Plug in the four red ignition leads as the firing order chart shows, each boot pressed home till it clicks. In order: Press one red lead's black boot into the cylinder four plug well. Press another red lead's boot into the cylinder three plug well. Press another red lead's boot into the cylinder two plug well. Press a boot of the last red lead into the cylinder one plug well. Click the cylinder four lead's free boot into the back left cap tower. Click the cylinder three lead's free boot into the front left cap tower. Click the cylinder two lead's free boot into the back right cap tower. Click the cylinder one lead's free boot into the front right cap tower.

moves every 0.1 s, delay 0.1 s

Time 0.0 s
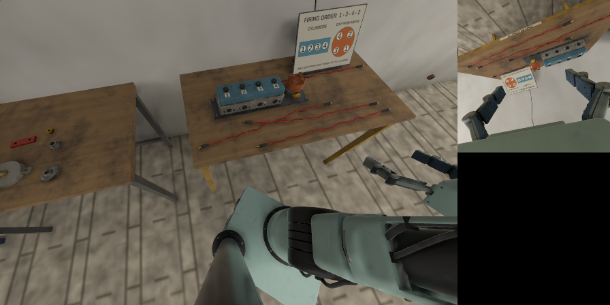C565 R611596291488554583401497488138e559494240 E528565

hold
B501499501
B503496505
B506492509
B509489514
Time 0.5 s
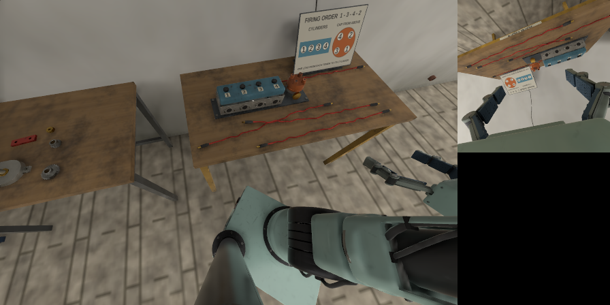C565 R611596291488554583401498488138e559494240 E528565

B513485519
B516482523
B518479527
B520476530
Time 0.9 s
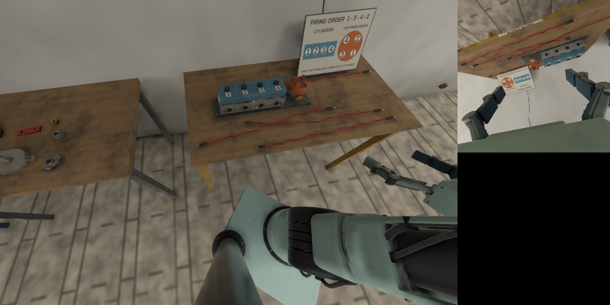C565 R611596291488554583401498488138e559494240 E528565

B523473534
B525470537
B527468540
B529467542
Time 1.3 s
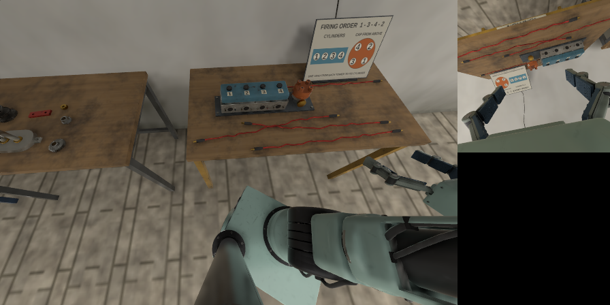C565 R611596291488554583401497488138e559494240 E528565

B531466544
B531465545
B532463547
B533463548
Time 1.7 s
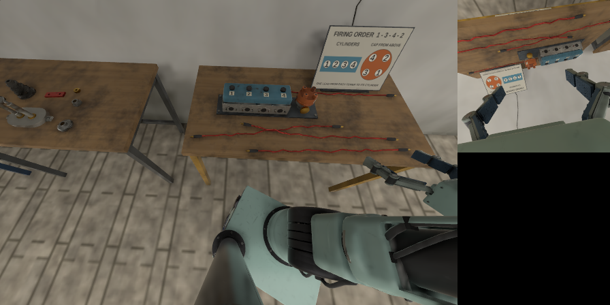C565 R611596291488554583401498488138e557494240 E528565

B532463547
B532463547
B531464546
B531465544
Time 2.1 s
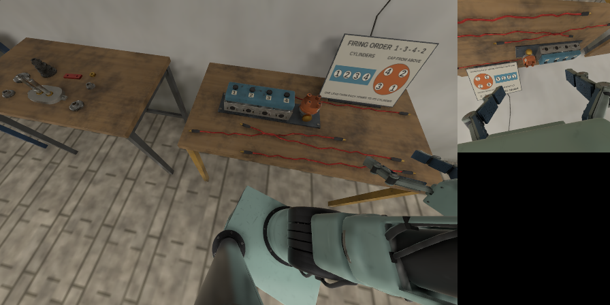C565 R611596291488554583401497488138e557494240 E528565

B530467543
B528468541
B525470538
B523473534
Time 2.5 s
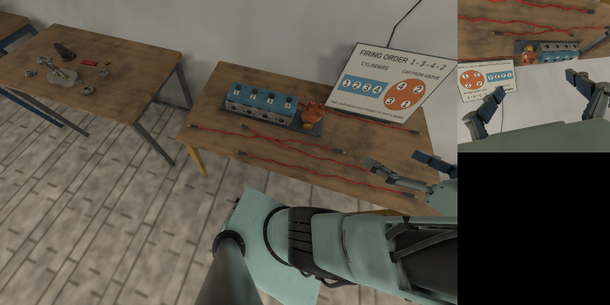C565 R611596291488554583401497488138e559494240 E528565

B521475531
B519478528
B516481524
B513484520
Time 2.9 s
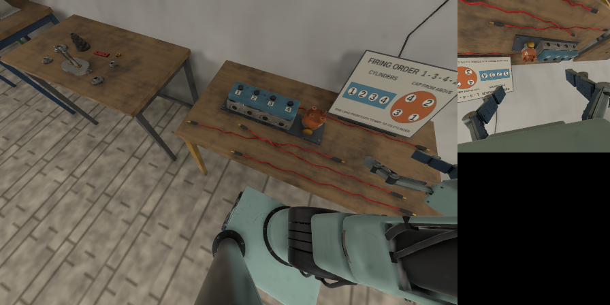C565 R611596291488554583401497488138e558494240 E528565

B510488515
B507492511
B504495506
hold
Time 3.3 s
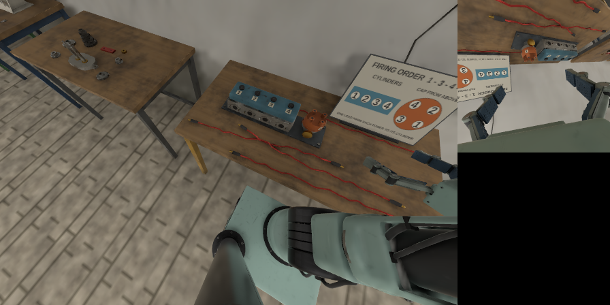C565 R611596291488554583401497487138e559494240 E528565

hold
hold
hold
hold
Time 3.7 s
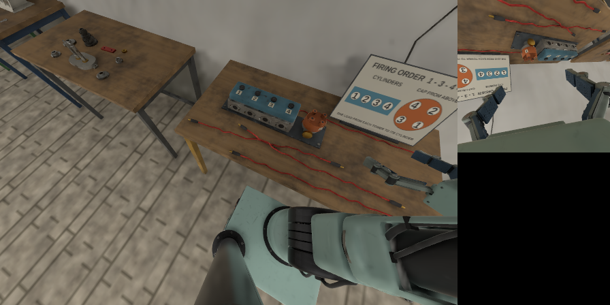C565 R611596291488554583401497488138e559494240 E528565

E494498
E473490
E442478
E413467
E399462
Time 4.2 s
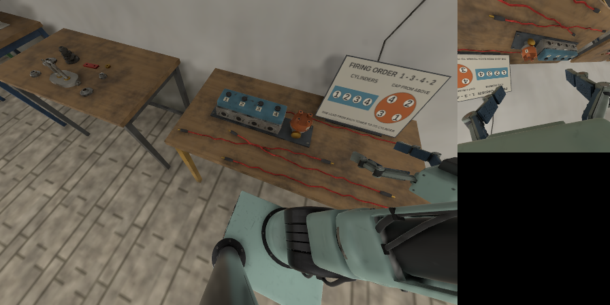C561 R602597306476554581404497474138e558495248 E520562

E407465
E435475
hold
hold
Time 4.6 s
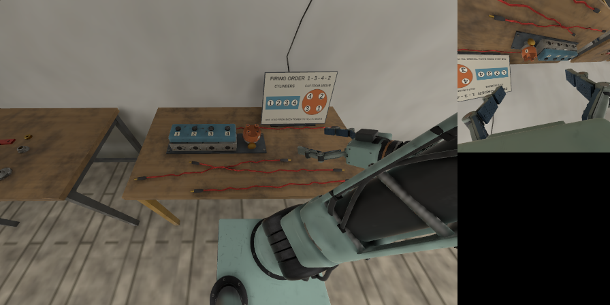C553 R568600337448554566420497440138e548498267 E498554

hold
hold
hold
hold
R484506516500496499460
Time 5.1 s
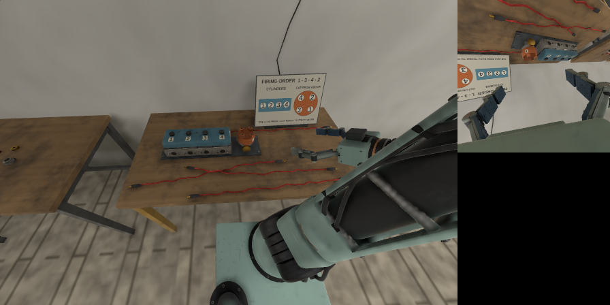C553 R566600338447554565421497438138e548498268 E497553

R468513532500491499460
R461516539499490499460
R462515538499490499460
R463514537500490498460
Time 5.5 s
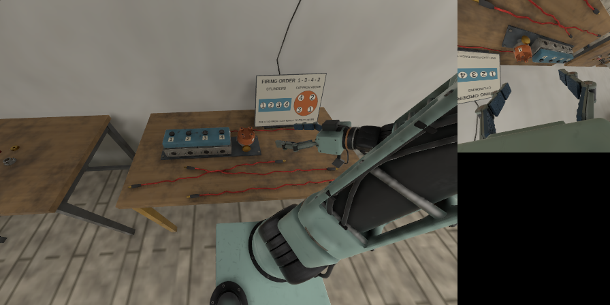C553 R551606353439555556431498428102e552500275 E497553

R463515538501491498460
R463515538500491498460
R462514538500490498464
R462514538500490498500
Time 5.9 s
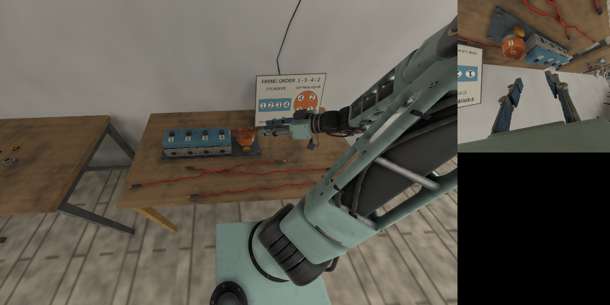C553 R535612370432557546443499418044e557504287 E497553

R462515537500491499500
R463515537500491499500
R463514538501491498500
R463514539501491498500
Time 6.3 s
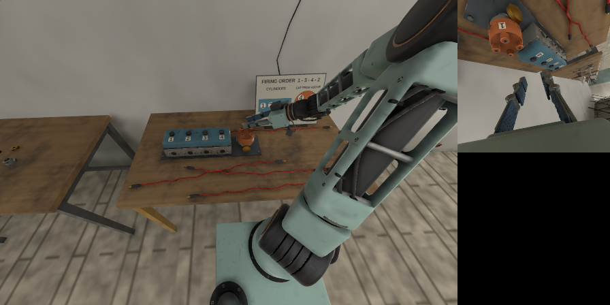C553 R519619386427559535456500410037e560512303 E497553

R462515539500491499500
R462515538500490498500
R462515538500490498500
R463514538501491498500
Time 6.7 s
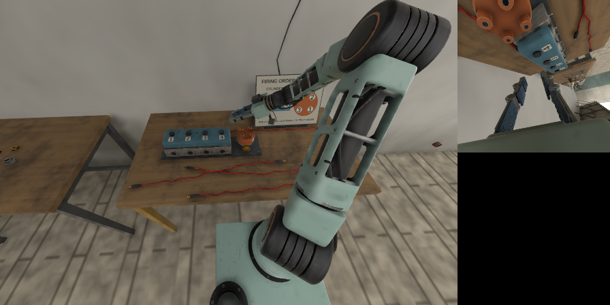C553 R503625403424561523471500404037e556524321 E497553

R463515538501491499500
R463516538500491499500
R464519538500491498500
R468528533501490498500
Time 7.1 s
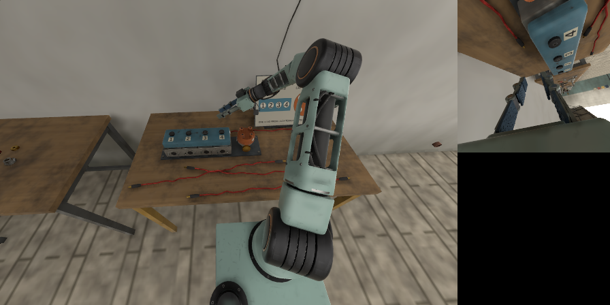C553 R488633419423562511486499401037e547542337 E497553

R474538526501489499500
R484548517500489499500
R493552508500491498500
R498547503501494499500
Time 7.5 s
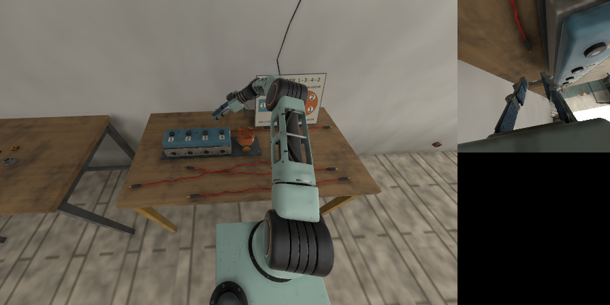C553 R480649427423564498501499400037e540563347 E497553

R500537501
R501520500
hold
hold
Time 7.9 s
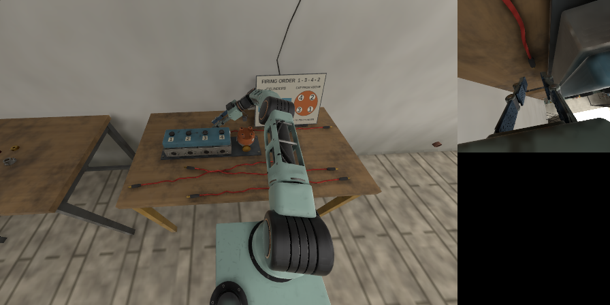C553 R480662427423564496505500400037e537579350 E497553

R495511498500500500490
R489521497
R489524497500501500500
R494520499
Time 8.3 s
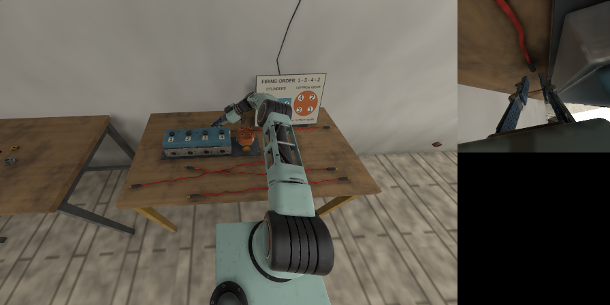C553 R477668426423564496505500400027e536581350 E497553

R498517499
R499514500
R500508500
hold
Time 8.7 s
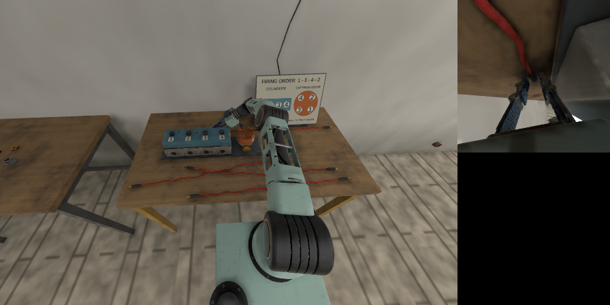C553 R476675425423564497504500400027e535587351 E497553

hold
R500500500500500500473
hold
hold
hold
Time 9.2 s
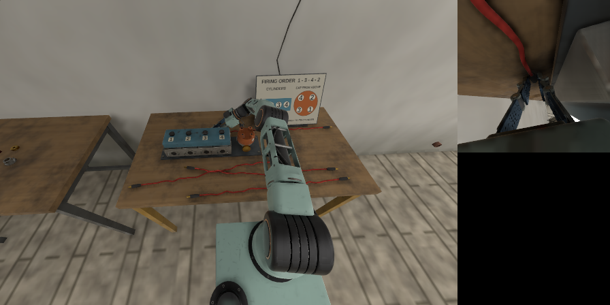C553 R476675426423564497504500400017e535587351 E497553

hold
hold
hold
hold
R501486499
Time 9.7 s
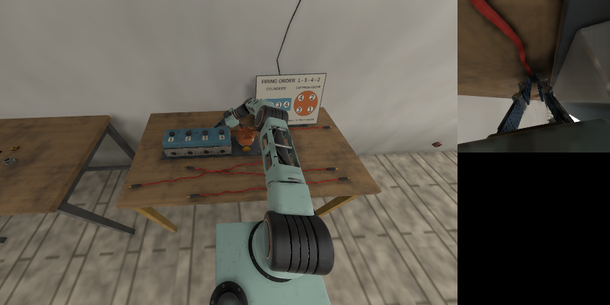C553 R476675426423564497504500400015e535587351 E497553

R501471498501500499500
R502459497505497495500
R501456496510494490500
R501455496515492486500
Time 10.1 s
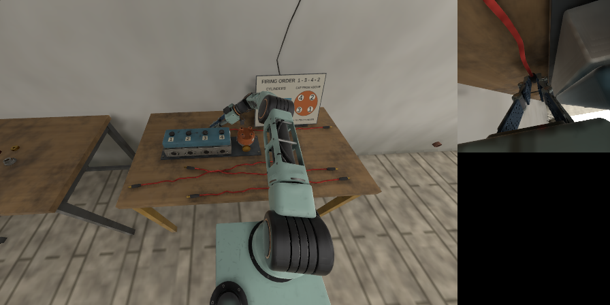C553 R476662425426568499506505400015e536567348 E497553

R502458496517491484500
R502459497517491483500
R502458497517491483500
R502458497517492482500
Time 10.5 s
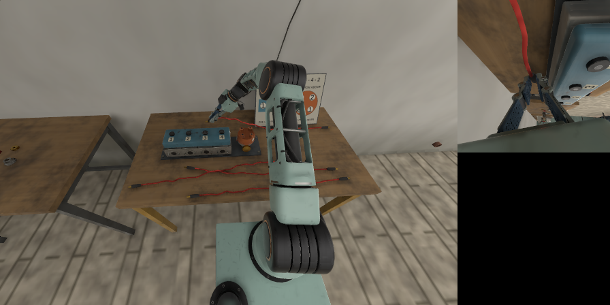C553 R477645424442581508521525405015e531546341 E497553

R502458496516493481500
R502459494515493480500
R504461492515493479500
R506468487514493478500
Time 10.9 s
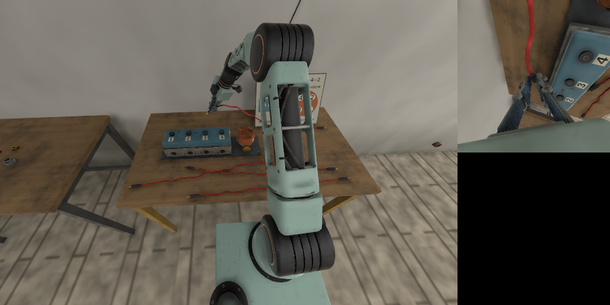C553 R478627422464590524540538417015e521526327 E497553

R508477480512493478500
R511486472511493477500
R514494466510493476500
R515502463509493476500
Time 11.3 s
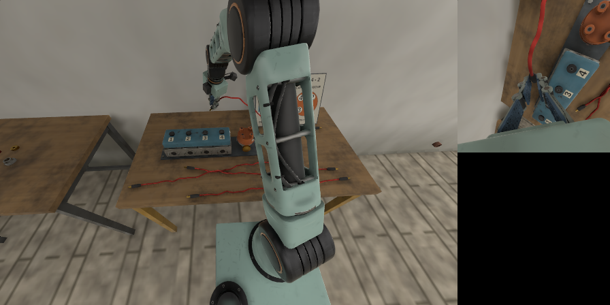C553 R482616411493591541564535432015e507511304 E497553

R514509463507493476500
R512518469506492476500
R509526477506491476500
R505532488505492477500
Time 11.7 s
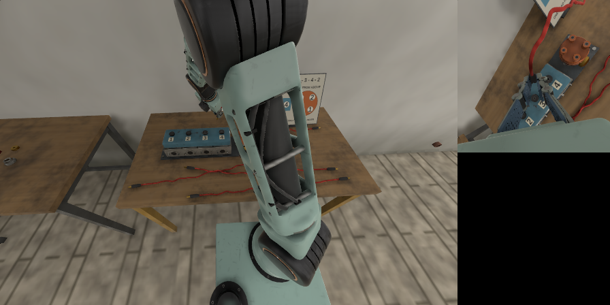C553 R488620397518584551581517444015e493510292 E497553

R502531495504493481500
R501524499503495488500
R501514500
R501506500
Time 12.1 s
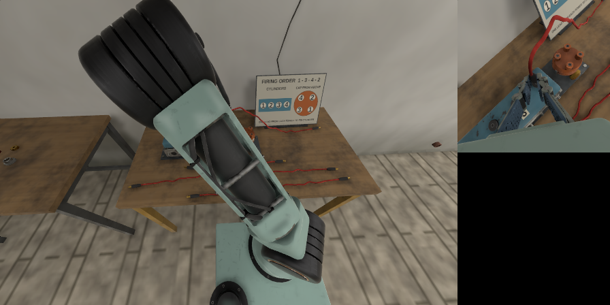C553 R489632394531576558588500453015e478519290 E497553

R500502500
hold
hold
hold
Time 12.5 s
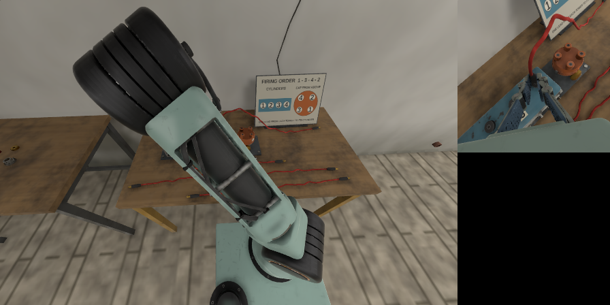C553 R489633394531576558588500453015e477519290 E497553

hold
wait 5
R500503501
R499506501499500500500
R499507501
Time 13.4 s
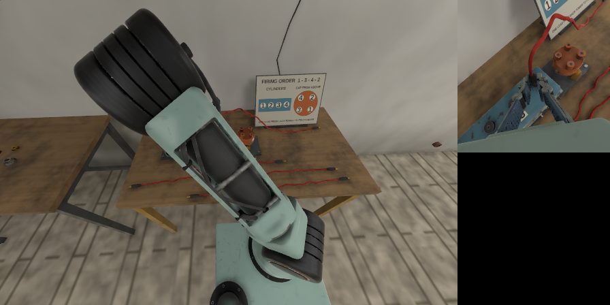C553 R489634394531576557588500453015e477520291 E497553

R500507500
R500505501
R500503501
R501502500
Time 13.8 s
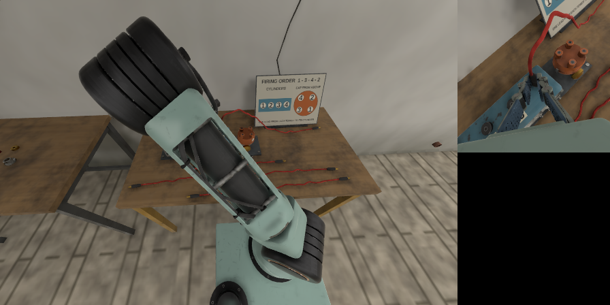C553 R489636395531576557588500453015e476521292 E497553

R501503499
R500503499
R499502498
R499504499
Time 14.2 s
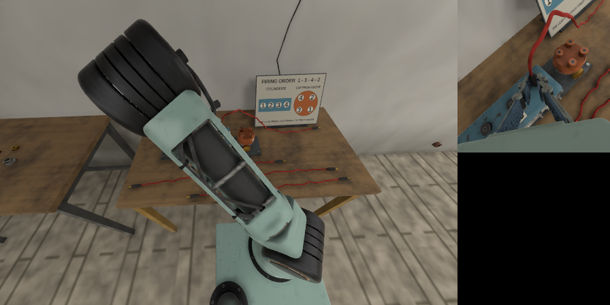C553 R489637395531576557588500453015e475522292 E497553

R500506500
R500505500
hold
hold
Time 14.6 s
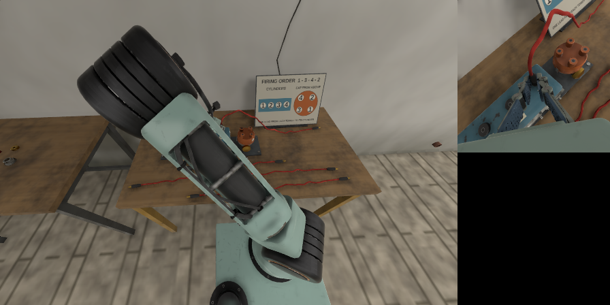C553 R489638395531576557588500453015e474523292 E497553

R500506500
R500510500
R500511500
R500513500
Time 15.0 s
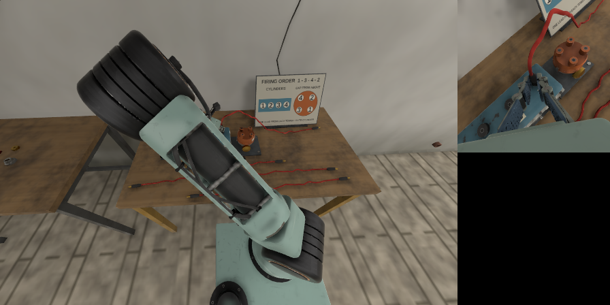C553 R489639395531575558588500453015e473524293 E497553

hold
R500508500
R500503500498500500500
R500499500
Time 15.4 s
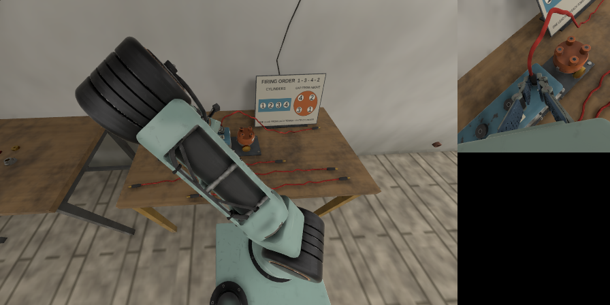C553 R488640395531575558588500453015e472525292 E497553

R500498500
hold
hold
hold
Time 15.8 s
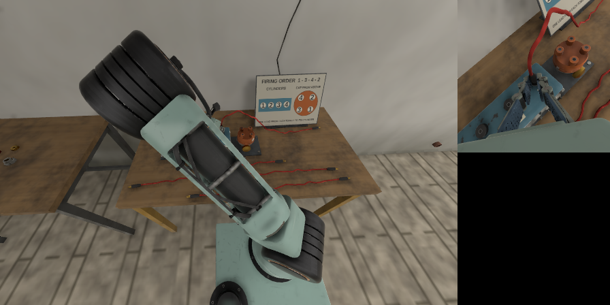C553 R489640395531576557588499453015e473524293 E497553

R500498500500500500515
hold
hold
hold
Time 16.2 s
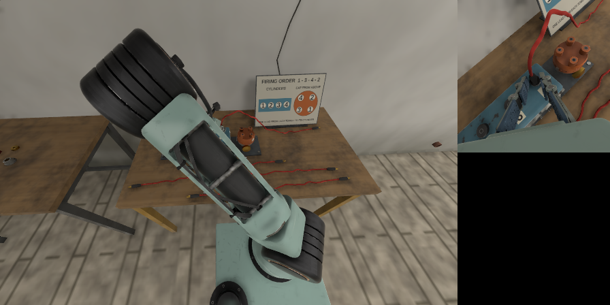C553 R489640395531576557588499453030e474524293 E497553

R500500499
R497492493
R493482486
R488472479499503504500e523474484
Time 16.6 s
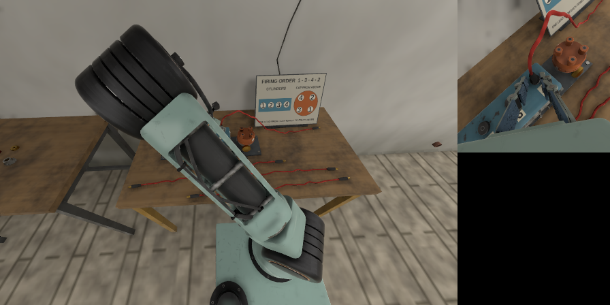C553 R488637393531576557588499453030e474523291 E497553

R485468475498506509500
R484469475496509515500
R481472476495511520507
R479474478494512522500
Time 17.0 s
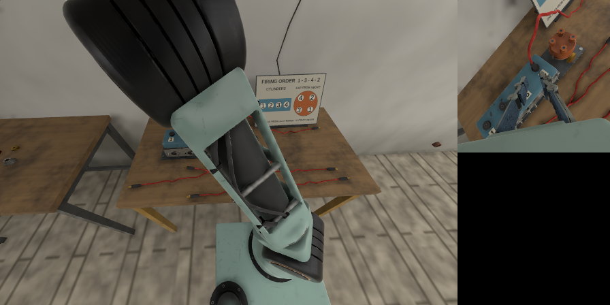C553 R481624382523583552582512444031e487510284 E497553

R477475478493512523500
R476478479492512523500
R475483480491512523500
R476492483491511523500
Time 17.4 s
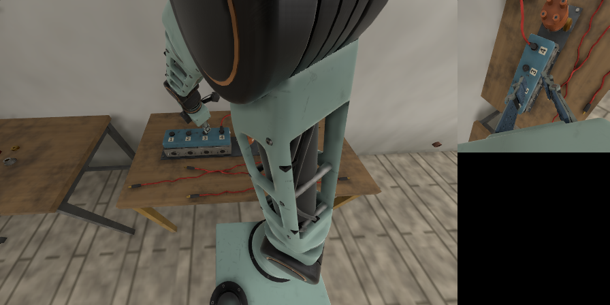C553 R469613372498592539560533427037e506501279 E497553

R479503485491510522500
R483514488489511522500
R486524490488511523500
R489533493488511522500
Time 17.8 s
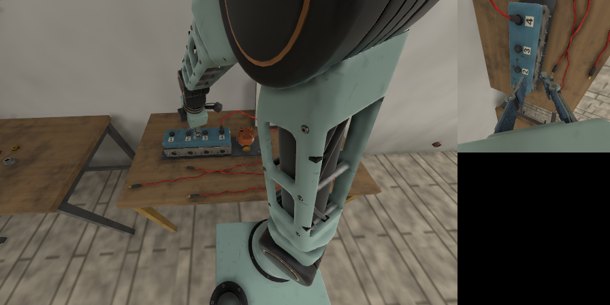C553 R462617367477593530538537415037e511500281 E497553

R491538495488511521500
R492540496487511521500
R493540497487512521500
R493540496486512520500
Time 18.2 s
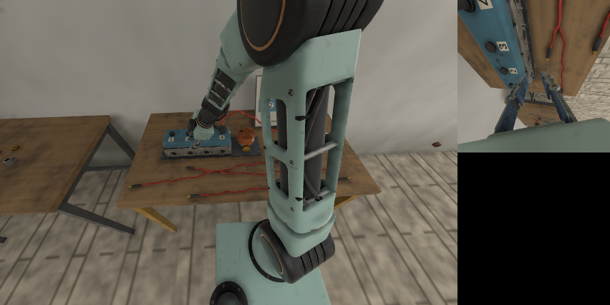C553 R458633364453586519513528405037e514505296 E497553

R493540496486512520500
R493540496486513519500
R494540496486513518500
R495538497490509513500
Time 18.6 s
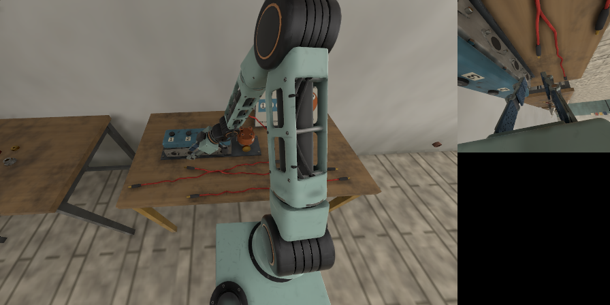C553 R454651361433573513489508401037e522517318 E497553

R495534497496505506500
R497521497
R499507499500501500500
hold
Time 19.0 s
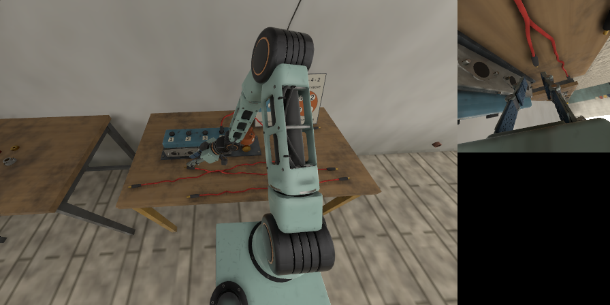C553 R453662360428568513483500402037e524531331 E497553

hold
R497510495499500498489
R494519490499501495500
R494522491499501495500
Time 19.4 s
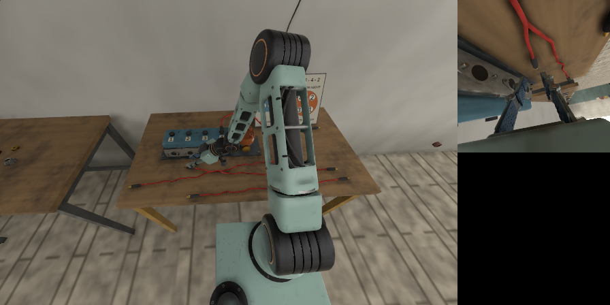C553 R451666358430570513482500402029e521533333 E497553

R497519495500500496500
R500516499500500498500
R501514499
R501508499
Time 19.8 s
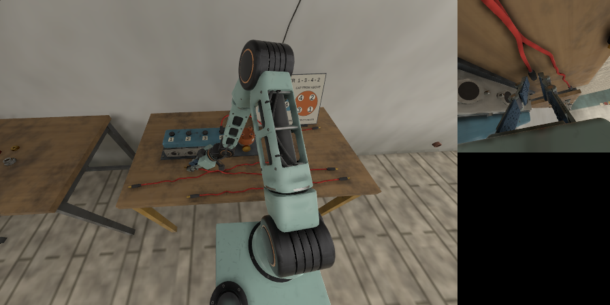C553 R451674357433573512482500402026e517537335 E497553

hold
hold
R500500500500500500474
hold
hold
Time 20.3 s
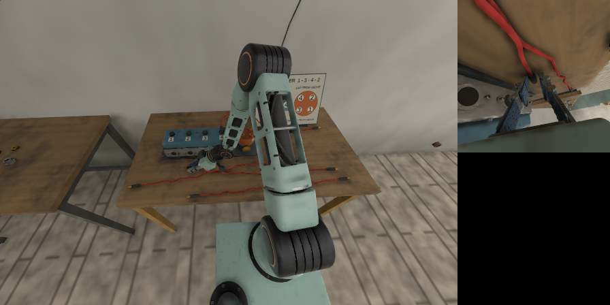C553 R451674357433573512482500402026e517538336 E497553

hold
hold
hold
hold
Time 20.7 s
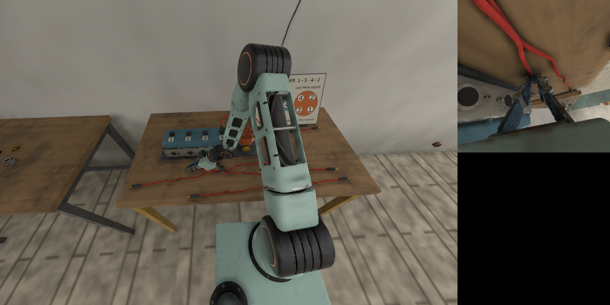C553 R451674357433573512482500402015e517538336 E497553

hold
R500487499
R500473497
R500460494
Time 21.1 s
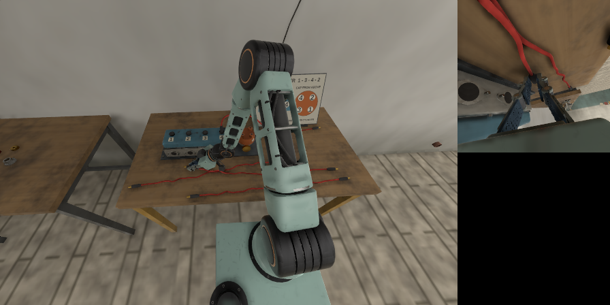C553 R451670356433573513481500402016e518536334 E497553

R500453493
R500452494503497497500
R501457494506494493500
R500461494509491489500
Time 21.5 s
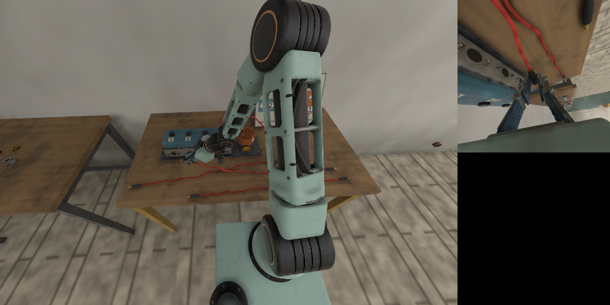C553 R451649354436576514486505401016e522516316 E497553

R500465495511489485500
R501468496512488483500
R501468498513488482500
R502472502513489483500
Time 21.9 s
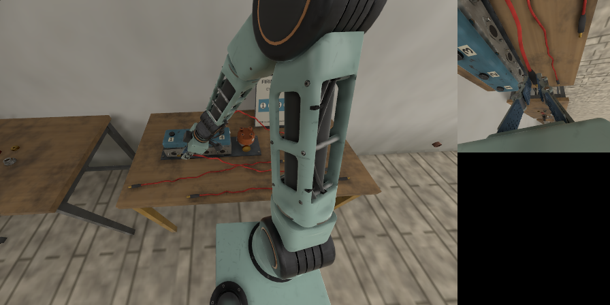C553 R452634352453586518506524403016e517504295 E497553

R503476507512490483500
R505482512512490482500
R507486517512490481500
R508489523512490480500
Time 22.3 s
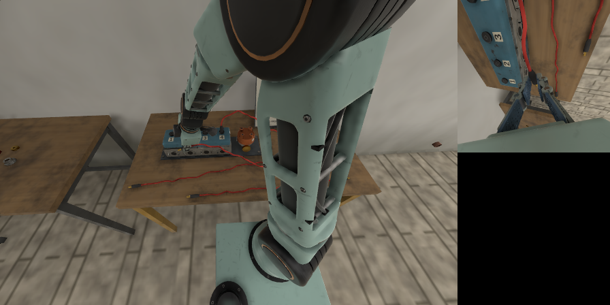C553 R453626356469591527526535410016e511501284 E497553

R510494528511490479500
R511498532510490479500
R511501534510490479500
R512502535509489478500
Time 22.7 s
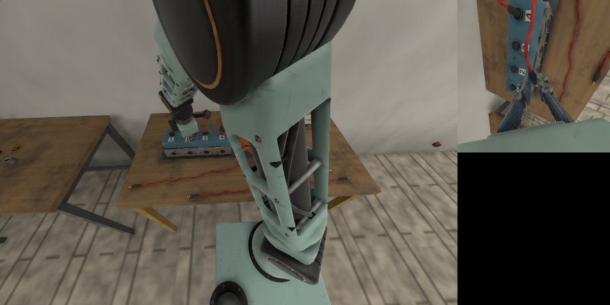C553 R458623370495592539553535423015e498505282 E497553

R511502535509489478500
R511501534508490479500
R511502533508489479500
R510504532507488479500
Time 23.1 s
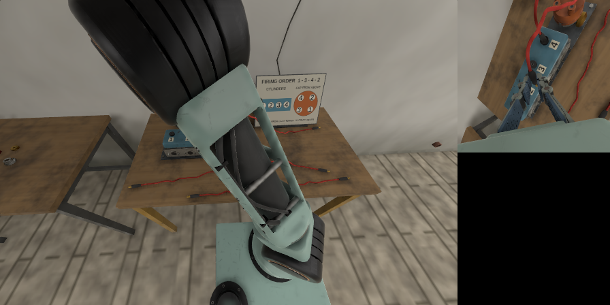C553 R463624384516586549574523437015e485512285 E497553

R510506529507488478500
R507513521506489479500
R503519511505490482500
R501518504504493489500
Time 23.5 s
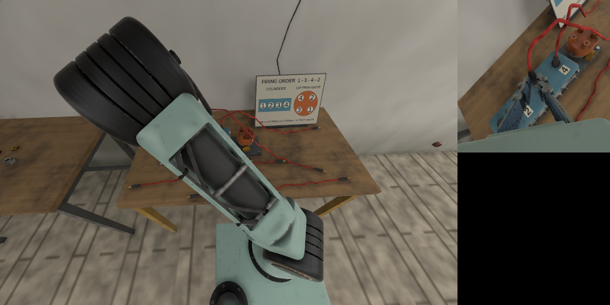C553 R466629393531574559587503451015e471523287 E497553

R501514501502497495500
R501508500
hold
hold
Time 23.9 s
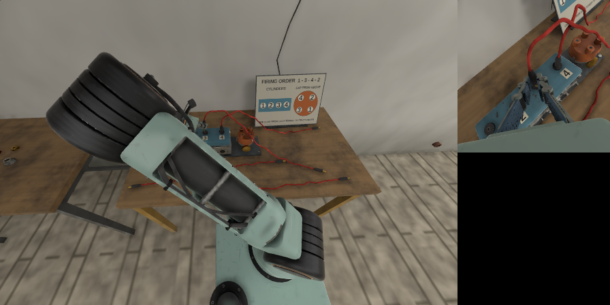C553 R466633394532572561588500453015e467527286 E497553

hold
hold
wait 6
R500502499506500497500
R499505498512500495500
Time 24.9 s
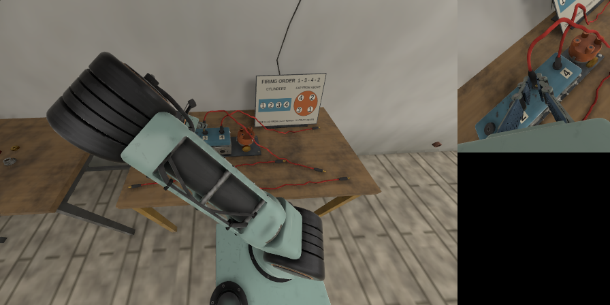C553 R466633394533570563588500453015e465528284 E497553

R498505497514500494500
R499504497515500493500
R499504498515500493500
R498504498514500494500
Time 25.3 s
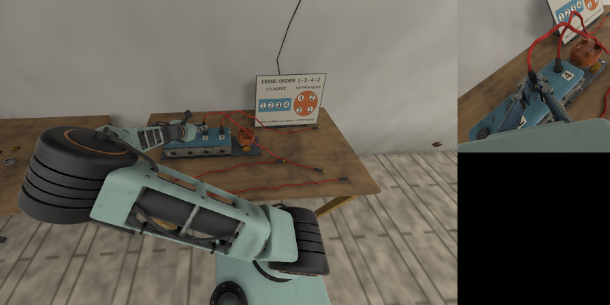C553 R466635393539552576588502453015e451545270 E497553

R499502499509500496500
hold
hold
hold
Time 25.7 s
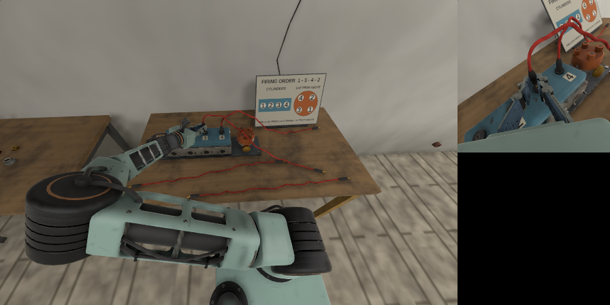C553 R465635392541544580589503454015e447552266 E497553

hold
hold
hold
hold
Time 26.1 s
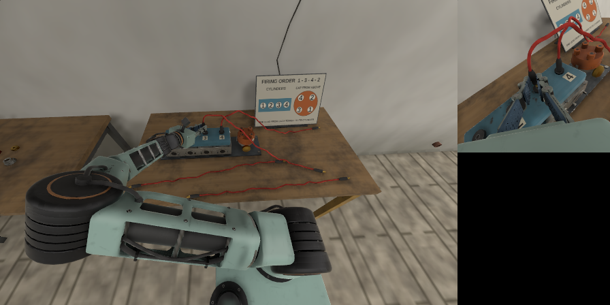C553 R466636392541544580589503454015e447552266 E497553

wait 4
R500502500
R500505501
R500506501500500501500
R501506501
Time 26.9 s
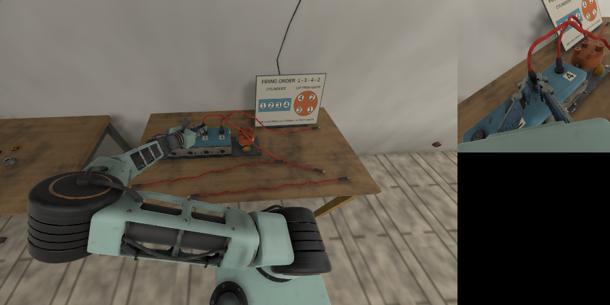C553 R466637393541544580588503454015e446553266 E497553

R500505501
R499504501
R500502500
R501503499499499500500
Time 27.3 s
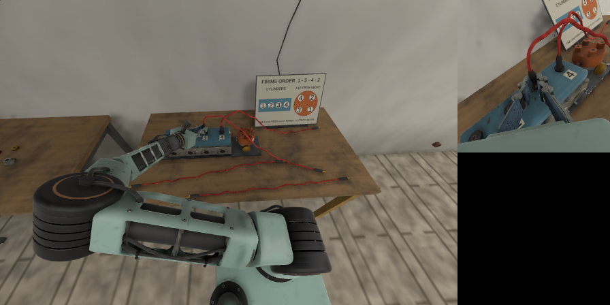C553 R466638393541544580588503453015e446555267 E497553

R500504498
R499505498
R499505499
R500506500
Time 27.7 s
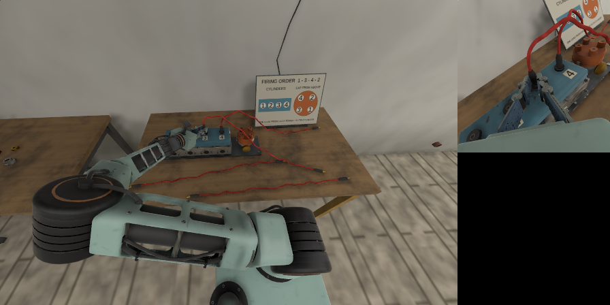C553 R466639393540544580589503454015e445555266 E497553

R500506500
hold
hold
R500506500
R500510500
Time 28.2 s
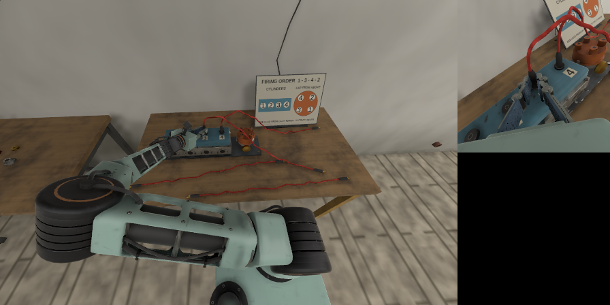C553 R466641393540545580589503454015e445556266 E497553

R500512500
R499514500
hold
R500509500
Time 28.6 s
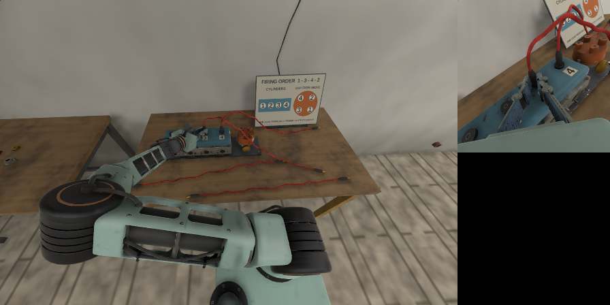C553 R466642393540543581589503454015e444559266 E497553

R500504500
R500500501
R500499501
R500499500
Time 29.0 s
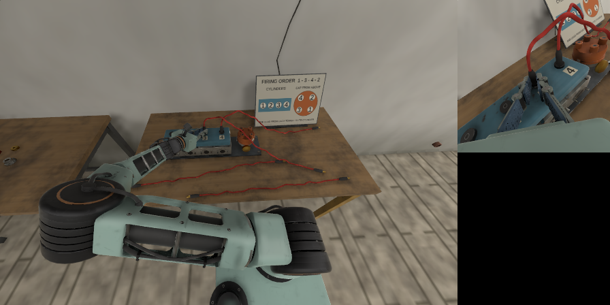C553 R466642393540544580589503454015e445558266 E497553

hold
hold
R500499500501500500515
hold
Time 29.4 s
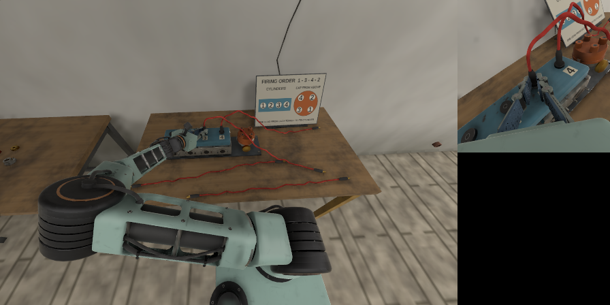C553 R466642393540545580589503454016e445558266 E497553

R500500500500500500500
hold
R500500499
R496496492
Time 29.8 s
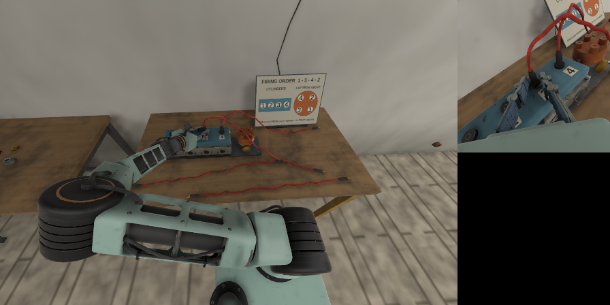C553 R466642393540545580589503454031e445558266 E497553

R491490482
R488486473498502503500
R487486468495503507500
R490488469490505512500
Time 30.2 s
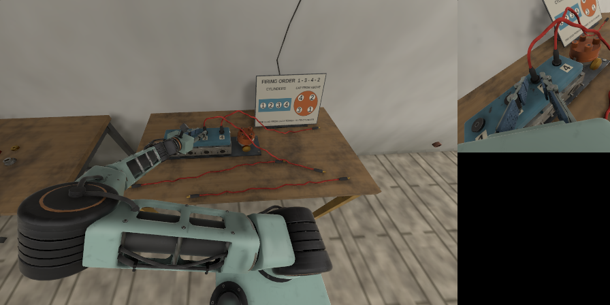C553 R462637384539548579588505453031e449547260 E497553

R493491471487507516506
R496495473485508519500
R498497472485508520500
R500498470485508520500
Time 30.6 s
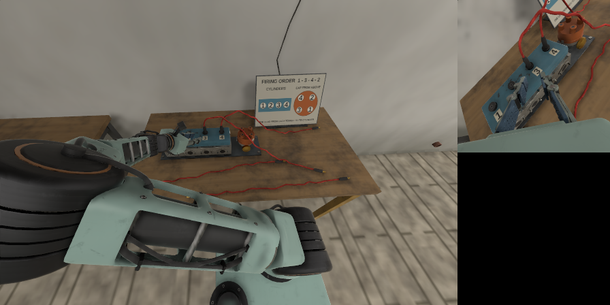C553 R459634371531570564580517443037e464525265 E497553

R501499470484508520500
R502500470484508520500
R503501470484508520500
R504503469485507520500
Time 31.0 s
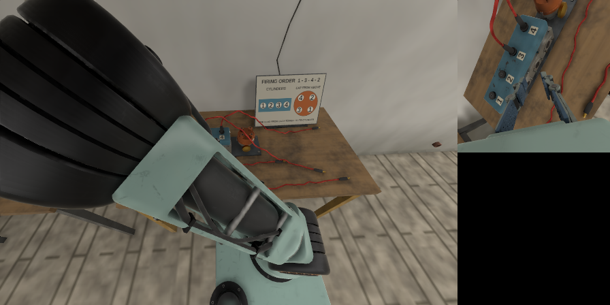C553 R459634360516587547568525431037e479512271 E497553

R504505470485507520500
R504507472484508520500
R503508474484508520500
R502510476485507520500e533495521
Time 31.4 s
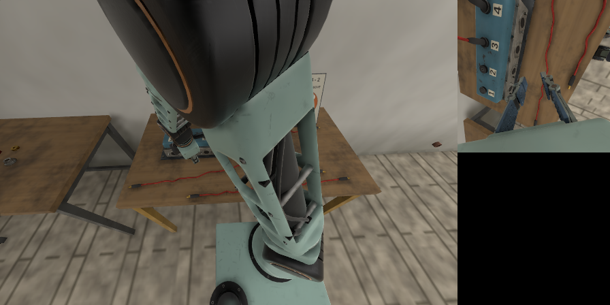C553 R460637345490597524549526417037e503503281 E497553

R502512478486507519500e525499522
R502514480486507518500e521503527
R502516482486506518500e520506533
R502519484486506519500
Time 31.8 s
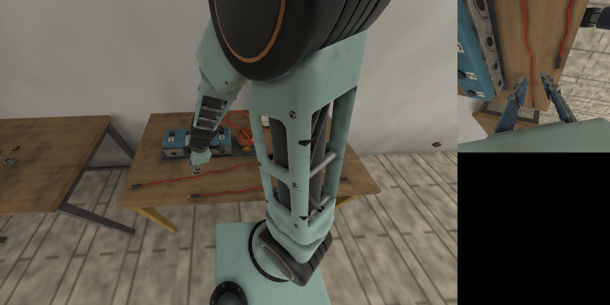C553 R461642335465594507534519408037e512503292 E497553

R502522484486507519500
R502523485486508520500
R502524485486508521500
R503525485488507518500
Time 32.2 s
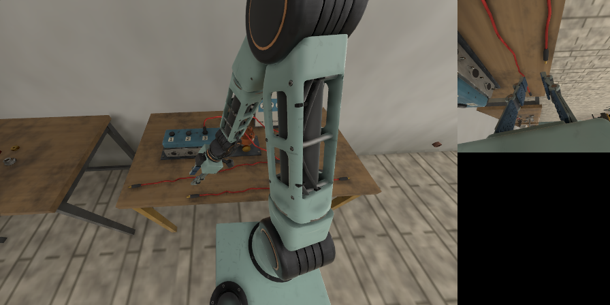C553 R462651329444582495522509403037e518510307 E497553

R503525485493505510500
R502522485497502504500
R501512491
hold
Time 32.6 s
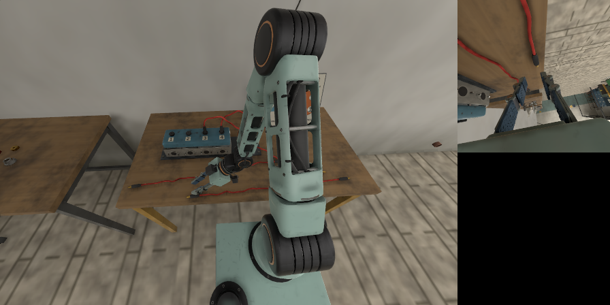C553 R463662321429570490514500401037e523525327 E497553

R501500500
hold
R499504499500501500490
R496513494
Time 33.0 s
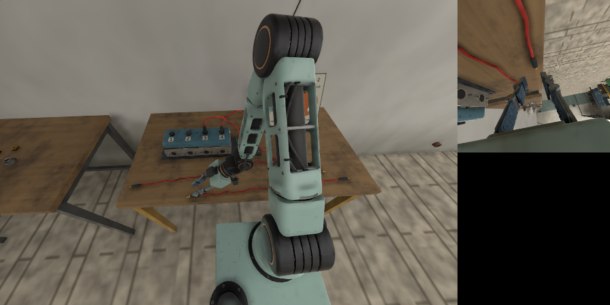C553 R463662321429570490514500401037e523525326 E497553

R494520491500502500500
R495521494
R498519497
R500516499500501500500
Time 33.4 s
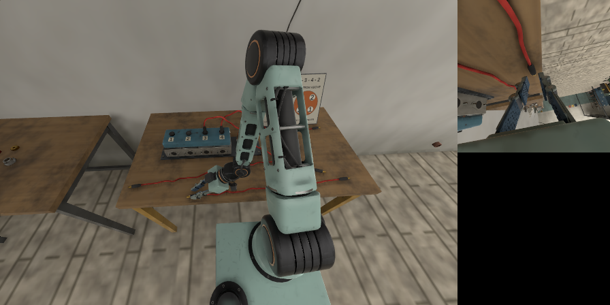C553 R461669318429570492511500401027e520532332 E497553

R500512499
R500506499
R500502500
hold
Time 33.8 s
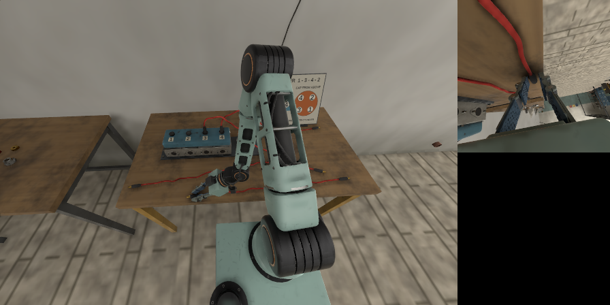C553 R461674318429570492511500401027e519538336 E497553

R500500500500500500473
hold
hold
hold
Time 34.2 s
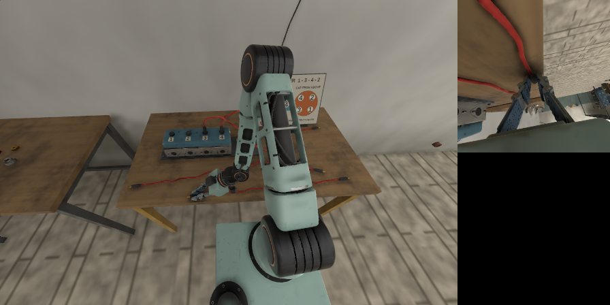C553 R461674318429570493511500401016e519538336 E497553

hold
hold
hold
hold
R500487503
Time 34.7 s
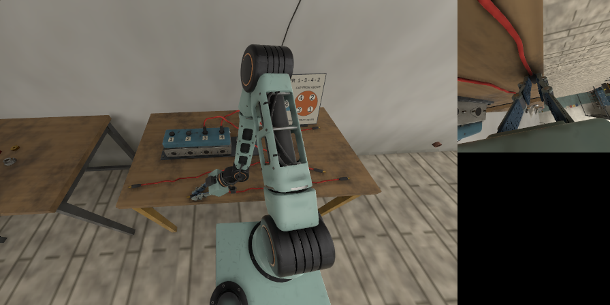C553 R461674318429570493511500401015e519538336 E497553

R499474507500499499500
R498463509503496496500
R497458510507494492500
R496455510511491488500
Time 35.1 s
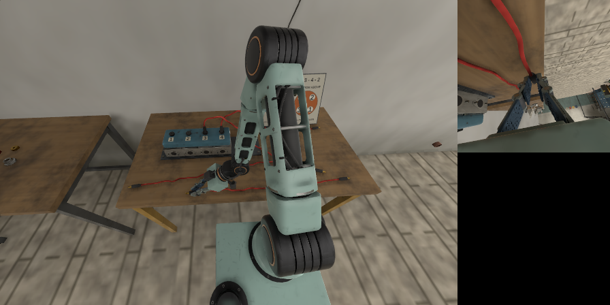C553 R460662321432573492514503401015e520520321 E497553

R497457509513488486500
R497459512514487484500
R497462515514488484500
R496467520514488484500
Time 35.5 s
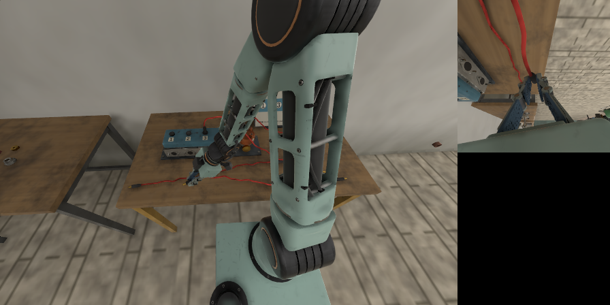C553 R459643327451587498533517407015e517503292 E497553

R495473524514488484500
R493479531514489484500
R492485536514489484500
R491490541515488484500
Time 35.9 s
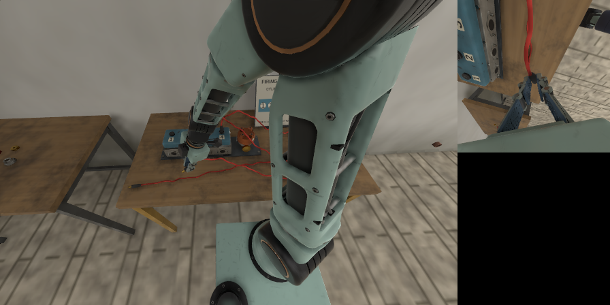C553 R457633336469595509551524418015e514500283 E497553

R491494544515488484500e467509501
R490496544515488484500e464512501
R490496544515488484500
R491496545515489484500
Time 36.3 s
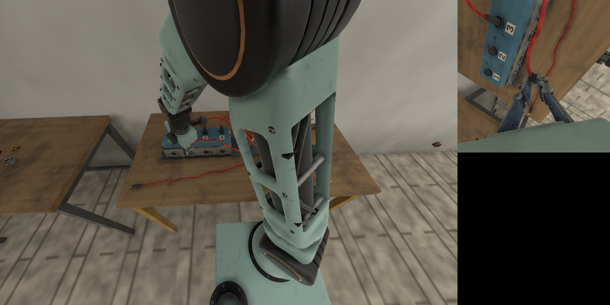C553 R452629357491596528573525437015e498505284 E497553

R491496545515488483500
R490496544516488483500
R490496544516488484500
R491497544515488484500
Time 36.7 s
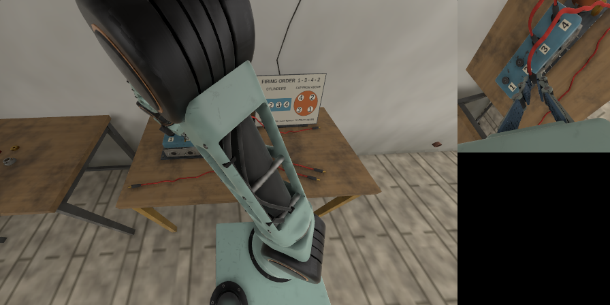C553 R449626374505589545587519454015e487511285 E497553

R492500541515488484500
R494510529514489485500
R497519515512490487500
R500519506508494492500
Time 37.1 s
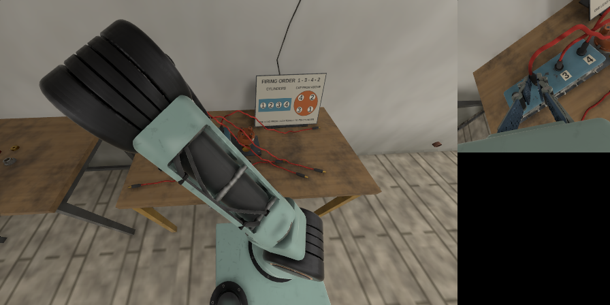C553 R445628391515574565597504474015e468525283 E497553

R501514501
R502508500
hold
hold
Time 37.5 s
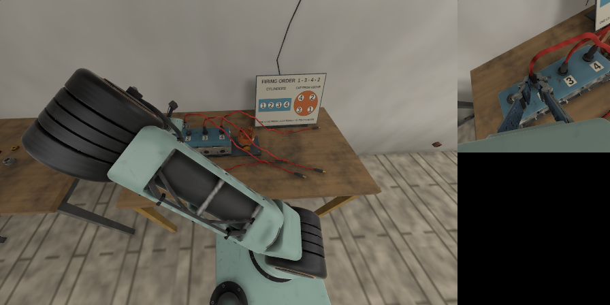C553 R444632392515570570598501478015e464528281 E497553

hold
hold
hold
hold
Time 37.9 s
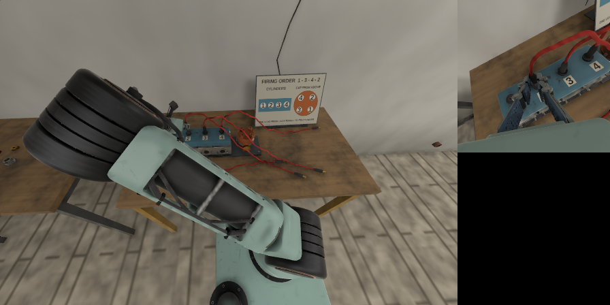C553 R445633392516570569597500478015e464528281 E497553

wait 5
R500501500
R500505500
R501509501499500500500
R500509501
R500507501
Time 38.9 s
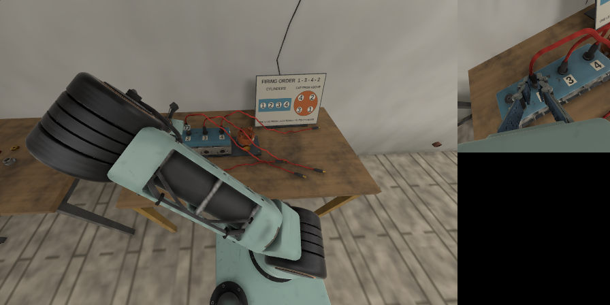C553 R445635393516571569597500477015e463530282 E497553

R499505500
R499504501
R500503500
R502504500
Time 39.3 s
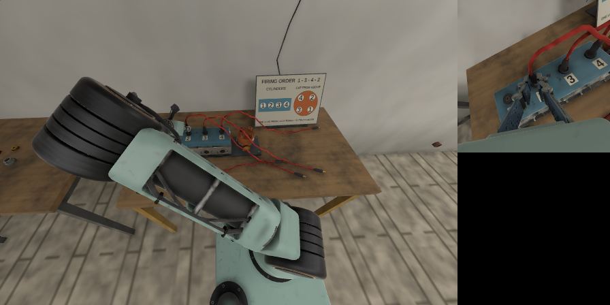C553 R445637393516571569597500477015e462531283 E497553

R501505499
R500506498
R500508499
R500509500
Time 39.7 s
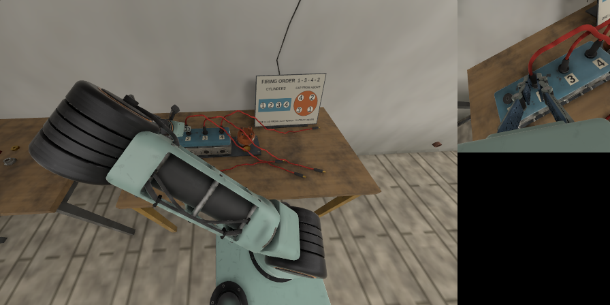C553 R445638392515570569597501478015e461532282 E497553

R501505501
hold
hold
hold
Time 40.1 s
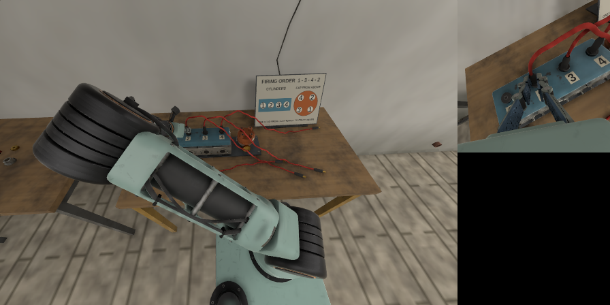C553 R445639392515571569597501478015e461532282 E497553

R501506501
R501510501
R501512501
R500514501
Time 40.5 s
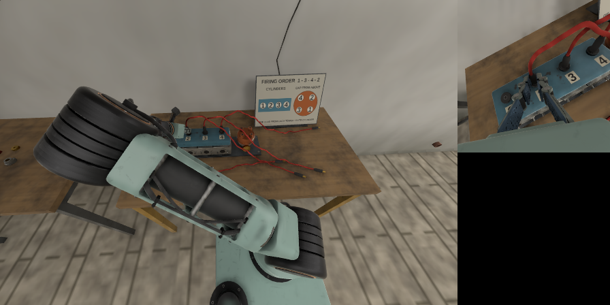C553 R444640393515570569597501478015e460534283 E497553

hold
hold
R501504501
R501500501
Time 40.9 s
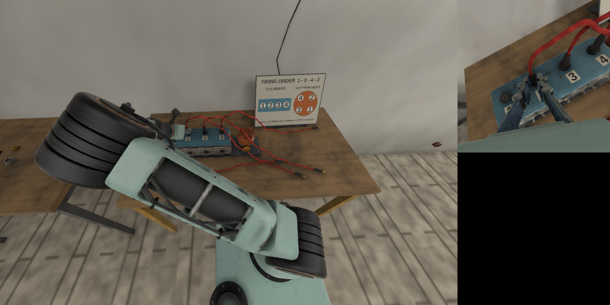C553 R444641393516570569597500478015e459534282 E497553

R501499501
hold
hold
R501499501500500500515
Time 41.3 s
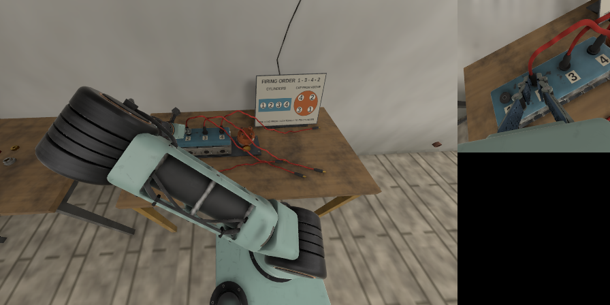C553 R445641392515571569597500478015e460533283 E497553

hold
hold
hold
hold
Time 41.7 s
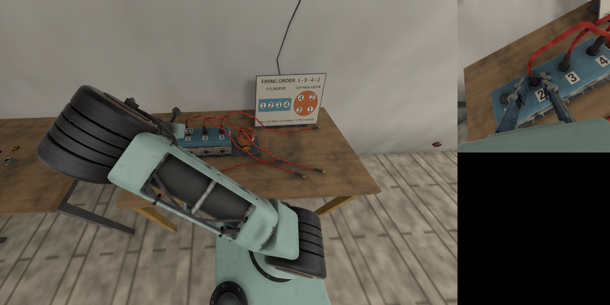C553 R445640393515571569597500478030e461533283 E497553

hold
R499495495
R497487486
R495476477
R493466470
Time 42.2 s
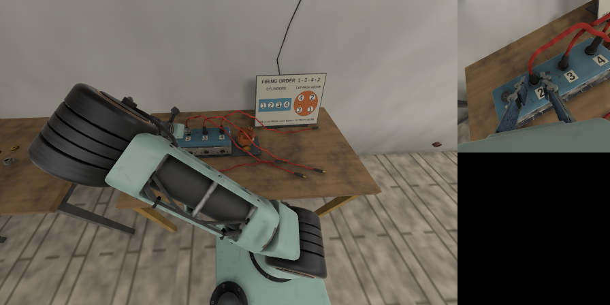C553 R444637389515571569598500478030e463528278 E497553

R494462469497502503500
R494463472492506508500
R495464477487510513507
R495464480484512515500
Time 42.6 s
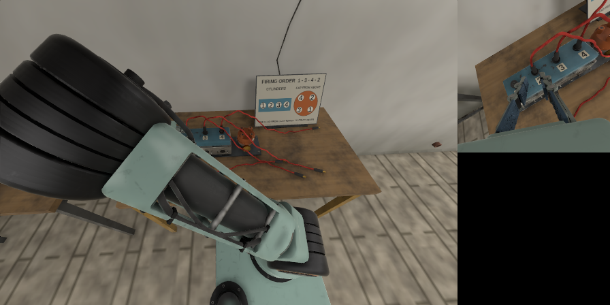C553 R441622377513575565596505474030e473518274 E497553

R495463481483513516500
R494463482483512517500
R494465482483512518500
R493471482483512517500
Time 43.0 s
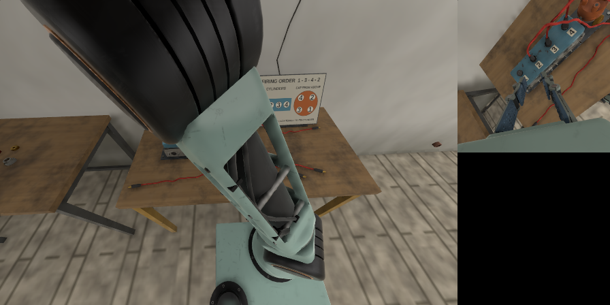C553 R439605368501591541585521452037e494505279 E497553

R489486480483512517500
R484505478483512517500
R481520478483512517500
R478528481483512518500
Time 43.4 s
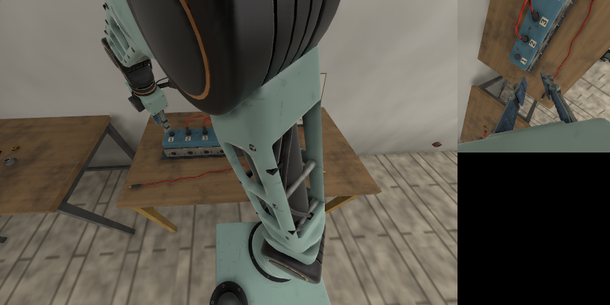C553 R433602359482596520568527432037e499504282 E497553

R476531485484512518500
R475531488484513517500
R474532488484512517500
R474532488483512518500
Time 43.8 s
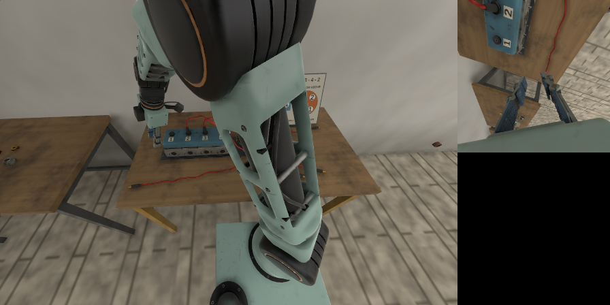C553 R424613353463593505550524417037e498506288 E497553

R474531490484512518500
R475531490484513518500
R475532489484513518500
R475532490484512518500
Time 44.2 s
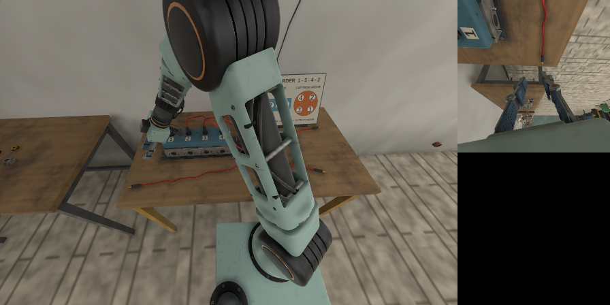C553 R413627348440579493528512405037e496513301 E497553

R473534490488509514500
R470539488495505507500
R468542486499502502500
R468543485
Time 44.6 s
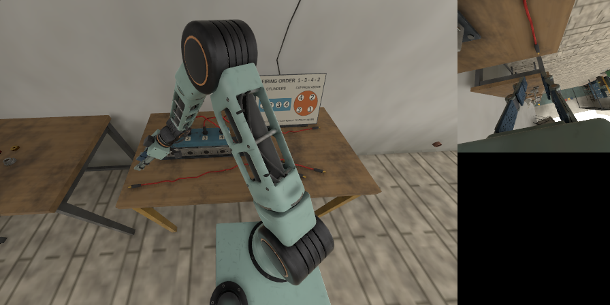C553 R401642342425565489514500401037e493526316 E497553

R471540487
R475534489
R483523492
R492510497
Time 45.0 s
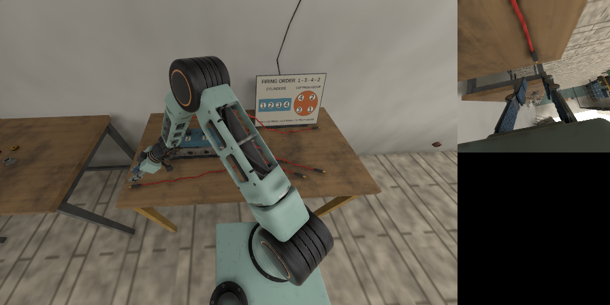C553 R387660336425565489514500401037e482541322 E497553

R498502499
hold
hold
R500511496500498500489
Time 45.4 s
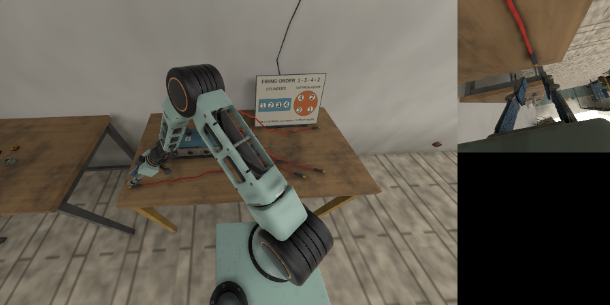C553 R386662336425565490514500401037e482542322 E497553

R501522492500497500500
R500524493500497500500
R500520496
R501517498e492513501
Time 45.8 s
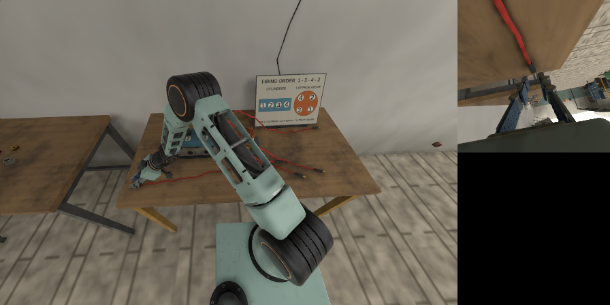C553 R386669333425565487517500401026e480547324 E497553

R500515500e493510500
R500509500e497506501
R500503500
hold
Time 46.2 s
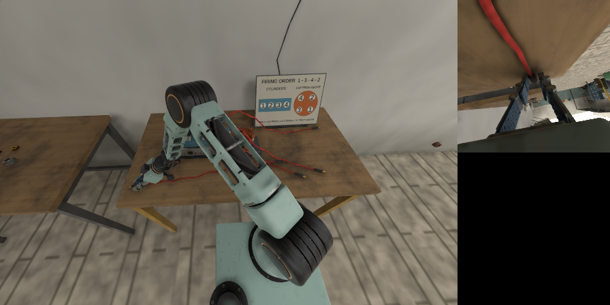C553 R386675333425565487517500402026e478552325 E497553

R500500500500499499474
hold
hold
hold
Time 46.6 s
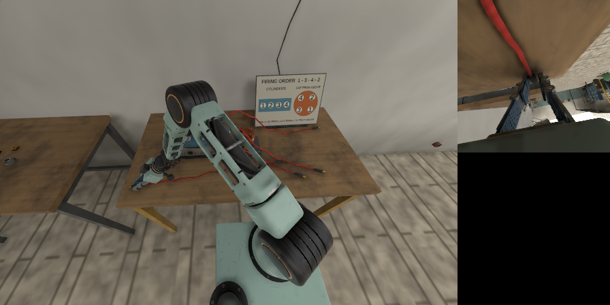C553 R386675333426565486518500402019e477552325 E497553

hold
hold
R500500500
hold
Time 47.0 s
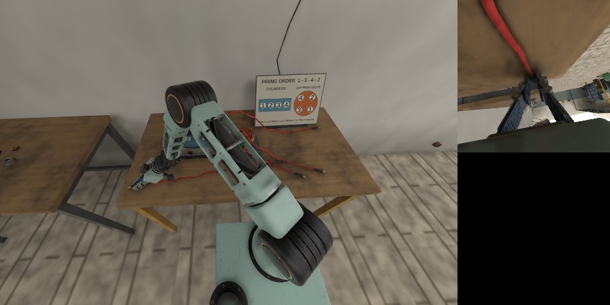C553 R386675333426565486518500402015e477552325 E497553

hold
R502486502
R503472505501500500500
R505461507505496497500
R506457507510492494500
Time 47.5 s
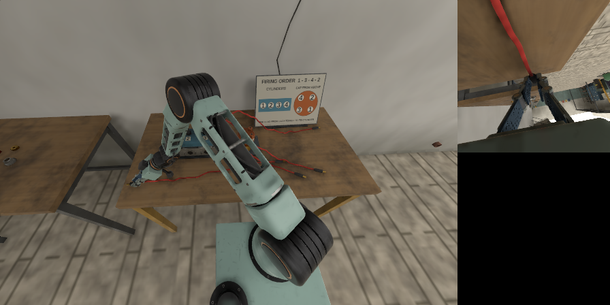C553 R387667334426566487519501402015e479547324 E497553

R506457507515489490500
R506459507518488489500
R505458508519487488500
R506460509519487488500
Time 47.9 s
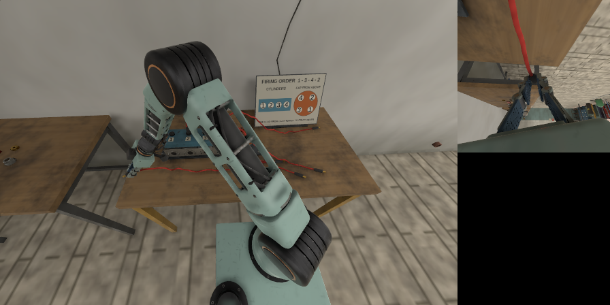C553 R390646338439579493539522410015e480526306 E497553

R508464512519488487500
R510468517519488487500
R513474522519488486500
R516480527519488486500
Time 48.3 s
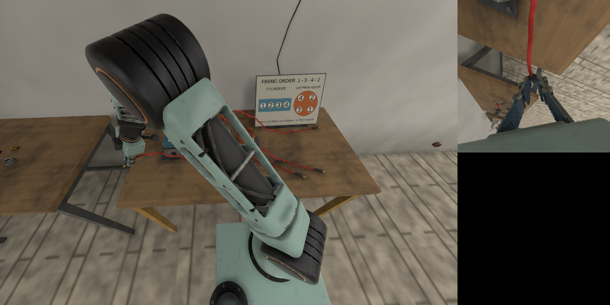C553 R395632345456589507559535428015e478519290 E497553

R519486531519488486500
R521491535518488486500
R522495537518488485500e488507489
R523498538518488485500e487508490
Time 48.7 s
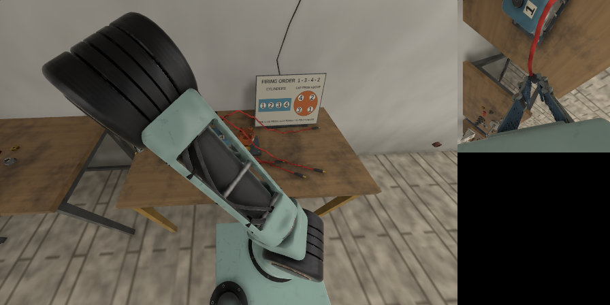C553 R402627358470593522576537447015e476519285 E497553

R523497538518488485500e488508492
R524496539518487485500e488508494
R523497539517487484500
R522497538517488484500
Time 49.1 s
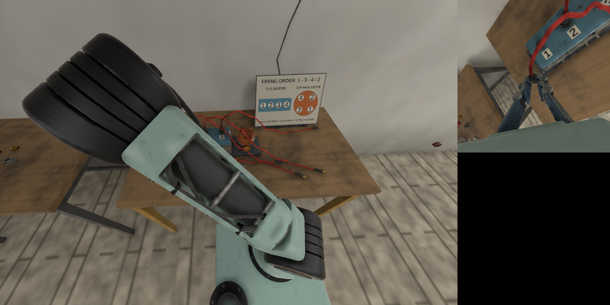C553 R413626374485590541592528472015e471522282 E497553

R522498537516488485500
R521500534516487485500
R515510524515488485500
R507519513513490487500
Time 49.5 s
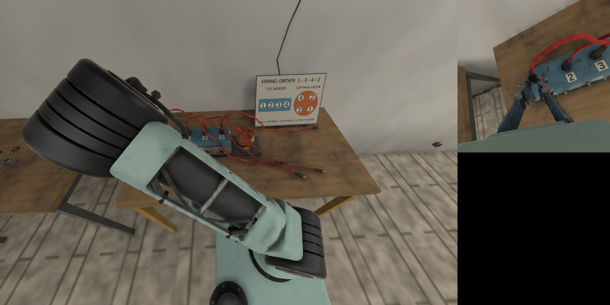C553 R423627390496579561600507498015e464528280 E497553

R502519505508494492500
R501513501
R502506500
hold
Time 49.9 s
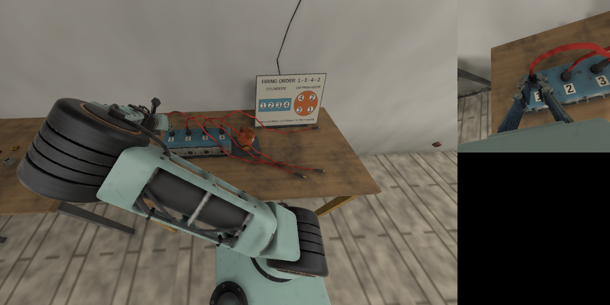C553 R424632392498575566600500504015e459534278 E497553

hold
hold
hold
hold
hold
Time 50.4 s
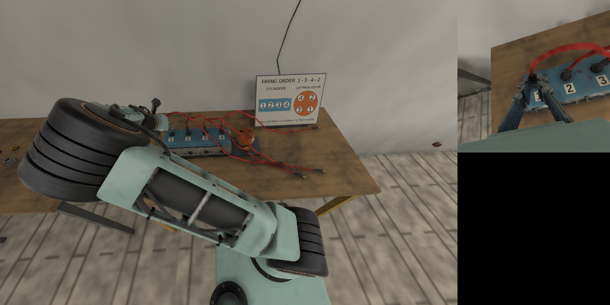C553 R424632392498575566600500503015e459534278 E497553

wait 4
R499505500
R499509500
R499509500
R500507500
R499505500
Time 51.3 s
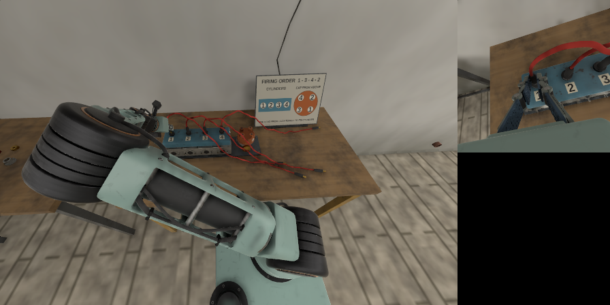C553 R423635392498575566600500503015e458535278 E497553

R499503501
R500502501
R501503501
R501504499
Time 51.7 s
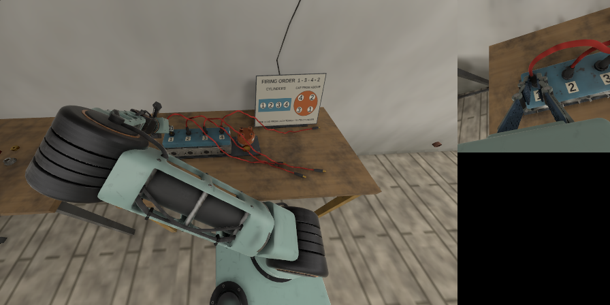C553 R423636392498575566600500503015e457536279 E497553

R500504498
R500504499
R500506500
R500506500
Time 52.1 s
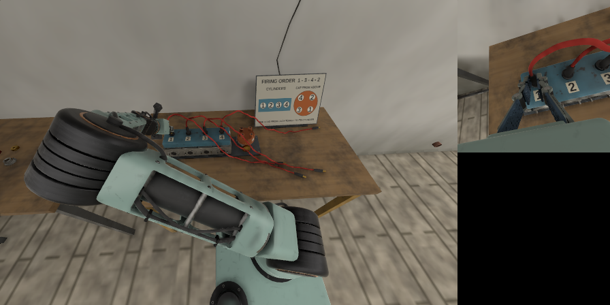C553 R423637392498575567600500503015e456537278 E497553

hold
hold
hold
R500506500
R500510500
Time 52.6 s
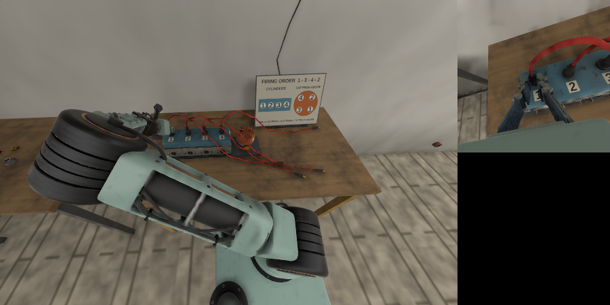C553 R423639392498575566600500503015e456538279 E497553

R500512500
R500513500
R499513500498500499500
R500508500
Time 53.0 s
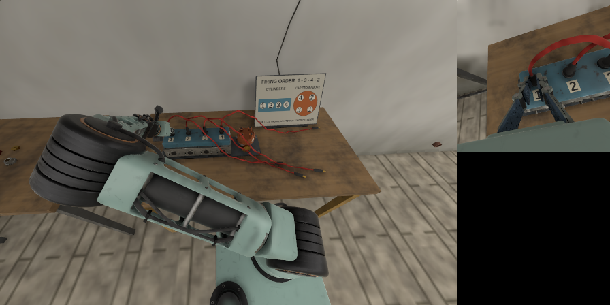C553 R423640392497574567600500504015e455539279 E497553

R500504500
R500500500
R500499500
R500498500
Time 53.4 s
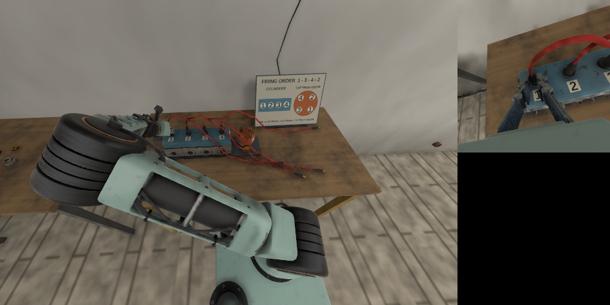C553 R423640392498575566600500503015e456539279 E497553

hold
hold
R500499500500500500515
hold
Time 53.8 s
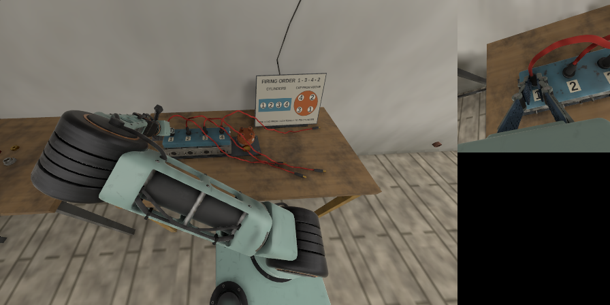C553 R423640392498575566600499503015e456538279 E497553

hold
hold
R500500500
hold
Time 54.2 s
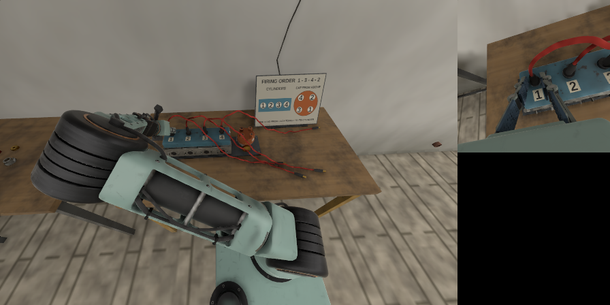C553 R423640392498575566600500503030e456538279 E497553

R500495495
R501486487
R502474479499498499500
R503464474497495495500
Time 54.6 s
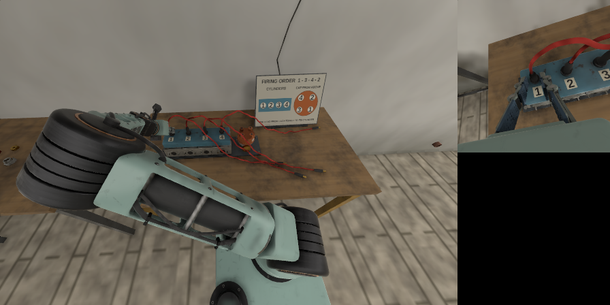C553 R423636388498575566600499504030e457536276 E497553

R507457476494492491500
R512451483491489487500
R517450493489487485507
R522450503488486484500
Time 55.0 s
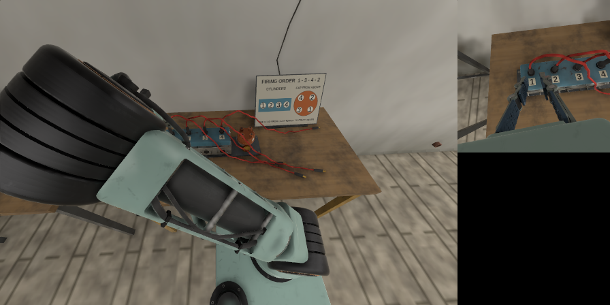C553 R427616379500582558597486518030e469521273 E497553

R531457508488485483500
R542469510489485483500
R550482510489485483500
R553494509489486484500
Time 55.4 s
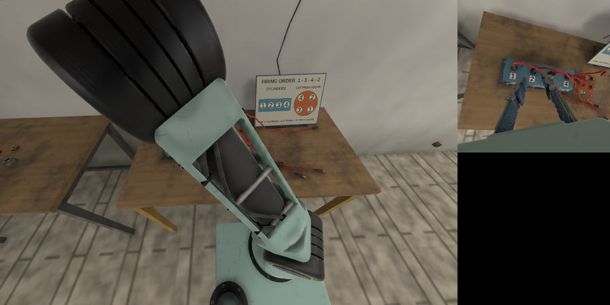C553 R442600382510589544585469543037e483512281 E497553

R555501509490487485500
R556503508490487486500
R556503508490487486500
R555503508490487485500
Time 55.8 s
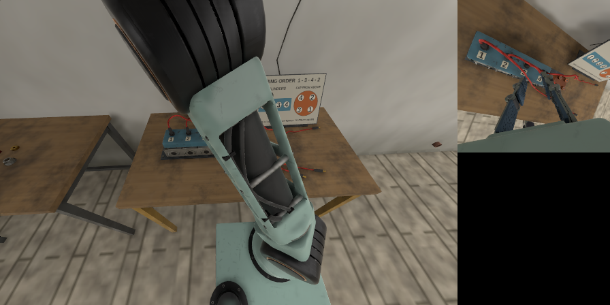C553 R466600385522592533566461564037e491510287 E497553

R556503508490487485500e506501510
R555503508490487485500
R555503508491487485500
R555503508491487485500
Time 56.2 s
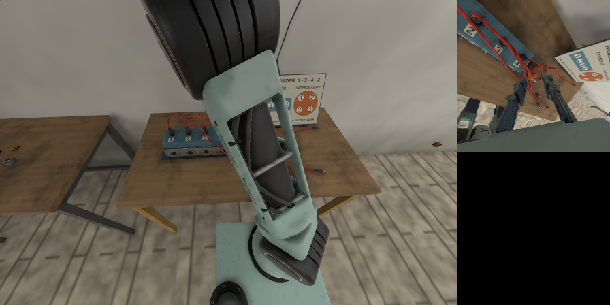C553 R494602389538589524539461583037e495510293 E497553

R555503508491487486500
R556503508490487486500
R555504509490487485500
R554507510491487485500
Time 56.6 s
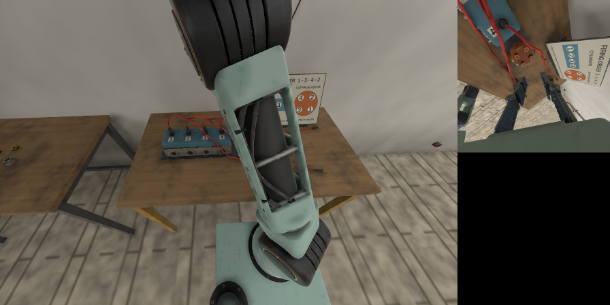C553 R515603392550584520517468593037e498510297 E497553

R553512511491487485500
R551516513491486485500e495511517
R550520515490486485500
R548522517491487485500
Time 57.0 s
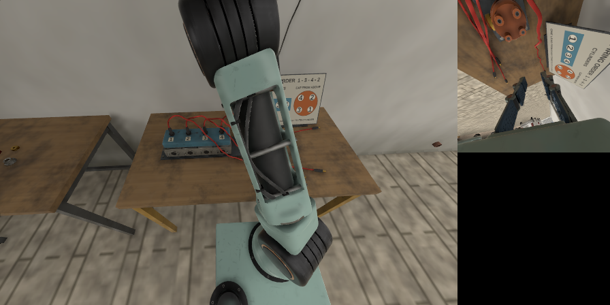C553 R541610397565573520488484598037e498515306 E497553

R547524518492487486500
R546525517492488487500
R547525517495491491500
R547525518498496496500
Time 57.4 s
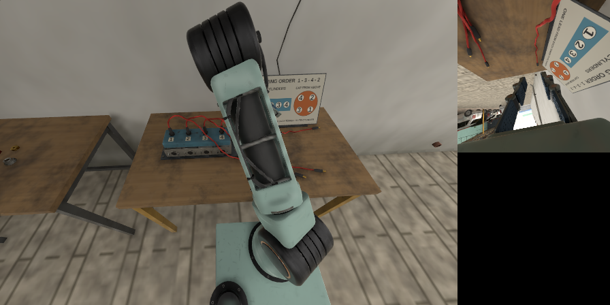C553 R559619403573564522471499596037e497522315 E497553

R546525517
R546525517
R546525517
R546525518
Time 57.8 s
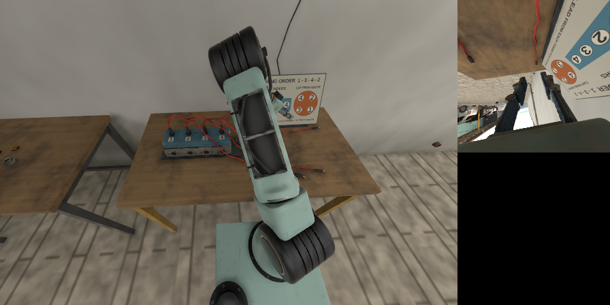C553 R580630410574563522470501595037e503531327 E497553

R545525518
R545525518
R546525518
R546525518502499500500
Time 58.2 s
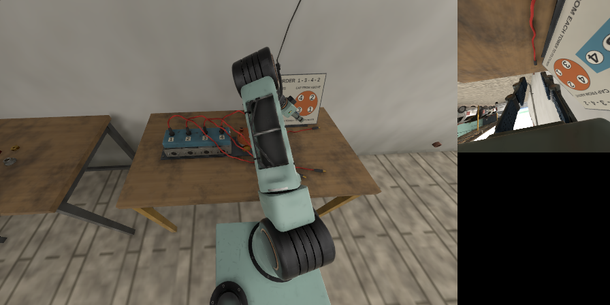C553 R600641417574563522470502595037e514542338 E497553

R546525518
R546525518
R546525518
R546525518
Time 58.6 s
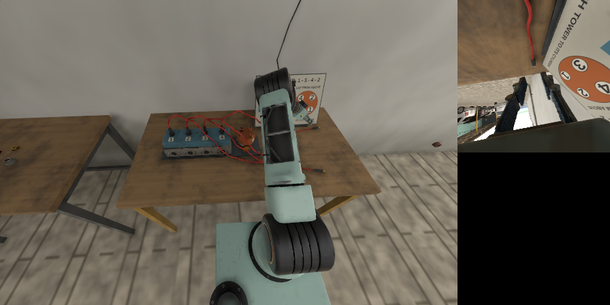C553 R624654425574563523470501595037e534560347 E497553

R542523516
R536519514
R523512510
R510505505
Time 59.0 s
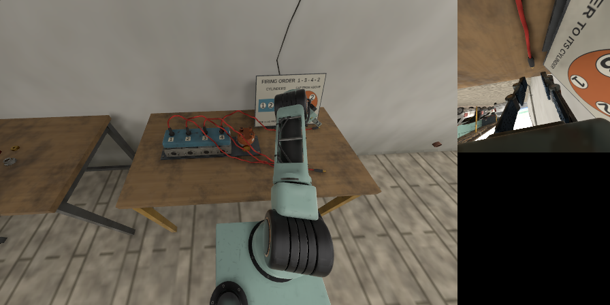C553 R638662430574563523470501595037e547571348 E497553

hold
R499499502501500500500
hold
hold
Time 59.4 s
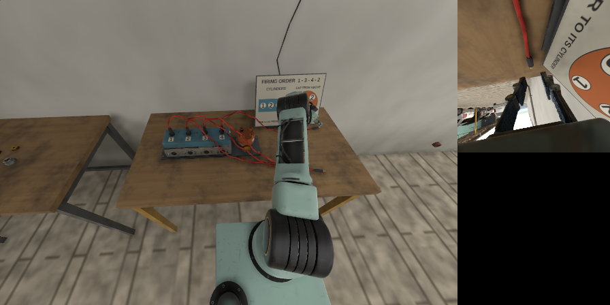C553 R639663431574563524469500595037e549574348 E497553

R502510502500504500490
R503519504500507500500
R503524502500506500500
R502519501501504500500
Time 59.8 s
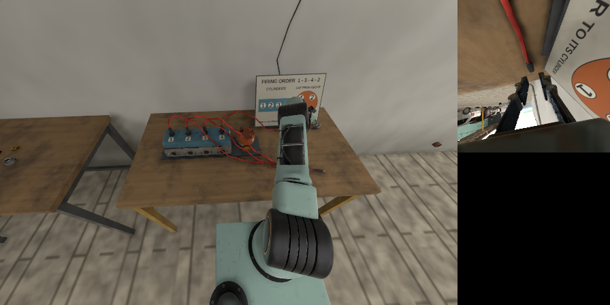C553 R640668432575563519476500597027e552582348 E497553

R501516500
R500514500
R500508500
hold
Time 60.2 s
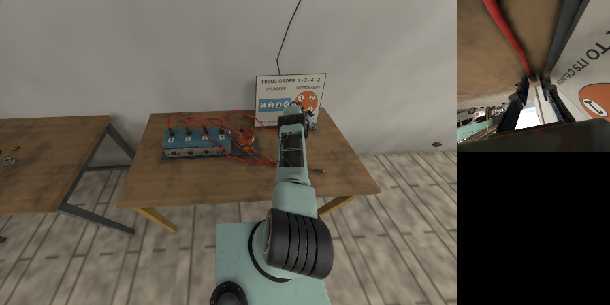C553 R640675432576563517478500598027e554592347 E497553

hold
R500500500499500500473
hold
R500501500
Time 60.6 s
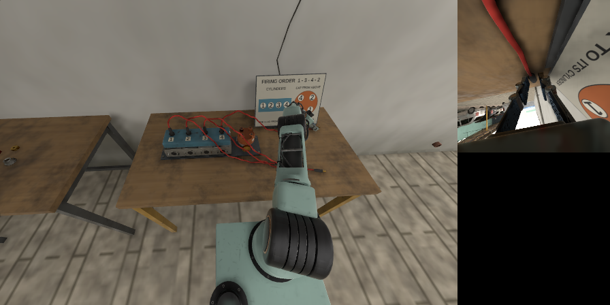C553 R641675432576563517478500598021e554593347 E497553

hold
hold
hold
hold
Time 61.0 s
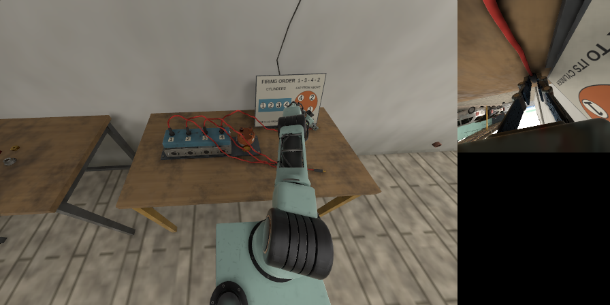C553 R641675432576563517478500598015e555594347 E497553

hold
R495488499
R489475498
R484460496500501504500
R482455493500503510500
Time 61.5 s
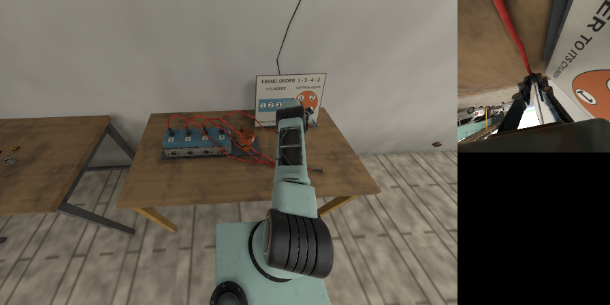C553 R637665431575564517478499598015e550580348 E497553

R480452494499504514500
R479452493499504517500
R477454492499504519500
R475456491499504520500
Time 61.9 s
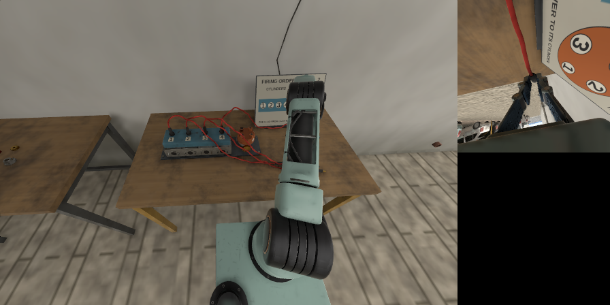C553 R629647429562578514483495598015e552562345 E497553

R468462489499504521500
R461469485499504521500
R455478482499505520500
R453486481499504519500
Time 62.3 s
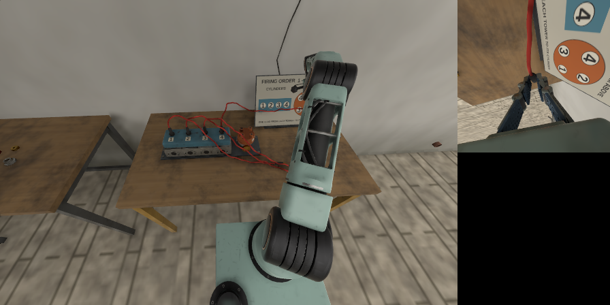C553 R611631423534593511493491599015e557543335 E497553

R452491480499504519500
R451492479499504520500
R451491479500504519500
R451492479499504519500e501480483
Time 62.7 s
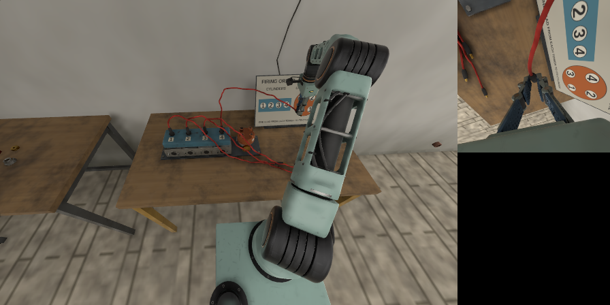C553 R590627414509599510501490599015e558531327 E497553

R451492480499503519500
R451492480499503519500
R451491479499504519500
R451491480499504519500
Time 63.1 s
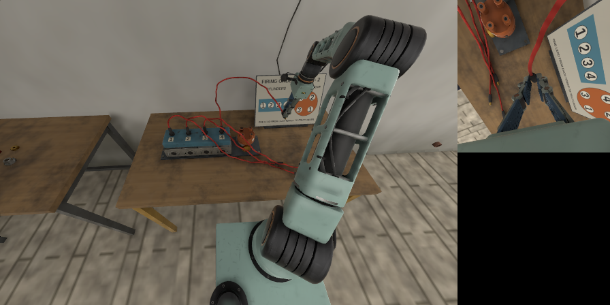C553 R571624407486599510508491599015e558525321 E497553

R451492481499503519500
R451493482500503519500
R449495486500504520500
R448499493500504520500
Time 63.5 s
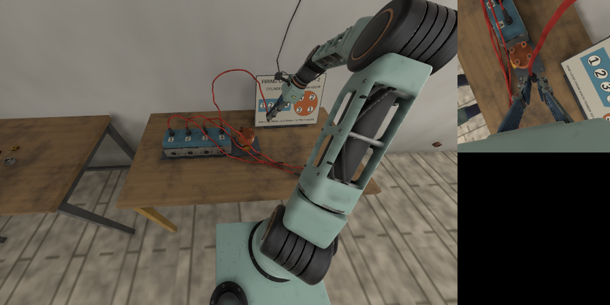C553 R546621398458590512517495598015e561519312 E497553

R448505502499504519500
R451510508499503518500
R461516509500502512500
R473520506
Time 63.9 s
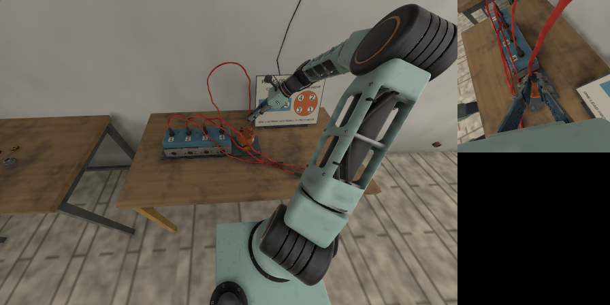C553 R528624400439578513522500598015e564522315 E497553

R485517503
R495512502
hold
R501502500
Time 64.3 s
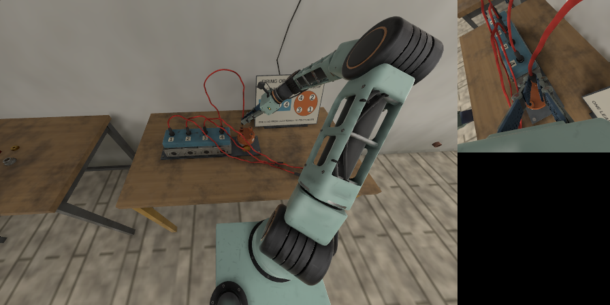C553 R522631401438577514522500598015e564526319 E497553

hold
hold
hold
hold
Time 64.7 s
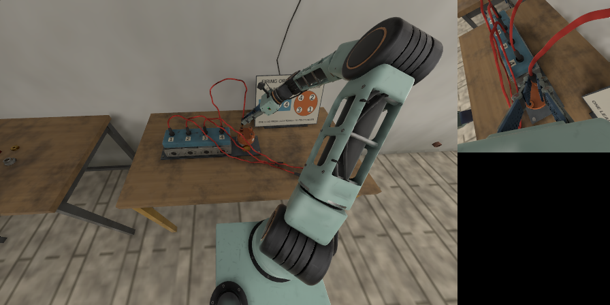C553 R522631401438577514522500598015e565526319 E497553

hold
hold
hold
hold
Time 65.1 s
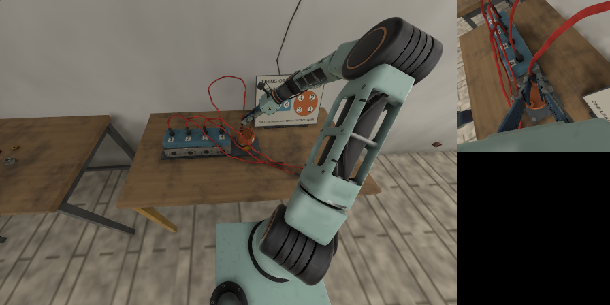C553 R522631401438577514522500598015e565526319 E497553

hold
hold
hold
hold
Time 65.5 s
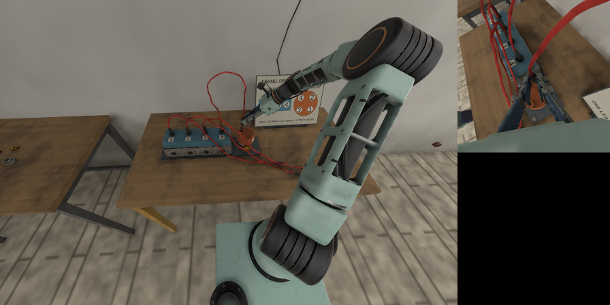C553 R522631401438577514522500598015e565526319 E497553

R499505501
R498510503
R498511503
R500508501
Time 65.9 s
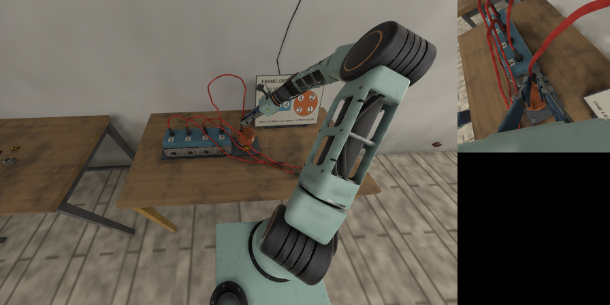C553 R522634402438577514522500598015e565528320 E497553

R500505499
R499503499
R499502501
R500503502
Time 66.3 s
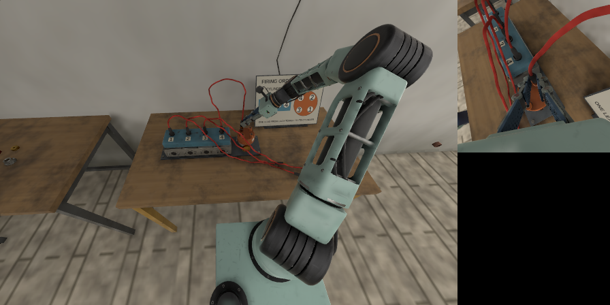C553 R521636402438577514522500597015e565529321 E497553

R501503501
R502505500
R501507500
R500509500
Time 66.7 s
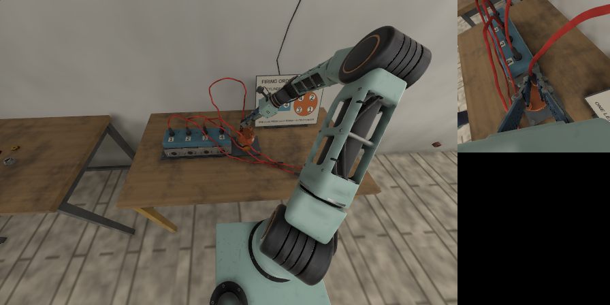C553 R522636402437577514522500598015e566530322 E497553

R499506501499500499500
hold
hold
hold
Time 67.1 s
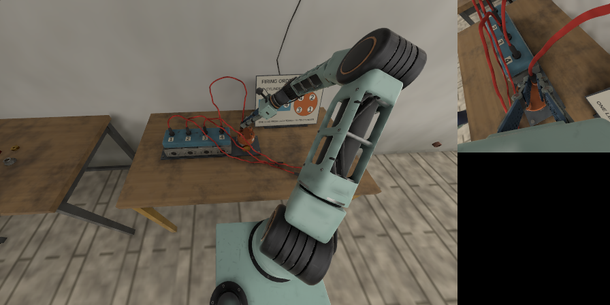C553 R522638402438577513522501598015e566530322 E497553

R500505500
R500509500
R500511500
R499513501
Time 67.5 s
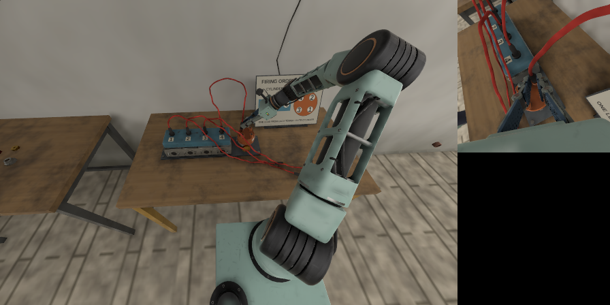C553 R522639402437577514522500598015e566531323 E497553

R499512501
hold
R499503500
R499499500
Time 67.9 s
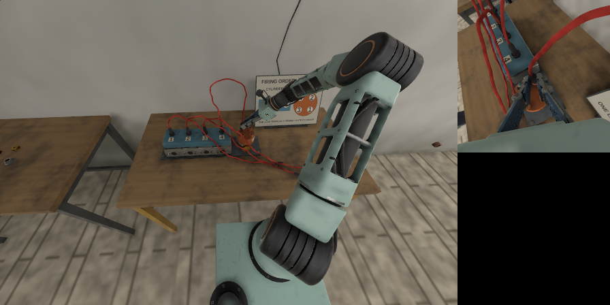C553 R522640402437577514522500598015e567532323 E497553

R499498500
hold
hold
R499498500500500500515
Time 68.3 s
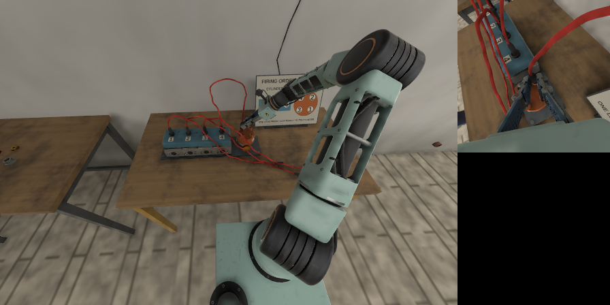C553 R522639402438577514522501597015e566531322 E497553

hold
hold
hold
R507497500
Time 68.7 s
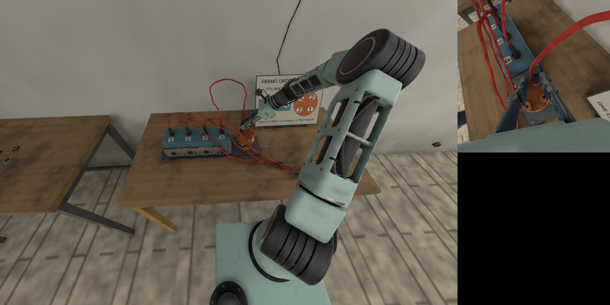C553 R521639402438577514522501597031e566531322 E497553

R516491499
R527485498501500498500
R537480497503500494500
R542477496505500489500
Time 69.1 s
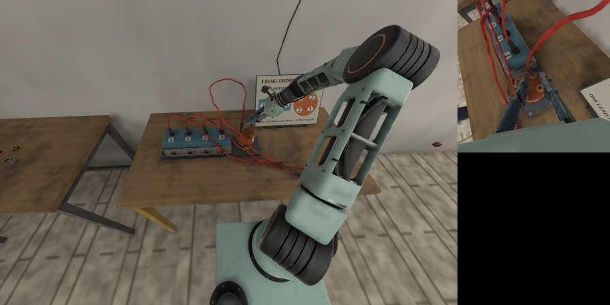C553 R530634401440579515522499597031e567529320 E497553

R543477496508501483500
R544481493509502478507
R545484488509503476500
R545488482508504476500
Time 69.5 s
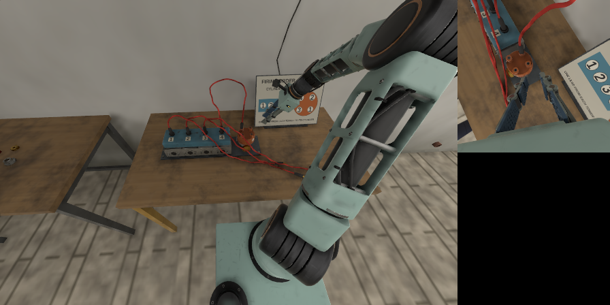C553 R550625398464590526522481596033e562517309 E497553

R545493476507505477500
R545497471505505477500
R545500469502506478500
R545502468499507479500
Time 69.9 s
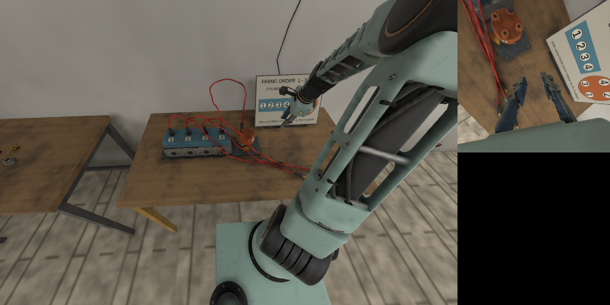C553 R569622387498593536519465592038e551505295 E497553

R544504467497507479500
R543509468495507479500
R541516469492508479500e474504518
R538526473488508480500e471513535
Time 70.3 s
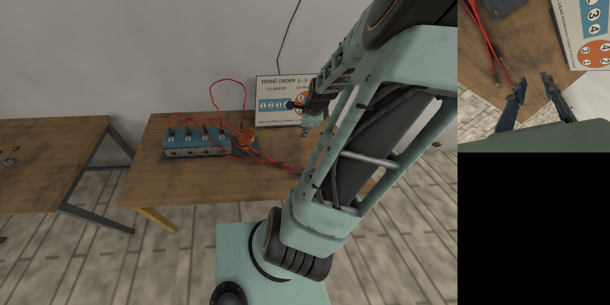C553 R590626371533590527518466592038e539503294 E497553

R533535477486507481500e468523550
R529541479485505481500e465534560
R526542481484504481500
R525544482482503481500
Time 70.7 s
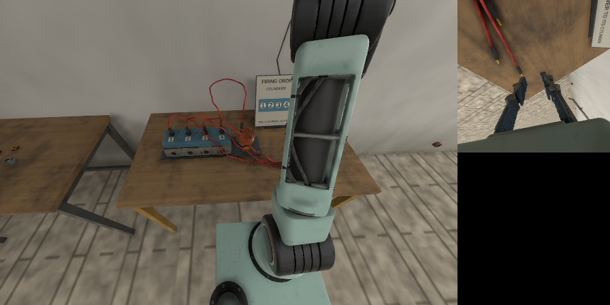C553 R601640362554584508518479596038e530511310 E497553

R525545482481502482500
R522540484485501486500
R518534486492500492500
R512523491497500496500
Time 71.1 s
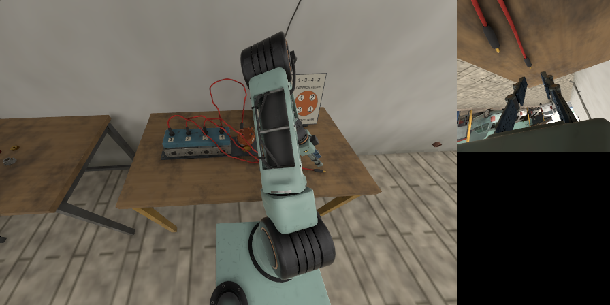C553 R612660354571569487518500598038e518539336 E497553

R505510496
hold
hold
R500501500
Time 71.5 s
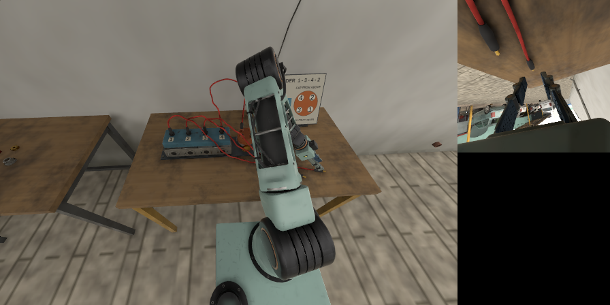C553 R614662353572568487518500598038e517543338 E497553

R503506499500500500489
R509515498500499501500
R511520498
R507520499500499500500
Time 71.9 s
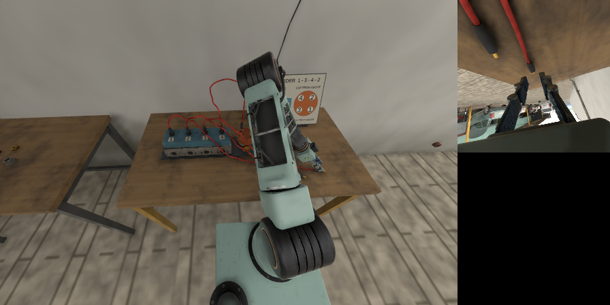C553 R617667352572569487517500598027e518548341 E497553

R502517500
R501515500
R501511500
R500505500
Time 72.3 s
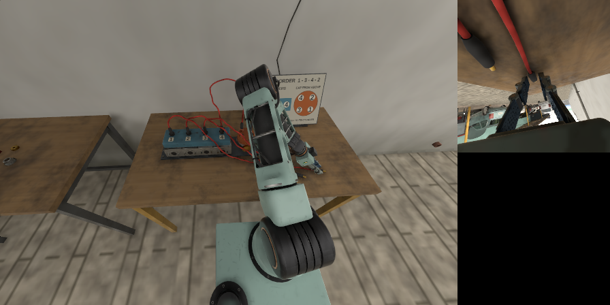C553 R617674352572568488517500599027e517555344 E497553

hold
R499501500500500500473
hold
hold
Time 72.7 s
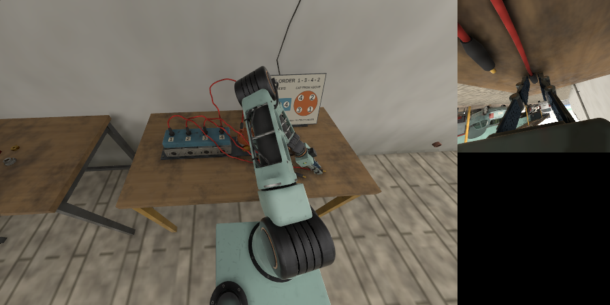C553 R617674352572568488517500599019e517555344 E497553

hold
hold
hold
hold
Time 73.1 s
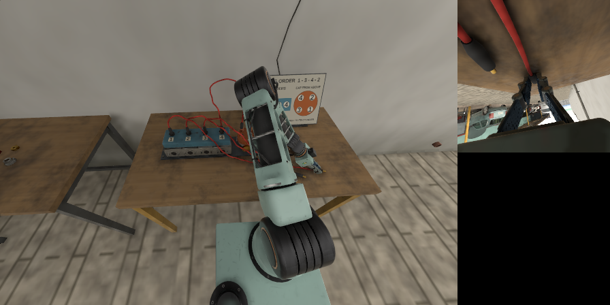C553 R617674352572568488517500599015e517555344 E497553

hold
R496487502
R492473504501500501500
R487460504502501506500
R485455505502501511500
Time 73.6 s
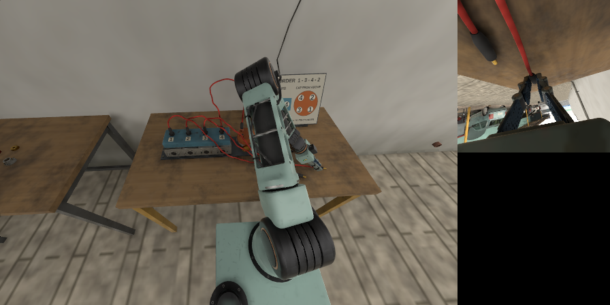C553 R614664353570571489517499599015e519542338 E497553

R484452505503502516500
R483452505505503519500
R480452507506503522500
R474454509506503523500
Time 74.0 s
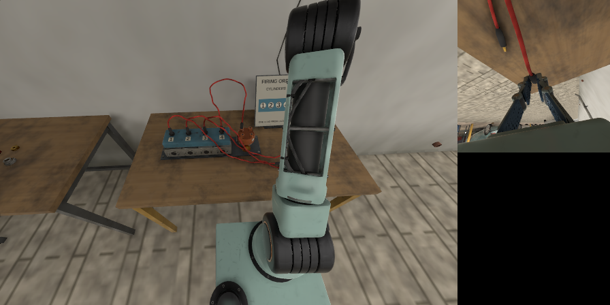C553 R607646356552585492520497598015e534520322 E497553

R466462512505503524500
R459471516505502524500
R454480518506502523500
R450486519506502522500
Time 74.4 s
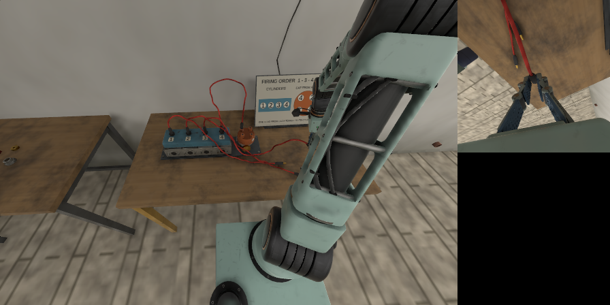C553 R589630363518598500525495597015e547506300 E497553

R449489520506502522500
R449490520506502522500
R449489519506503523500
R449489519506503523500
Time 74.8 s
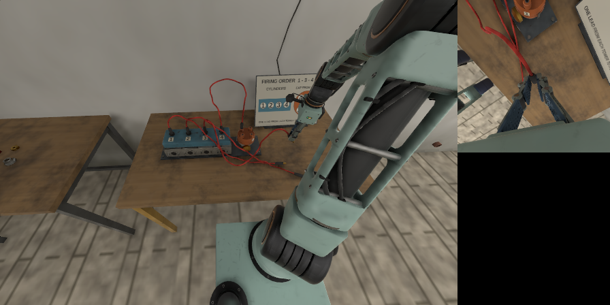C553 R570626370491599508529495595015e549506297 E497553

R449490519506502522500
R449491520506502521500
R449494520505502522500
R449498520506502522500
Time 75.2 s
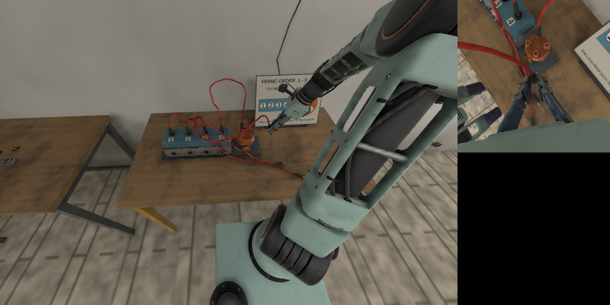C553 R548622379462591517534497594015e553507297 E497553

R450504520506503522500
R452509519506503521500
R461516516504502514500
R473521512502501506500
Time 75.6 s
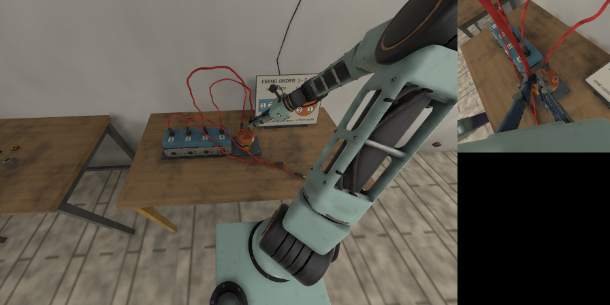C553 R527624387438574525538500593015e560512303 E497553

R484518506
R495512502
R500506500
hold
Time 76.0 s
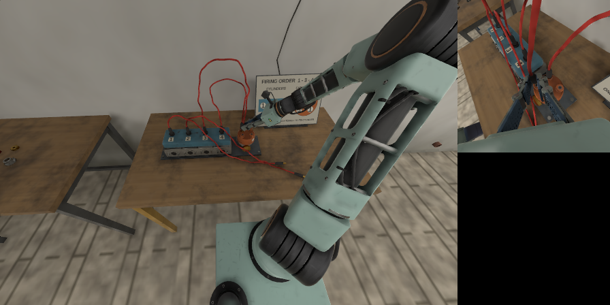C553 R522631389436572526538500593015e564518309 E497553

hold
hold
hold
hold
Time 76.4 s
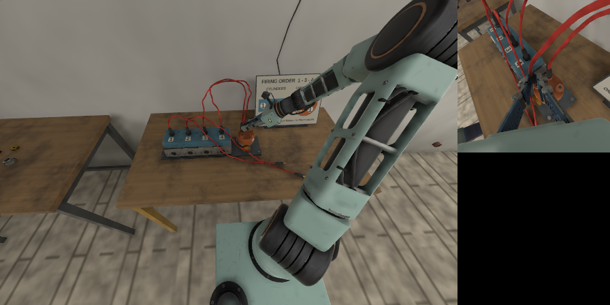C553 R522631389436572526538500592015e564518309 E497553

hold
hold
hold
hold
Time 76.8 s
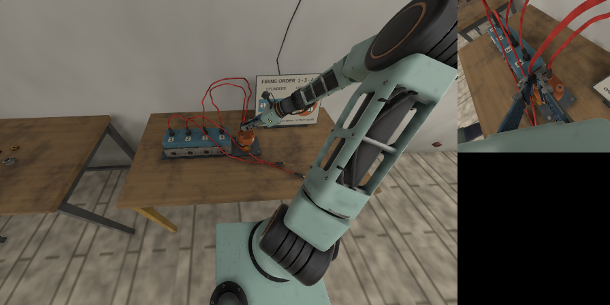C553 R522631389436572526538500592015e564518309 E497553

hold
hold
R500505500
R500510499
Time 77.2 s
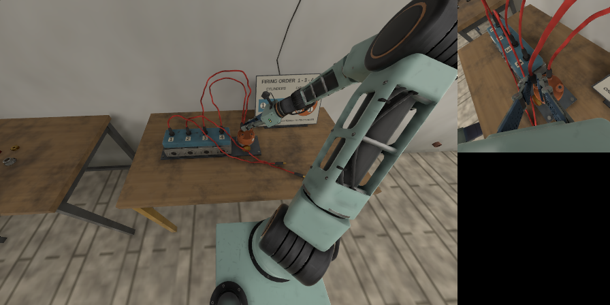C553 R522631389436572526538500592015e564518309 E497553

R500511500
R500508500
R499505500
R499503499
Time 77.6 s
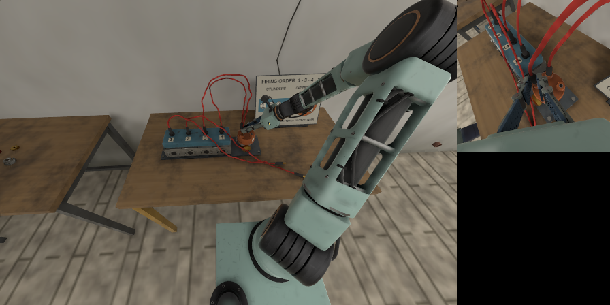C553 R522636389436572526538500592015e566520311 E497553

R500502500
R501502501
R501503501e497501503
R502504499
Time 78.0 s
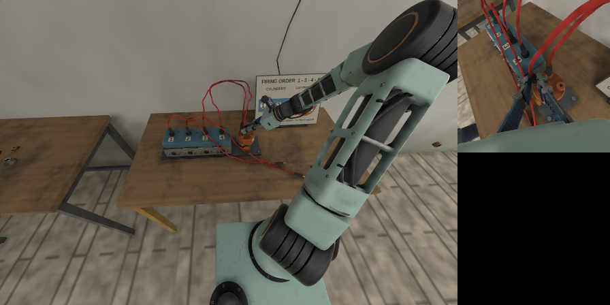C553 R522636389436572526538500593015e566520311 E497553

R501506500
R500506500
hold
hold
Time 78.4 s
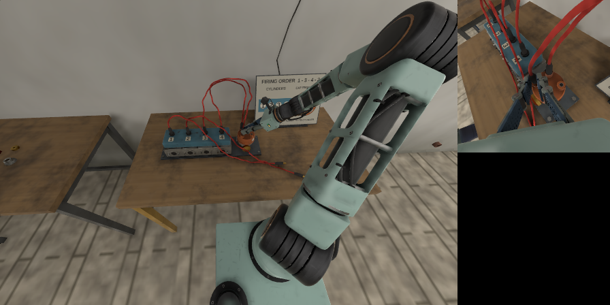C553 R522638389436572527538500592015e566521312 E497553

hold
hold
R500505500
R500510500
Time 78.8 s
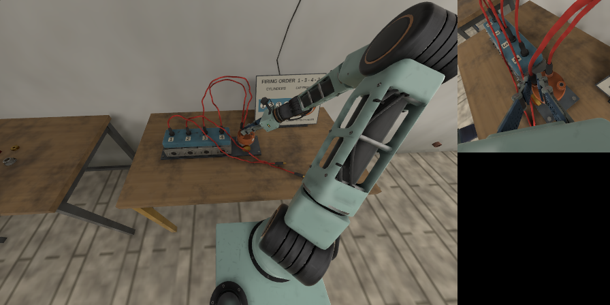C553 R522638389436572527538500592015e566521312 E497553

R500511500
R500512500
R500511500
R500508500
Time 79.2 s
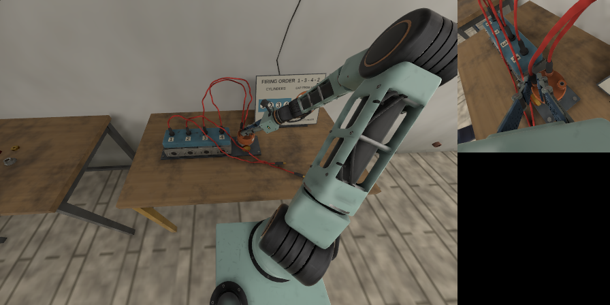C553 R522640390435571527538500592015e567523314 E497553

R500503500
R499499500
R499498500
hold
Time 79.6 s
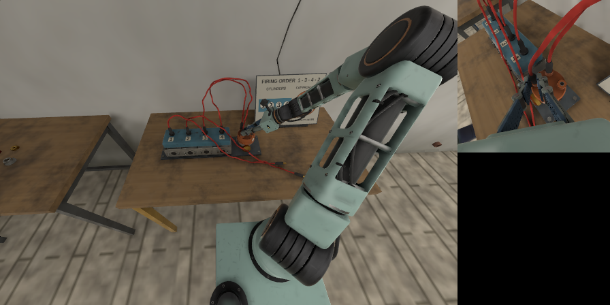C553 R522640389436572526538500592015e567522313 E497553

hold
R500498500500500500515
hold
R500498500
hold
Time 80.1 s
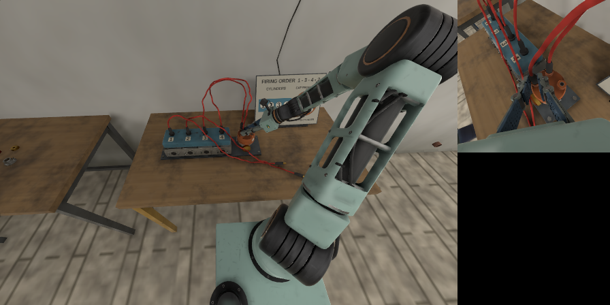C553 R522639389436573526538500592029e566522313 E497553

hold
hold
R505497499
R515492498
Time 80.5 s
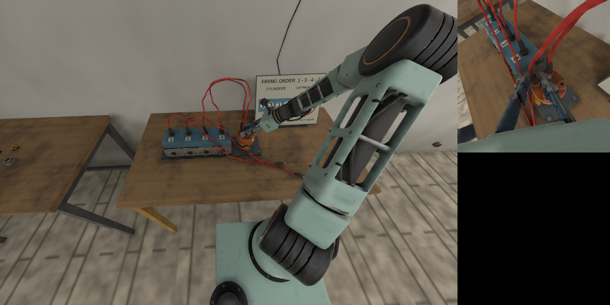C553 R522639389436573526538500592031e566521312 E497553

R527487496499500498500
R536482494498500495500
R540480493496500490500
R541480491493500483500
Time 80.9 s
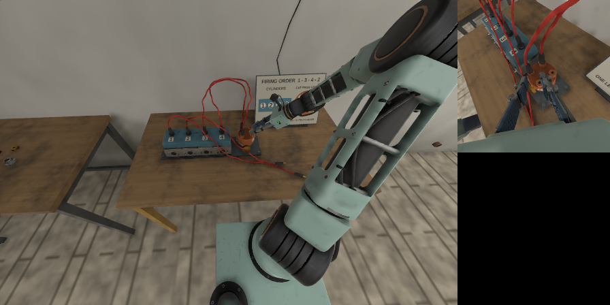C553 R537631387443578524538500592031e564516307 E497553

R541481488492500478507
R540484484491499477500
R539488479491500477500
R538492474491500476500
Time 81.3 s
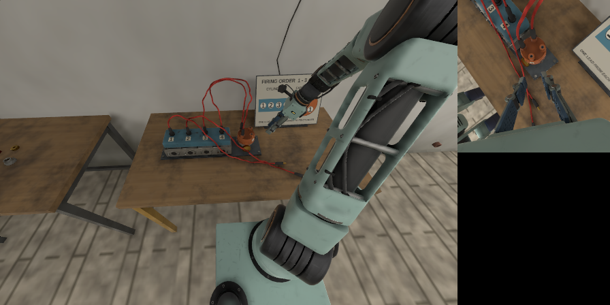C553 R555624379471595513538499592038e551508301 E497553

R535496469491500476500
R533501467490500476500
R531508467490500476500
R527515470490499476500
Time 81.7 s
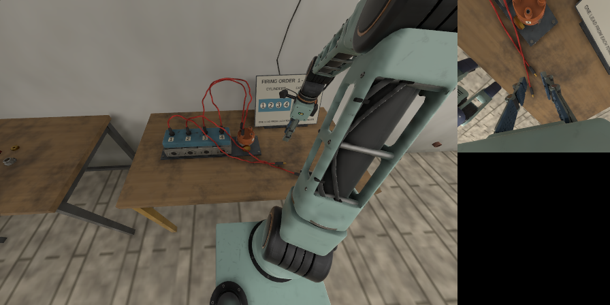C553 R569625365505600500538499593038e542504297 E497553

R523522474490499476500
R520530479490500476500
R517538483491500476500
R514543485491500476500e468529547
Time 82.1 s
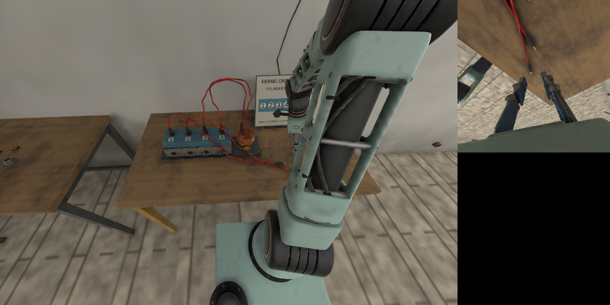C553 R578637355538591486537499593038e535509307 E497553

R513545485491499477500e462539552
R512545486491499477500
R511542486493499481500
R509535489496499490500
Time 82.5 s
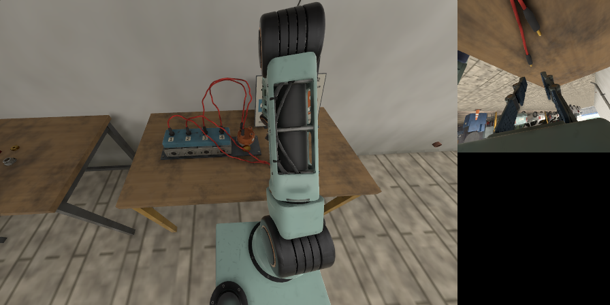C553 R584655349564572475536500593038e520527328 E497553

R507523492
R503511496500500499500
hold
hold
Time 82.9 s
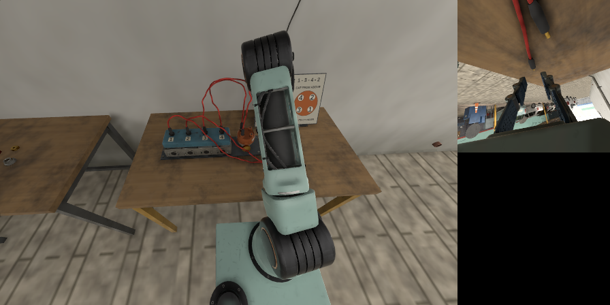C553 R586661347567570474536500593038e517533332 E497553

hold
R506510500500501501489
R511520500500503500500
R510523499500503500500
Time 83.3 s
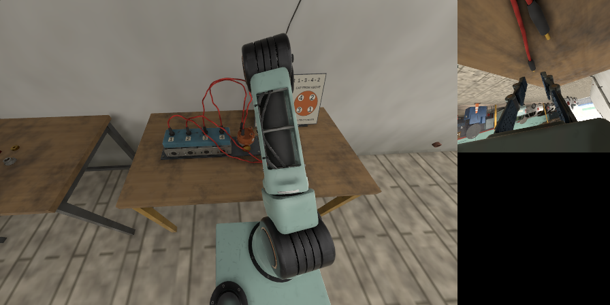C553 R588666347566570472538500592030e519537335 E497553

R505520500500502500500
R502517500
R500514500
R500508500
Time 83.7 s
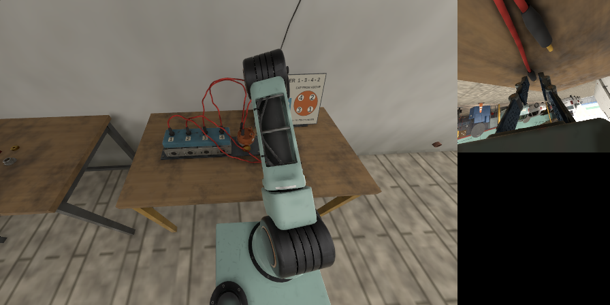C553 R589673347565570471540500592027e519544339 E497553

hold
R500500500
R500500500501500500473
hold
hold
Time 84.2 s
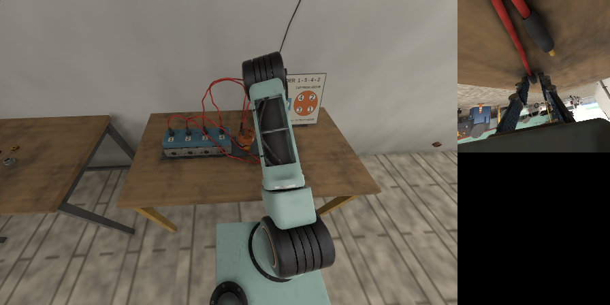C553 R589674347565570472540500592026e519544340 E497553

hold
hold
hold
hold
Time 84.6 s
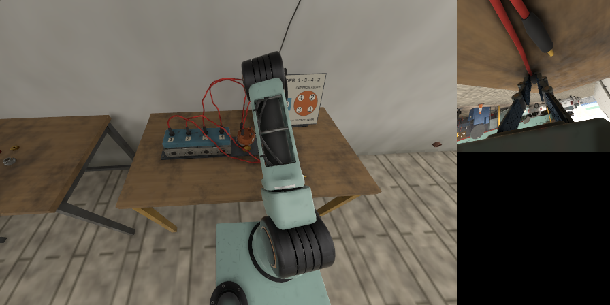C553 R589674347565570472540500592015e519544340 E497553

hold
R498487502
R495472504500500501500
R493460505502500506500
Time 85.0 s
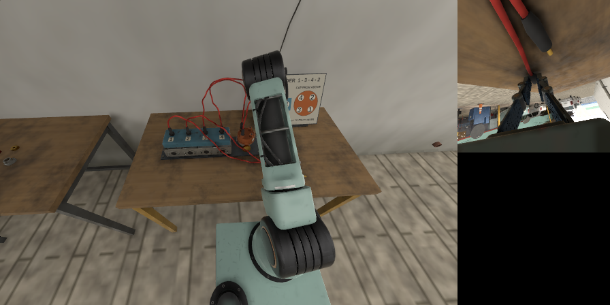C553 R589672347566570472540499592015e519542338 E497553

R492453507504500512500
R492450507506500517500
R491449508508500520500
R490450509508500522500
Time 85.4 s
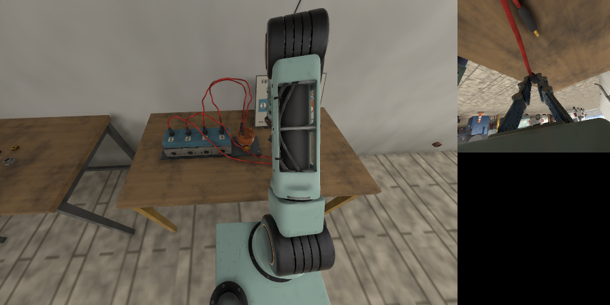C553 R585650351551583479539500592015e532515317 E497553

R489451511508500523500
R486458517509501523500
R482465524509500524500
R477474532509499524500
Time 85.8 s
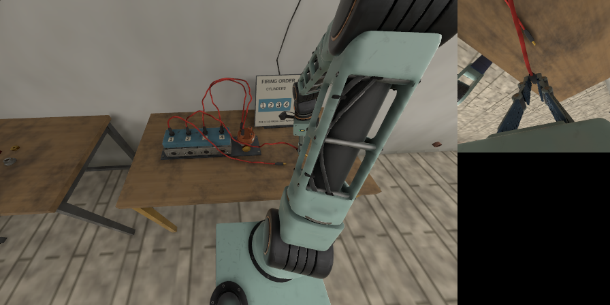C553 R579630357520598491540500592015e543505298 E497553

R473482538509499524500
R470489542509500524500
R468493545510500523500
R468495546510500523500
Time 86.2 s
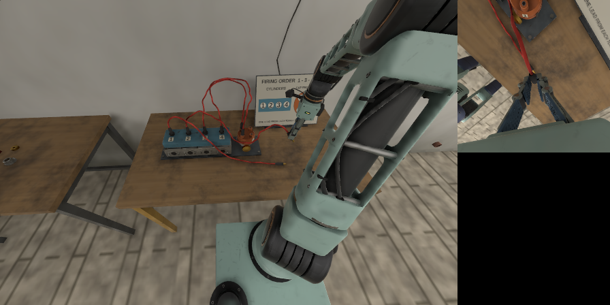C553 R570623371491600503539501592015e549507299 E497553

R468495544510500523500
R464498541510500524500
R459501536510500524500
R455506529510500524500
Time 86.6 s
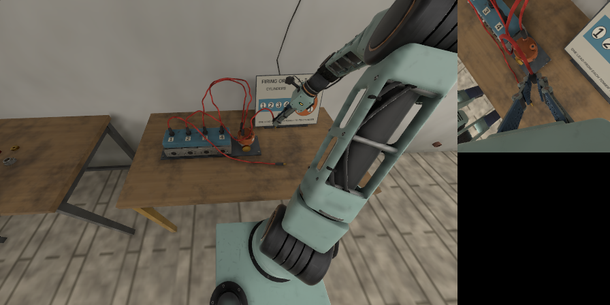C553 R555621390459590516538501592015e559514306 E497553

R454511523510500522500
R462517517507501514500
R472521511503501506500
R484518506
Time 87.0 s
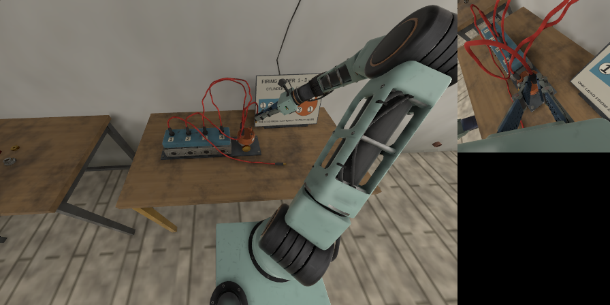C553 R536626401435571527538500593015e569524313 E497553

R495513502
hold
R500502499
hold
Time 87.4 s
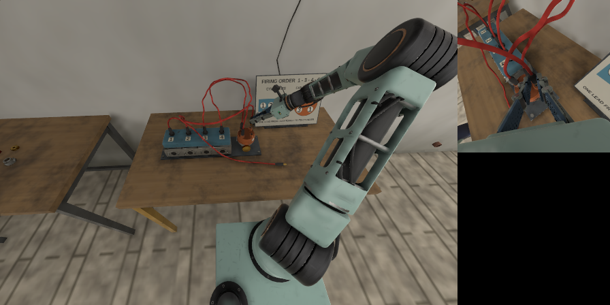C553 R534631402435570527538500592015e570526315 E497553

hold
hold
hold
hold
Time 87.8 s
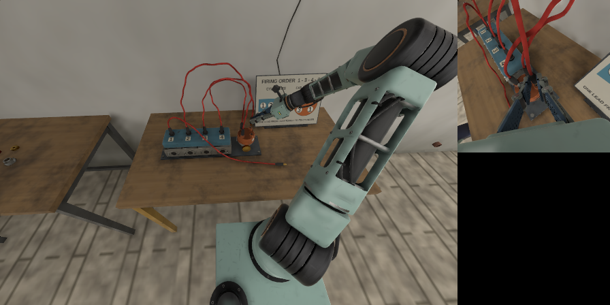C553 R534631402435571527538500592015e570526315 E497553

hold
hold
hold
hold
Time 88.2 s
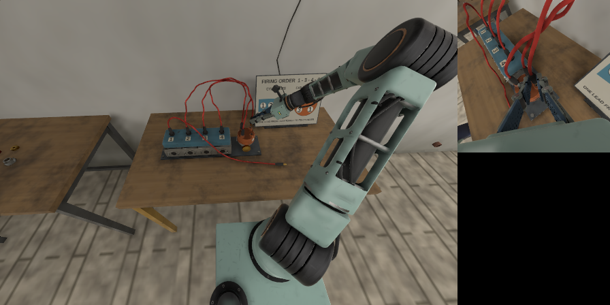C553 R534631402435571527538500592015e570526315 E497553

hold
hold
R499506500
R499512500
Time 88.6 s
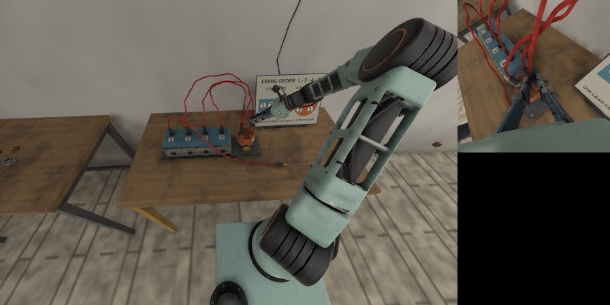C553 R534631402435571527538500592015e570526315 E497553

R500512500
R500508500
R499505500
R498503499
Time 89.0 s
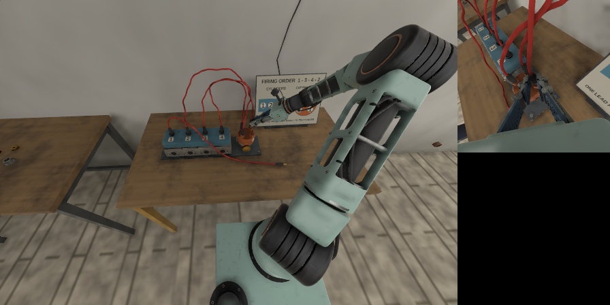C553 R533635402434570527538500592015e571528316 E497553

R500502501
R500503502
R501504501
R502505500
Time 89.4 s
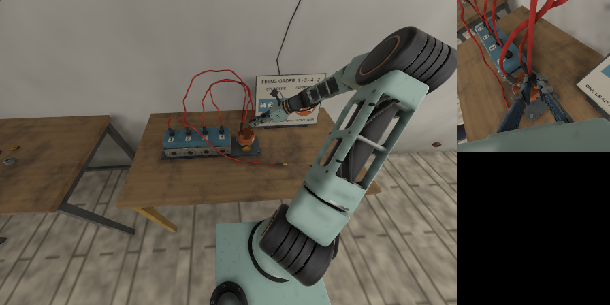C553 R533636402434570527538500592015e571529317 E497553

R501507500
R500506500
R500505500
hold
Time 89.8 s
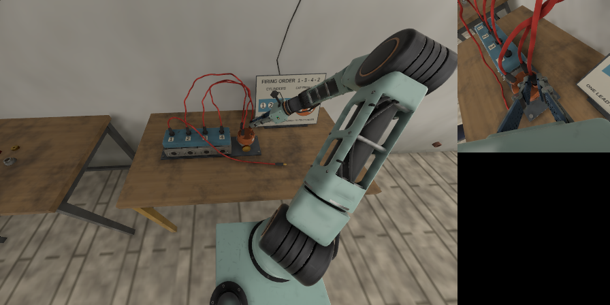C553 R533638402434570527538500592015e572530317 E497553

R500502500
hold
hold
R500506500
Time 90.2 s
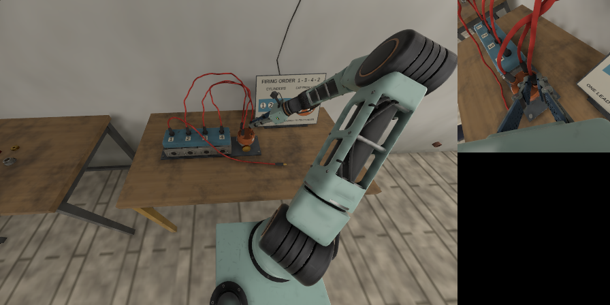C553 R533638402434570527538500592015e572530317 E497553

R500510500
R500512501
R500513501
R500511501499500499500
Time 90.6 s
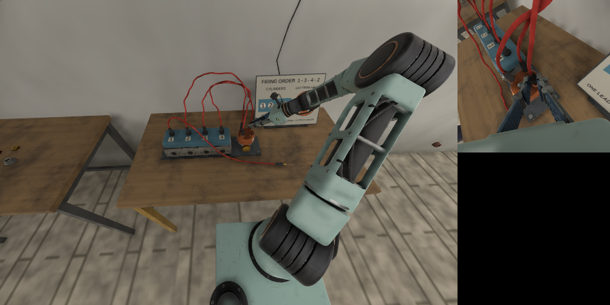C553 R533640402434570528538500592015e573531319 E497553

R500508500
R499504500
R499500500
R499499500
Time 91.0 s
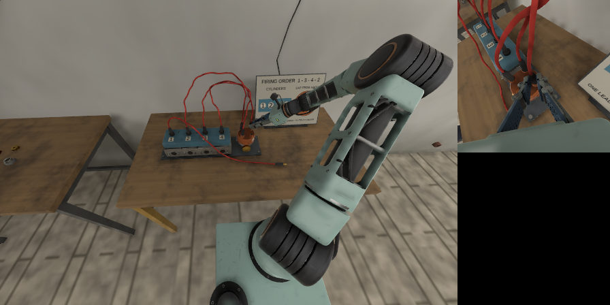C553 R533640402434570527538500592015e573531318 E497553

hold
hold
R500499500500500500515
hold
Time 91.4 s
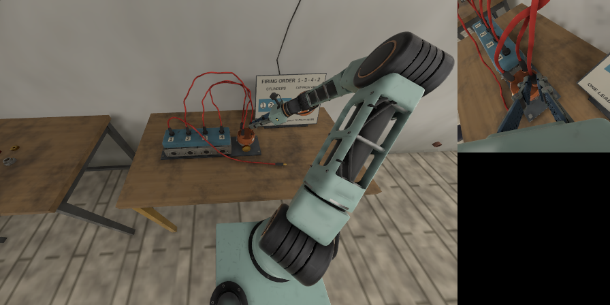C553 R533640402435571527538500592015e572531318 E497553

R500499500
hold
R505496499
R513489496
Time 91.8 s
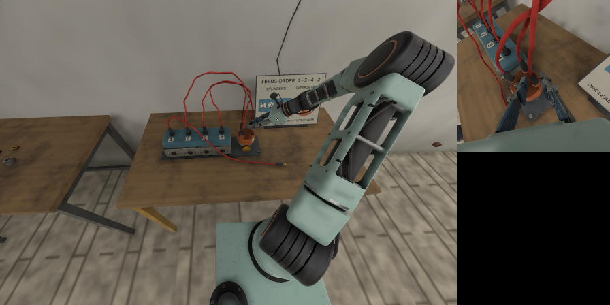C553 R533639402434570527538500592030e572530317 E497553

R522482493500500498500
R528477490500499494500
R529479487499499487500
R526485484499499480500
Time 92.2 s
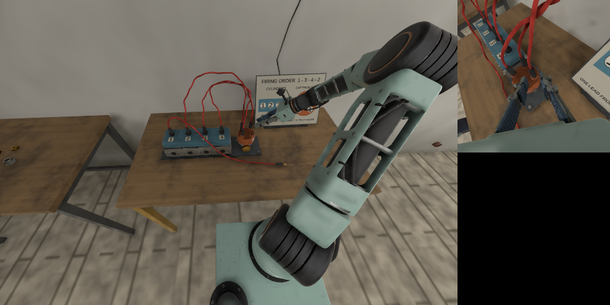C553 R542632399437573527538498593031e572525313 E497553

R521491482499498476507
R519495478498497474500
R517500475497497474500
R515505471496497474500
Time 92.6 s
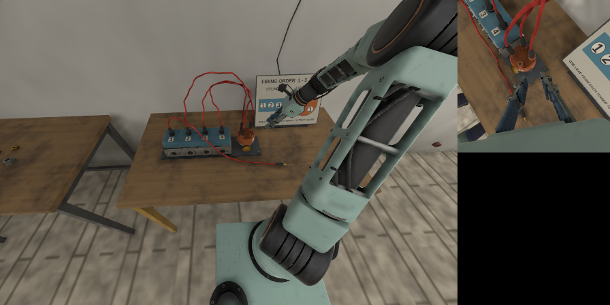C553 R552628391464590524533488594037e558512305 E497553

R513508468495497474500
R512511467495497474500
R511513468495497475500
R510515470494497475500
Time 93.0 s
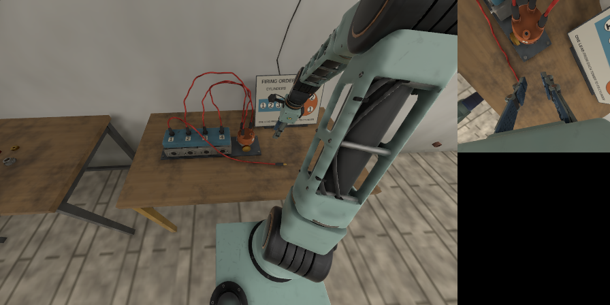C553 R558631375503599516522483596038e539504298 E497553

R509519474493497475500
R507522479493497475500e457510520
R505525484492497475500
R503528489491497475500
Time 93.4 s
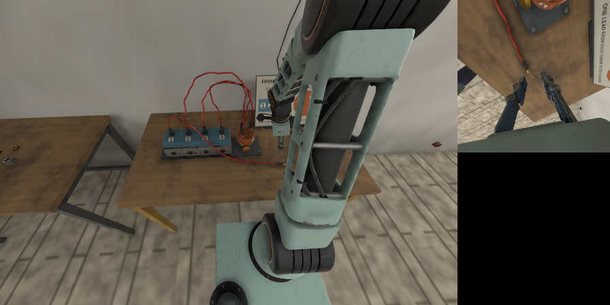C553 R562639365537593508512487598038e522508305 E497553

R503531493491498475500
R502534497491498475500
R501534499493498480500
R500534500496499489500
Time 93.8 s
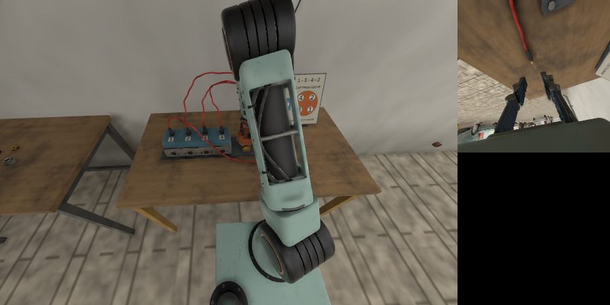C553 R563653362567574497506498600038e501527322 E497553

R500525500
R499512499
R499503499500500500500
hold
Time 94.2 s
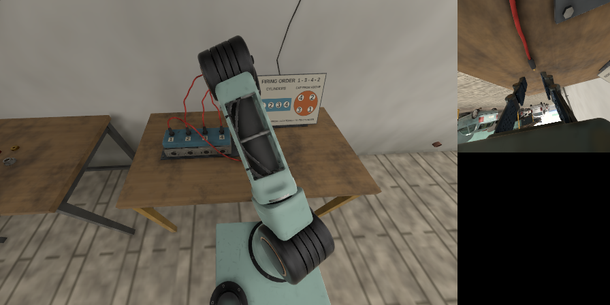C553 R563661362571570496506500600038e498534327 E497553

hold
R506510502500499500489
R511519503
R510522503500499500500
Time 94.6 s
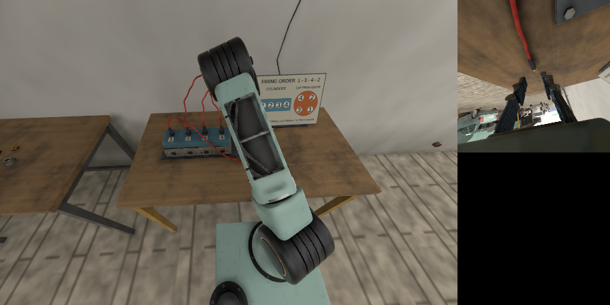C553 R565664362572570496505500600032e497538330 E497553

R506519502
R502517501
R501514500500499500500
R500509500
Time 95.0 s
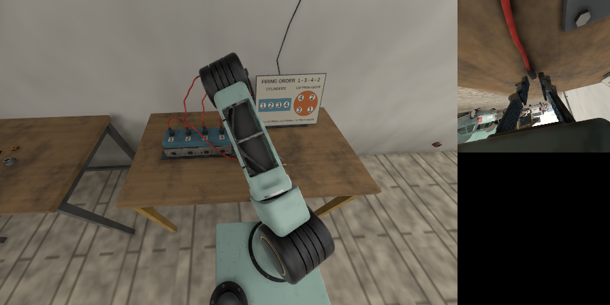C553 R567672363572570496505500600027e496543332 E497553

hold
hold
R500500500500500500473
hold
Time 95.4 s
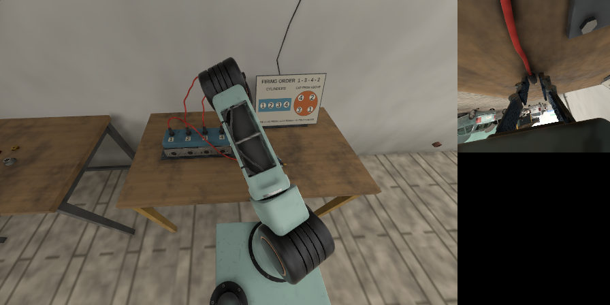C553 R567674363572570497504500600026e496545333 E497553

hold
hold
hold
hold
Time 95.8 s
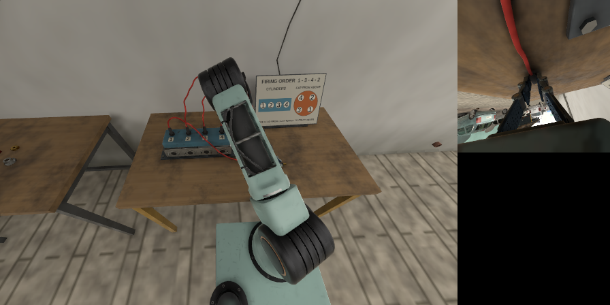C553 R567674363572570497504500600015e495545333 E497553

hold
hold
R499486501
R498472502501500501500
R496461502502502507500
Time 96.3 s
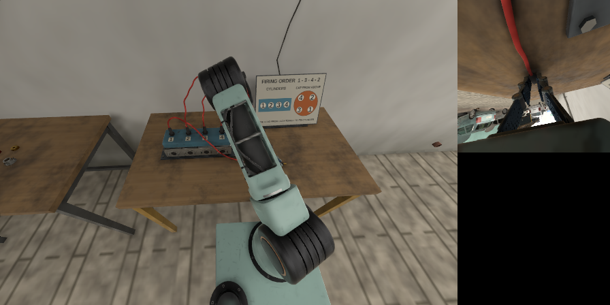C553 R567672363572569497504500600015e496544332 E497553

R497456502503504513500
R497456502505505518500
R496457502506506522500
R495457503506507524500
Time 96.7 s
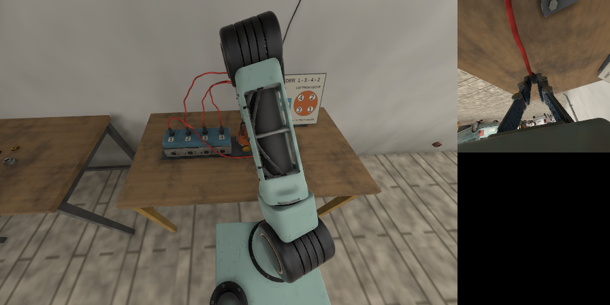C553 R565652364555583499510494599015e517516316 E497553

R496457503506507524500
R495457503507506524500
R495456503507506524500
R495456503507506524500
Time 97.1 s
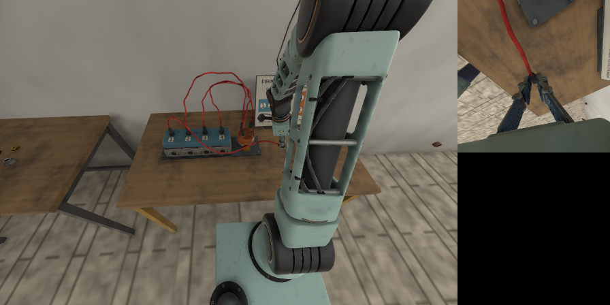C553 R563635365528596504521490597015e532505301 E497553

R494459505506506524500
R490468509507506524500
R486480514507506525500
R481497521507505525500
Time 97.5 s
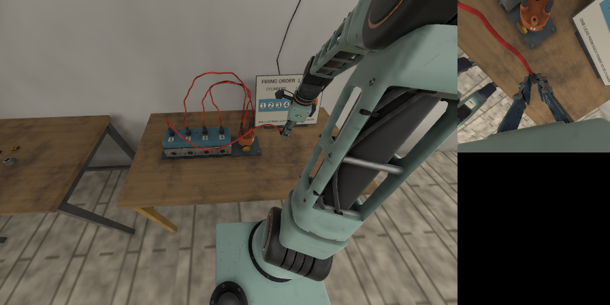C553 R560617368491598515535489593015e542501288 E497553

R477511527507506525500
R472516528507506524500
R468513527508506524500
R465511525508507524500
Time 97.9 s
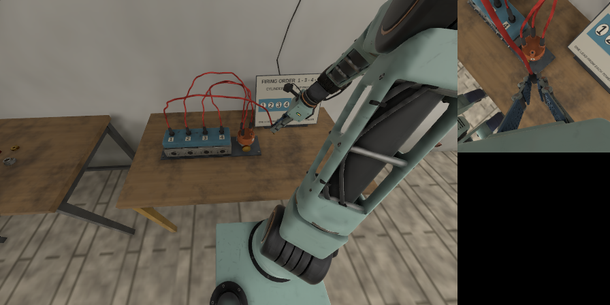C553 R551620377463589525545494589015e549505294 E497553

R465511523508507523500
R469516520505504515500
R476520515502502507500
R485518509501501502500
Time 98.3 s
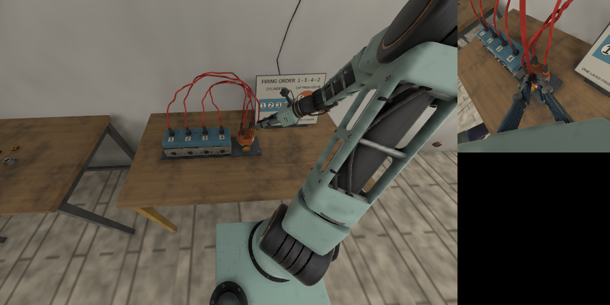C553 R537626387441572537553500585015e559512303 E497553

R495512503
R500506499
hold
hold
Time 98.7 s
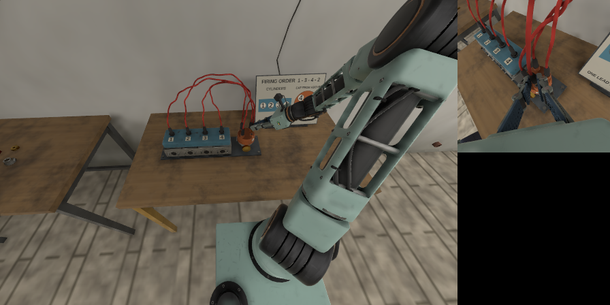C553 R534631389440570538554500584015e562515306 E497553

hold
hold
hold
hold
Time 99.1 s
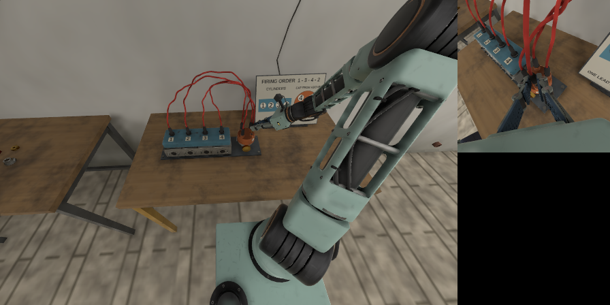C553 R534631389440571538554500584015e562515306 E497553

hold
hold
hold
hold
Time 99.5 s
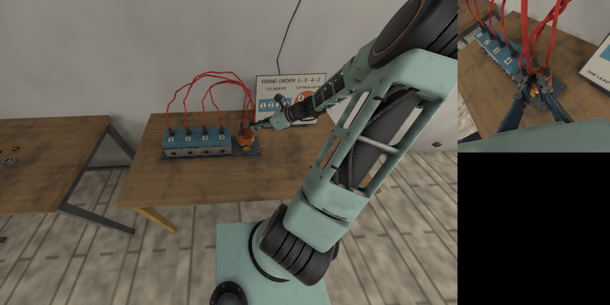C553 R534631389440571538554500584015e562515306 E497553

hold
R501506500
R501511500
R501511500500500501500
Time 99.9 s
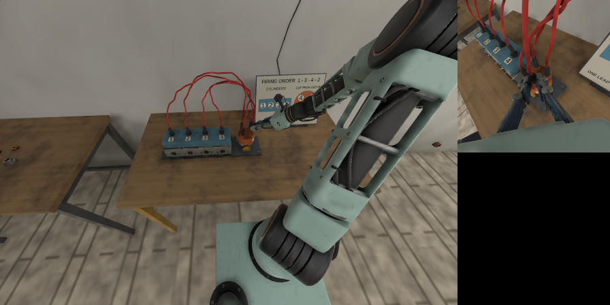C553 R534633389440571538554500584015e563516308 E497553

R500508500
R499505500
R498503500
R499502501
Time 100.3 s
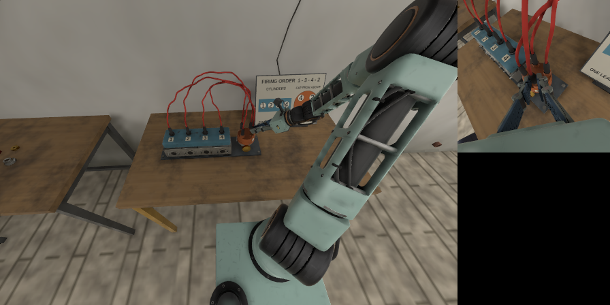C553 R534636389440570538554500584015e564518309 E497553

R500502502
R501502500
R502503499
R501505499
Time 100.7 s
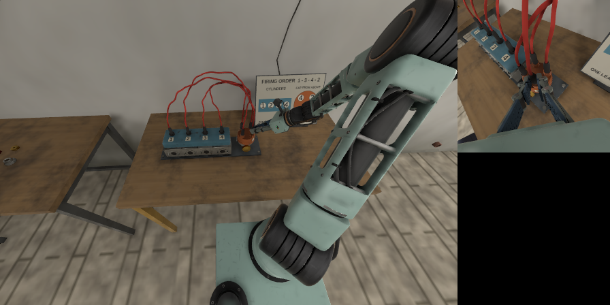C553 R534637389439570538553500585015e565519309 E497553

R500506500
hold
R500503500
hold
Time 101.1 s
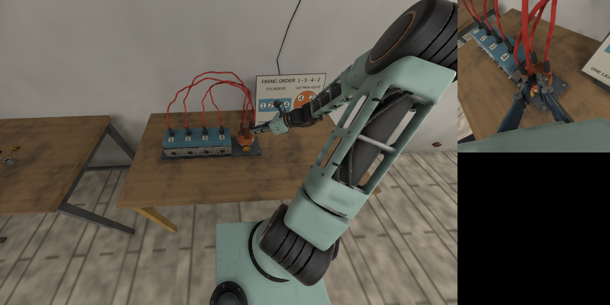C553 R534638389439570538554500584015e566519310 E497553

hold
R500506500
R500510500
R500512500
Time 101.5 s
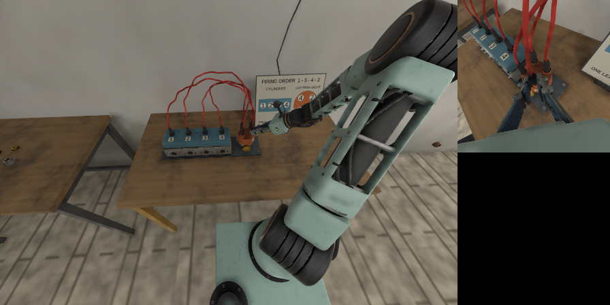C553 R534639389439569538554500584015e566520311 E497553

R500513500
hold
hold
R500504501
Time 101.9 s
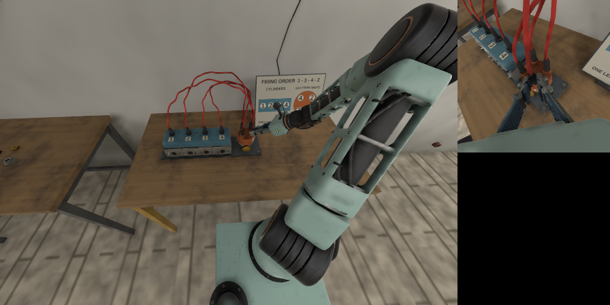C553 R534640390439569539553500584015e567521312 E497553

R500499501e492496500
hold
R500498500
hold
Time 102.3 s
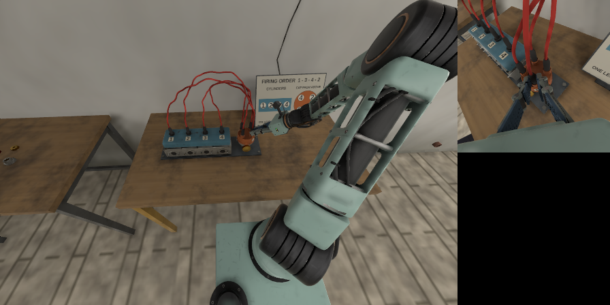C553 R534640389440570538554501584015e565520311 E497553

hold
hold
R500499500500500500515
hold
hold
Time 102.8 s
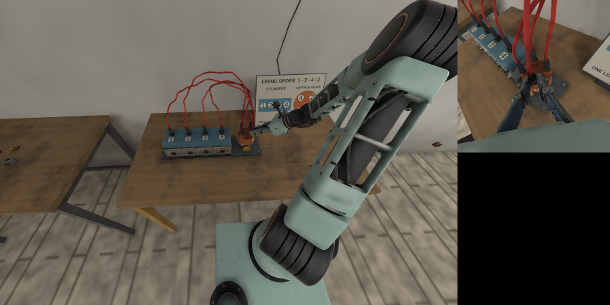C553 R534640389440570538554500584021e565520311 E497553

hold
R501500500
R507494497
R515487493
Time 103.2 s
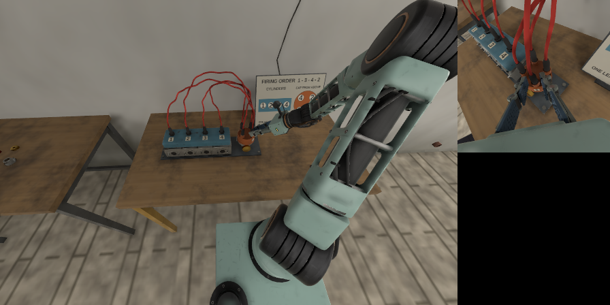C553 R535639389440570538554500584031e565519310 E497553

R525480489
R532474486
R534469483
R531466482500500500525
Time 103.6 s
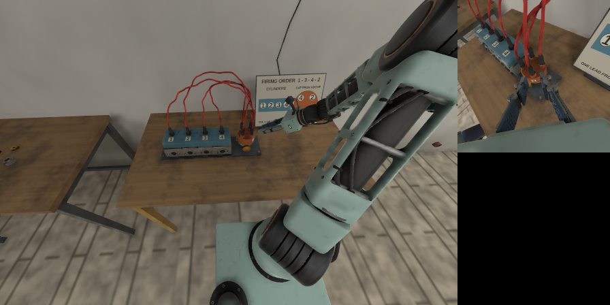C553 R546630384440570538554500584031e565515304 E497553

R527463480
R522461478
R513473484
R504490494
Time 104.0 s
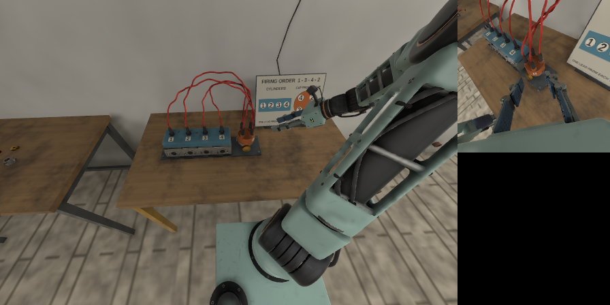C553 R557614375441570539554500584056e561508293 E497553

R500500501
hold
hold
hold
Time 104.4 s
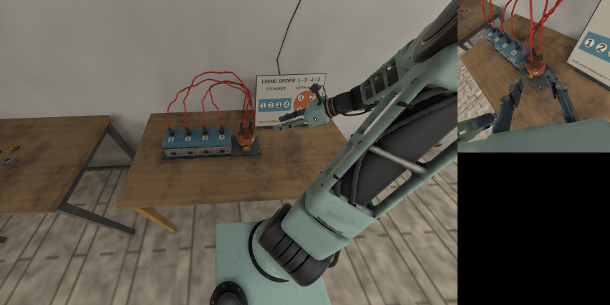C553 R557613374440570538554500584056e560507292 E497553

hold
hold
hold
hold
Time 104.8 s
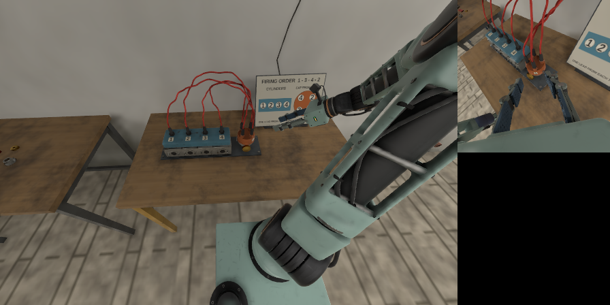C553 R557613374440570538554500584056e560507292 E497553

hold
hold
hold
hold
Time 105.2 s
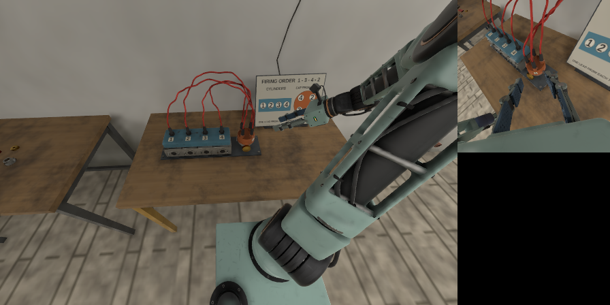C553 R557613374440570538554500584056e560507292 E497553

done
